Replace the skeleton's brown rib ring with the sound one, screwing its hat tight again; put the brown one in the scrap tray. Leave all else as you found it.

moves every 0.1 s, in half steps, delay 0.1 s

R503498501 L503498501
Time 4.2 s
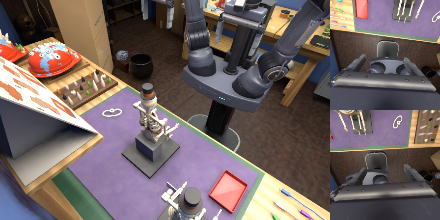C548 R495587441500600500422500563110e528549509 L559587396500600500422500563110e631548420

R503494501 L503494501
R501480502e500482500 L503480501e500482500
R501462502e500464500 L501462502e500464500
R503448501e500452500 L501448502e498452501
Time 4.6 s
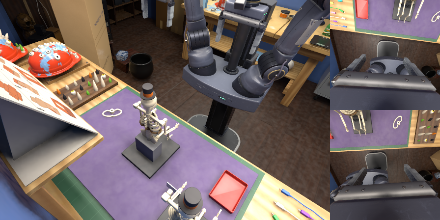C548 R495583441500600500422500563110e528545509 L559583396500600500422500563110e631544420

R503448503e501454497 L503448501e498454501
R503452501e501456497 L503452501e500456500
R503464501e501456502 L503464501e502456499
R503482501e499472503 L503482501e502472499
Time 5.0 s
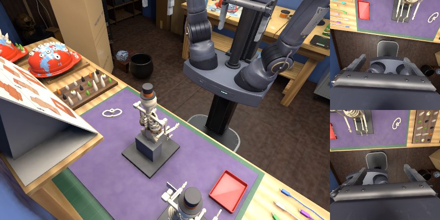C548 R495574441500600500422500563110e528538509 L559574396500600500422500563110e631537420

hold
R501498502
hold
hold
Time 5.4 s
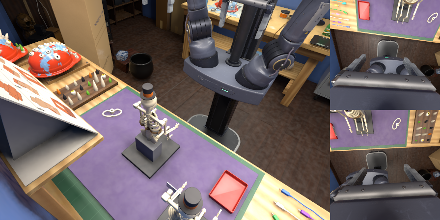C548 R495573441500600500422500563110e528535509 L560573396500600500422500563110e631534420

hold
B508498498
B523495494
B539492491
B547490489
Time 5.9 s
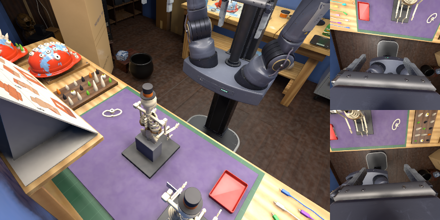C548 R493572441500600500422500563110e525535507 L557572395499600500422500563110e628534417

B544490489
B532493492
B515497496
hold
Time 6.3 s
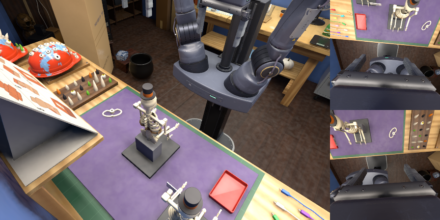C548 R475573431501600500424500566110e512535498 L538573383501600500424500565110e612534405

hold
hold
hold
hold
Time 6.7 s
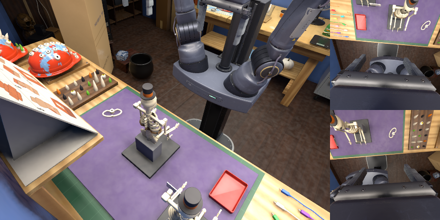C548 R477572432500600500424500565110e512535499 L540572384500600500424500565110e612534405

hold
hold
R499510492494490500500 L496502500500512500500
R494526479487478501491 L484508493500528500500
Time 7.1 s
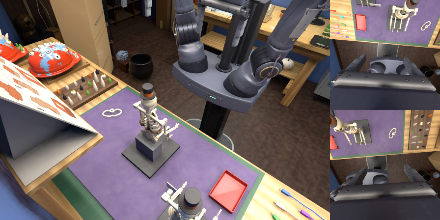C548 R476573432500600500424500565110e512535498 L539573384500600500424500565110e612534405

R488550457477458500500 L469518486500554500500
R485570439464438501483 L456524480500578500500
R482588425455422500500 L444530477500600500500
R480594420451416500486 L436532473500610500500
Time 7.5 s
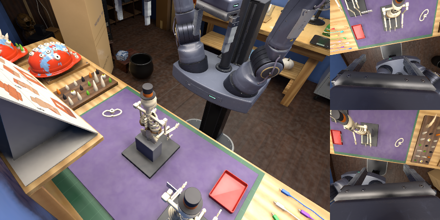C548 R474582423502599485409508542099e511535499 L533576381500600500451500587110e606534404

R480594420449418502500 L436534473501612502500
R481588424451422502493 L441532474501608502492
R485586428451422502500 L441532474499612503500
R487580432456426502500 L436534473498614501475
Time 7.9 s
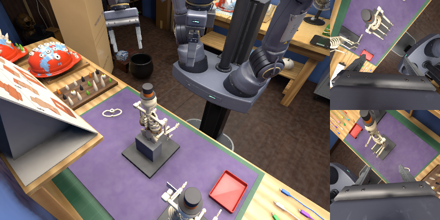C548 R469601407518589459402512482078e507536492 L520583375500600501526499597110e594537399

R490562450465444503500 L435534471498614501500
R493542466475462501500 L434534472500618500475
R499518485487482501500 L438532472501616502500
R504504494496492500497 L436534473501616502483
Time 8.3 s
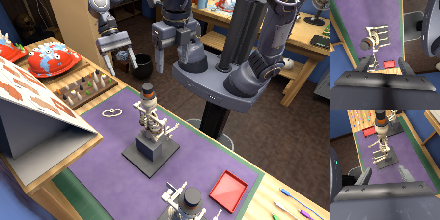C548 R466615396538577449419500441078e495542478 L504591369501600500593499538068e577546390

R504498500498498501497 L441532474501608502500
R503498501500500500497 L446530476498598501496
R503498501500500500497 L461522483498574501500
L477514490498548501500
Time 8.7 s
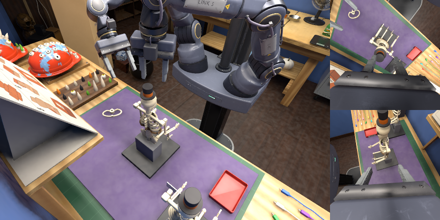C548 R466616396539577448420500440075e495542478 L493597364500600500596500473051e567554386

L492504495501524502500
hold
hold
hold
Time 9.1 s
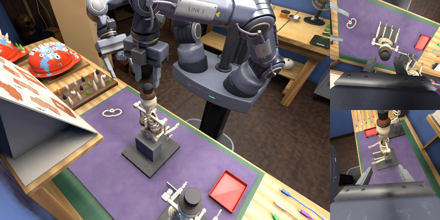C548 R467616396539576449420500440075e495542478 L489599362500600500587500452051e563557385

hold
hold
R505498502 L505498502
hold
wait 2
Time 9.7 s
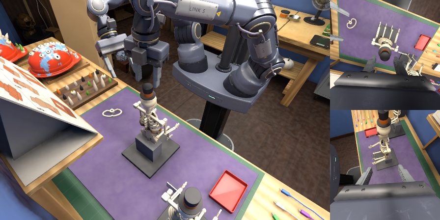C548 R467616396539577449420500440075e495542479 L490599363500600500588500452051e563557385

L504508500500500500497
L505520502
L505534502
L503540501
L503536501
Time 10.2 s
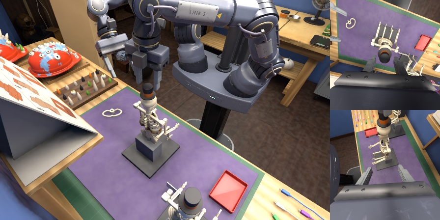C548 R467616396539577449420500440075e495542479 L490603363500600500588500452051e565556385

R503498501 L504524500500500500496
L504512500
L503504501498500501460
L503500501498500501460
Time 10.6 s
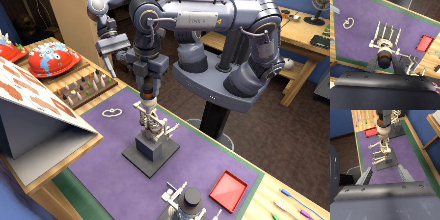C548 R467615396539577449420500440075e495542479 L490609363500600500588500452037e566556384

L504500500500500500469
hold
hold
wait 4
L504500500500454500500
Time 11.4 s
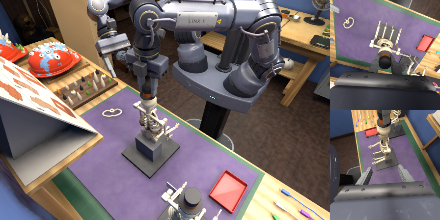C548 R467616396539576449420500440075e495542479 L490609363500600500588500452031e566556384

L504500500500406500500
L504500500500380500500
L506500500500376500500
L506500500500376500500
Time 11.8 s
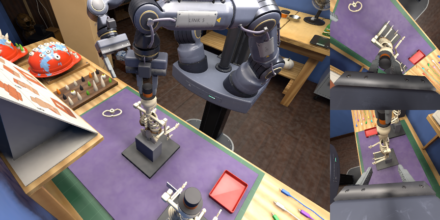C548 R467616396539576449420500440075e495542479 L489609363500600500600500500031e565555385

L506500500500376500500
L506500500500380500500
L509500501500380500500e489494521
L509500501500376500500
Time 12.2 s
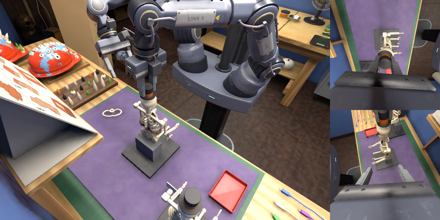C548 R467616396539576449420500440075e495542479 L489609363500600500557500582031e563554390

L509500501500378500500
L509500501500376500500
L510500503500380500500
L510500503500380500500
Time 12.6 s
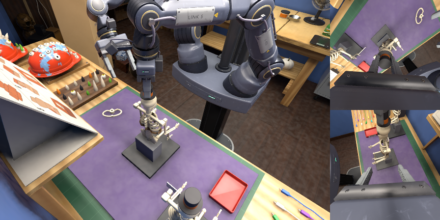C548 R467616396539576449420500440075e496542479 L489609363500600500475500597031e562553394

L510500503500380500500
L508500503500378500500
L508500505500380500500
L508500505500378500500
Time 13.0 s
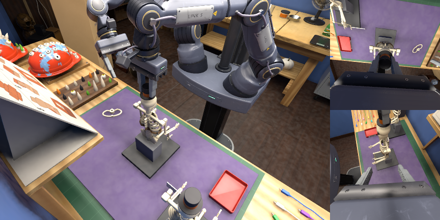C548 R467616396539577449420500440075e496542479 L489609362500600500411500545031e560553397

L508500505500380500500
L507500506500376500500
L507500506500380500500
L506500504500378500500
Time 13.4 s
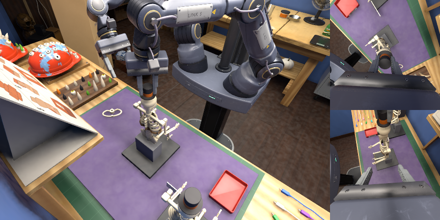C548 R467616396539577449420500440075e496542479 L490609362500600500407500463031e559553401

L506500504500380500500
L504500505500376500500
L504500505500382500511
L503500503500418500500
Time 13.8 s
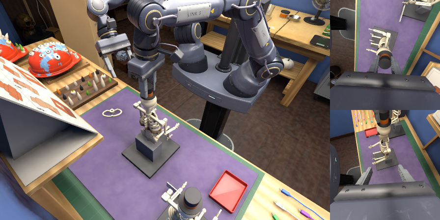C548 R467615396539577449420500440075e496542479 L490608363500600500466500406031e557553405

L503500503500458500500
L503498501500482500500
L503498501
hold
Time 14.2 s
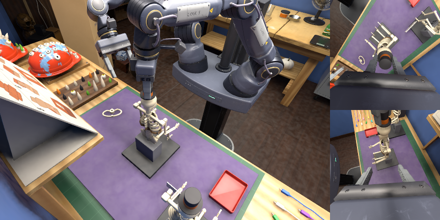C548 R467615396539577449420500440075e495542479 L490608363500600500495500400042e556554405

hold
hold
hold
L503498501500548500500e499502498
L503498501500596500500
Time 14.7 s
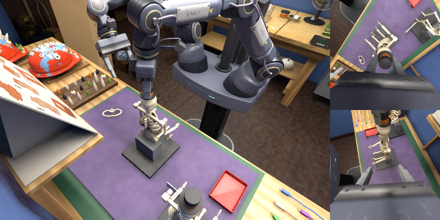C548 R467615396539577449420500440075e495542479 L490609363500600500493500400042e556554405

L503500501500620500500
L504500499500624500500
L504498499500622500500
L503498501501622502500
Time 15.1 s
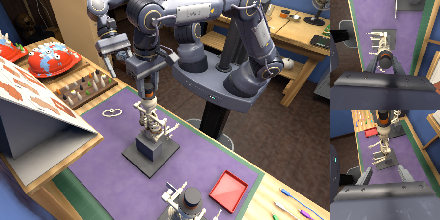C548 R467616396539577449420500440075e495542479 L490609363500600500415500447042e558553402

L503498501501622502500
L504498500500620500500
L504498500500622500500
L503500501500624500500
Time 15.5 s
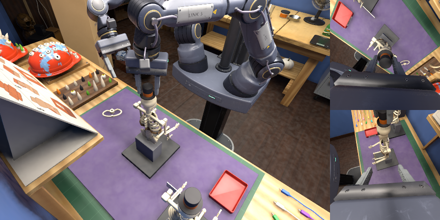C548 R467616396539577449420500440075e495542479 L490609363500600500404500530042e561553398

L503500501500624500500
L503498501500622500500
L504498500500622500500
L504498499500622500500
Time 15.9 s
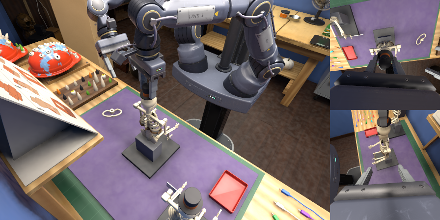C548 R467615396539577449420500440075e495542479 L490609363500600500451500587042e562553395

L503498501500622500500
L503498501500622500500
L503498501500624500500
L503498501500622500500
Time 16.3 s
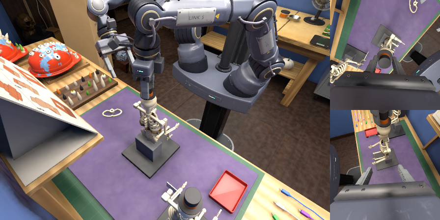C548 R467616396539577449420500440075e495542479 L490609363500600500535500594042e563554391

L503500501500620500500
L503500501500624500500e502506489
L504500500500622500500
L503498501500624500500
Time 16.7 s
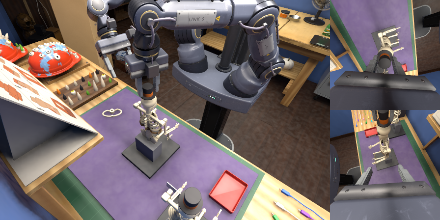C548 R467615396539577449420500440075e495541479 L490609363500600500597500524042e564555387

L503498501500622500500
L503498501500616500460
L504500500500580500460
L503500501501542502460
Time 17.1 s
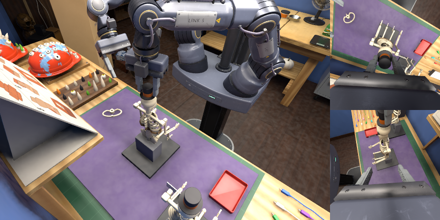C548 R467616396539577449420500440075e495541479 L490609363500600500587499451042e565556384

L503498501501518502500
L503498501500506500466
hold
hold
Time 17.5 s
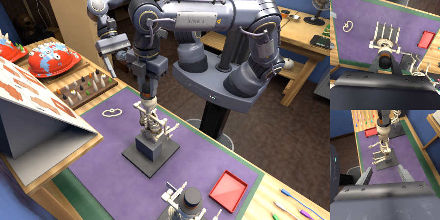C548 R467616396539577449420500440075e495542479 L490609363500600500583500444031e565556384

hold
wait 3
L504498500500452500500
L504498500500404500500
L504498500500378500500
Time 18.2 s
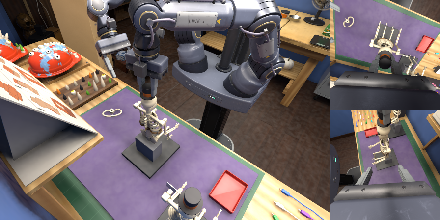C548 R467616396539576449420500440075e495541479 L490609363500600500596500473031e565556385

L504498500500378500500
L504498500500374500500
L504498500500374500500
L506498500500376500500
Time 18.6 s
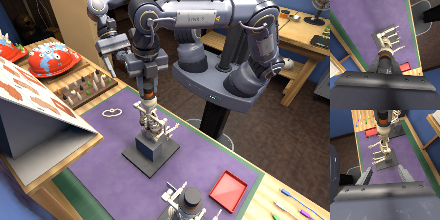C548 R467616396539576449420500440075e495541479 L489609363500600500588500547031e564555387

L506498500500378500500
L506498500500376500500
L507498502500378500500
L507498502499380498500
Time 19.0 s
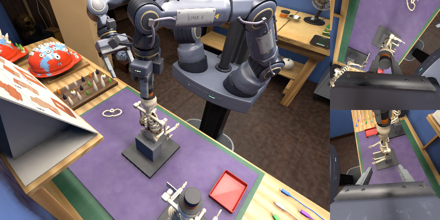C548 R467616396539576449420500440075e495541479 L489609363500600500522500598031e563554391

L507498502499376498500
L507498502500376500500
L507498502500378500500
L507498502499376498500
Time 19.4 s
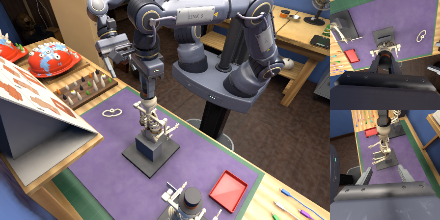C548 R467616396539576449420500440075e495541479 L489609362500600500432500573031e562553395

L508498503499378498500
L506498504500378500500e483504524
L506498504500378500500
L506498504499380498500
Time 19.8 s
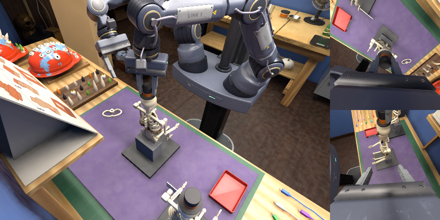C548 R467616396539577449420500440075e496542479 L489609362499600500400499507031e560553398

L506496504500376500500
L506496504500378500500
L503496503500378500500
L503496503500378500500
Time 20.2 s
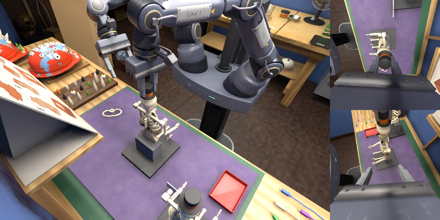C548 R467616396539577449420500440075e496542479 L490609362500600500430499428031e558553402

L503496503500384500511
L503496503500418500500
L503496503500456500500
L503496501500484500500
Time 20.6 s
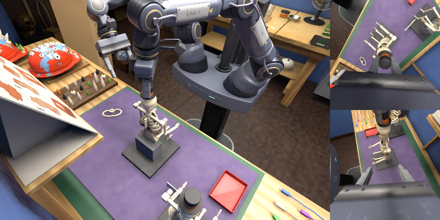C548 R467615396539577449420500440075e496542479 L490608363500600500494500400042e556554406

L504500499
hold
hold
L504500500500500500500
hold
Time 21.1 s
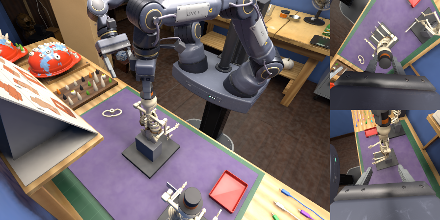C548 R467616396539577449420500440075e495542479 L490608363500600500495500400042e556554406

hold
L503498501
hold
L503498501500508500500
L503500501500548500500
L504500500500592500500
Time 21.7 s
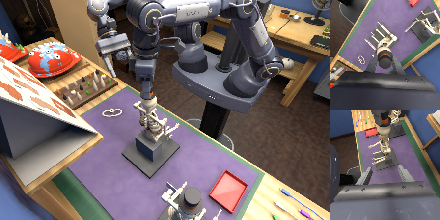C548 R467616396539577449420500440075e495542479 L490608363500600500491500400042e556554406

L504498500500616500500
L504498500500620500500
L503498501500620500500
L503498501502624499500
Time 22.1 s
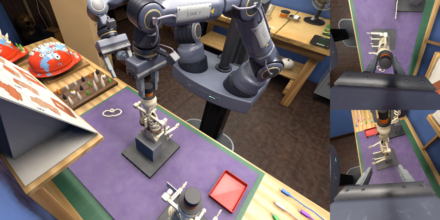C548 R467616396539576449420500440075e495542479 L490608363500600499422500437042e558553402

L502498499502624499500
L502498499500622500500
L504500500501622502500
L503498503500622500500
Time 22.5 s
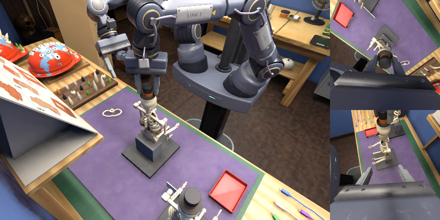C548 R467616396539576449420500440075e495542479 L490608363500600500404500530042e560553397

L504498500500622500500e503502486
L503498501500622500500
L503500501500620500500
L503500501500622500500
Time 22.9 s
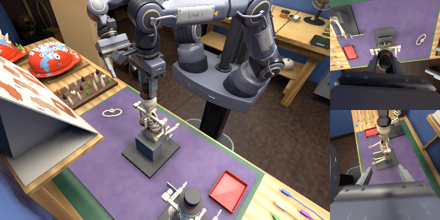C548 R467615396539576449420500440075e495542479 L490608363500600500450500587042e561553395

L503498501500624500500
L504498500500622500500
L503498501500622500500
L504498500500622500500
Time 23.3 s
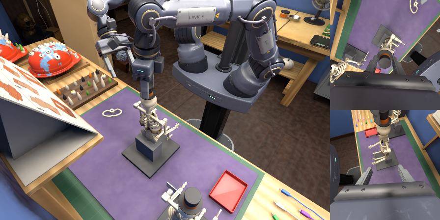C548 R467616396539577449420500440075e495542479 L490608363500600500534500594042e563554391

L503498501500622500500
L503498501500622500500
L503500501500620500500
L504500500500620500500
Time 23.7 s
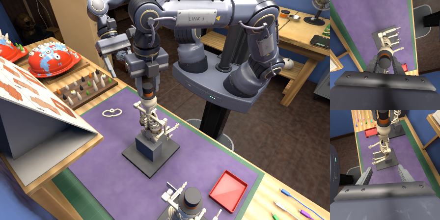C548 R467616396539577449420500440075e495542479 L490608363500600500594500535042e564555388

L503500501500620500500
L503498501500616500460
L503498501500582500460
L503498501500546500460
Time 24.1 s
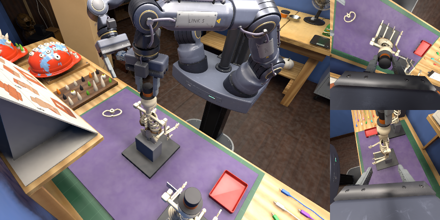C548 R467616396539577449420500440075e495542479 L490608363500600500588500452040e565557384

L503500501500518500460
hold
hold
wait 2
L504498500500452500500
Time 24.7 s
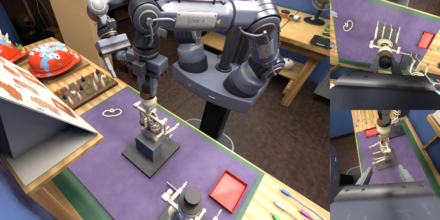C548 R467615396539577449420500440075e495542479 L490608363500600500584500445031e565557384

L504498500500404500500
L504498500500378500500
L504498500500378500500
L504498500500376500500
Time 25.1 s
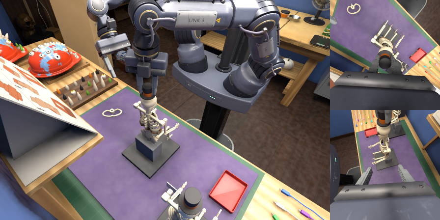C548 R467616396539577449420500440075e495542479 L490608363500600500600500495031e565556385

L504498500500376500500
L504498500500376500500
L504498500500376500500
L504498500500378500500
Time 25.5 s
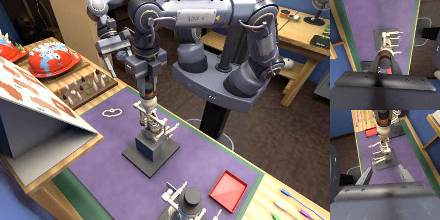C548 R467616396539577449420500440075e495542479 L489608363500600500560500580031e564554390

L504498500500378500500
L504498500499378498500e489498526
L505498502499378498500
L505498502500378500500
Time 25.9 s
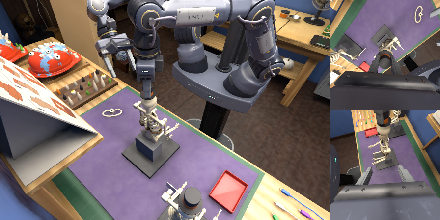C548 R467615396539577449420500440075e495542479 L489608363500600500489500599031e562554393

L505498502500378500500
L505498502499380498500
L505498502500378500500
L505498502500378500500
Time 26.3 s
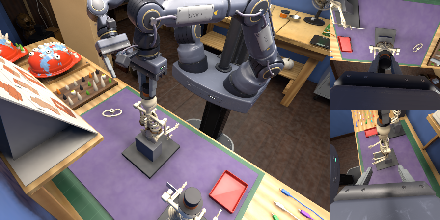C548 R467616396539577449420500440075e495542479 L489608363500600500417500556031e561553397

L505498502499378498500
L505498502500380500500
L505498502500378500500
L505498502500378500500
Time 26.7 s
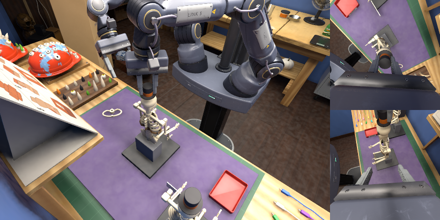C548 R467616396539577449420500440075e495542479 L490608362500600500403500474031e559553400

L505498502500378500500
L505498502500378500500
L503498503500382500511
L503498501500420500500
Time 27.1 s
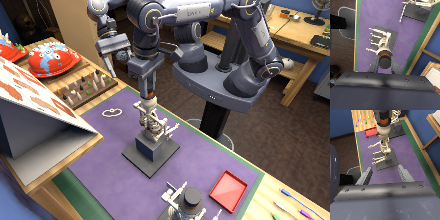C548 R467616396539577449420500440075e495542479 L490608363500600500457499410031e557553404

L503498501500458500500
L503498501500484500500
hold
L504500500
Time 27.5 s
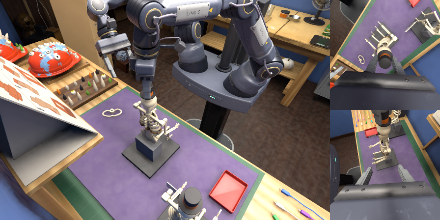C548 R467615396539577449420500440075e495542479 L490608363500600500495500400042e556554405

hold
hold
hold
L503498501500548500500
L503498501500596500500
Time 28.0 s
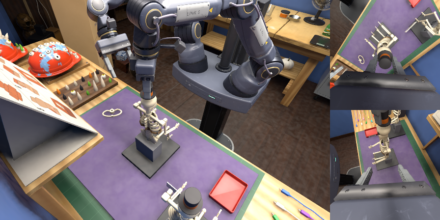C548 R467616396539577449420500440075e495542479 L490608363500600500493500400042e556554405

L503498501500618500500
L504500499500620500500
L504500499500622500500
L503500501502622499500
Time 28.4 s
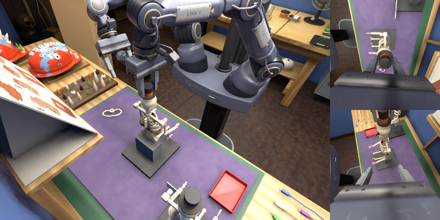C548 R467616396539576449420500440075e495542479 L490608363500600499421500438042e558553402

L503498501502620499500e503504486
L503498501500622500500
L504498500500622500500
L503498501500624500500
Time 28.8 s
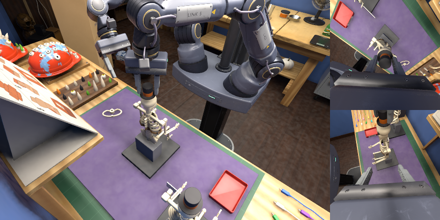C548 R467615396539576449420500440075e495542479 L490608363500600499402500519042e559553399

L503498501500622500500
L503500501500622500500
L504500500502624499500
L504498500502624499500
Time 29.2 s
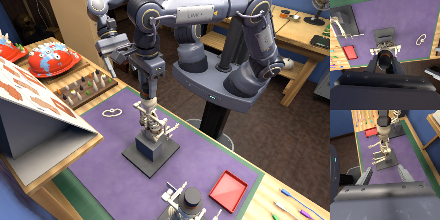C548 R467615396539576449420500440075e495542479 L490608363500600500461500592042e562553394

L503498501500620500500
L503498501500624500500
L503500501500622500500
L504498500500620500500
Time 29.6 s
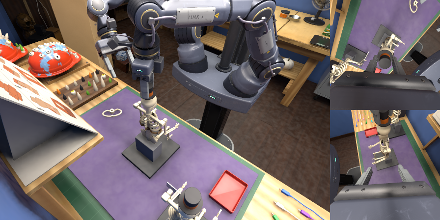C548 R467615396539577449420500440075e495542479 L490608363500600500535500594042e563554391

L503498501500620500500
L503498501500622500500
L503500501500622500500
L504500500500622500500
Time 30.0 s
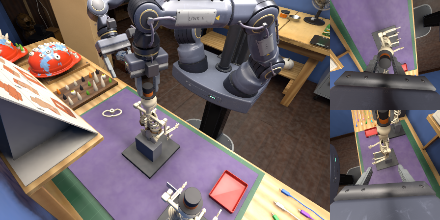C548 R467616396539577449420500440075e495542479 L490608363500600499597500526042e564555387

L503498501500624500500
L503498501502614499460
L503498501500580500460
L504500500500546500460
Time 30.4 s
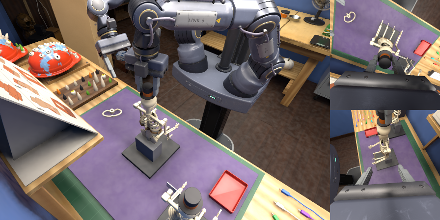C548 R467615396539577449420500440075e495542479 L490608363500600500590500456042e565556384

hold
L503498501500504500465
hold
hold
hold
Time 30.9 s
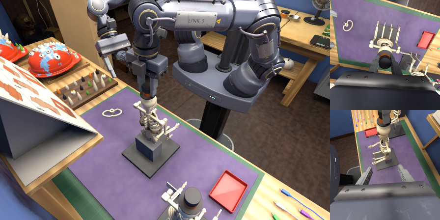C548 R467615396539577449420500440075e495542479 L490608363500600499584500445031e565557383

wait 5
L504498500500452500500
L504498500500404500500
L504498500500380500500
L504498500500378500500
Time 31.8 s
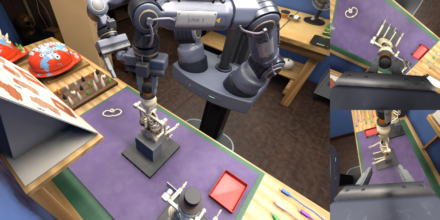C548 R467616396539577449420500440075e495542479 L490608363500600500599500485031e565556385

L504498500500378500500
L504498500500378500500
L504498500500376500500
L506498500500380500500
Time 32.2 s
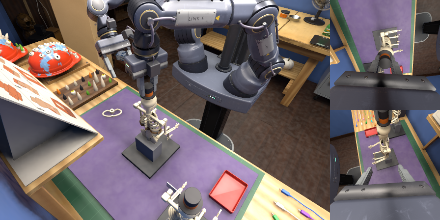C548 R467616396539577449420500440075e495542479 L490608363500600500576500565031e564555388

L506498500498380501500e490496523
L506498500498378501500
L506498500500378500500
L506498500500378500500
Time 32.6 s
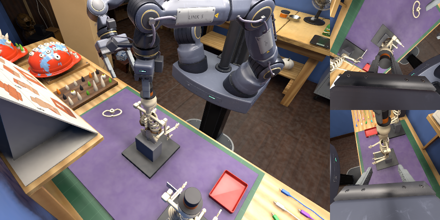C548 R467616396539576449420500440075e495542479 L489608363500600500501500600031e563554392

L506498500497378499500
L506498500499378498500
L506498500500378500500
L506498500499378498500
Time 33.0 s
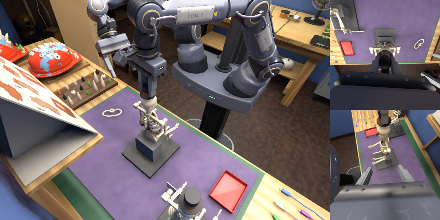C548 R467615396539576449420500440075e496542479 L489608363500600500418499558031e561553396

L506498500499376498500
L506498500499376498500
L506498500499380498500
L506498500499378498500
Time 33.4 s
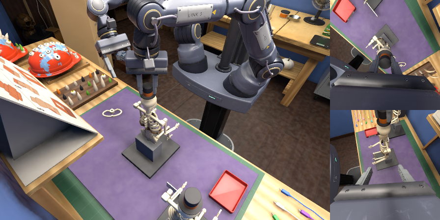C548 R467616396539576449420500440075e496542479 L489608363500600500401500485031e560553399

L506498500499378498500
L506498500499376498500
L506498500499378498500
L504498500499384498511
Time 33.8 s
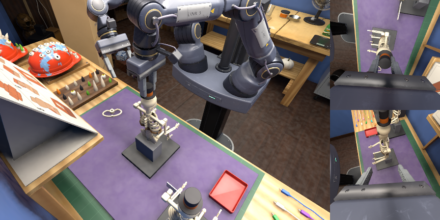C548 R467616396539576449420500440075e496542479 L490608363499600500447499415031e558553403

L504498500500418500500
L504498500500454500500
hold
L504498500502496499500
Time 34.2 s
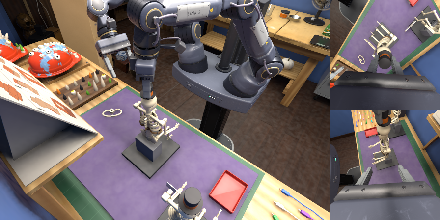C548 R467616396539576449420500440075e495542479 L490608362500600499495499400042e556554405

hold
hold
hold
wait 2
L503498501498550501500
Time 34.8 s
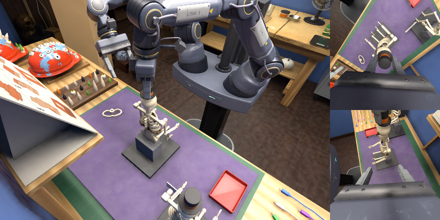C548 R467616396539577449420500440075e495542479 L490608362500600500495500400042e556554405

L503500501500598500500
L504498500500624500500e505498485
L504498499500626500500
L503498501500626500500
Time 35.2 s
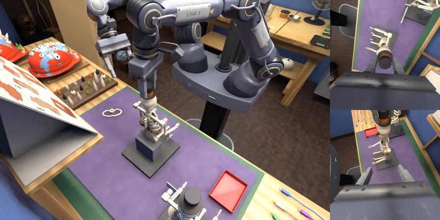C548 R467615396539577449420500440075e495542479 L490608362500600500444500417042e557554403

L503500501500628500500
L504500500500628500500
L503498501500624500500
L503498501500624500500
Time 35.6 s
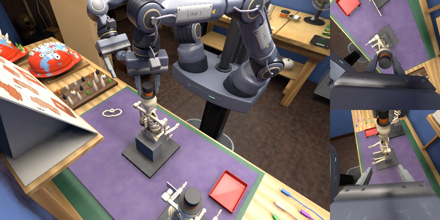C548 R467616396539576449420500440075e495542479 L490608363500600500400500493042e559553399

L503498501500624500500
L504498500502628499500
L504498500502626499500
L503500501500626500500
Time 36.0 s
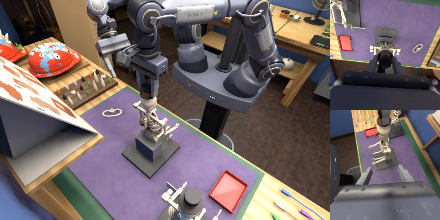C548 R467616396539577449420500440075e495542479 L490608363500600500430500572042e561553395

L503500501500626500500
L503498501500626500500
L504498500500628500500
L504498500500624500500
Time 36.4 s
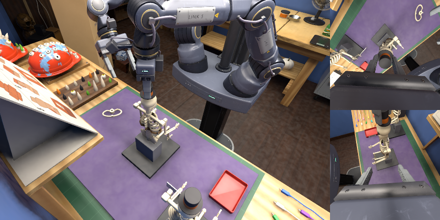C548 R467615396539577449420500440075e495542479 L490608363500600500513500599042e563554391

L503498501500624500500
L503498501500624500500
L503500501500626500500
L504500500500628500500
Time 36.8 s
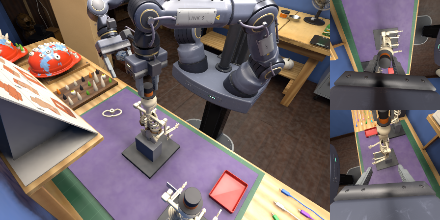C548 R467616396539577449420500440075e495542479 L490608363500600500584500554042e564555388

L503498501500618500460
L503498501500584500460
L503498501500546500460
hold
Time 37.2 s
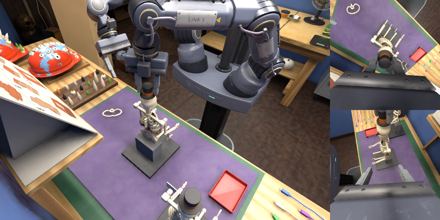C548 R467616396539577449420500440075e495542479 L490608362500600499598500478042e565556385

hold
L504500500500500500468
hold
hold
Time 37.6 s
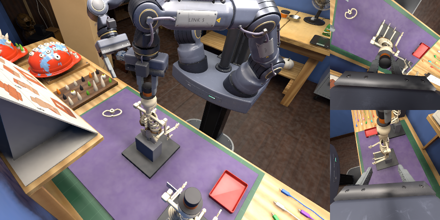C548 R467616396539577449420500440075e495542479 L490608363500600499596500471031e565556384

hold
L504498500500454500500
L504498500500408500500
L504498500500384500500e491494521
L504496500500382500500
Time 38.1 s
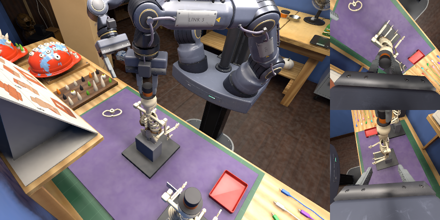C548 R467616396539576449420500440075e495542479 L490608363500600500599500511031e564555387

L504496500500382500500
L504496500500382500500
L504496500500380500500
L504496500500382500500
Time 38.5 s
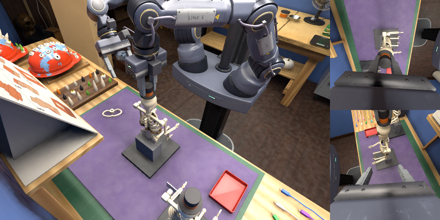C548 R467616396539576449420500440075e495542479 L490608363500600500567500575031e563554389

L504496500498380501500
L504496500498382501500
L504496500500382500500
L504496500498384501500
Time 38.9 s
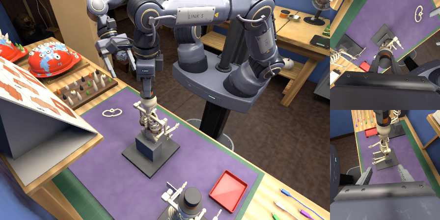C548 R467616396539577449420500440075e495542479 L490608363500600500489500599031e562554393

L504496500498382501500
L504496500500384500500
L504496500500384500500
L504496500499384498500
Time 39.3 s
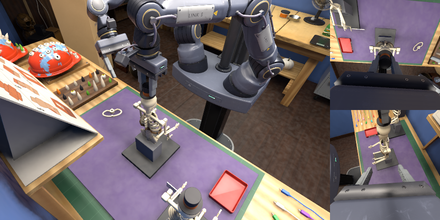C548 R467616396539576449420500440075e495542479 L489608363500600500414500551031e561553397

L504496500499380498500
L504496500500382500500
L504496500499384498500
L504496500499382498500
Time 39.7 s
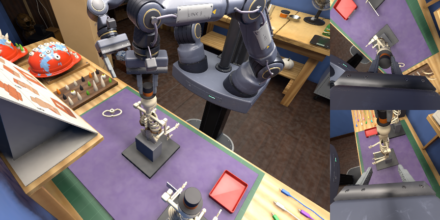C548 R467615396539576449420500440075e495542479 L489608363500600500402500481031e559553399

L504496500500382500500
L504496500500384500500
L504496500499382498500
L504496500499386498500e481510518
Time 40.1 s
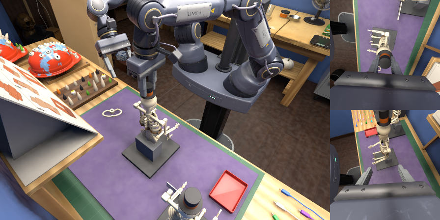C548 R467616396539576449420500440075e495542479 L490608363500600500447500415031e558553403

L504496500500420500500
L504498500500458500500
L504498500500484500500
hold
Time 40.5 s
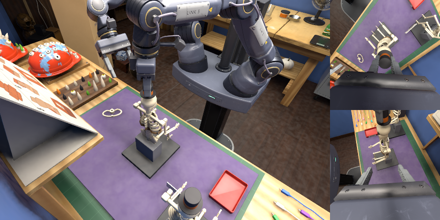C548 R467616396539576449420500440075e495541479 L490607363500600500503500400031e555554405

hold
L503488501
L506478500500502500500
L522474500500514500500
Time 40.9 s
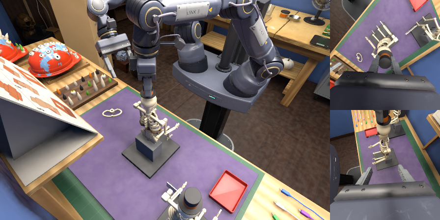C548 R467616396539577449420500440075e495542479 L490607363500600500505500400031e555554405

L544478502500532500500
L578486507501558502500
L607494506500580500500
L629500506500596500500
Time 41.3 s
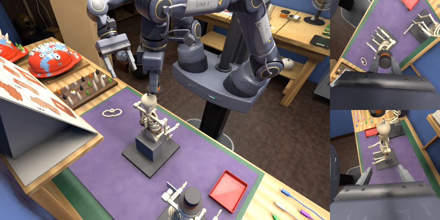C548 R467616396539576449420500440075e495541479 L497603363500600500483500401031e563548407

L629506506500600500500
L621522507502604499500
L605536507501604497500
L590558506499604498500
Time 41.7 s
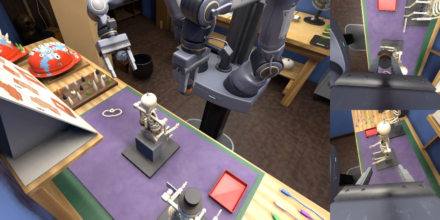C548 R467615396539576449420500440075e495542478 L522604364499600500424499435031e588536406

L572574504500602500500
L553596503500602500500
R502498499 L539612502500604500500
R508496493 L529624504500602500500
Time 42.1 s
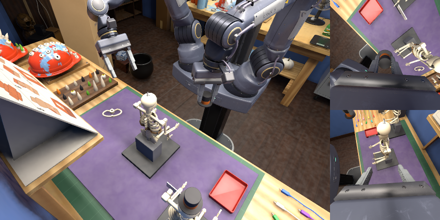C548 R467615396539577449420500440075e495542478 L538619364500600500400500502031e601535402

R516494481500496500500 L525628503500600500500
R530490461500490500500 L520630503500596500500
R542484441500486500500 L518632502500592500500
R552480424500484500500 L513634501500582500500
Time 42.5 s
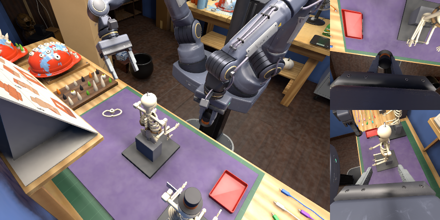C548 R470615392540577450422500437075e495542476 L542646364500600500425500567031e595538395

R558478416500482500500e507516435 L509630501499570503500
R558478418500482500500 L507630502499562503500
R548482430500486500500 L503622501500554500500
R533486453498490501500 L501600502500542500500
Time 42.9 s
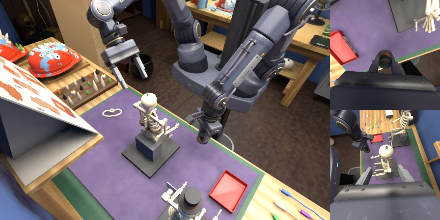C548 R480611375546577456431500428075e496545464 L544674364500600500469500595031e582548382

R522490472498494501500 L501578502500532500500
L503552501
R506496498 L501534502498506501519
R501500502500500500500 L500518500
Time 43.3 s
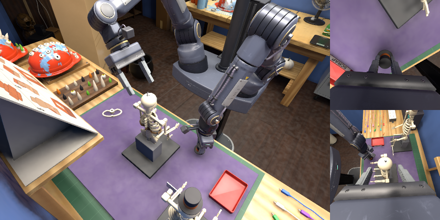C548 R485609368548577458434500425075e496547459 L544691364501600500493500600031e571560374

hold
hold
L503498501
hold
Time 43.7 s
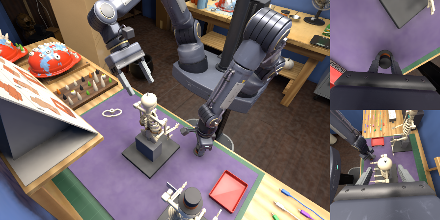C548 R485609368548577458434500425075e496547458 L544694364500600500493500600032e569561374

hold
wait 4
R501498502 L499500503
hold
hold
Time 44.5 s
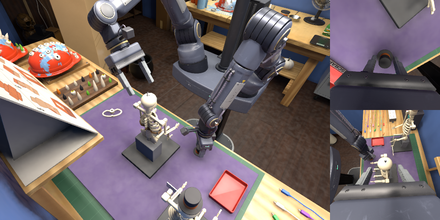C548 R485609368548577458434500425075e496547458 L544694364500600500493500600050e569561374

hold
R509510496 L501488502
R517524489500500500497 L501476502
R528538483 L501454502
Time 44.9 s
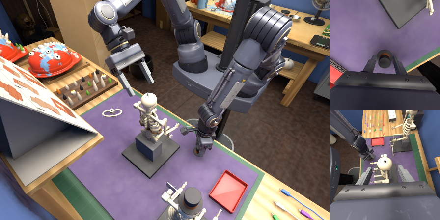C548 R486610367548577458434500425075e496547458 L544693364500600500493500600050e569561374

R530544478 L500434500500500500497
R528538483500500500497 L501412502
R519526488 L501398502
R511512496 L501400502
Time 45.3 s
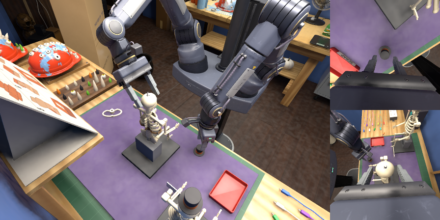C548 R491618363548577458434500425070e496549454 L544678364500600500493500600047e578553378

R504504499498500501476 L503414501
R502500499 L501438502
R501500502500500500500 L501462502
R503500501 L501484502
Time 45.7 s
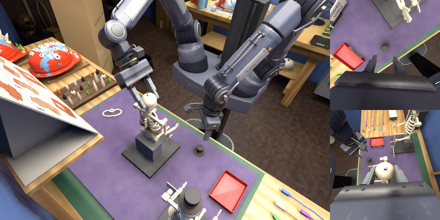C548 R492620362548577458434500425052e496549454 L544662364500600500493500600047e591544384

hold
hold
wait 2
R503490503
R503476503
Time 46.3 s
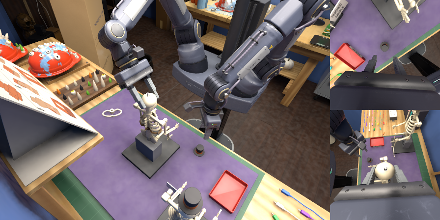C548 R492620362548577458434500425052e496549453 L544662365500600500493500600047e591543385

R503450503
R503430503
R503414503
R502412506 L501498502
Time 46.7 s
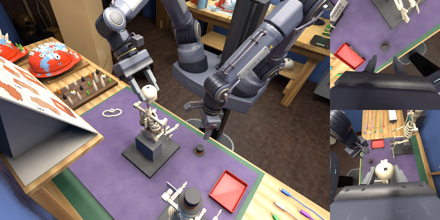C548 R492609362548577458434500425052e498548455 L544662364500600500493500600047e591543385

R504428522e515486516
R506452545
R507480581
R508494610
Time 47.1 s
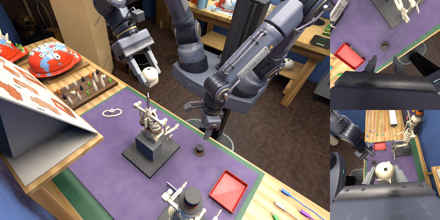C548 R493597368548577458434500425052e501544460 L544662364500600500493500600047e591544385

R508500632 L501498502
R510502633
R511516624
R508532610 L502498499501500502500
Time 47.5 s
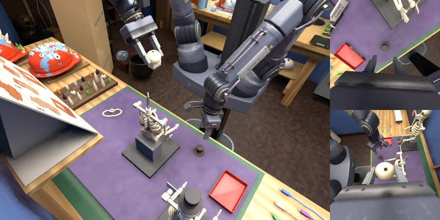C548 R495597393548576457434499425052e504537482 L544661365500600500493500600047e591544385

R507554585 L496488495502504506500
R505576564 L490474491502512510500
R504600544 L480448482505524519500
R502618527 L472424472507534529500
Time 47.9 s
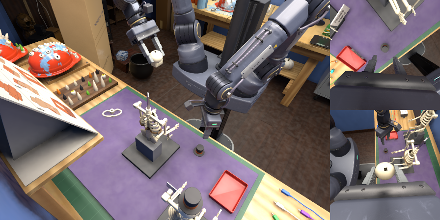C548 R496610410549576458434500424052e507536496 L542658363495600501498499600047e594543384

R503630514 L462404463511542539500
R503634507e462514429 L460394462512548543500
R500634506e452524420 L456392463512550543500
R498636507e442536417 L452398469511548541500
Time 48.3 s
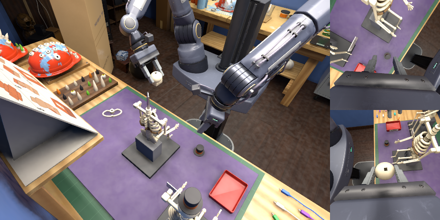C548 R496637412549576458435500424052e501538487 L535638356472595514529495595047e608543382

R499638509e431550420 L445414478509542535500
R500638506 L438432490507534529500
R500632506 L432456501505526519500
R500622504 L430474508505520513500e455520472
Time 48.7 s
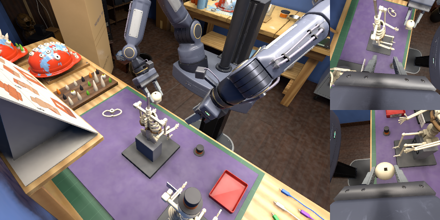C548 R496669413549577458435500424052e483553467 L521621352457585531557499582047e609547375

R500602504 L422486515503514507500
R501578502 L416496522502510506500
R501548502 L415502524501506504500
R501528502e486526486 L421504522501506502500
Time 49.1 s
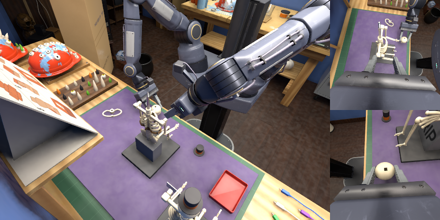C548 R496685413549577458434500424052e473564462 L506620355456582536563500577047e600550372

R501514502 L440504517
R501510502 L459502511500502500500
L483500506
R503500501500500500524
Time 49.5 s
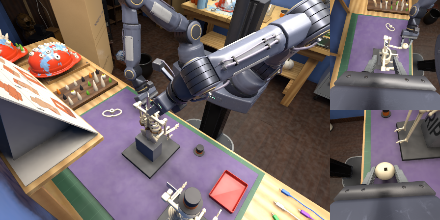C548 R496689414548577458434500424052e470568461 L495621358457582538565499576047e590554370

R502500499
hold
hold
hold
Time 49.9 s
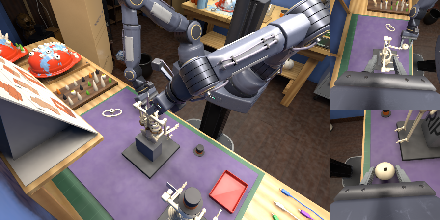C548 R496689413549577458434500424067e470569460 L495621358457582538565500576047e589554370

hold
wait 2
R496492506 L497506503500500500497
R492482512 L493514509500502500495
R480464521 L485530517
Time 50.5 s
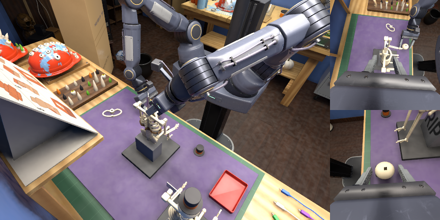C548 R495688414548577458434500424076e470569461 L494622358457582538565499576047e589555370

R472446528 L479542523
R468424529 L478542521
R473412525 L484536519499498503497
R483410517 L490524512
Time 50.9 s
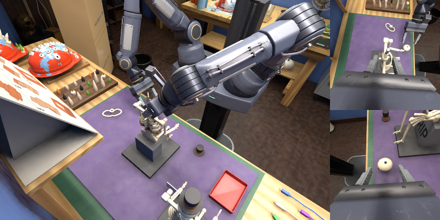C548 R489674420548577458434500425076e478556469 L489631363457582538566500576039e584557368

R492424512e548452529 L493516509500500500500
R494444507
R495464504 L499504503500500500476
R499484503
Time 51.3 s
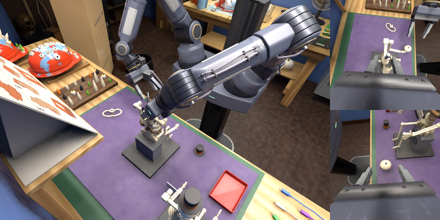C548 R487662421548577458434500425076e486548474 L488633364457582538565500576025e583558368

hold
L503500501
hold
hold
L501490502
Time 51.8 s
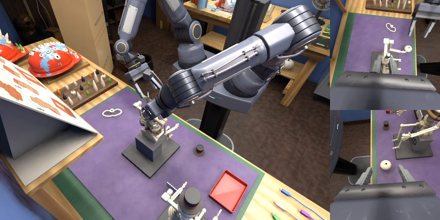C548 R487661422549577458434500424076e486548475 L488633364456582538565500576020e583558368

L501478502
L501454502
L503434501
L503412501
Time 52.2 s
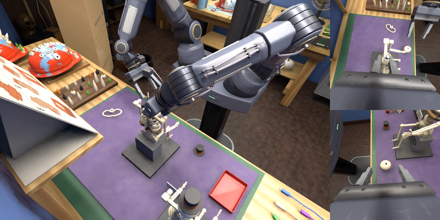C548 R487661421549577458434500424076e486548475 L488627364457582537565500576020e584556370

L503402501
L501404502
L503414501
L509436501
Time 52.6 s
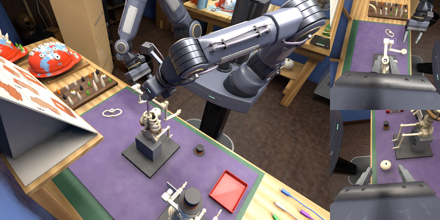C548 R487661422548577458434500424076e486548475 L488611364456582537565500576020e585553373

L517456500
R503498501 L533478496
R502496499 L550490491
R498490490 L566498483
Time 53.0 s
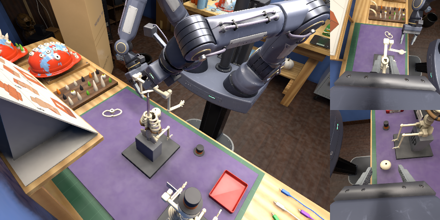C548 R487661421549577458434500424076e486548475 L492601363456582537565500576020e591550375

R493482475497500499500 L574500474
R483468451 L577500462
R474456426497500497500 L578500453
R469444409496500495500 L571502445500498500500
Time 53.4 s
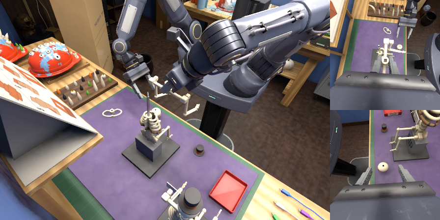C548 R484656414549576457435500424076e487548472 L507601356456582537565500576020e601548375

R466438400495500493500 L558502439500494500500
R466436395496500495500e501516452 L540502431500488500500
R472440399496500495500e500518449 L524502424500484500500
R489448404494500496500e503518452 L511504412499478498500
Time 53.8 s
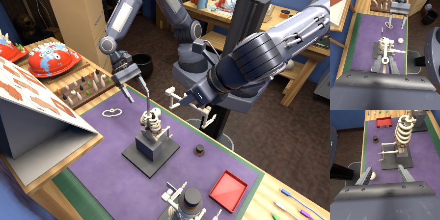C548 R478646397552573456435500424076e486550466 L517601345454582536562500578020e605548373

R510460415 L501506408500474500500
R531470424 L495506408500474500500
R543478434 L495504414500474500500
R541486450 L495502427500478500500
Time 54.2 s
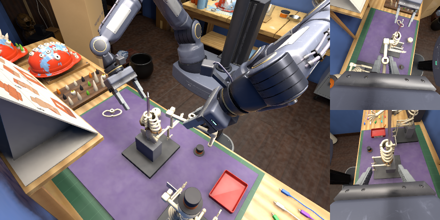C548 R478637378553571454435500424076e488553457 L517603326450582528548500588020e601554367

R528490468 L497502441500482500500
R514496486 L496500463500488500500
L498498479498494501500
L499498492
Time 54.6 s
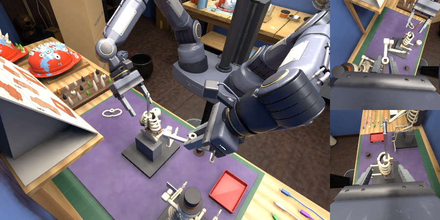C548 R484635370553571454435500424076e490553454 L516604313447582522537499593020e596559362

hold
hold
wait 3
L500498506
hold
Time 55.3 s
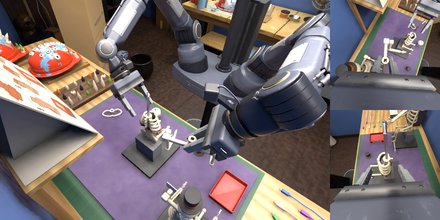C548 R484635370553571454435500424076e490553454 L516604312446582521536500593020e596560362

hold
hold
R506504498
R512512493499500498497
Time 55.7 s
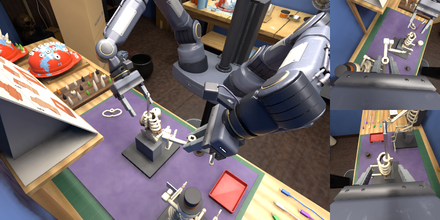C548 R484636370553571454435500424076e490553453 L516604312446582521536500593020e596560362

R522526485
R529536480
R530538478500500500496
R525530482500500500497
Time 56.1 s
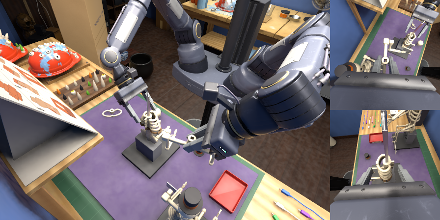C548 R489641366554570454435500424071e490556450 L516604312446582521536500593020e596560362

R519522488
R512512493
R507506497
R503502501500500500480
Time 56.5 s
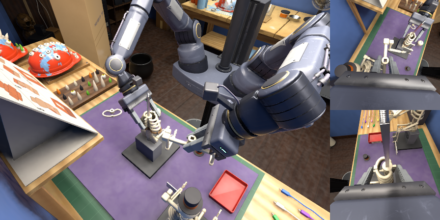C548 R492646363554571454435500424070e490558447 L516604312446582521536500593020e596560362

R501500502
R501500502
hold
hold
R501490502
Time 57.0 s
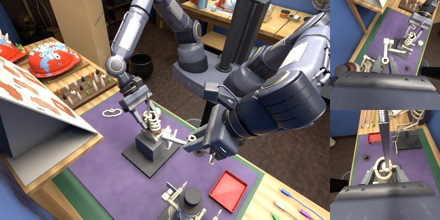C548 R492646363554571454435500424056e490558447 L516604312446582521536500593020e596560362

R501476502
R501450502e519480510
R501430504
R503408501
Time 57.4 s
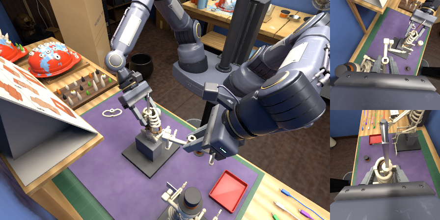C548 R492640363554571454435500424056e491556448 L516604312446582521536500593020e596560362

R503394501
R501388504
R501390504 L501498502500498500500
R501398504
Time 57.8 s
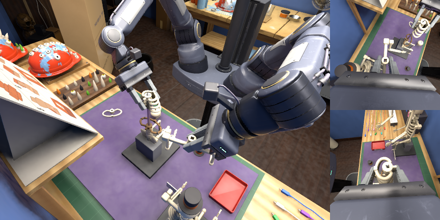C548 R492619363553571454435500424056e496550454 L516604312446582521536500593020e596560362

R501408504e518486512
R496432506
R487452511
R470478522
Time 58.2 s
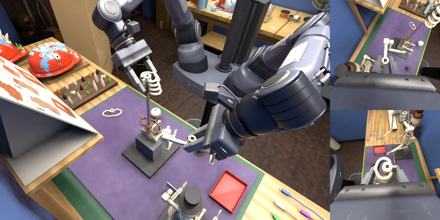C548 R491601364554571454435500424056e499546458 L516604312446582520535500594020e596560362

R453492535
R438500550
R426504558
R424516559
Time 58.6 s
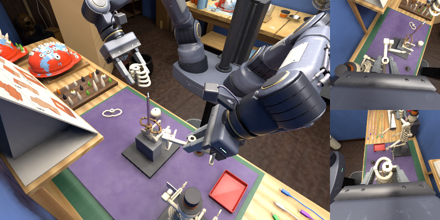C548 R479601373554570454435500424056e495546462 L516604312446582520535500594020e596560362

R431532554
R443552546
R456572536e476518492
R471592524e476522483
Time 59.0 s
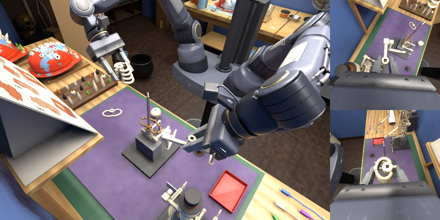C548 R468609381554570454435500424056e490548464 L516604312446582520535500594020e596560362

R479606517e473528480
R484614515e468536478
R486614514e467540476
R486614514e464544473
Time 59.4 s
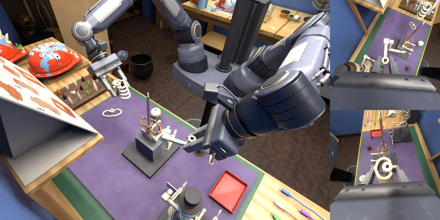C548 R464631385554570454435501424056e485554460 L516604312446582520535500594020e596560362

R485614512e461550472
R485614512e462556474
R487614511e460562475
R489614511e460568475
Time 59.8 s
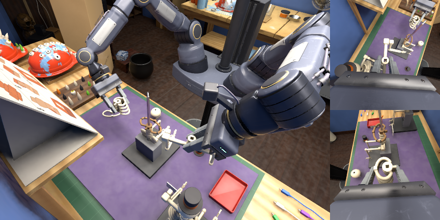C548 R461655387554570454435501424056e477564455 L516604312446582520535500594020e596560362

R489612511e463572476
R493612509e465576477
R496606506e470576477
R497592503
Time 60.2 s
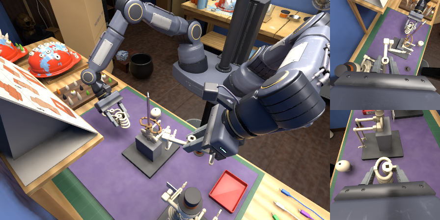C548 R458681389554570454435501424056e468582450 L516604312446582520535500594020e596560362

R499568503
R501546502499498503500 L503498503
R501532502
R501518502
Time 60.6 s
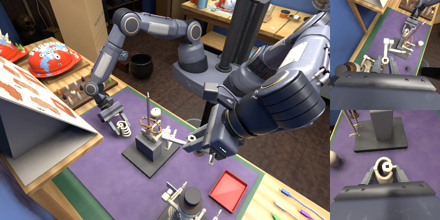C548 R458692389554571454436500424056e465589448 L516604312446582520535500594020e596560362

R501510502
R501504502
R503504501500502500520
hold
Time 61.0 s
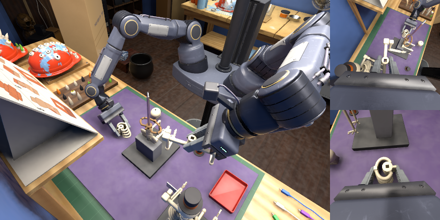C548 R458694389554571454436500423056e465592448 L516604312446582520535500594020e596560362

R503504501500500500500
hold
hold
hold
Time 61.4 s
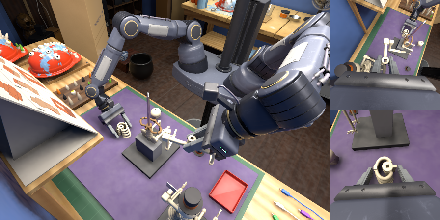C548 R458695389554571454435500424076e464592448 L516604312446582520535500594020e596560362

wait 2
R494488507
R484476515
R470456529
R466440534
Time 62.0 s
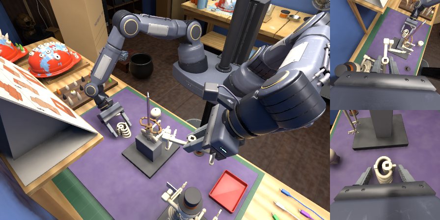C548 R456692390554571454435500424076e464589450 L516604312446582520535500594020e596560362

R477422528
R503416514e522440513
R535408495
R557402480
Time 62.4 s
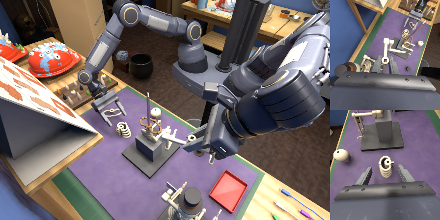C548 R453678395554571454435500424076e466581454 L516604312446582520535500594020e596560362

R567398474
R569400473
R570400471
R569404469e557440508
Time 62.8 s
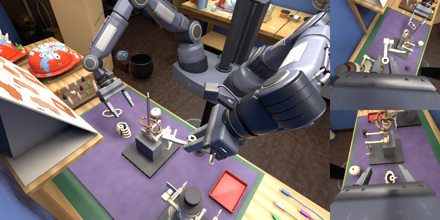C548 R465658390554571454435500424076e476564457 L516604312446582520535500594020e596560362

R562422461
R557440452500500500500
R551460442
R541474439500502500500
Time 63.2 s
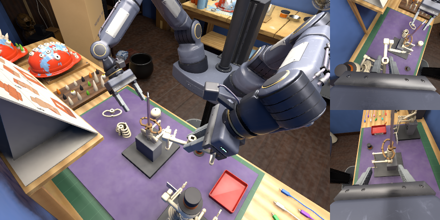C548 R478642381554571454435500424076e486554458 L516604312446582520535500594020e596560362

R532488449
R521494466
R511498483
hold
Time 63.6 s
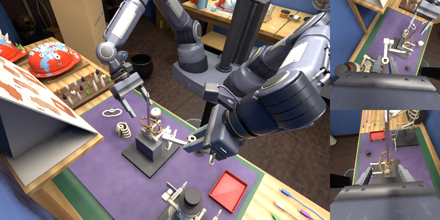C548 R484639371553571454435500424076e489554453 L516604312446582520535500594020e596560362

hold
R500498504
hold
hold
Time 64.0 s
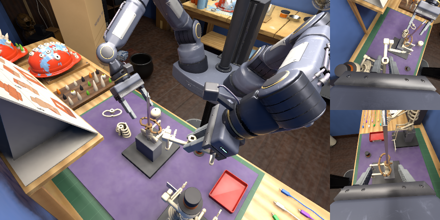C548 R484639370553571454435500424076e489554453 L516604312446582520535500594020e596560362

hold
R500498504
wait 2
R501500502
hold
R504502499
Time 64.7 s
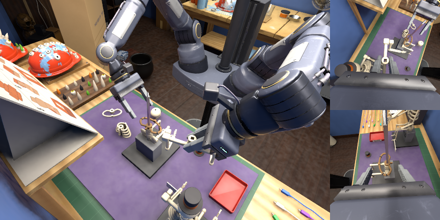C548 R484639370553571454435500424076e489554453 L516604312446582520535500594020e596560362

R509508496
R517518489
R527532481
R532538477500500500497
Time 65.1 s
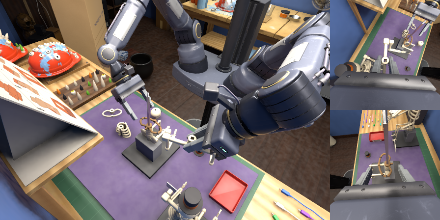C548 R486641369553571454435500424076e489555452 L516604312446582520535500594020e596560362

R529534480
R520524486e504514477
R515518490e505510481
R509510495
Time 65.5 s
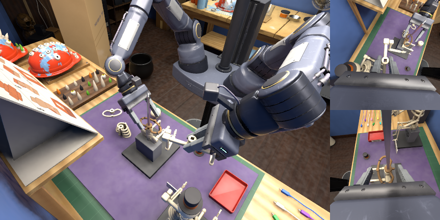C548 R491648364554571454435500424073e490558447 L516604312446582520535500594020e596560362

hold
R503500501500500500479
hold
R503500501
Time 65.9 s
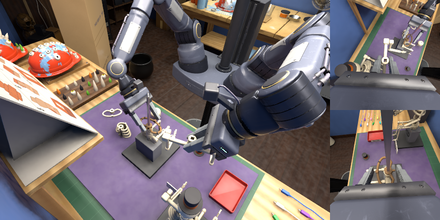C548 R492649363553571454434500424059e490559445 L516604312446582520535500594020e596560362

hold
hold
Re489506504
Re470512516
Re458516525
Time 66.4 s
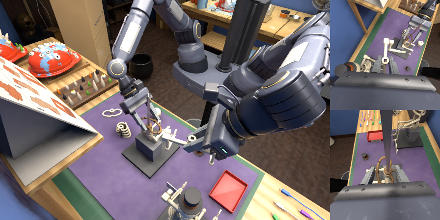C548 R492649363553571454434500425058e489559446 L516604312446582520535500594020e596560362

Re452520527
Re453524529
Re454526526
Re458528525
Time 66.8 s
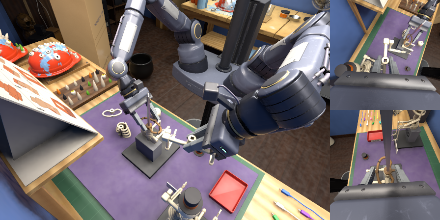C548 R492649363553571454434500425058e479563453 L516604312446582520535500594020e596560362

Re459530522
Re459534522
Re461536521
Re463538521
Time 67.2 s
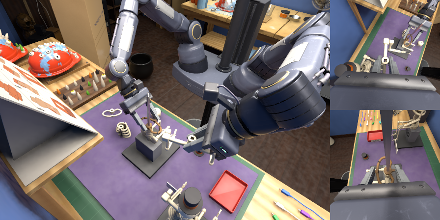C548 R492649363553571454434500424058e473567457 L516604312446582520535500594020e596560362

Re464540518
R503498503e466538517
R503488503e481522512
R503472503e497500508
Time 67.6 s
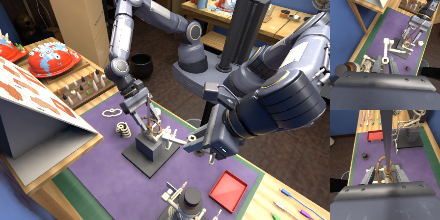C548 R492649363553571454434500425058e466574462 L516604312446582520535500594020e596560362

R503446503e510478509
R501424504e517466511
R501404504
R503394503
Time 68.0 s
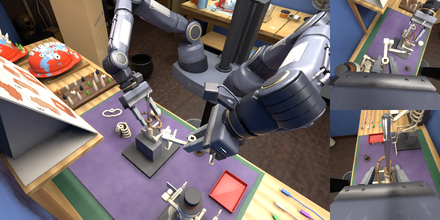C548 R492640363553571454434500425058e467571464 L516604312446582520535500594020e596559362

R503386503
R503388503
R503388503
R505396502
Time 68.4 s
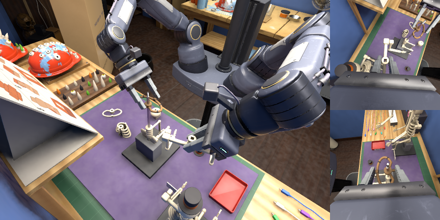C548 R492618363553571454434500424058e472562467 L516604312446582520535500594020e596560362

R518412495501506504500
R532440488505512507500
R554470473511522513500
R570498465516530513500
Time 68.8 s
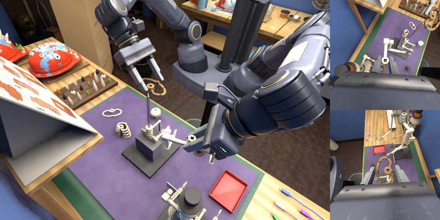C548 R495601362550573453432500427058e479556467 L516604312446582520535500594020e596560362

R581534460516532513500
R582564462512532510500
R580584463509532507500
R581588465508532505500
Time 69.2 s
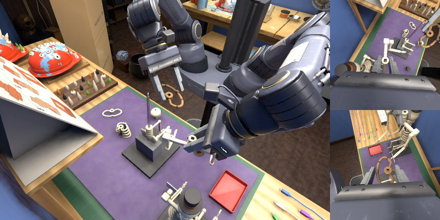C548 R512609353532582453416501445058e492550457 L516604312446582520535500594020e596560362

R578588464508532505500
R580588463506536504500
R577586460501540504500
R577586460498544505500
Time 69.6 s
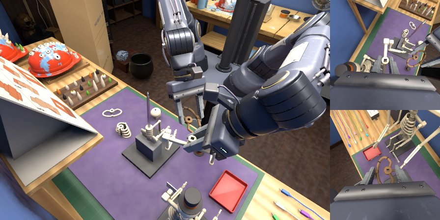C548 R526625345519585452407501464058e502550447 L516604312446582520535500594020e596560362

R573584457495548504500
R573582455491554504500
R569582452486558503500
R571584451482562505500
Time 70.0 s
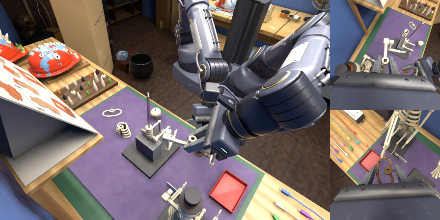C548 R543645334497584446400497502058e539556430 L516604312446582520535500594020e596560362

R569578450481564505500
R569580452479566506500
R564580456480560503500
R557586463482554503500e580660469
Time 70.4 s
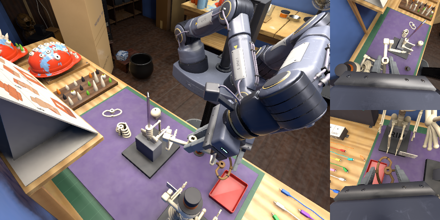C548 R558662324468576443411496545058e574581424 L516604312446582520535500594020e596560362

R540586476485538501500e536638467
R522582490492522501500e504602473
R507560497e490560480
R503540501e491536487
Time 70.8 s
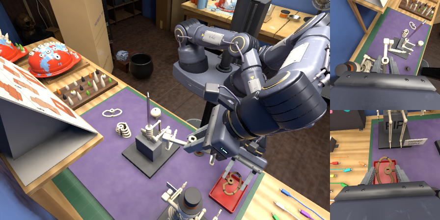C548 R565677319454571446424499565058e578600419 L516604312446582520535500594020e596560362

R501518502e492518490
hold
R499498503500502500500
hold
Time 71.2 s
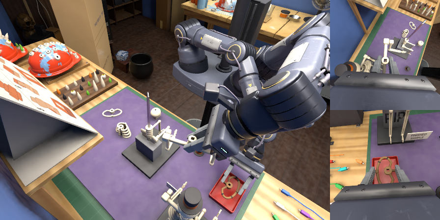C548 R565683318454571447424500565058e577604418 L516604312446582520535500594020e596560362

hold
hold
hold
R502514506500496500500
R502530506499494498500
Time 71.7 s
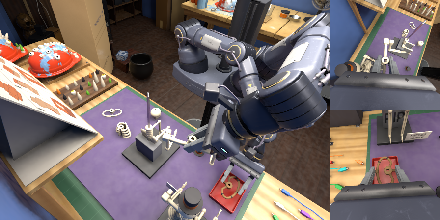C548 R565683318453571447425500566058e577605418 L516604312446582520535500594020e596560362

R502538506
R500534504
R499524503e489522489
R499518503500500500510e488516492
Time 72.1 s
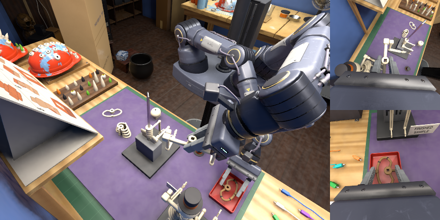C548 R566690319455571446423500564058e577608417 L516604312446582520535500594020e596560362

R501508502500500500506e488510492
R501504504
R499500503
hold
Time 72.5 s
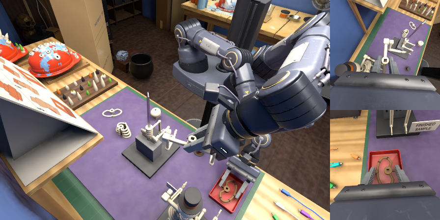C548 R566693319455571446423500564058e576610416 L516604312446582520535500594020e596560362

hold
hold
hold
hold
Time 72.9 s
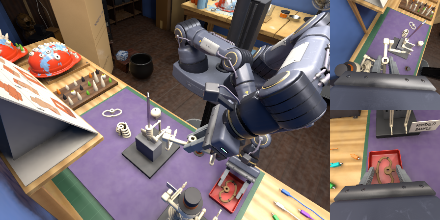C548 R565693319455571446423500564064e575610416 L516604312446582520535500594020e596560362

hold
R499492503
R499484503
R501470504
R500458504
R495434508
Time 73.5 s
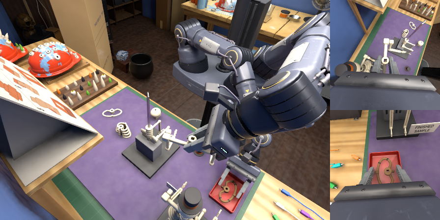C548 R565690319455571446423500564064e576608416 L516604312446582520535500594020e596560362

R486418518498502501500
R469418542498506501500
R447430568500510500500
R424444591500514500500
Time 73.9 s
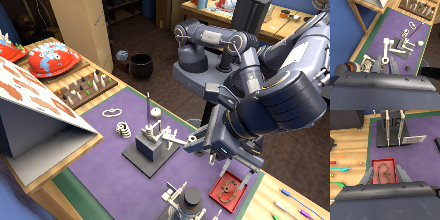C548 R563676322454571446424500565064e577593420 L516604312446582520535500594020e596560362

R412454607500516500500
R405458616501518502500
R405460616501518502500
R405460616500518500500
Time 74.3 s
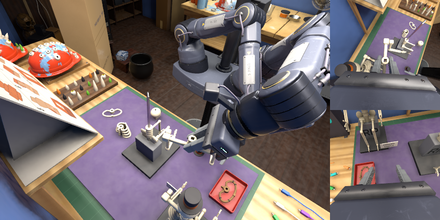C548 R544665345448571451432500573064e580570435 L516604312446582520535500594020e596560362

R405462616500518500500
R406466611501516502500
R401468611501518502500
R399476605500518500500
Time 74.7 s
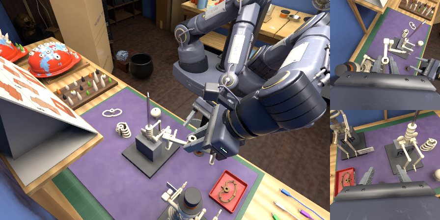C548 R528658366444571457439501580064e580562444 L516604312446582520535500594020e596560362

R399486599500518500503
R391496595501518502500
R389504590501518502505
R381516586500520500500
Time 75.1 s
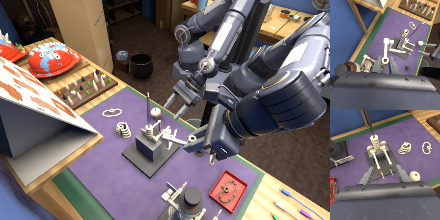C548 R507655386439571464449501586064e579557449 L516604312446582520535500594020e596560362

R382524578500520500503
R375532576500520500500
R375538572501520502503e453564405
R375542570500520500500e438574400
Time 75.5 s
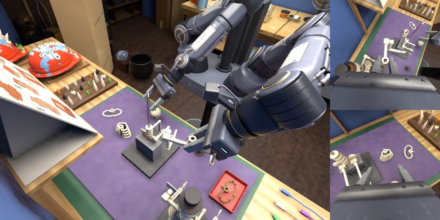C548 R483660403435571472462501592072e574563437 L516604312446582520535500594020e596560362

R375544570500520500500e420580402
R381546565500518500500e409578413
R394550560501516502500e407580426
R426556541500512500500e432584445
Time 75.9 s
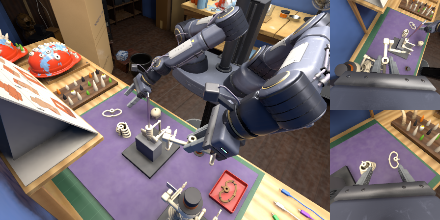C548 R458669416432571482475500597075e558579418 L516604312446582520535500594020e596560362

R457562527500508500503e456586459
R483554511
R496538506
R501520502
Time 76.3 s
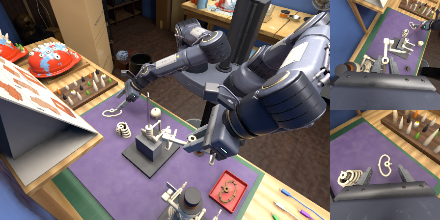C548 R447681422431571486481500598075e548595409 L516604312446582520535500594020e596560362

hold
hold
hold
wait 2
R494506500
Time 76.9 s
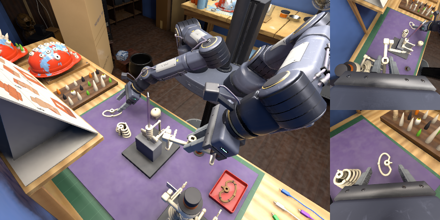C548 R447683422431571486481500598078e548598408 L516604312446582520535500594020e596560362

R485514499500500500497
R473528497
R464536497
R464538495
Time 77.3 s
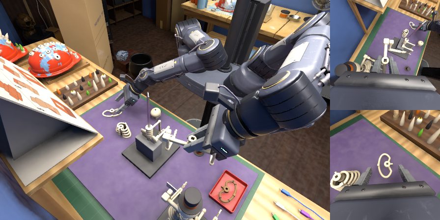C548 R444686422431571487481500598078e545600407 L516604312446582520535500594020e596560362

R468532495498500501497
R478522498e479530495
R485514499e486522497
R492506501e491514499
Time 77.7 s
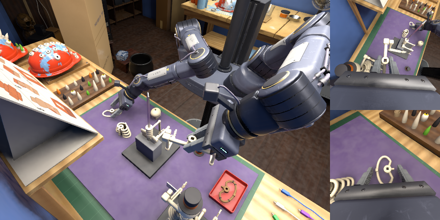C548 R437693421431571486481500598072e539609405 L516604312446582520535500594020e596560362

R496502501500500500480
hold
hold
hold
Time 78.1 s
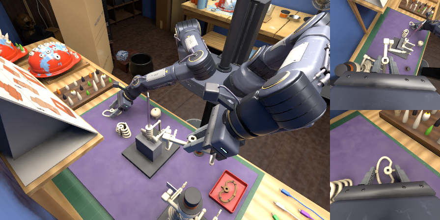C548 R437694420431571486481500598058e538609405 L516604312446582520535500594020e596560362

R499488503
R501474502
R501448502
R503428501501500497500e491410516
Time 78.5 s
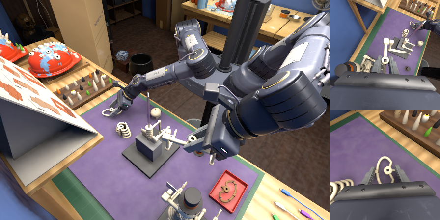C548 R436692420431571486481500598058e538607405 L516604312446582520535500594020e596560362

R507414497501500491500e482374531
R513410491501500487500e470340555
R517420487502500484500e447328580
R517440489504500483500e425338602
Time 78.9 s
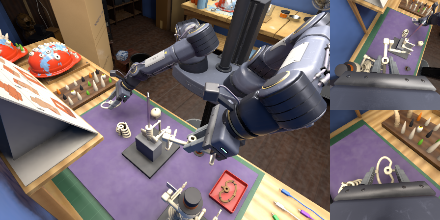C548 R438676419434574487480500598058e535583412 L516604312446582520535500594020e596560362

R515452488504500483500
R515454488504500483500
R514450486502500484500
R518438480502496482500e397434649
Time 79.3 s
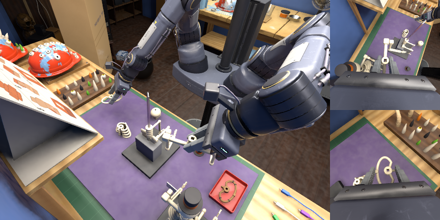C548 R442665416444582489480499598058e517553436 L516604312446582520535500594020e596560362

R530422473503490475500e425458638
R540406465503478473500e447470625
R544400459498462479500
R545404455492444490500
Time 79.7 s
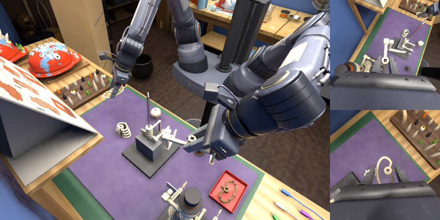C548 R448647410459590486470502595058e500541471 L516604312446582520535500594020e596560362

R542412454485430501500
R540414453482420509500
R539418457479418512500
R541420456477416513500
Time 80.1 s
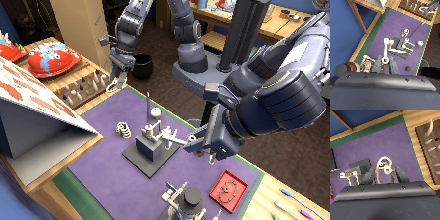C548 R455631401470588463434508575058e500539484 L516604312446582520535500594020e596560362

R541422461477418513500
R539426462480420514500
R544428459480420514500
R552434456481420512500
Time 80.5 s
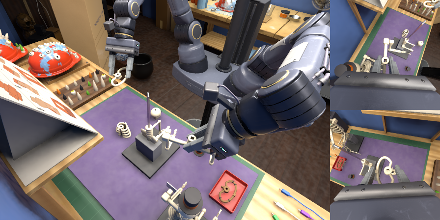C548 R462615393490579439404508525058e498540495 L516604312446582520535500594020e596560362

R554448456484426508500
R550464457489438504500
R549480455493446503500
R553488454494452502500
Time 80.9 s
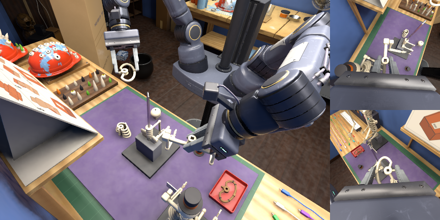C548 R473604382522572434405502470058e488545491 L516604312446582520535500594020e596560362

R556496451496454501500
R559502447498454501500
R555504449500456500500
R556504451500458500500
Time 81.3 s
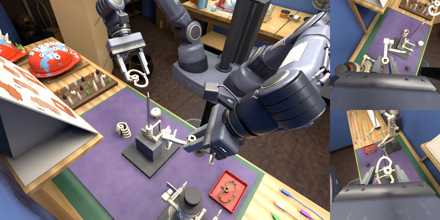C548 R484604371542571443420500440058e480552478 L516604312446582520535500594020e596560362

R544504464500468500500
R531502475500478500500
R515500490498488501500
R506498498
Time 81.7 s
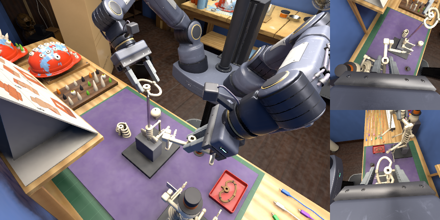C548 R492605364553571453433500426058e477557469 L516604312446582520535500594020e596560362

hold
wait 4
R503498501
hold
hold
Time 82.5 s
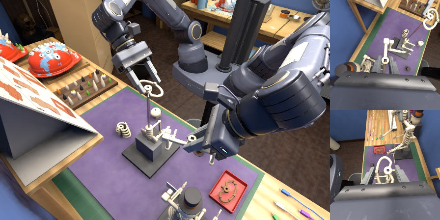C548 R492605363553571453435500424058e477557468 L516604312446582520535500594020e596560362

hold
R499502503
R498506501500498500500
R499514503
R501520502
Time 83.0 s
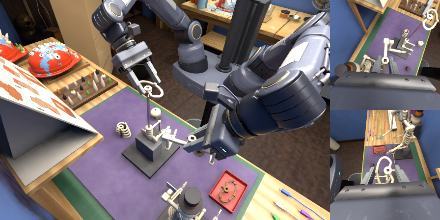C548 R492605363554571454435500424058e477558467 L516604312446582520535500594020e596560362

R501524502
R501526502
R501530502
R501536504
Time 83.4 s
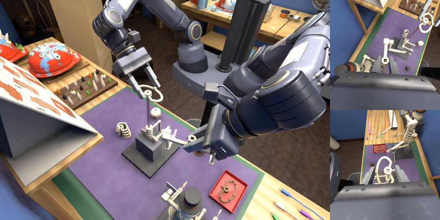C548 R492611363554571454435500424058e475559467 L516604312446582520535500594020e596560362

R501556504
R501572502
R501588502
R499592503
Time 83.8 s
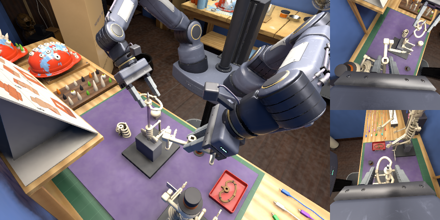C548 R492623363554571454435500424058e472564465 L516604312446582520535500594020e596560362

R501592502
R501588502
R501574502
R501552502
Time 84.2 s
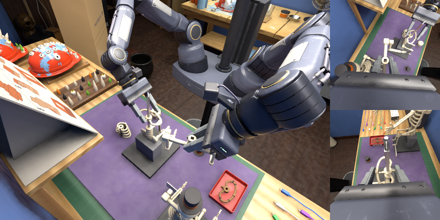C548 R492642363554571454435500424058e467572462 L516604312446582520535500594020e596560362

R501532502
R499522503500500500520
R501510502
R501504502
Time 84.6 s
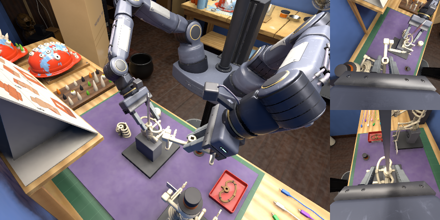C548 R492649363554570454435500424058e466574461 L516604312446582520535500594020e596560362

R501500502
hold
hold
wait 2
R491494510
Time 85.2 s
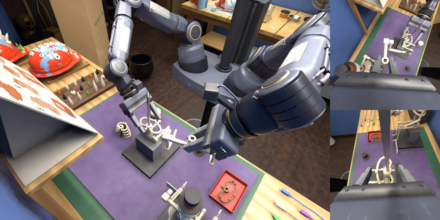C548 R492649363554571454435500424078e466575461 L516604312446582520535500594020e596560362

R478490521
R456480541
R436476557
R419480568
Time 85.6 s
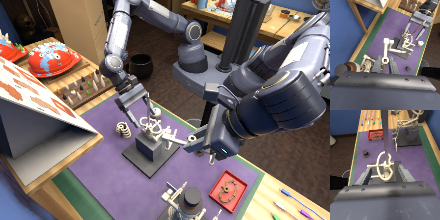C548 R486647369554571454435500424078e465574465 L516604312446582520535500594020e596560362

R416496571
R412524572
R411548569500502500500
R412560566
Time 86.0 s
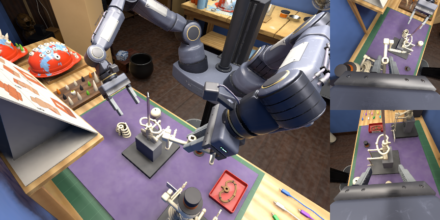C548 R466650385554570454435500424078e460576479 L516604312446582520535500594020e596560362

R414562565
R419566561
R430570553
R452574538
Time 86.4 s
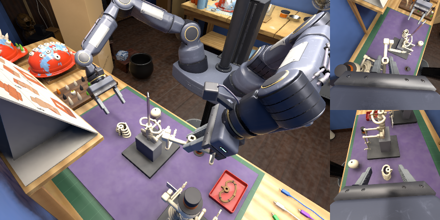C548 R449664397554570453435500424078e455586483 L516604312446582520535500594020e596560362

R473572523
R487558511
R495538504
R501518502
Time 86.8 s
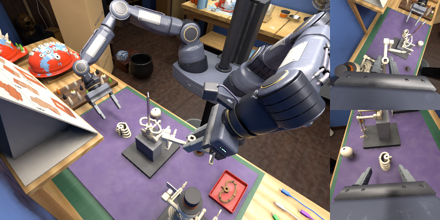C548 R445675400554570454435500424078e453594483 L516604312446582520535500594020e596560362

R503506501
hold
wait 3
R504498499
hold
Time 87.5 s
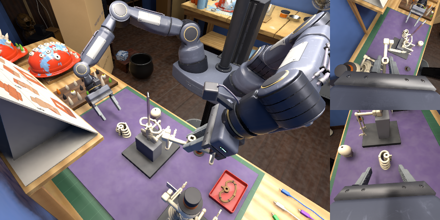C548 R445677400554571454435500424078e452595483 L516604312446582520535500594020e596560362

hold
hold
R509508495500500500497
R520522486500500500496
R537542473
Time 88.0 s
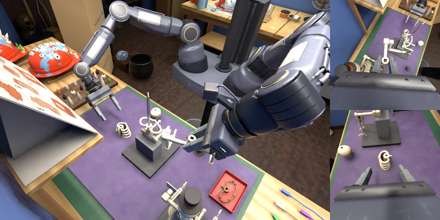C548 R446678399554571453435500424078e452595483 L516604312446582520535500594020e596560362

R545554466
R548558462
R541550467501500502496
R529536476
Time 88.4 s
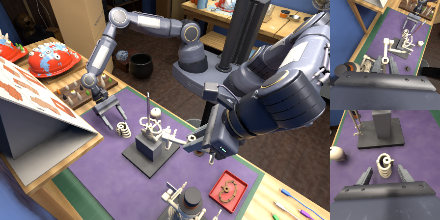C548 R454689392554570454435500424070e452603476 L516604312446582520535500594020e596560362

R522524485
R512512493
R506502498500500500481
hold
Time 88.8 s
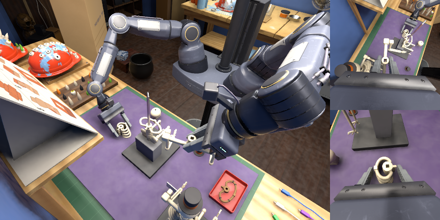C548 R458694389553571454435500424070e452605474 L516604312446582520535500594020e596560362

R503498501
hold
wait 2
R500488500
R502472499
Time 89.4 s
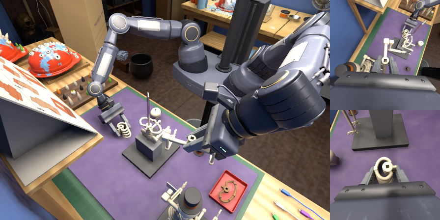C548 R458694389554571454435500424056e452605474 L516604312446582520535500594020e596560362

R503446501
R504422500
R506400498
R510388494
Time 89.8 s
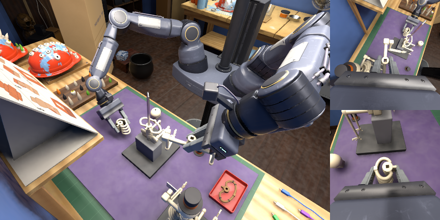C548 R458685389553571454435500424056e453598475 L516604312446582520535500594020e596560362

R516388492
R522386490
R525386486
R527388485
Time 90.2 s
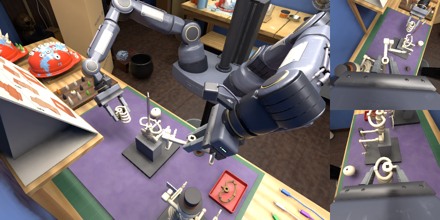C548 R461662387553571454435500424056e457583478 L516604312446582520535500594020e596560362

R527386485
R527386485
R527386485
R526386484
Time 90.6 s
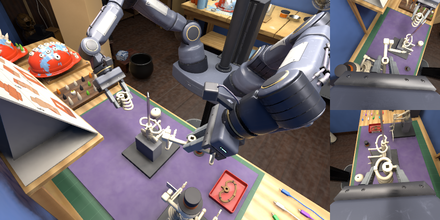C548 R466639383553571454435500424056e464571479 L516604312446582520535500594020e596560362

R525390486
R528392485
R535404480
R539422474
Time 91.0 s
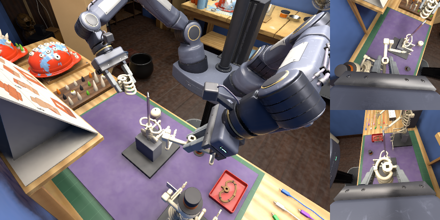C548 R472614379553571454435500424056e472560478 L516604312446582520535500594020e596560362

R542446469
R545464466500502500500
R551482461
R557492459502502499500
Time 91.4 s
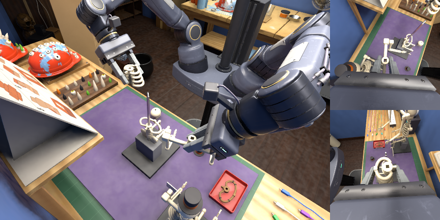C548 R480604372553571454434500425056e475558473 L516604312446582520535500594020e596560362

R555500460
R545504466500502500500
R532504477
R521502488
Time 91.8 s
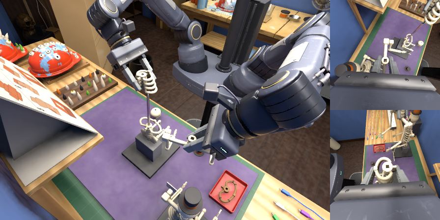C548 R491604364553571454434501425056e477558467 L516604312446582520535500594020e596560362

R511500496
hold
hold
hold
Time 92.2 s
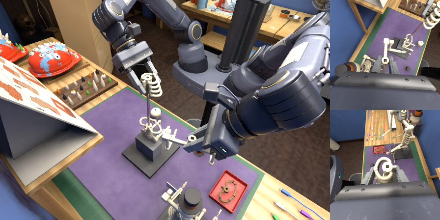C548 R492604363553571454433501425056e477558467 L516604312446582520535500594020e596560362

hold
hold
R500498504
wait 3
R501500502498498501500
R499504503
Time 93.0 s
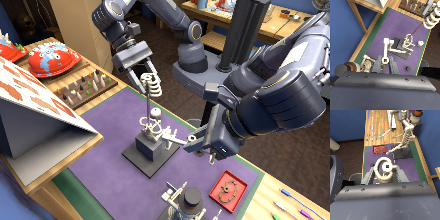C548 R492604363553571454434501425056e477558467 L516604312446582520535500594020e596560362

R499514503498498501500
R501522502
R501526502
R501528502
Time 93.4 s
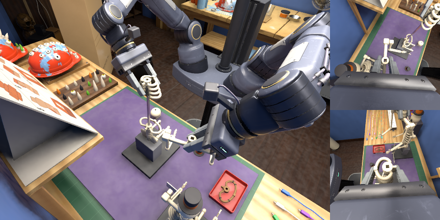C548 R492607363553571454434500424056e476559467 L516604312446582520535500594020e596560362

R501532504
R501538504
R501544502
R501550502
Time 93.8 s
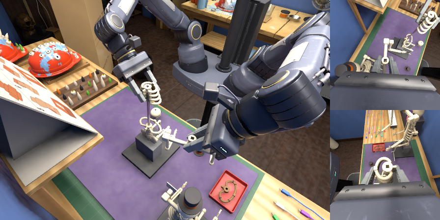C548 R492614363553571454434500424056e475560467 L516604312446582520535500594020e596560362

R501560502
R501568502
R499582503
R499588503
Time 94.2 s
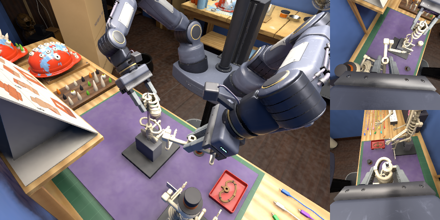C548 R492626363553571454435500424056e472564465 L516604312446582520535500594020e596560362

R499578503
R501560502
R501538502
R501526502500500500520
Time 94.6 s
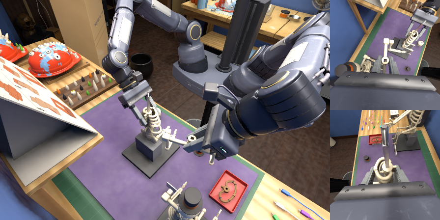C548 R492642363553571454435500424056e468571463 L516604312446582520535500594020e596560362

R501514502
hold
hold
hold
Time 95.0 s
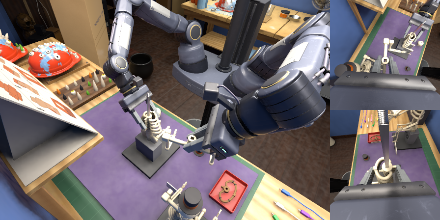C548 R492646363553571454435500424069e467573462 L516604312446582520535500594020e596560362

hold
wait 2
R491496510
R478490521 L501498504
R457482538 L502498510500502500500
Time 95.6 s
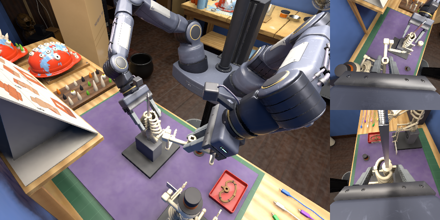C548 R492646363553571454435500424076e467573462 L516604312446582520535500594020e596560362

R444476554 L502496521500506500500
R440478566 L503496535500510500500
R449488573 L505496552500514500500
R475512587501500502500 L508494570500518500500
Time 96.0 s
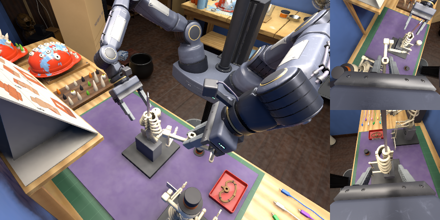C548 R481642373553571454434500425076e465571472 L516603315447582522538500592020e597558363

R504536595503500503500 L508492583500522500500
R521550605504500505500 L509492597500526500500
R526554608504500505500 L506494600502526499500
R528558611504500505500 L498494595502524499500
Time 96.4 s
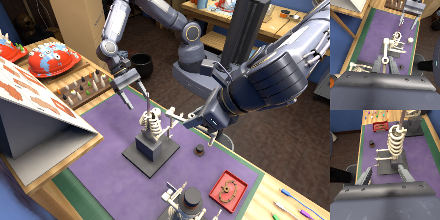C548 R481649394551573455434500425076e466566489 L518602334452582531554500584020e604550371

R528556605504500505500 L487496582500520500500
R526562595504500505500 L471496575500514500500
R522566579503500503500 L457498568500510500500
R515568554 L439500560
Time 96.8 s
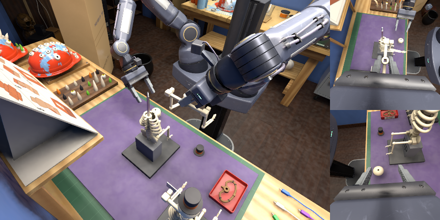C548 R486660413549575456434499425076e467565498 L515602349456582537563500577020e604548374

R508568533503500501500 L426502552
R504554516 L422504543
R503538507 L426506535
R501518504 L437506524
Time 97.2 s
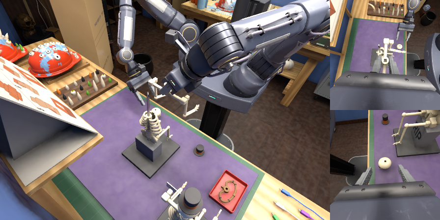C548 R488673421549576457434500425076e463571500 L501603360457582538565499576020e596549374

R503506501 L450504515
L467504508
L481502505
L493500503
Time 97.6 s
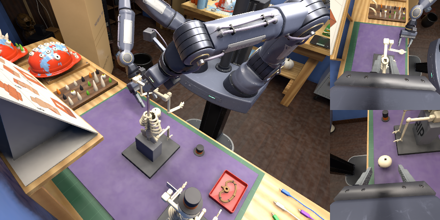C548 R488676421548576457434500425076e462573499 L489604364457582538565499576020e587552374

hold
hold
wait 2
R502498499 L504498499
L506498498
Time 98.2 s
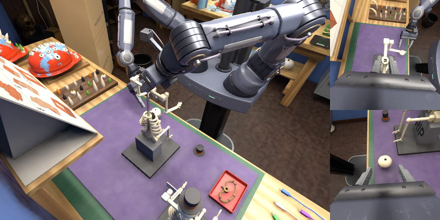C548 R488676421548576457434500425076e462573499 L488604364457582538565500576020e586553373

R504498499
hold
L503498501
hold
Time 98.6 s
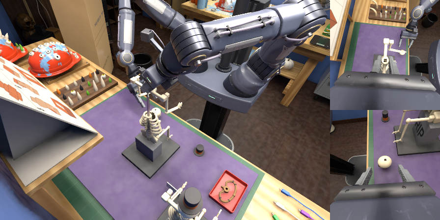C548 R488676421548576457434500425076e462573499 L488604364457582538565500576020e586553373

R504504499 L503500501
R509510495 L503502501500502500500
R518524487500498500497 L503508501
R531540480 L503516501e494502500
R533546474 L503522501
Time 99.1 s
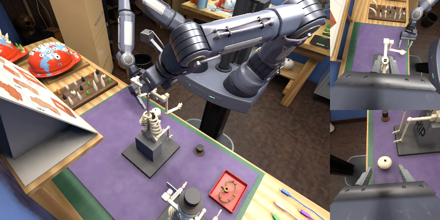C548 R489678419549576458434500425076e460575497 L488605364457582538566500575020e586553373

R532542477 L503524501
R523532482501500502497 L504526500
R517522489 L505530502
R510512494 L503534501
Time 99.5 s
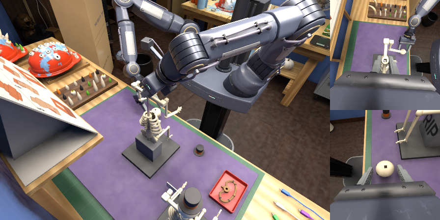C548 R495687415549576458435500424070e456583489 L488610364457582538566499575020e585553373

L503542501
R504502499500500500476 L503552501
L504562500
L503564501
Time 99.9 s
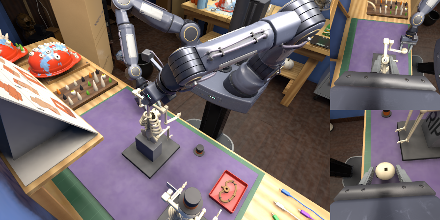C548 R496689414549577458435500424056e456584487 L488619364457582538566499575020e585555371

L503554501
L503536501
L503526501
L503516501500500500525
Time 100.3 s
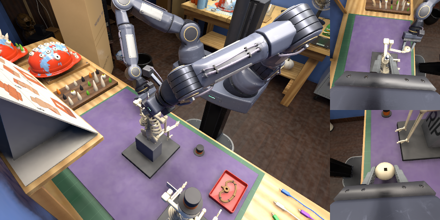C548 R496689413549577458435500424052e456584487 L488631364457582538566499575020e583558368

L503506501
L503502501
hold
hold
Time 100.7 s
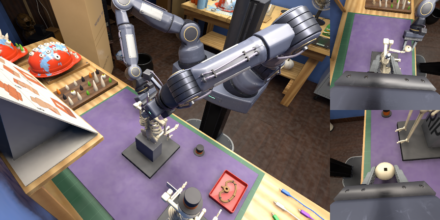C548 R496689413549577458435500424052e456584487 L488633364457582538566499575036e583559368

hold
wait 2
R502488499 L507488497
R502472499 L515474490
R503440501 L529454480
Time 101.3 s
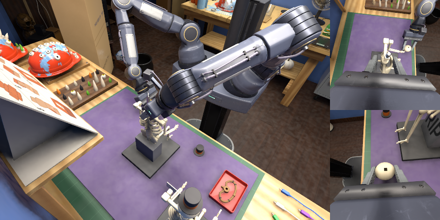C548 R496687413549577458435500424052e457582487 L489631363457582538566499576045e584558368

R503412503 L543440473
R503386501 L564446471496494495500
R504368499 L584462472495490491500
R502360495 L604486475492484486500
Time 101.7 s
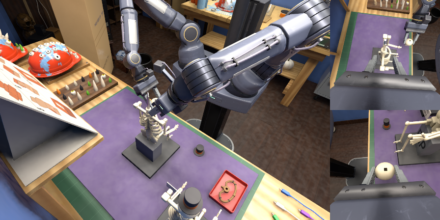C548 R496669413548577458435500424052e463571492 L498622358458583536564499577045e590554370

R503360490 L617502476489480483500
R501362480 L621512481488478481500
R500364472 L618516484488478481500
R498372460 L600528492490476480500
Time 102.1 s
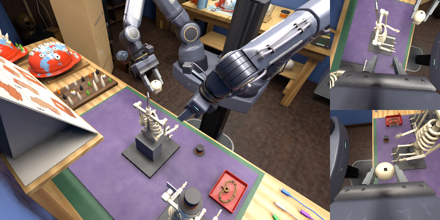C548 R496641411548577459435500424052e478553499 L522622353463590524552499585045e605546377

R496372450 L585544499490474480500
R497374441 L566566511491472478500
R497380437 L550582519493470477503
R497398431 L532596526495468476500
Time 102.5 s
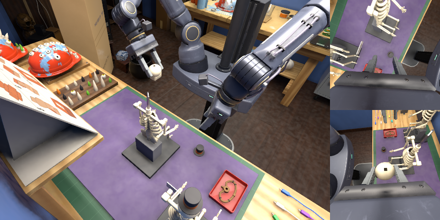C548 R495615400549577459435500424052e486547498 L538633353473596512534498594045e612541384

R496416429 L521606533495466476500
R496442429 L514612537494464474500
R495464431 L514612537495466476505
R496484429 L516608535496470478500e401524489
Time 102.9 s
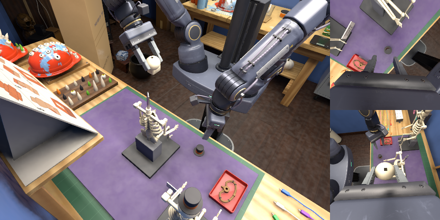C548 R494600386549577459435501424052e483549488 L542655359489599503510498599050e603543382

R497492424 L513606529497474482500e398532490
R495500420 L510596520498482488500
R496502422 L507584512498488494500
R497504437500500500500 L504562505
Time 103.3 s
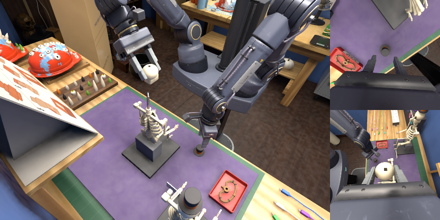C548 R492599368549577459435501424052e478556469 L544678364500600500493500600050e580551379

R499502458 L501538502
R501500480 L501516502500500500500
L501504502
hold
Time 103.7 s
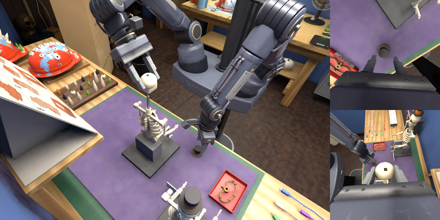C548 R492600362549577459435501424052e478559463 L544684364500600500493500600050e576554377

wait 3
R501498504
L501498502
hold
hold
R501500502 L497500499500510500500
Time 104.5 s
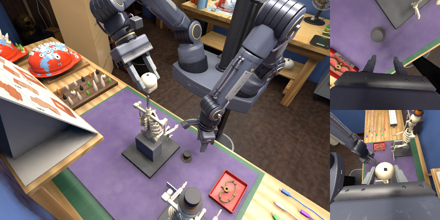C548 R492600362549577459435501424052e478559463 L544684364500600500493500600050e576554377

R501504502 L492500495500522500500
R501514502 L487500488500538500500
R501522502 L481498484500550500500
R501526502 L476498481500556500500
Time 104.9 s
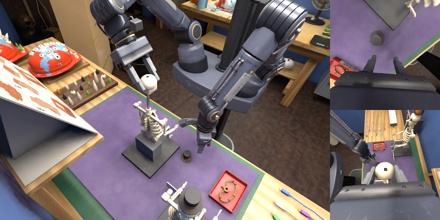C548 R492602362549577459435501424052e477559463 L542684362500600500512500599050e576555376

R501528502 L469498482500558500500
R501534502 L462498480500558500500
R503542503 L457498482501554502500
R501550504 L460498485499542503500
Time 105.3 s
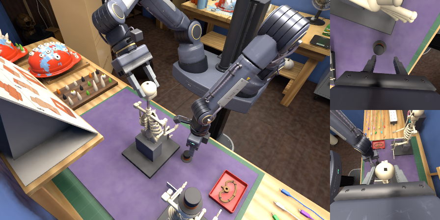C548 R491608362549577459435501424052e476560463 L535684358500600500551500586050e577559371

R501552502 L470498490498528501500
R501540502 L485498495500514500500
R503526501498500501524
R501512504
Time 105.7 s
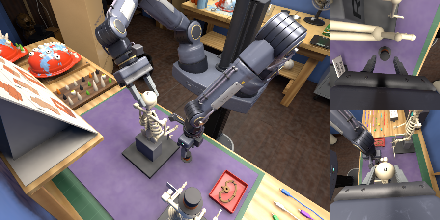C548 R491618362549577459435501424052e474563463 L529684357500600500565500576050e576562368

R501504504 L503498501498500501500
R501500502
R503500501
hold
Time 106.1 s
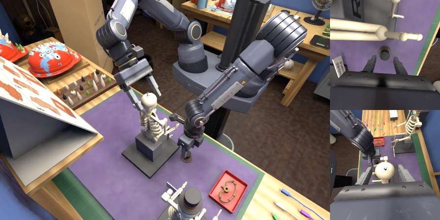C548 R491619362549576458435500424076e473563464 L530683357500600500565500576050e576562368

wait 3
L501510502500500500497
L501524502500500500495
L502536499
L502542499
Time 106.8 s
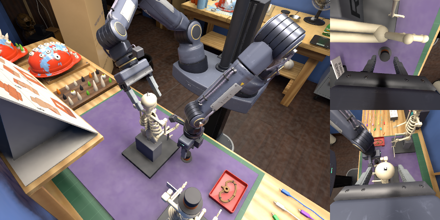C548 R491619362549577458435500424076e473563464 L529686357500600500565500576050e575564367

L503538501
L501526504
L501512502
L501504502500500500460
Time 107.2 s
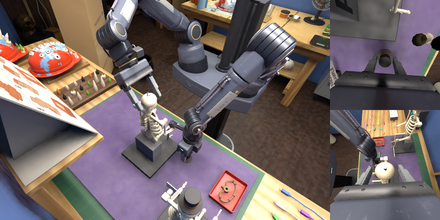C548 R491619362549577458435500424076e473563464 L530693356500600500565500576045e571569366

L500500500500500500460
L501500502500500500468
hold
hold
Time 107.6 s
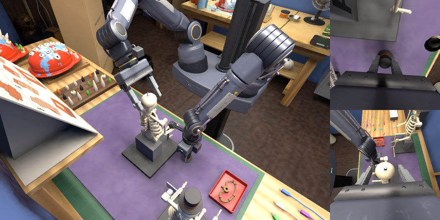C548 R492619362549577458435500424076e473563464 L529694356500600500565500576031e571569365

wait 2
R496488506 L503490501
R488476513 L504474500
R475462529500502500500 L516444496
R466456545500504500508 L528420494500498500500
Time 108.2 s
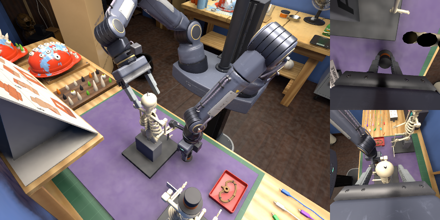C548 R489615365549577458435500424076e473562466 L531689356500600500565500576031e574565366

R462472568497512499500 L536396493500490500500
R462494590497518497517 L536380493500476500500
R462516607496522495500 L528368496500454500500
R463522611496522495508 L517368500502436499500
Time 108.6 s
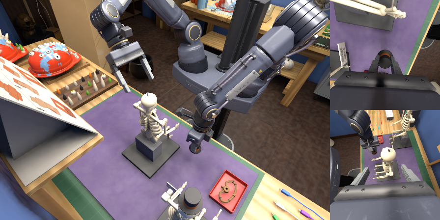C548 R481613381545575451427500432093e476555485 L537665354499600500551501586031e590551374

R463526611497522497500 L507374502502422499500
R463528611495524498507 L503376501500410500500
R469526602495522498500 L495390504499404498500
R471522592497520497500 L489402504499398498500
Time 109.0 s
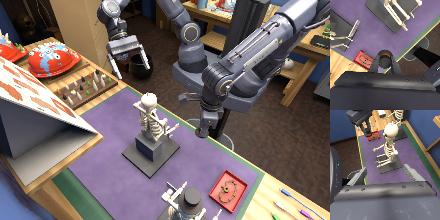C548 R474618401539572443417499444108e482550499 L538643355499600500502500600031e597543382

R479514564499514496500 L482422503502394499500
R489510538499508498500 L478436504500390500500
R496504519 L474442504500384500500
R499500509 L474446506500384500500
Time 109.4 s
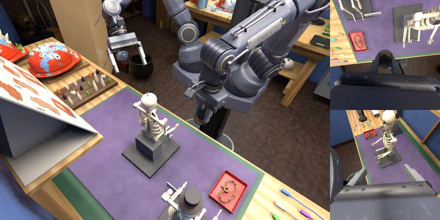C548 R471621413534571438413500451108e490546508 L534627355500600500432500573031e598540390

R501498502500500500500 L474446506500384500500
L472444506500382500500
L472446506500382500500
L474448506500384500500
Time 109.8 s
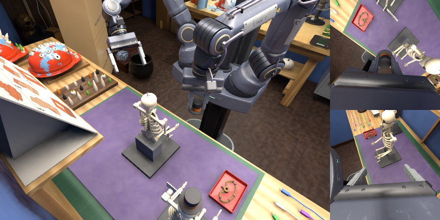C548 R470621413534571438413500451108e490546508 L528616357500600500400500501031e594538394

L472448504500384500500
L468452506500390500500
L460462507500404500500
L452474510500422500500
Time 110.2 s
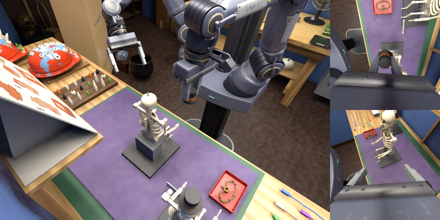C548 R470621413534571438413500451108e490546508 L521606358500600500430500429031e588538399

L445486508500436500500
L439492508498444501500
L433498511498450501500
L428502513500454500500
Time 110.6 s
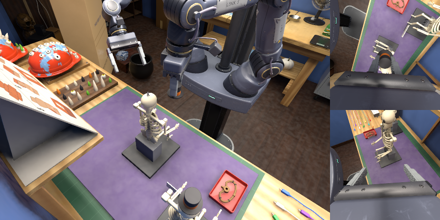C548 R470621413534571438413500451108e490546508 L507603360500600500472500404031e574543402

L425504512500456500500
L427504511500458500500
L442504510501466502500
L464502505501478502500
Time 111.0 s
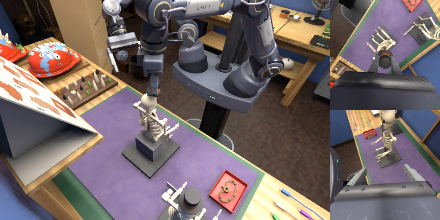C548 R470621413534571438413500451108e490546508 L493604362501600500498500400031e562550402

L485500501500490500500
L498498501500496500500
R504498500
hold
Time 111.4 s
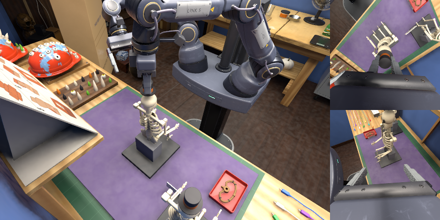C548 R470621413534571438413500451108e490546508 L490605363500600500506500400031e557554401

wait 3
L506498500
R504498499
hold
hold
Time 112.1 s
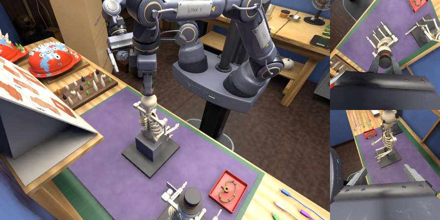C548 R470621413534571438413500451108e490546508 L490604363500600500506500400031e558554401

hold
L502502499
hold
L502502499
L503502501
L503508501
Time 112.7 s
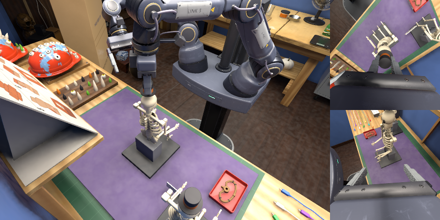C548 R470621413534571438413500451108e490546508 L490605362500600500506500400031e557554401

L503510501
L503510501
L503510501
hold
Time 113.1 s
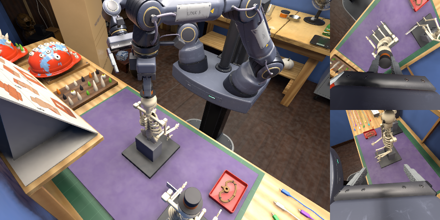C548 R470621413534571438413500451108e490546508 L489607363500600500506500400031e557554401

hold
hold
L502502499500550500500
L502502499500600500500
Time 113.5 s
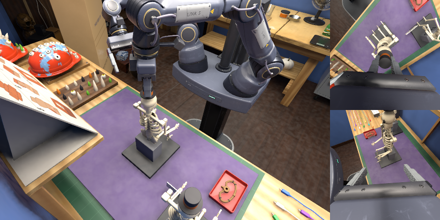C548 R470621413534571438413500451108e490546508 L489608363500600500503500400031e558554401

L502502499501624502500
L502502499501626502500
L502502499501628502500
L502502499501630502500
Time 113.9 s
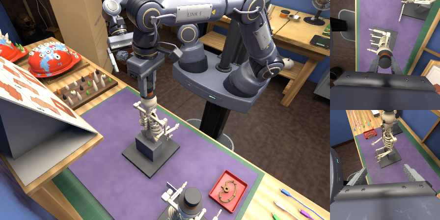C548 R470621413534571438413500451108e490546508 L489608363500600500435500424031e559554398

L502502499501630502500
L502502499500628500500
L502502499500632500500
L502502499501628502500
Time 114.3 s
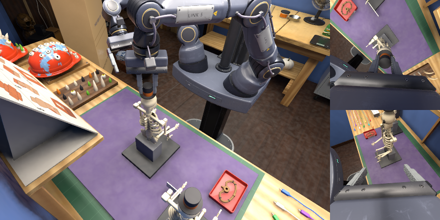C548 R470621413534571438413500451108e490546508 L490608363500600500400500504031e561554395

L502502499502628499500
L502502499500630500500
L502502499500628500500
L502502499500628500500
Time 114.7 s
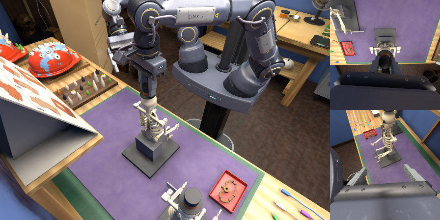C548 R470621413534571438413500451108e490546508 L490608363500600500450500586031e563554390

L502502499502630499500
L502502499502628499500
L503502501500630500500
L503502501500628500500
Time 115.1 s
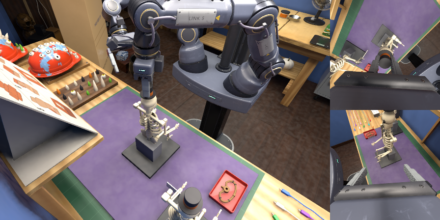C548 R471621413534571438413500451108e490546508 L490608363500600500537500593031e564556387

L503502501502630499500
L503502501500628500500
L503502501500630500500
L503502501502628499500
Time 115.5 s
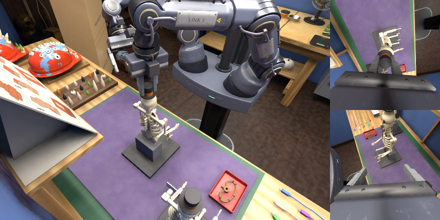C548 R470621413534571438413500451108e490546508 L490608363500600500592500539031e565557384

L503502501500630500500
L503502501500622500511
L503502501500586500500
L503502501500546500500
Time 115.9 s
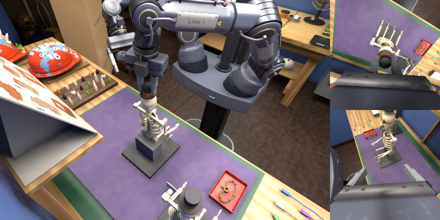C548 R470621413534571438413500451108e490546508 L489608363500600500589500454031e566558381

L503502501500518500500
hold
hold
hold
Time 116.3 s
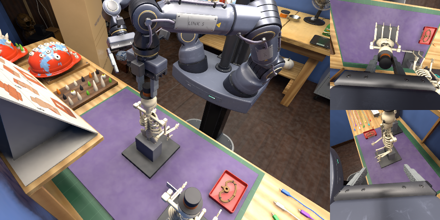C548 R470621413534571438413500451108e490546508 L489608363500600500578500437042e566559380

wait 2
L504498500500452500500
L504496500500406500500
L504496500500382500500
L504496500500382500500
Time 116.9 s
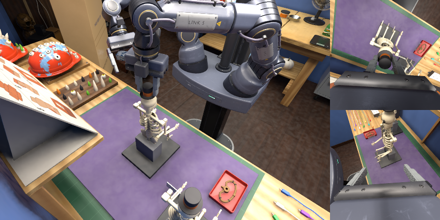C548 R470621413534571438413500451108e490546508 L490608363500600500596500474042e566558381

L503498501500378500500
L503498501500380500500
L503498501500378500500
L504498500500380500500
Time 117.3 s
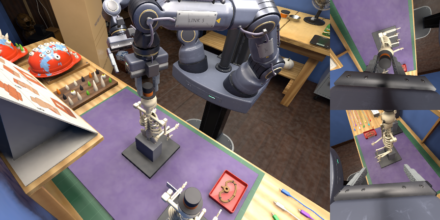C548 R470621413534571438413500451108e490546508 L490608363500600500577500564042e565556385

L504498500500378500500
L504498500500380500500
L504498499500378500500
L503498501500380500500
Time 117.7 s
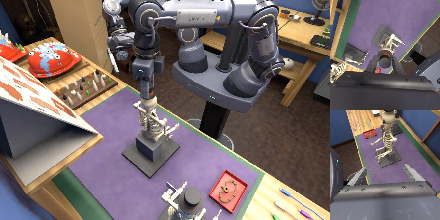C548 R470621413534571438413500451108e490546508 L490608363500600500502500600042e564555388

L503500501500378500500
L503498501500380500500
L504498500500378500500
L504498500500380500500
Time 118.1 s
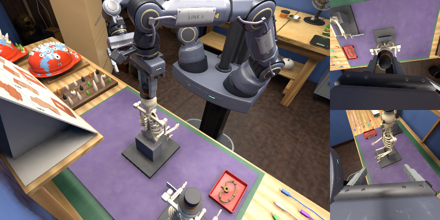C548 R470621413534571438413500451108e490546508 L490608363500600500426500567042e562554392

L504500500500378500500
L503500501500380500500
L503500501500378500500
L502498499500378500500
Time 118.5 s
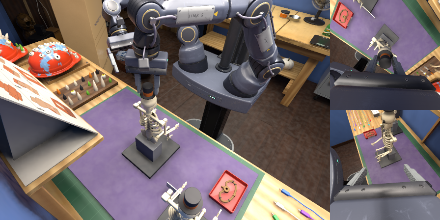C548 R470621413534571438413500451108e490546508 L490608363500600500400500499042e561553395

L504498500500378500500
L504498500500378500500
L504498500500378500500
L504498499500386500460
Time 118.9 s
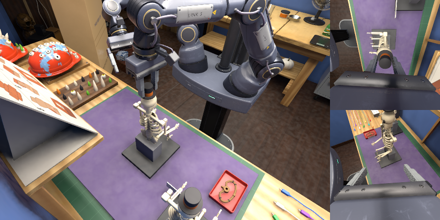C548 R470621413534571438413500451108e490546508 L490608363500600500444500417042e559553399

L503498501500420500460
L503500501500456500460
L504500500498484501465
hold
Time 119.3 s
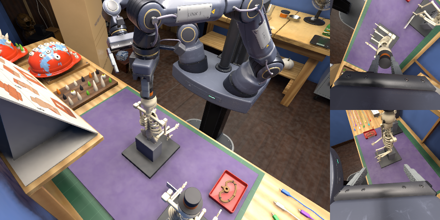C548 R470621413534571438413500451108e490546508 L490608363500600500480500402031e558553400

hold
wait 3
L504500500500548500500
L504500500500598500500
L504500500500622500500
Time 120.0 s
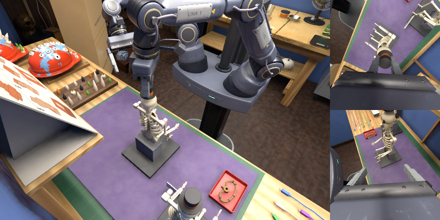C548 R470621413534571438413500451108e490546508 L490608363500600500470500405031e559553400

L504500500500622500500
L504500500500622500500
L504500500500624500500
L504500500500624500500
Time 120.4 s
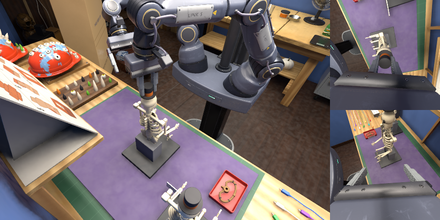C548 R470621413534571438413500451108e490546508 L490608363500600500404500472031e561553395

L504500500500622500500
L504500500500624500500
L504500500501620502500
L504500500500624500500
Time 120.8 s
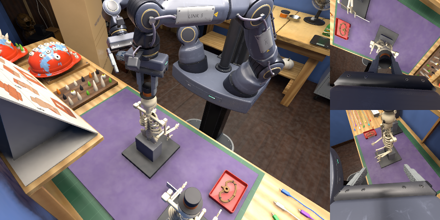C548 R470621413534571438413500451108e490546508 L490608363500600500416500554031e562554392

L504500500500624500500
L504500500502622499500
L504500500502622499500
L504500500500624500500
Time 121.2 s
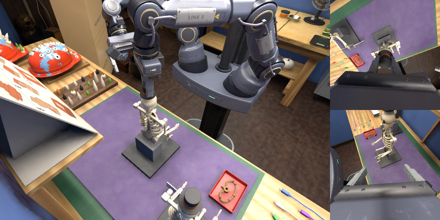C548 R470621413534571438413500451108e490546508 L489608363500600500477500597031e563555389

L504500500502622499500
L504500500502622499500
L504500500500622500500
L504500500500622500500
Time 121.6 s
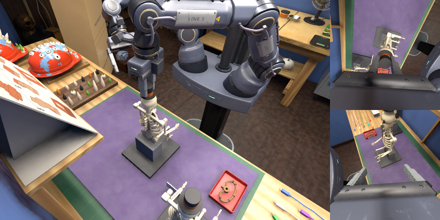C548 R470621413534571438413500451108e490546508 L489608363500600499568500574031e565556385

L504500500502622499500
L504500500502624499500
L504500500500622500500
L504500500500622500500
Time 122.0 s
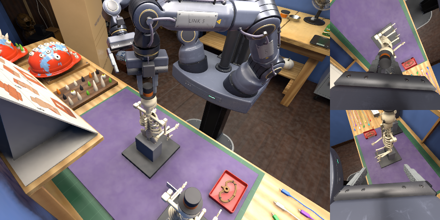C548 R470621413534571438413500451108e490546508 L490608363500600500600500496031e566558382

L504500500500618500511
L504500500500584500500
L504500500500544500500
hold
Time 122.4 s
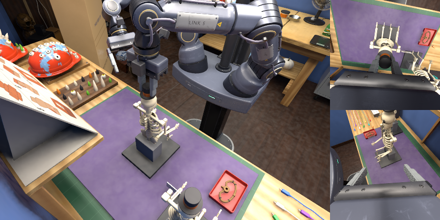C548 R470621413534571438413500451108e490546508 L490608363500600500575500434031e566559380

hold
L503498501500500500500
hold
hold
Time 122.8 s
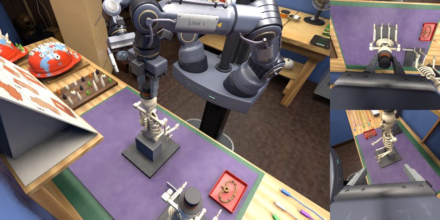C548 R470621413534571438413500451108e490546508 L490608363500600500572500430042e566559380

hold
L503498501500452500500
L503498501500404500500
L503498501500378500500
L504498499500376500500
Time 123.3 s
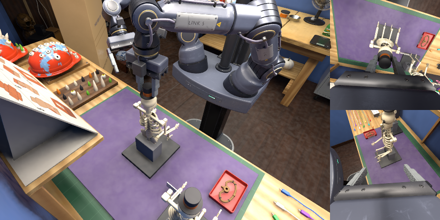C548 R470621413534571438413500451108e490546508 L490608363500600500590500456042e566558381

L503500501500376500500
L503500501500376500500
L503498501500376500500
L504498500500376500500
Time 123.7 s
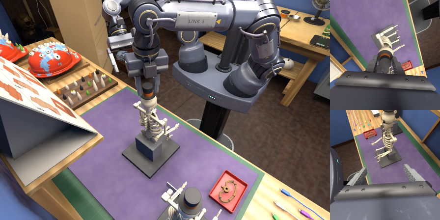C548 R470621413534571438413500451108e490546508 L490608363500600500591500540042e565557384

L504498500500376500500
L504498500500376500500
L504498499500378500500
L503498501500376500500
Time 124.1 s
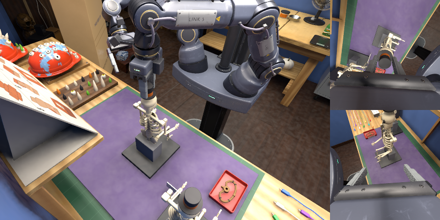C548 R470621413534571438413500451108e490546508 L490608363500600500517500598042e564555388

L503500501500378500500
L503500501500378500500
L504500500500378500500
L504498500500376500500
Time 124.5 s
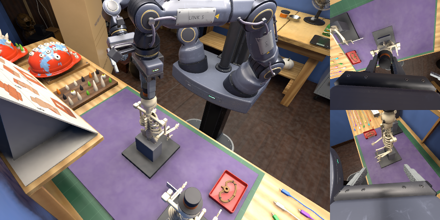C548 R470621413534571438413500451108e490546508 L490608363500600500445500584042e563554391

L504498500500378500500
L502498499500378500500
L502498499500378500500
L503498501500380500500
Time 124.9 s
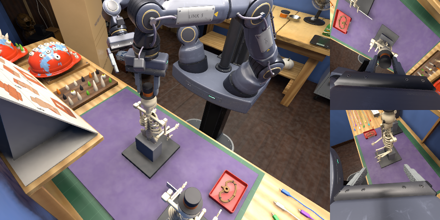C548 R470621413534571438413500451108e490546508 L490608363500600500400500501042e561554395

L504498500500378500500
L504500500500376500500
L504500500500376500500
L503498501500382500460
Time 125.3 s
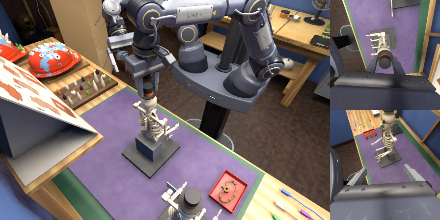C548 R470621413534571438413500451108e490546508 L490608363500600500426500432042e560553398

L503498501500418500460
L504498500500454500460
hold
L504498500498496501468
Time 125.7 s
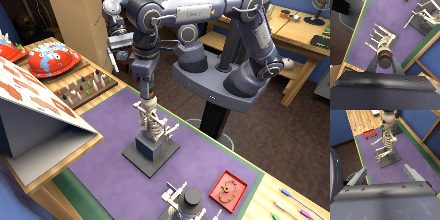C548 R470621413534571438413500451108e490546508 L490608363500600500478500402032e558554400

hold
L503498501500500500500
hold
hold
L504498500500548500500
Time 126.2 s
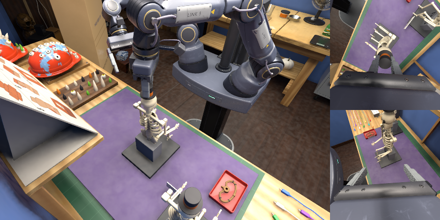C548 R470621413534571438413500451108e490546508 L490608363500600500480500402031e558553401

L504498500500596500500
L504498500500620500500
L504498500500624500500
L503498501500626500500
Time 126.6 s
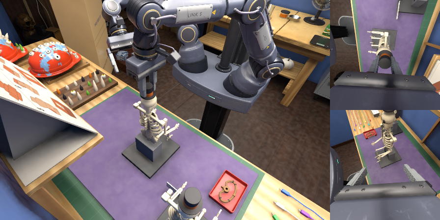C548 R470621413534571438413500451108e490546508 L490608363500600500418500442031e560553398

L503498501501622502500
L503498501501624502500
L503498501500622500500
L504498500500624500500
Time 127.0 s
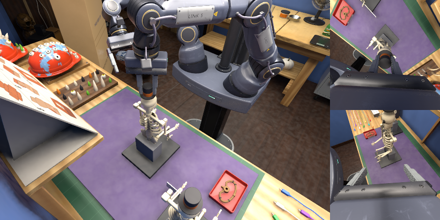C548 R470621413534571438413500451108e490546508 L490608363500600500401500513031e561553395

L504500500502624499500
L504500500500624500500
L504500500500622500500
L504500500502622499500
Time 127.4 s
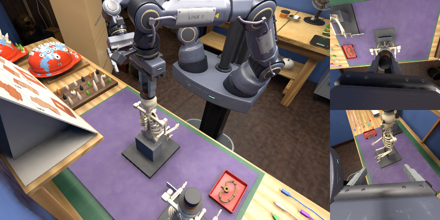C548 R470621413534571438413500451108e490546508 L490608363500600500447500585031e563554391

L504500500502622499500
L504500500500624500500
L504500500500624500500
L504500500502622499500
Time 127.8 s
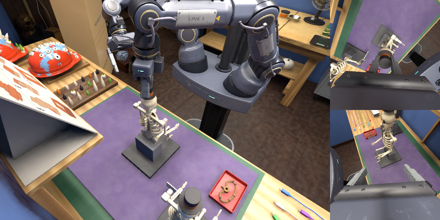C548 R470621413534571438413500451108e490546508 L489608363500600500540500592031e565555387

L504500500500624500500
L504500500500622500500
L504500500500622500500
L504500500500622500500
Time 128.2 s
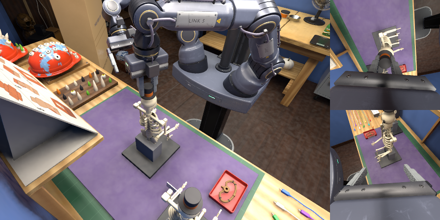C548 R470621413534571438413500451108e490546508 L490608363500600500592500538031e565556384

L504500500500622500500
L504500500500622500500
L504500500500618500511
L504500500500582500500
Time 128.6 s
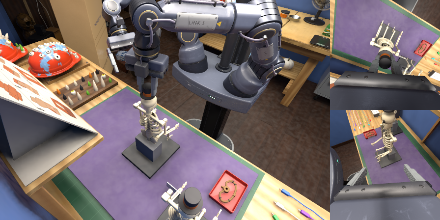C548 R470621413534571438413500451108e490546508 L490608363500600500589500454031e566558381

L504498500500544500500
L503498501500516500500
hold
L503498501500500500500
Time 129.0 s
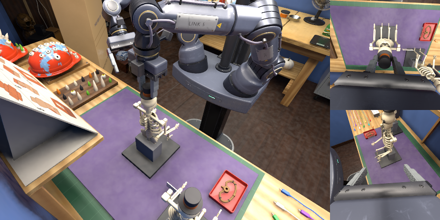C548 R470621413534571438413500451108e490546508 L490609363500600500572500430042e566559380

L503498501
hold
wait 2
L504498500500452500500
L504498500500404500500
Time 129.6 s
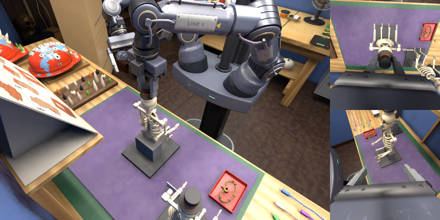C548 R470621413534571438413500451108e490546508 L490609363500600500573500432042e566559380

L503498501500378500500
L503498501500376500500
L502498499500378500500
L504498499500376500500
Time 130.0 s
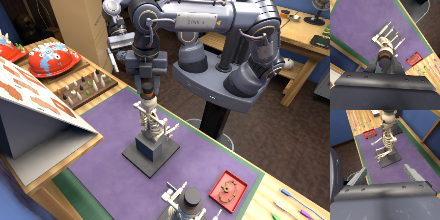C548 R470621413534571438413500451108e490546508 L490608363500600500600500509042e565558382

L504500500500376500500
L504500500500378500500
L503498501500378500500
L503498501500380500500
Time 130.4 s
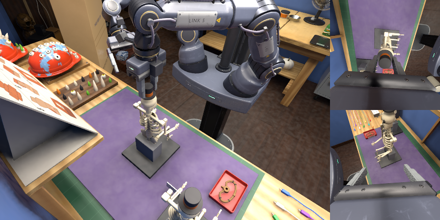C548 R470621413534571438413500451108e490546508 L490609362500600500557500582042e565556386

L504498500500378500500
L504498500500374500500
L503498501500378500500
L503498501500378500500
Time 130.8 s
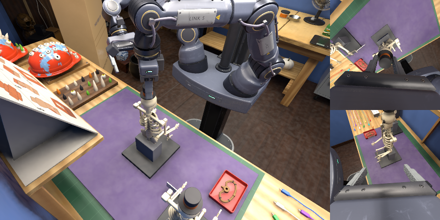C548 R470621413534571438413500451108e490546508 L490608363500600500464500593042e563554390

L504500500500378500500
L504500500500378500500
L504498500500376500500
L502498499500376500500
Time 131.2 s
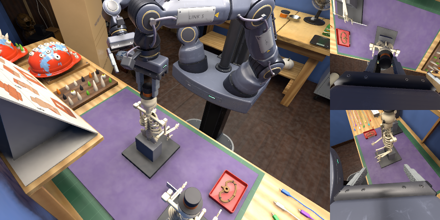C548 R470621413534571438413500451108e490546508 L490609363500600500409500543042e562553393

L502498499500378500500
L503500501500376500500
L503500501500378500500
L504500500500380500500
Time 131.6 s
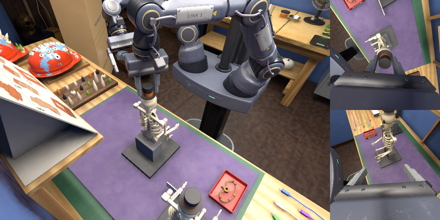C548 R470621413534571438413500451108e490546508 L490609363500600500414500450042e560553397

L504498500500376500500
L504498500500382500460
L503498501500418500460
L503498501500458500460
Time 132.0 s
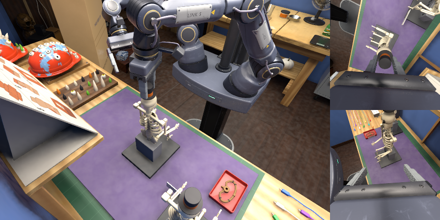C548 R470621413534571438413500451108e490546508 L490608363500600500469500405042e559553400

L504498500498484501464
hold
L504498500500500500500
hold
hold
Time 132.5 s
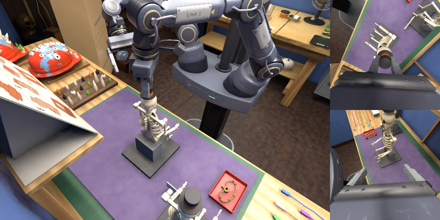C548 R470621413534571438413500451108e490546508 L490608363500600500480500402031e558553401

hold
L504498500500548500500
L504498500500596500500
L504498500501622502500
L504498500501624502500
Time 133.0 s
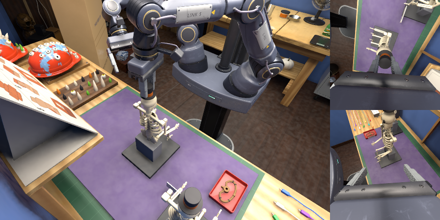C548 R470621413534571438413500451108e490546508 L490608363500600500433500426031e560553398

L504498500500624500500
L504498500500624500500
L504498500500622500500
L504498500500622500500
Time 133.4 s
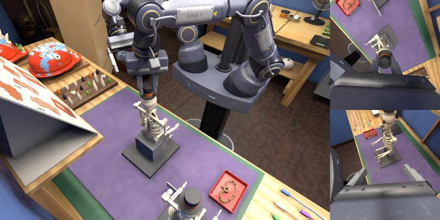C548 R470621413534571438413500451108e490546508 L490609363500600500400500493031e561553396

L504498500500622500500
L504498500502622499500
L504498500502622499500
L504498500500624500500
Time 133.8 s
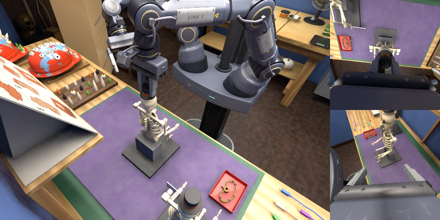C548 R470621413534571438413500451108e490546508 L490609363500600500430500571031e563554392

L504498500500622500500
L504498500502620499500
L504500500502622499500
L504500500500624500500
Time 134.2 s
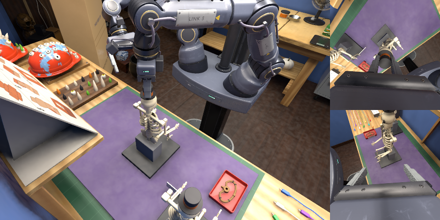C548 R470621413534571438413500451108e490546508 L490609363500600500509500600031e564555388

L504500500500622500500
L504500500502624499500
L504500500500624500500
L504500500500624500500
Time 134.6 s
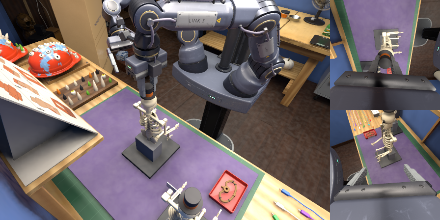C548 R470621413534571438413500451108e490546508 L490609363500600500581500558031e565556385

L504500500500624500500
L504500500500622500500
L504500500500622500500
L504500500500616500511
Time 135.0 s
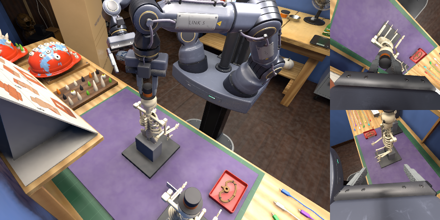C548 R470621413534571438413500451108e490546508 L490609363500600500593500464031e566558381

L504498500500582500500
L504498500500546500500
L503498501
hold
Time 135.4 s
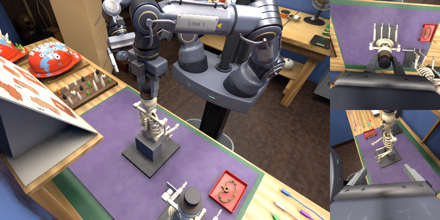C548 R470621413534571438413500451108e490546508 L490609362500600500572500431042e566559379

L503500501500500500500
hold
hold
L503498501
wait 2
L503498501500452500500
L503498501500404500500
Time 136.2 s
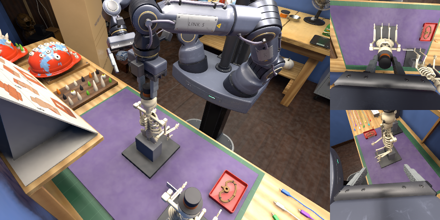C548 R470621413534571438413500451108e490546508 L490609363500600500572500431042e566559379

L504498500500380500500
L504498500500378500500
L504498500500376500500
L503498501500376500500
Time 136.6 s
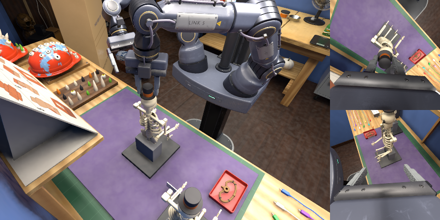C548 R470621413534571438413500451108e490546508 L490609363500600500600500498042e566557382

L502498499500376500500
L503498501500378500500
L504498500500378500500
L504498500500380500500
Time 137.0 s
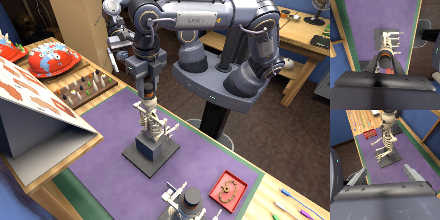C548 R470621413534571438413500451108e490546508 L489609363500600500565500576042e565556386

L504498499500376500500
L503498501500378500500
L503500501500376500500
L503500501500376500500
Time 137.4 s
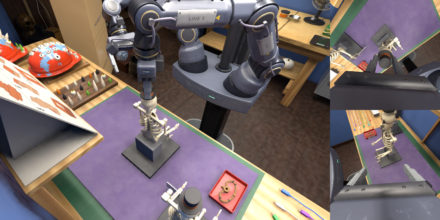C548 R470621413534571438413500451108e490546508 L490608363500600500475500597042e563554390

L504500500500376500500
L504498500500376500500
L504498500500378500500
L502498499500374500500
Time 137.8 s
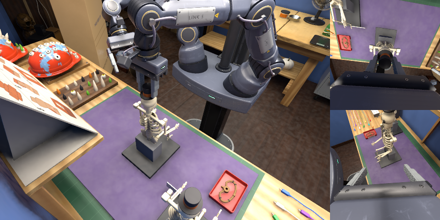C548 R470621413534571438413500451108e490546508 L490609363500600500415500553042e562554393

L503498501500376500500
L503500501500378500500
L504500500500378500500
L504498500500376500500
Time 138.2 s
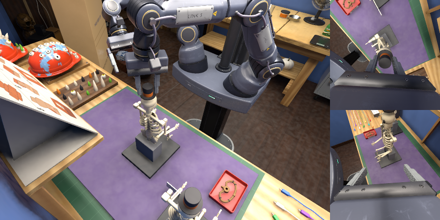C548 R470621413534571438413500451108e490546508 L490609363500600500405500470042e560553396

L504498500500376500500
L503498501500384500460
L503498501500418500460
L502498499498456501460
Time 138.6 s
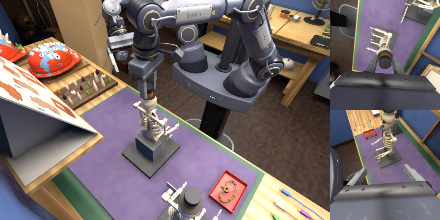C548 R470621413534571438413500451108e490546508 L490609363500600500461500408042e559554400

hold
L504500500500496500465
hold
hold
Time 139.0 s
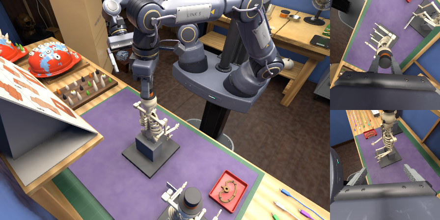C548 R470621413534571438413500451108e490546508 L489608363500600500480500402031e558554401

hold
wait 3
L504500500500544500500
L504500500500590500500
L504500500500614500500
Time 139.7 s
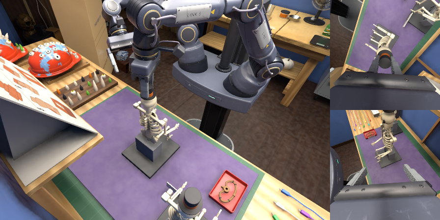C548 R470621413534571438413500451108e490546508 L489608363500600500453500412031e559553400

L504500500500614500500
L504500500500612500500
L504500500500614500500
L504500500502616499500
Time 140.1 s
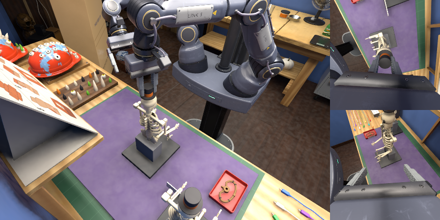C548 R470621413534571438413500451108e490546508 L490609363500600500407500463031e560553397

L504500500502616499500
L504500500500614500500
L504500500500612500500
L504500500502614499500
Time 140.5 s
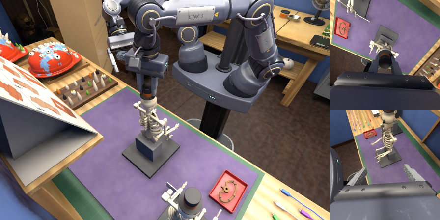C548 R470621413534571438413500451108e490546508 L490609363500600500410500543031e562553393

L504500500500614500500
L503500501500614500500
L503500501500616500500
L503500501500614500500
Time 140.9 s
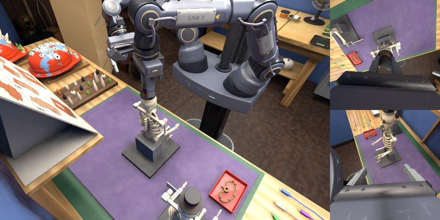C548 R470621413534571438413500451108e490546508 L490609363500600500468500595031e563554390

L503500501500614500500
L503500501500614500500
L503500501500612500500
L503500501500588500500
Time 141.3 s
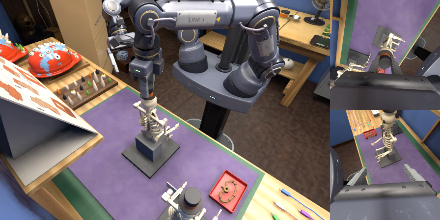C548 R470621413534571438413500451108e490546508 L490609363500600500546500589031e564555387

L503500501500564500500
L503500501500552500500
L503500501500550500500
L503500501500550500500
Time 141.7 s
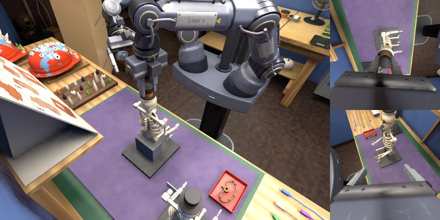C548 R470621413534571438413500451108e490546508 L490609363500600500582500558031e565556385

L503500501500548500500
L503500501500550500500
L503500501500550500500
L503500501500550500500
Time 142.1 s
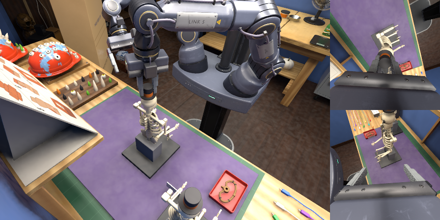C548 R470621413534571438413500451108e490546508 L490609363500600500596500527031e565557383

L503500501500548500500
L504500500500538500500
L503498501500498500500
hold
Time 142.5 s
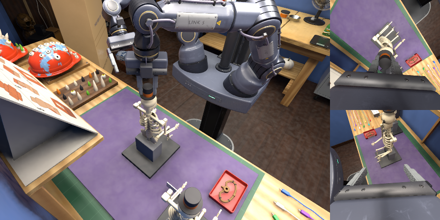C548 R470621413534571438413500451108e490546508 L490609363500600500600500504031e565557382

hold
hold
hold
L503498501500514500500
L503498501500528500500
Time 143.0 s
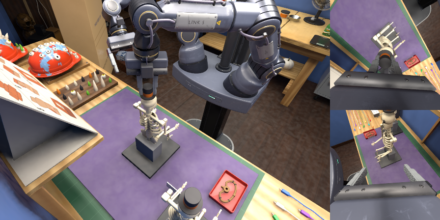C548 R470621413534571438413500451108e490546508 L490609363500600500600500507031e565557383

L503498501500536500500
L503498501500538500500
L503498501500536500500
L502498499500530500500
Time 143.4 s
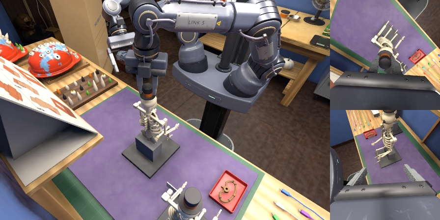C548 R470621413534571438413500451108e490546508 L490609363500600500599500485031e565558382

L502498499500520500500
hold
L503498501
hold
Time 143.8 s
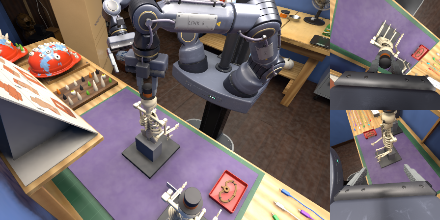C548 R470621413534571438413500451108e490546508 L490609363500600500597500475031e565558381

L503498501500504500521
hold
hold
hold
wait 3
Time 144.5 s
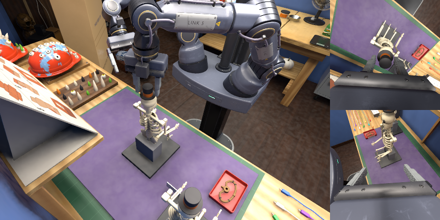C548 R470621413534571438413500451108e490546508 L489609363500600500597500474052e565558381

L504490500
L504480500
L503464501
L503454501
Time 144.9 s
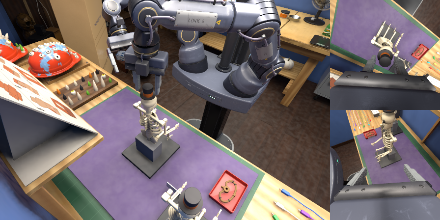C548 R470621413534571438413500451108e490546508 L490606363500600500596500474052e565558382

L504458500
L506468500500498500500
L507480502500490500500
L510486503500476500500
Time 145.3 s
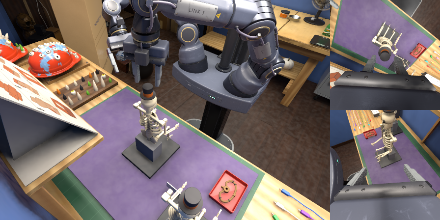C548 R470621413534571438413500451108e490546508 L490598363500600500597500476052e563558384

L517486504500456500500
L527482504500440500509
L552480506500432500500
L578482507501432502521
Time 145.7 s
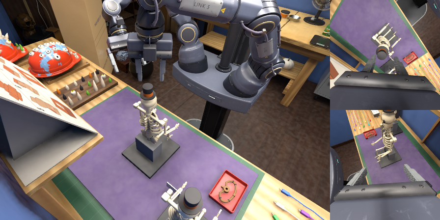C548 R470621413534571438413500451108e490546508 L493596363500600500600500508052e566556385

L601480506501432502500
L612480506500430500518
L616480507500428500500
L618480506500426500513
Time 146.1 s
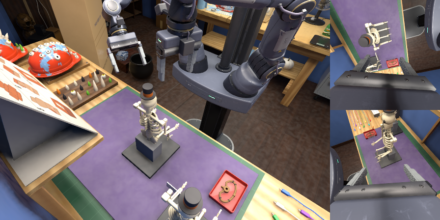C548 R471621413534571438413500451108e490546508 L513592364499600500584501554085e585544386

L618480506502428499500
L616480507501430497509
L605482507501436497500
L590484506502444499503
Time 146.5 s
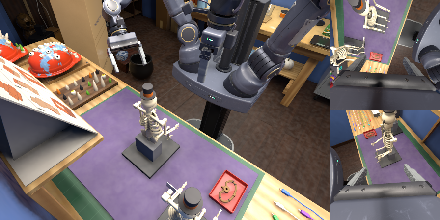C548 R471621413534571438413500451108e490546508 L537588365499600500547501588107e608537393

L566488505500460500500
L542492503499476498500
L520496503499488498500
hold
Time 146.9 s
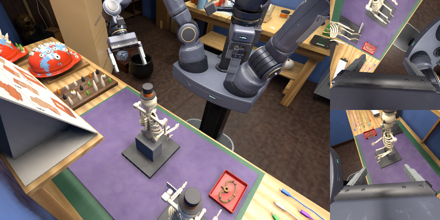C548 R471621413534571438413500451108e490546508 L549586366500600500523500597110e620536398

hold
hold
hold
hold
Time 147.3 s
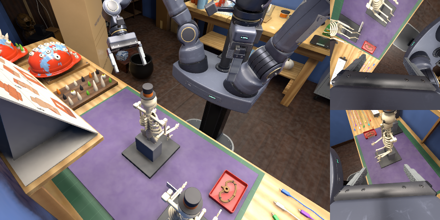C548 R471621413534571438413500451108e490546508 L549586366500600500522500598110e620536398

L501498502
hold
hold
hold
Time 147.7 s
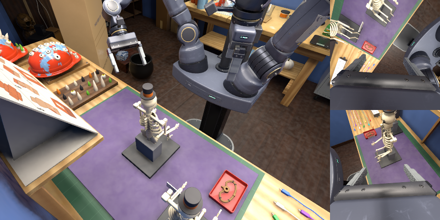C548 R471621413534571438413500451108e490546508 L549586366500600500522500598110e620536398

done
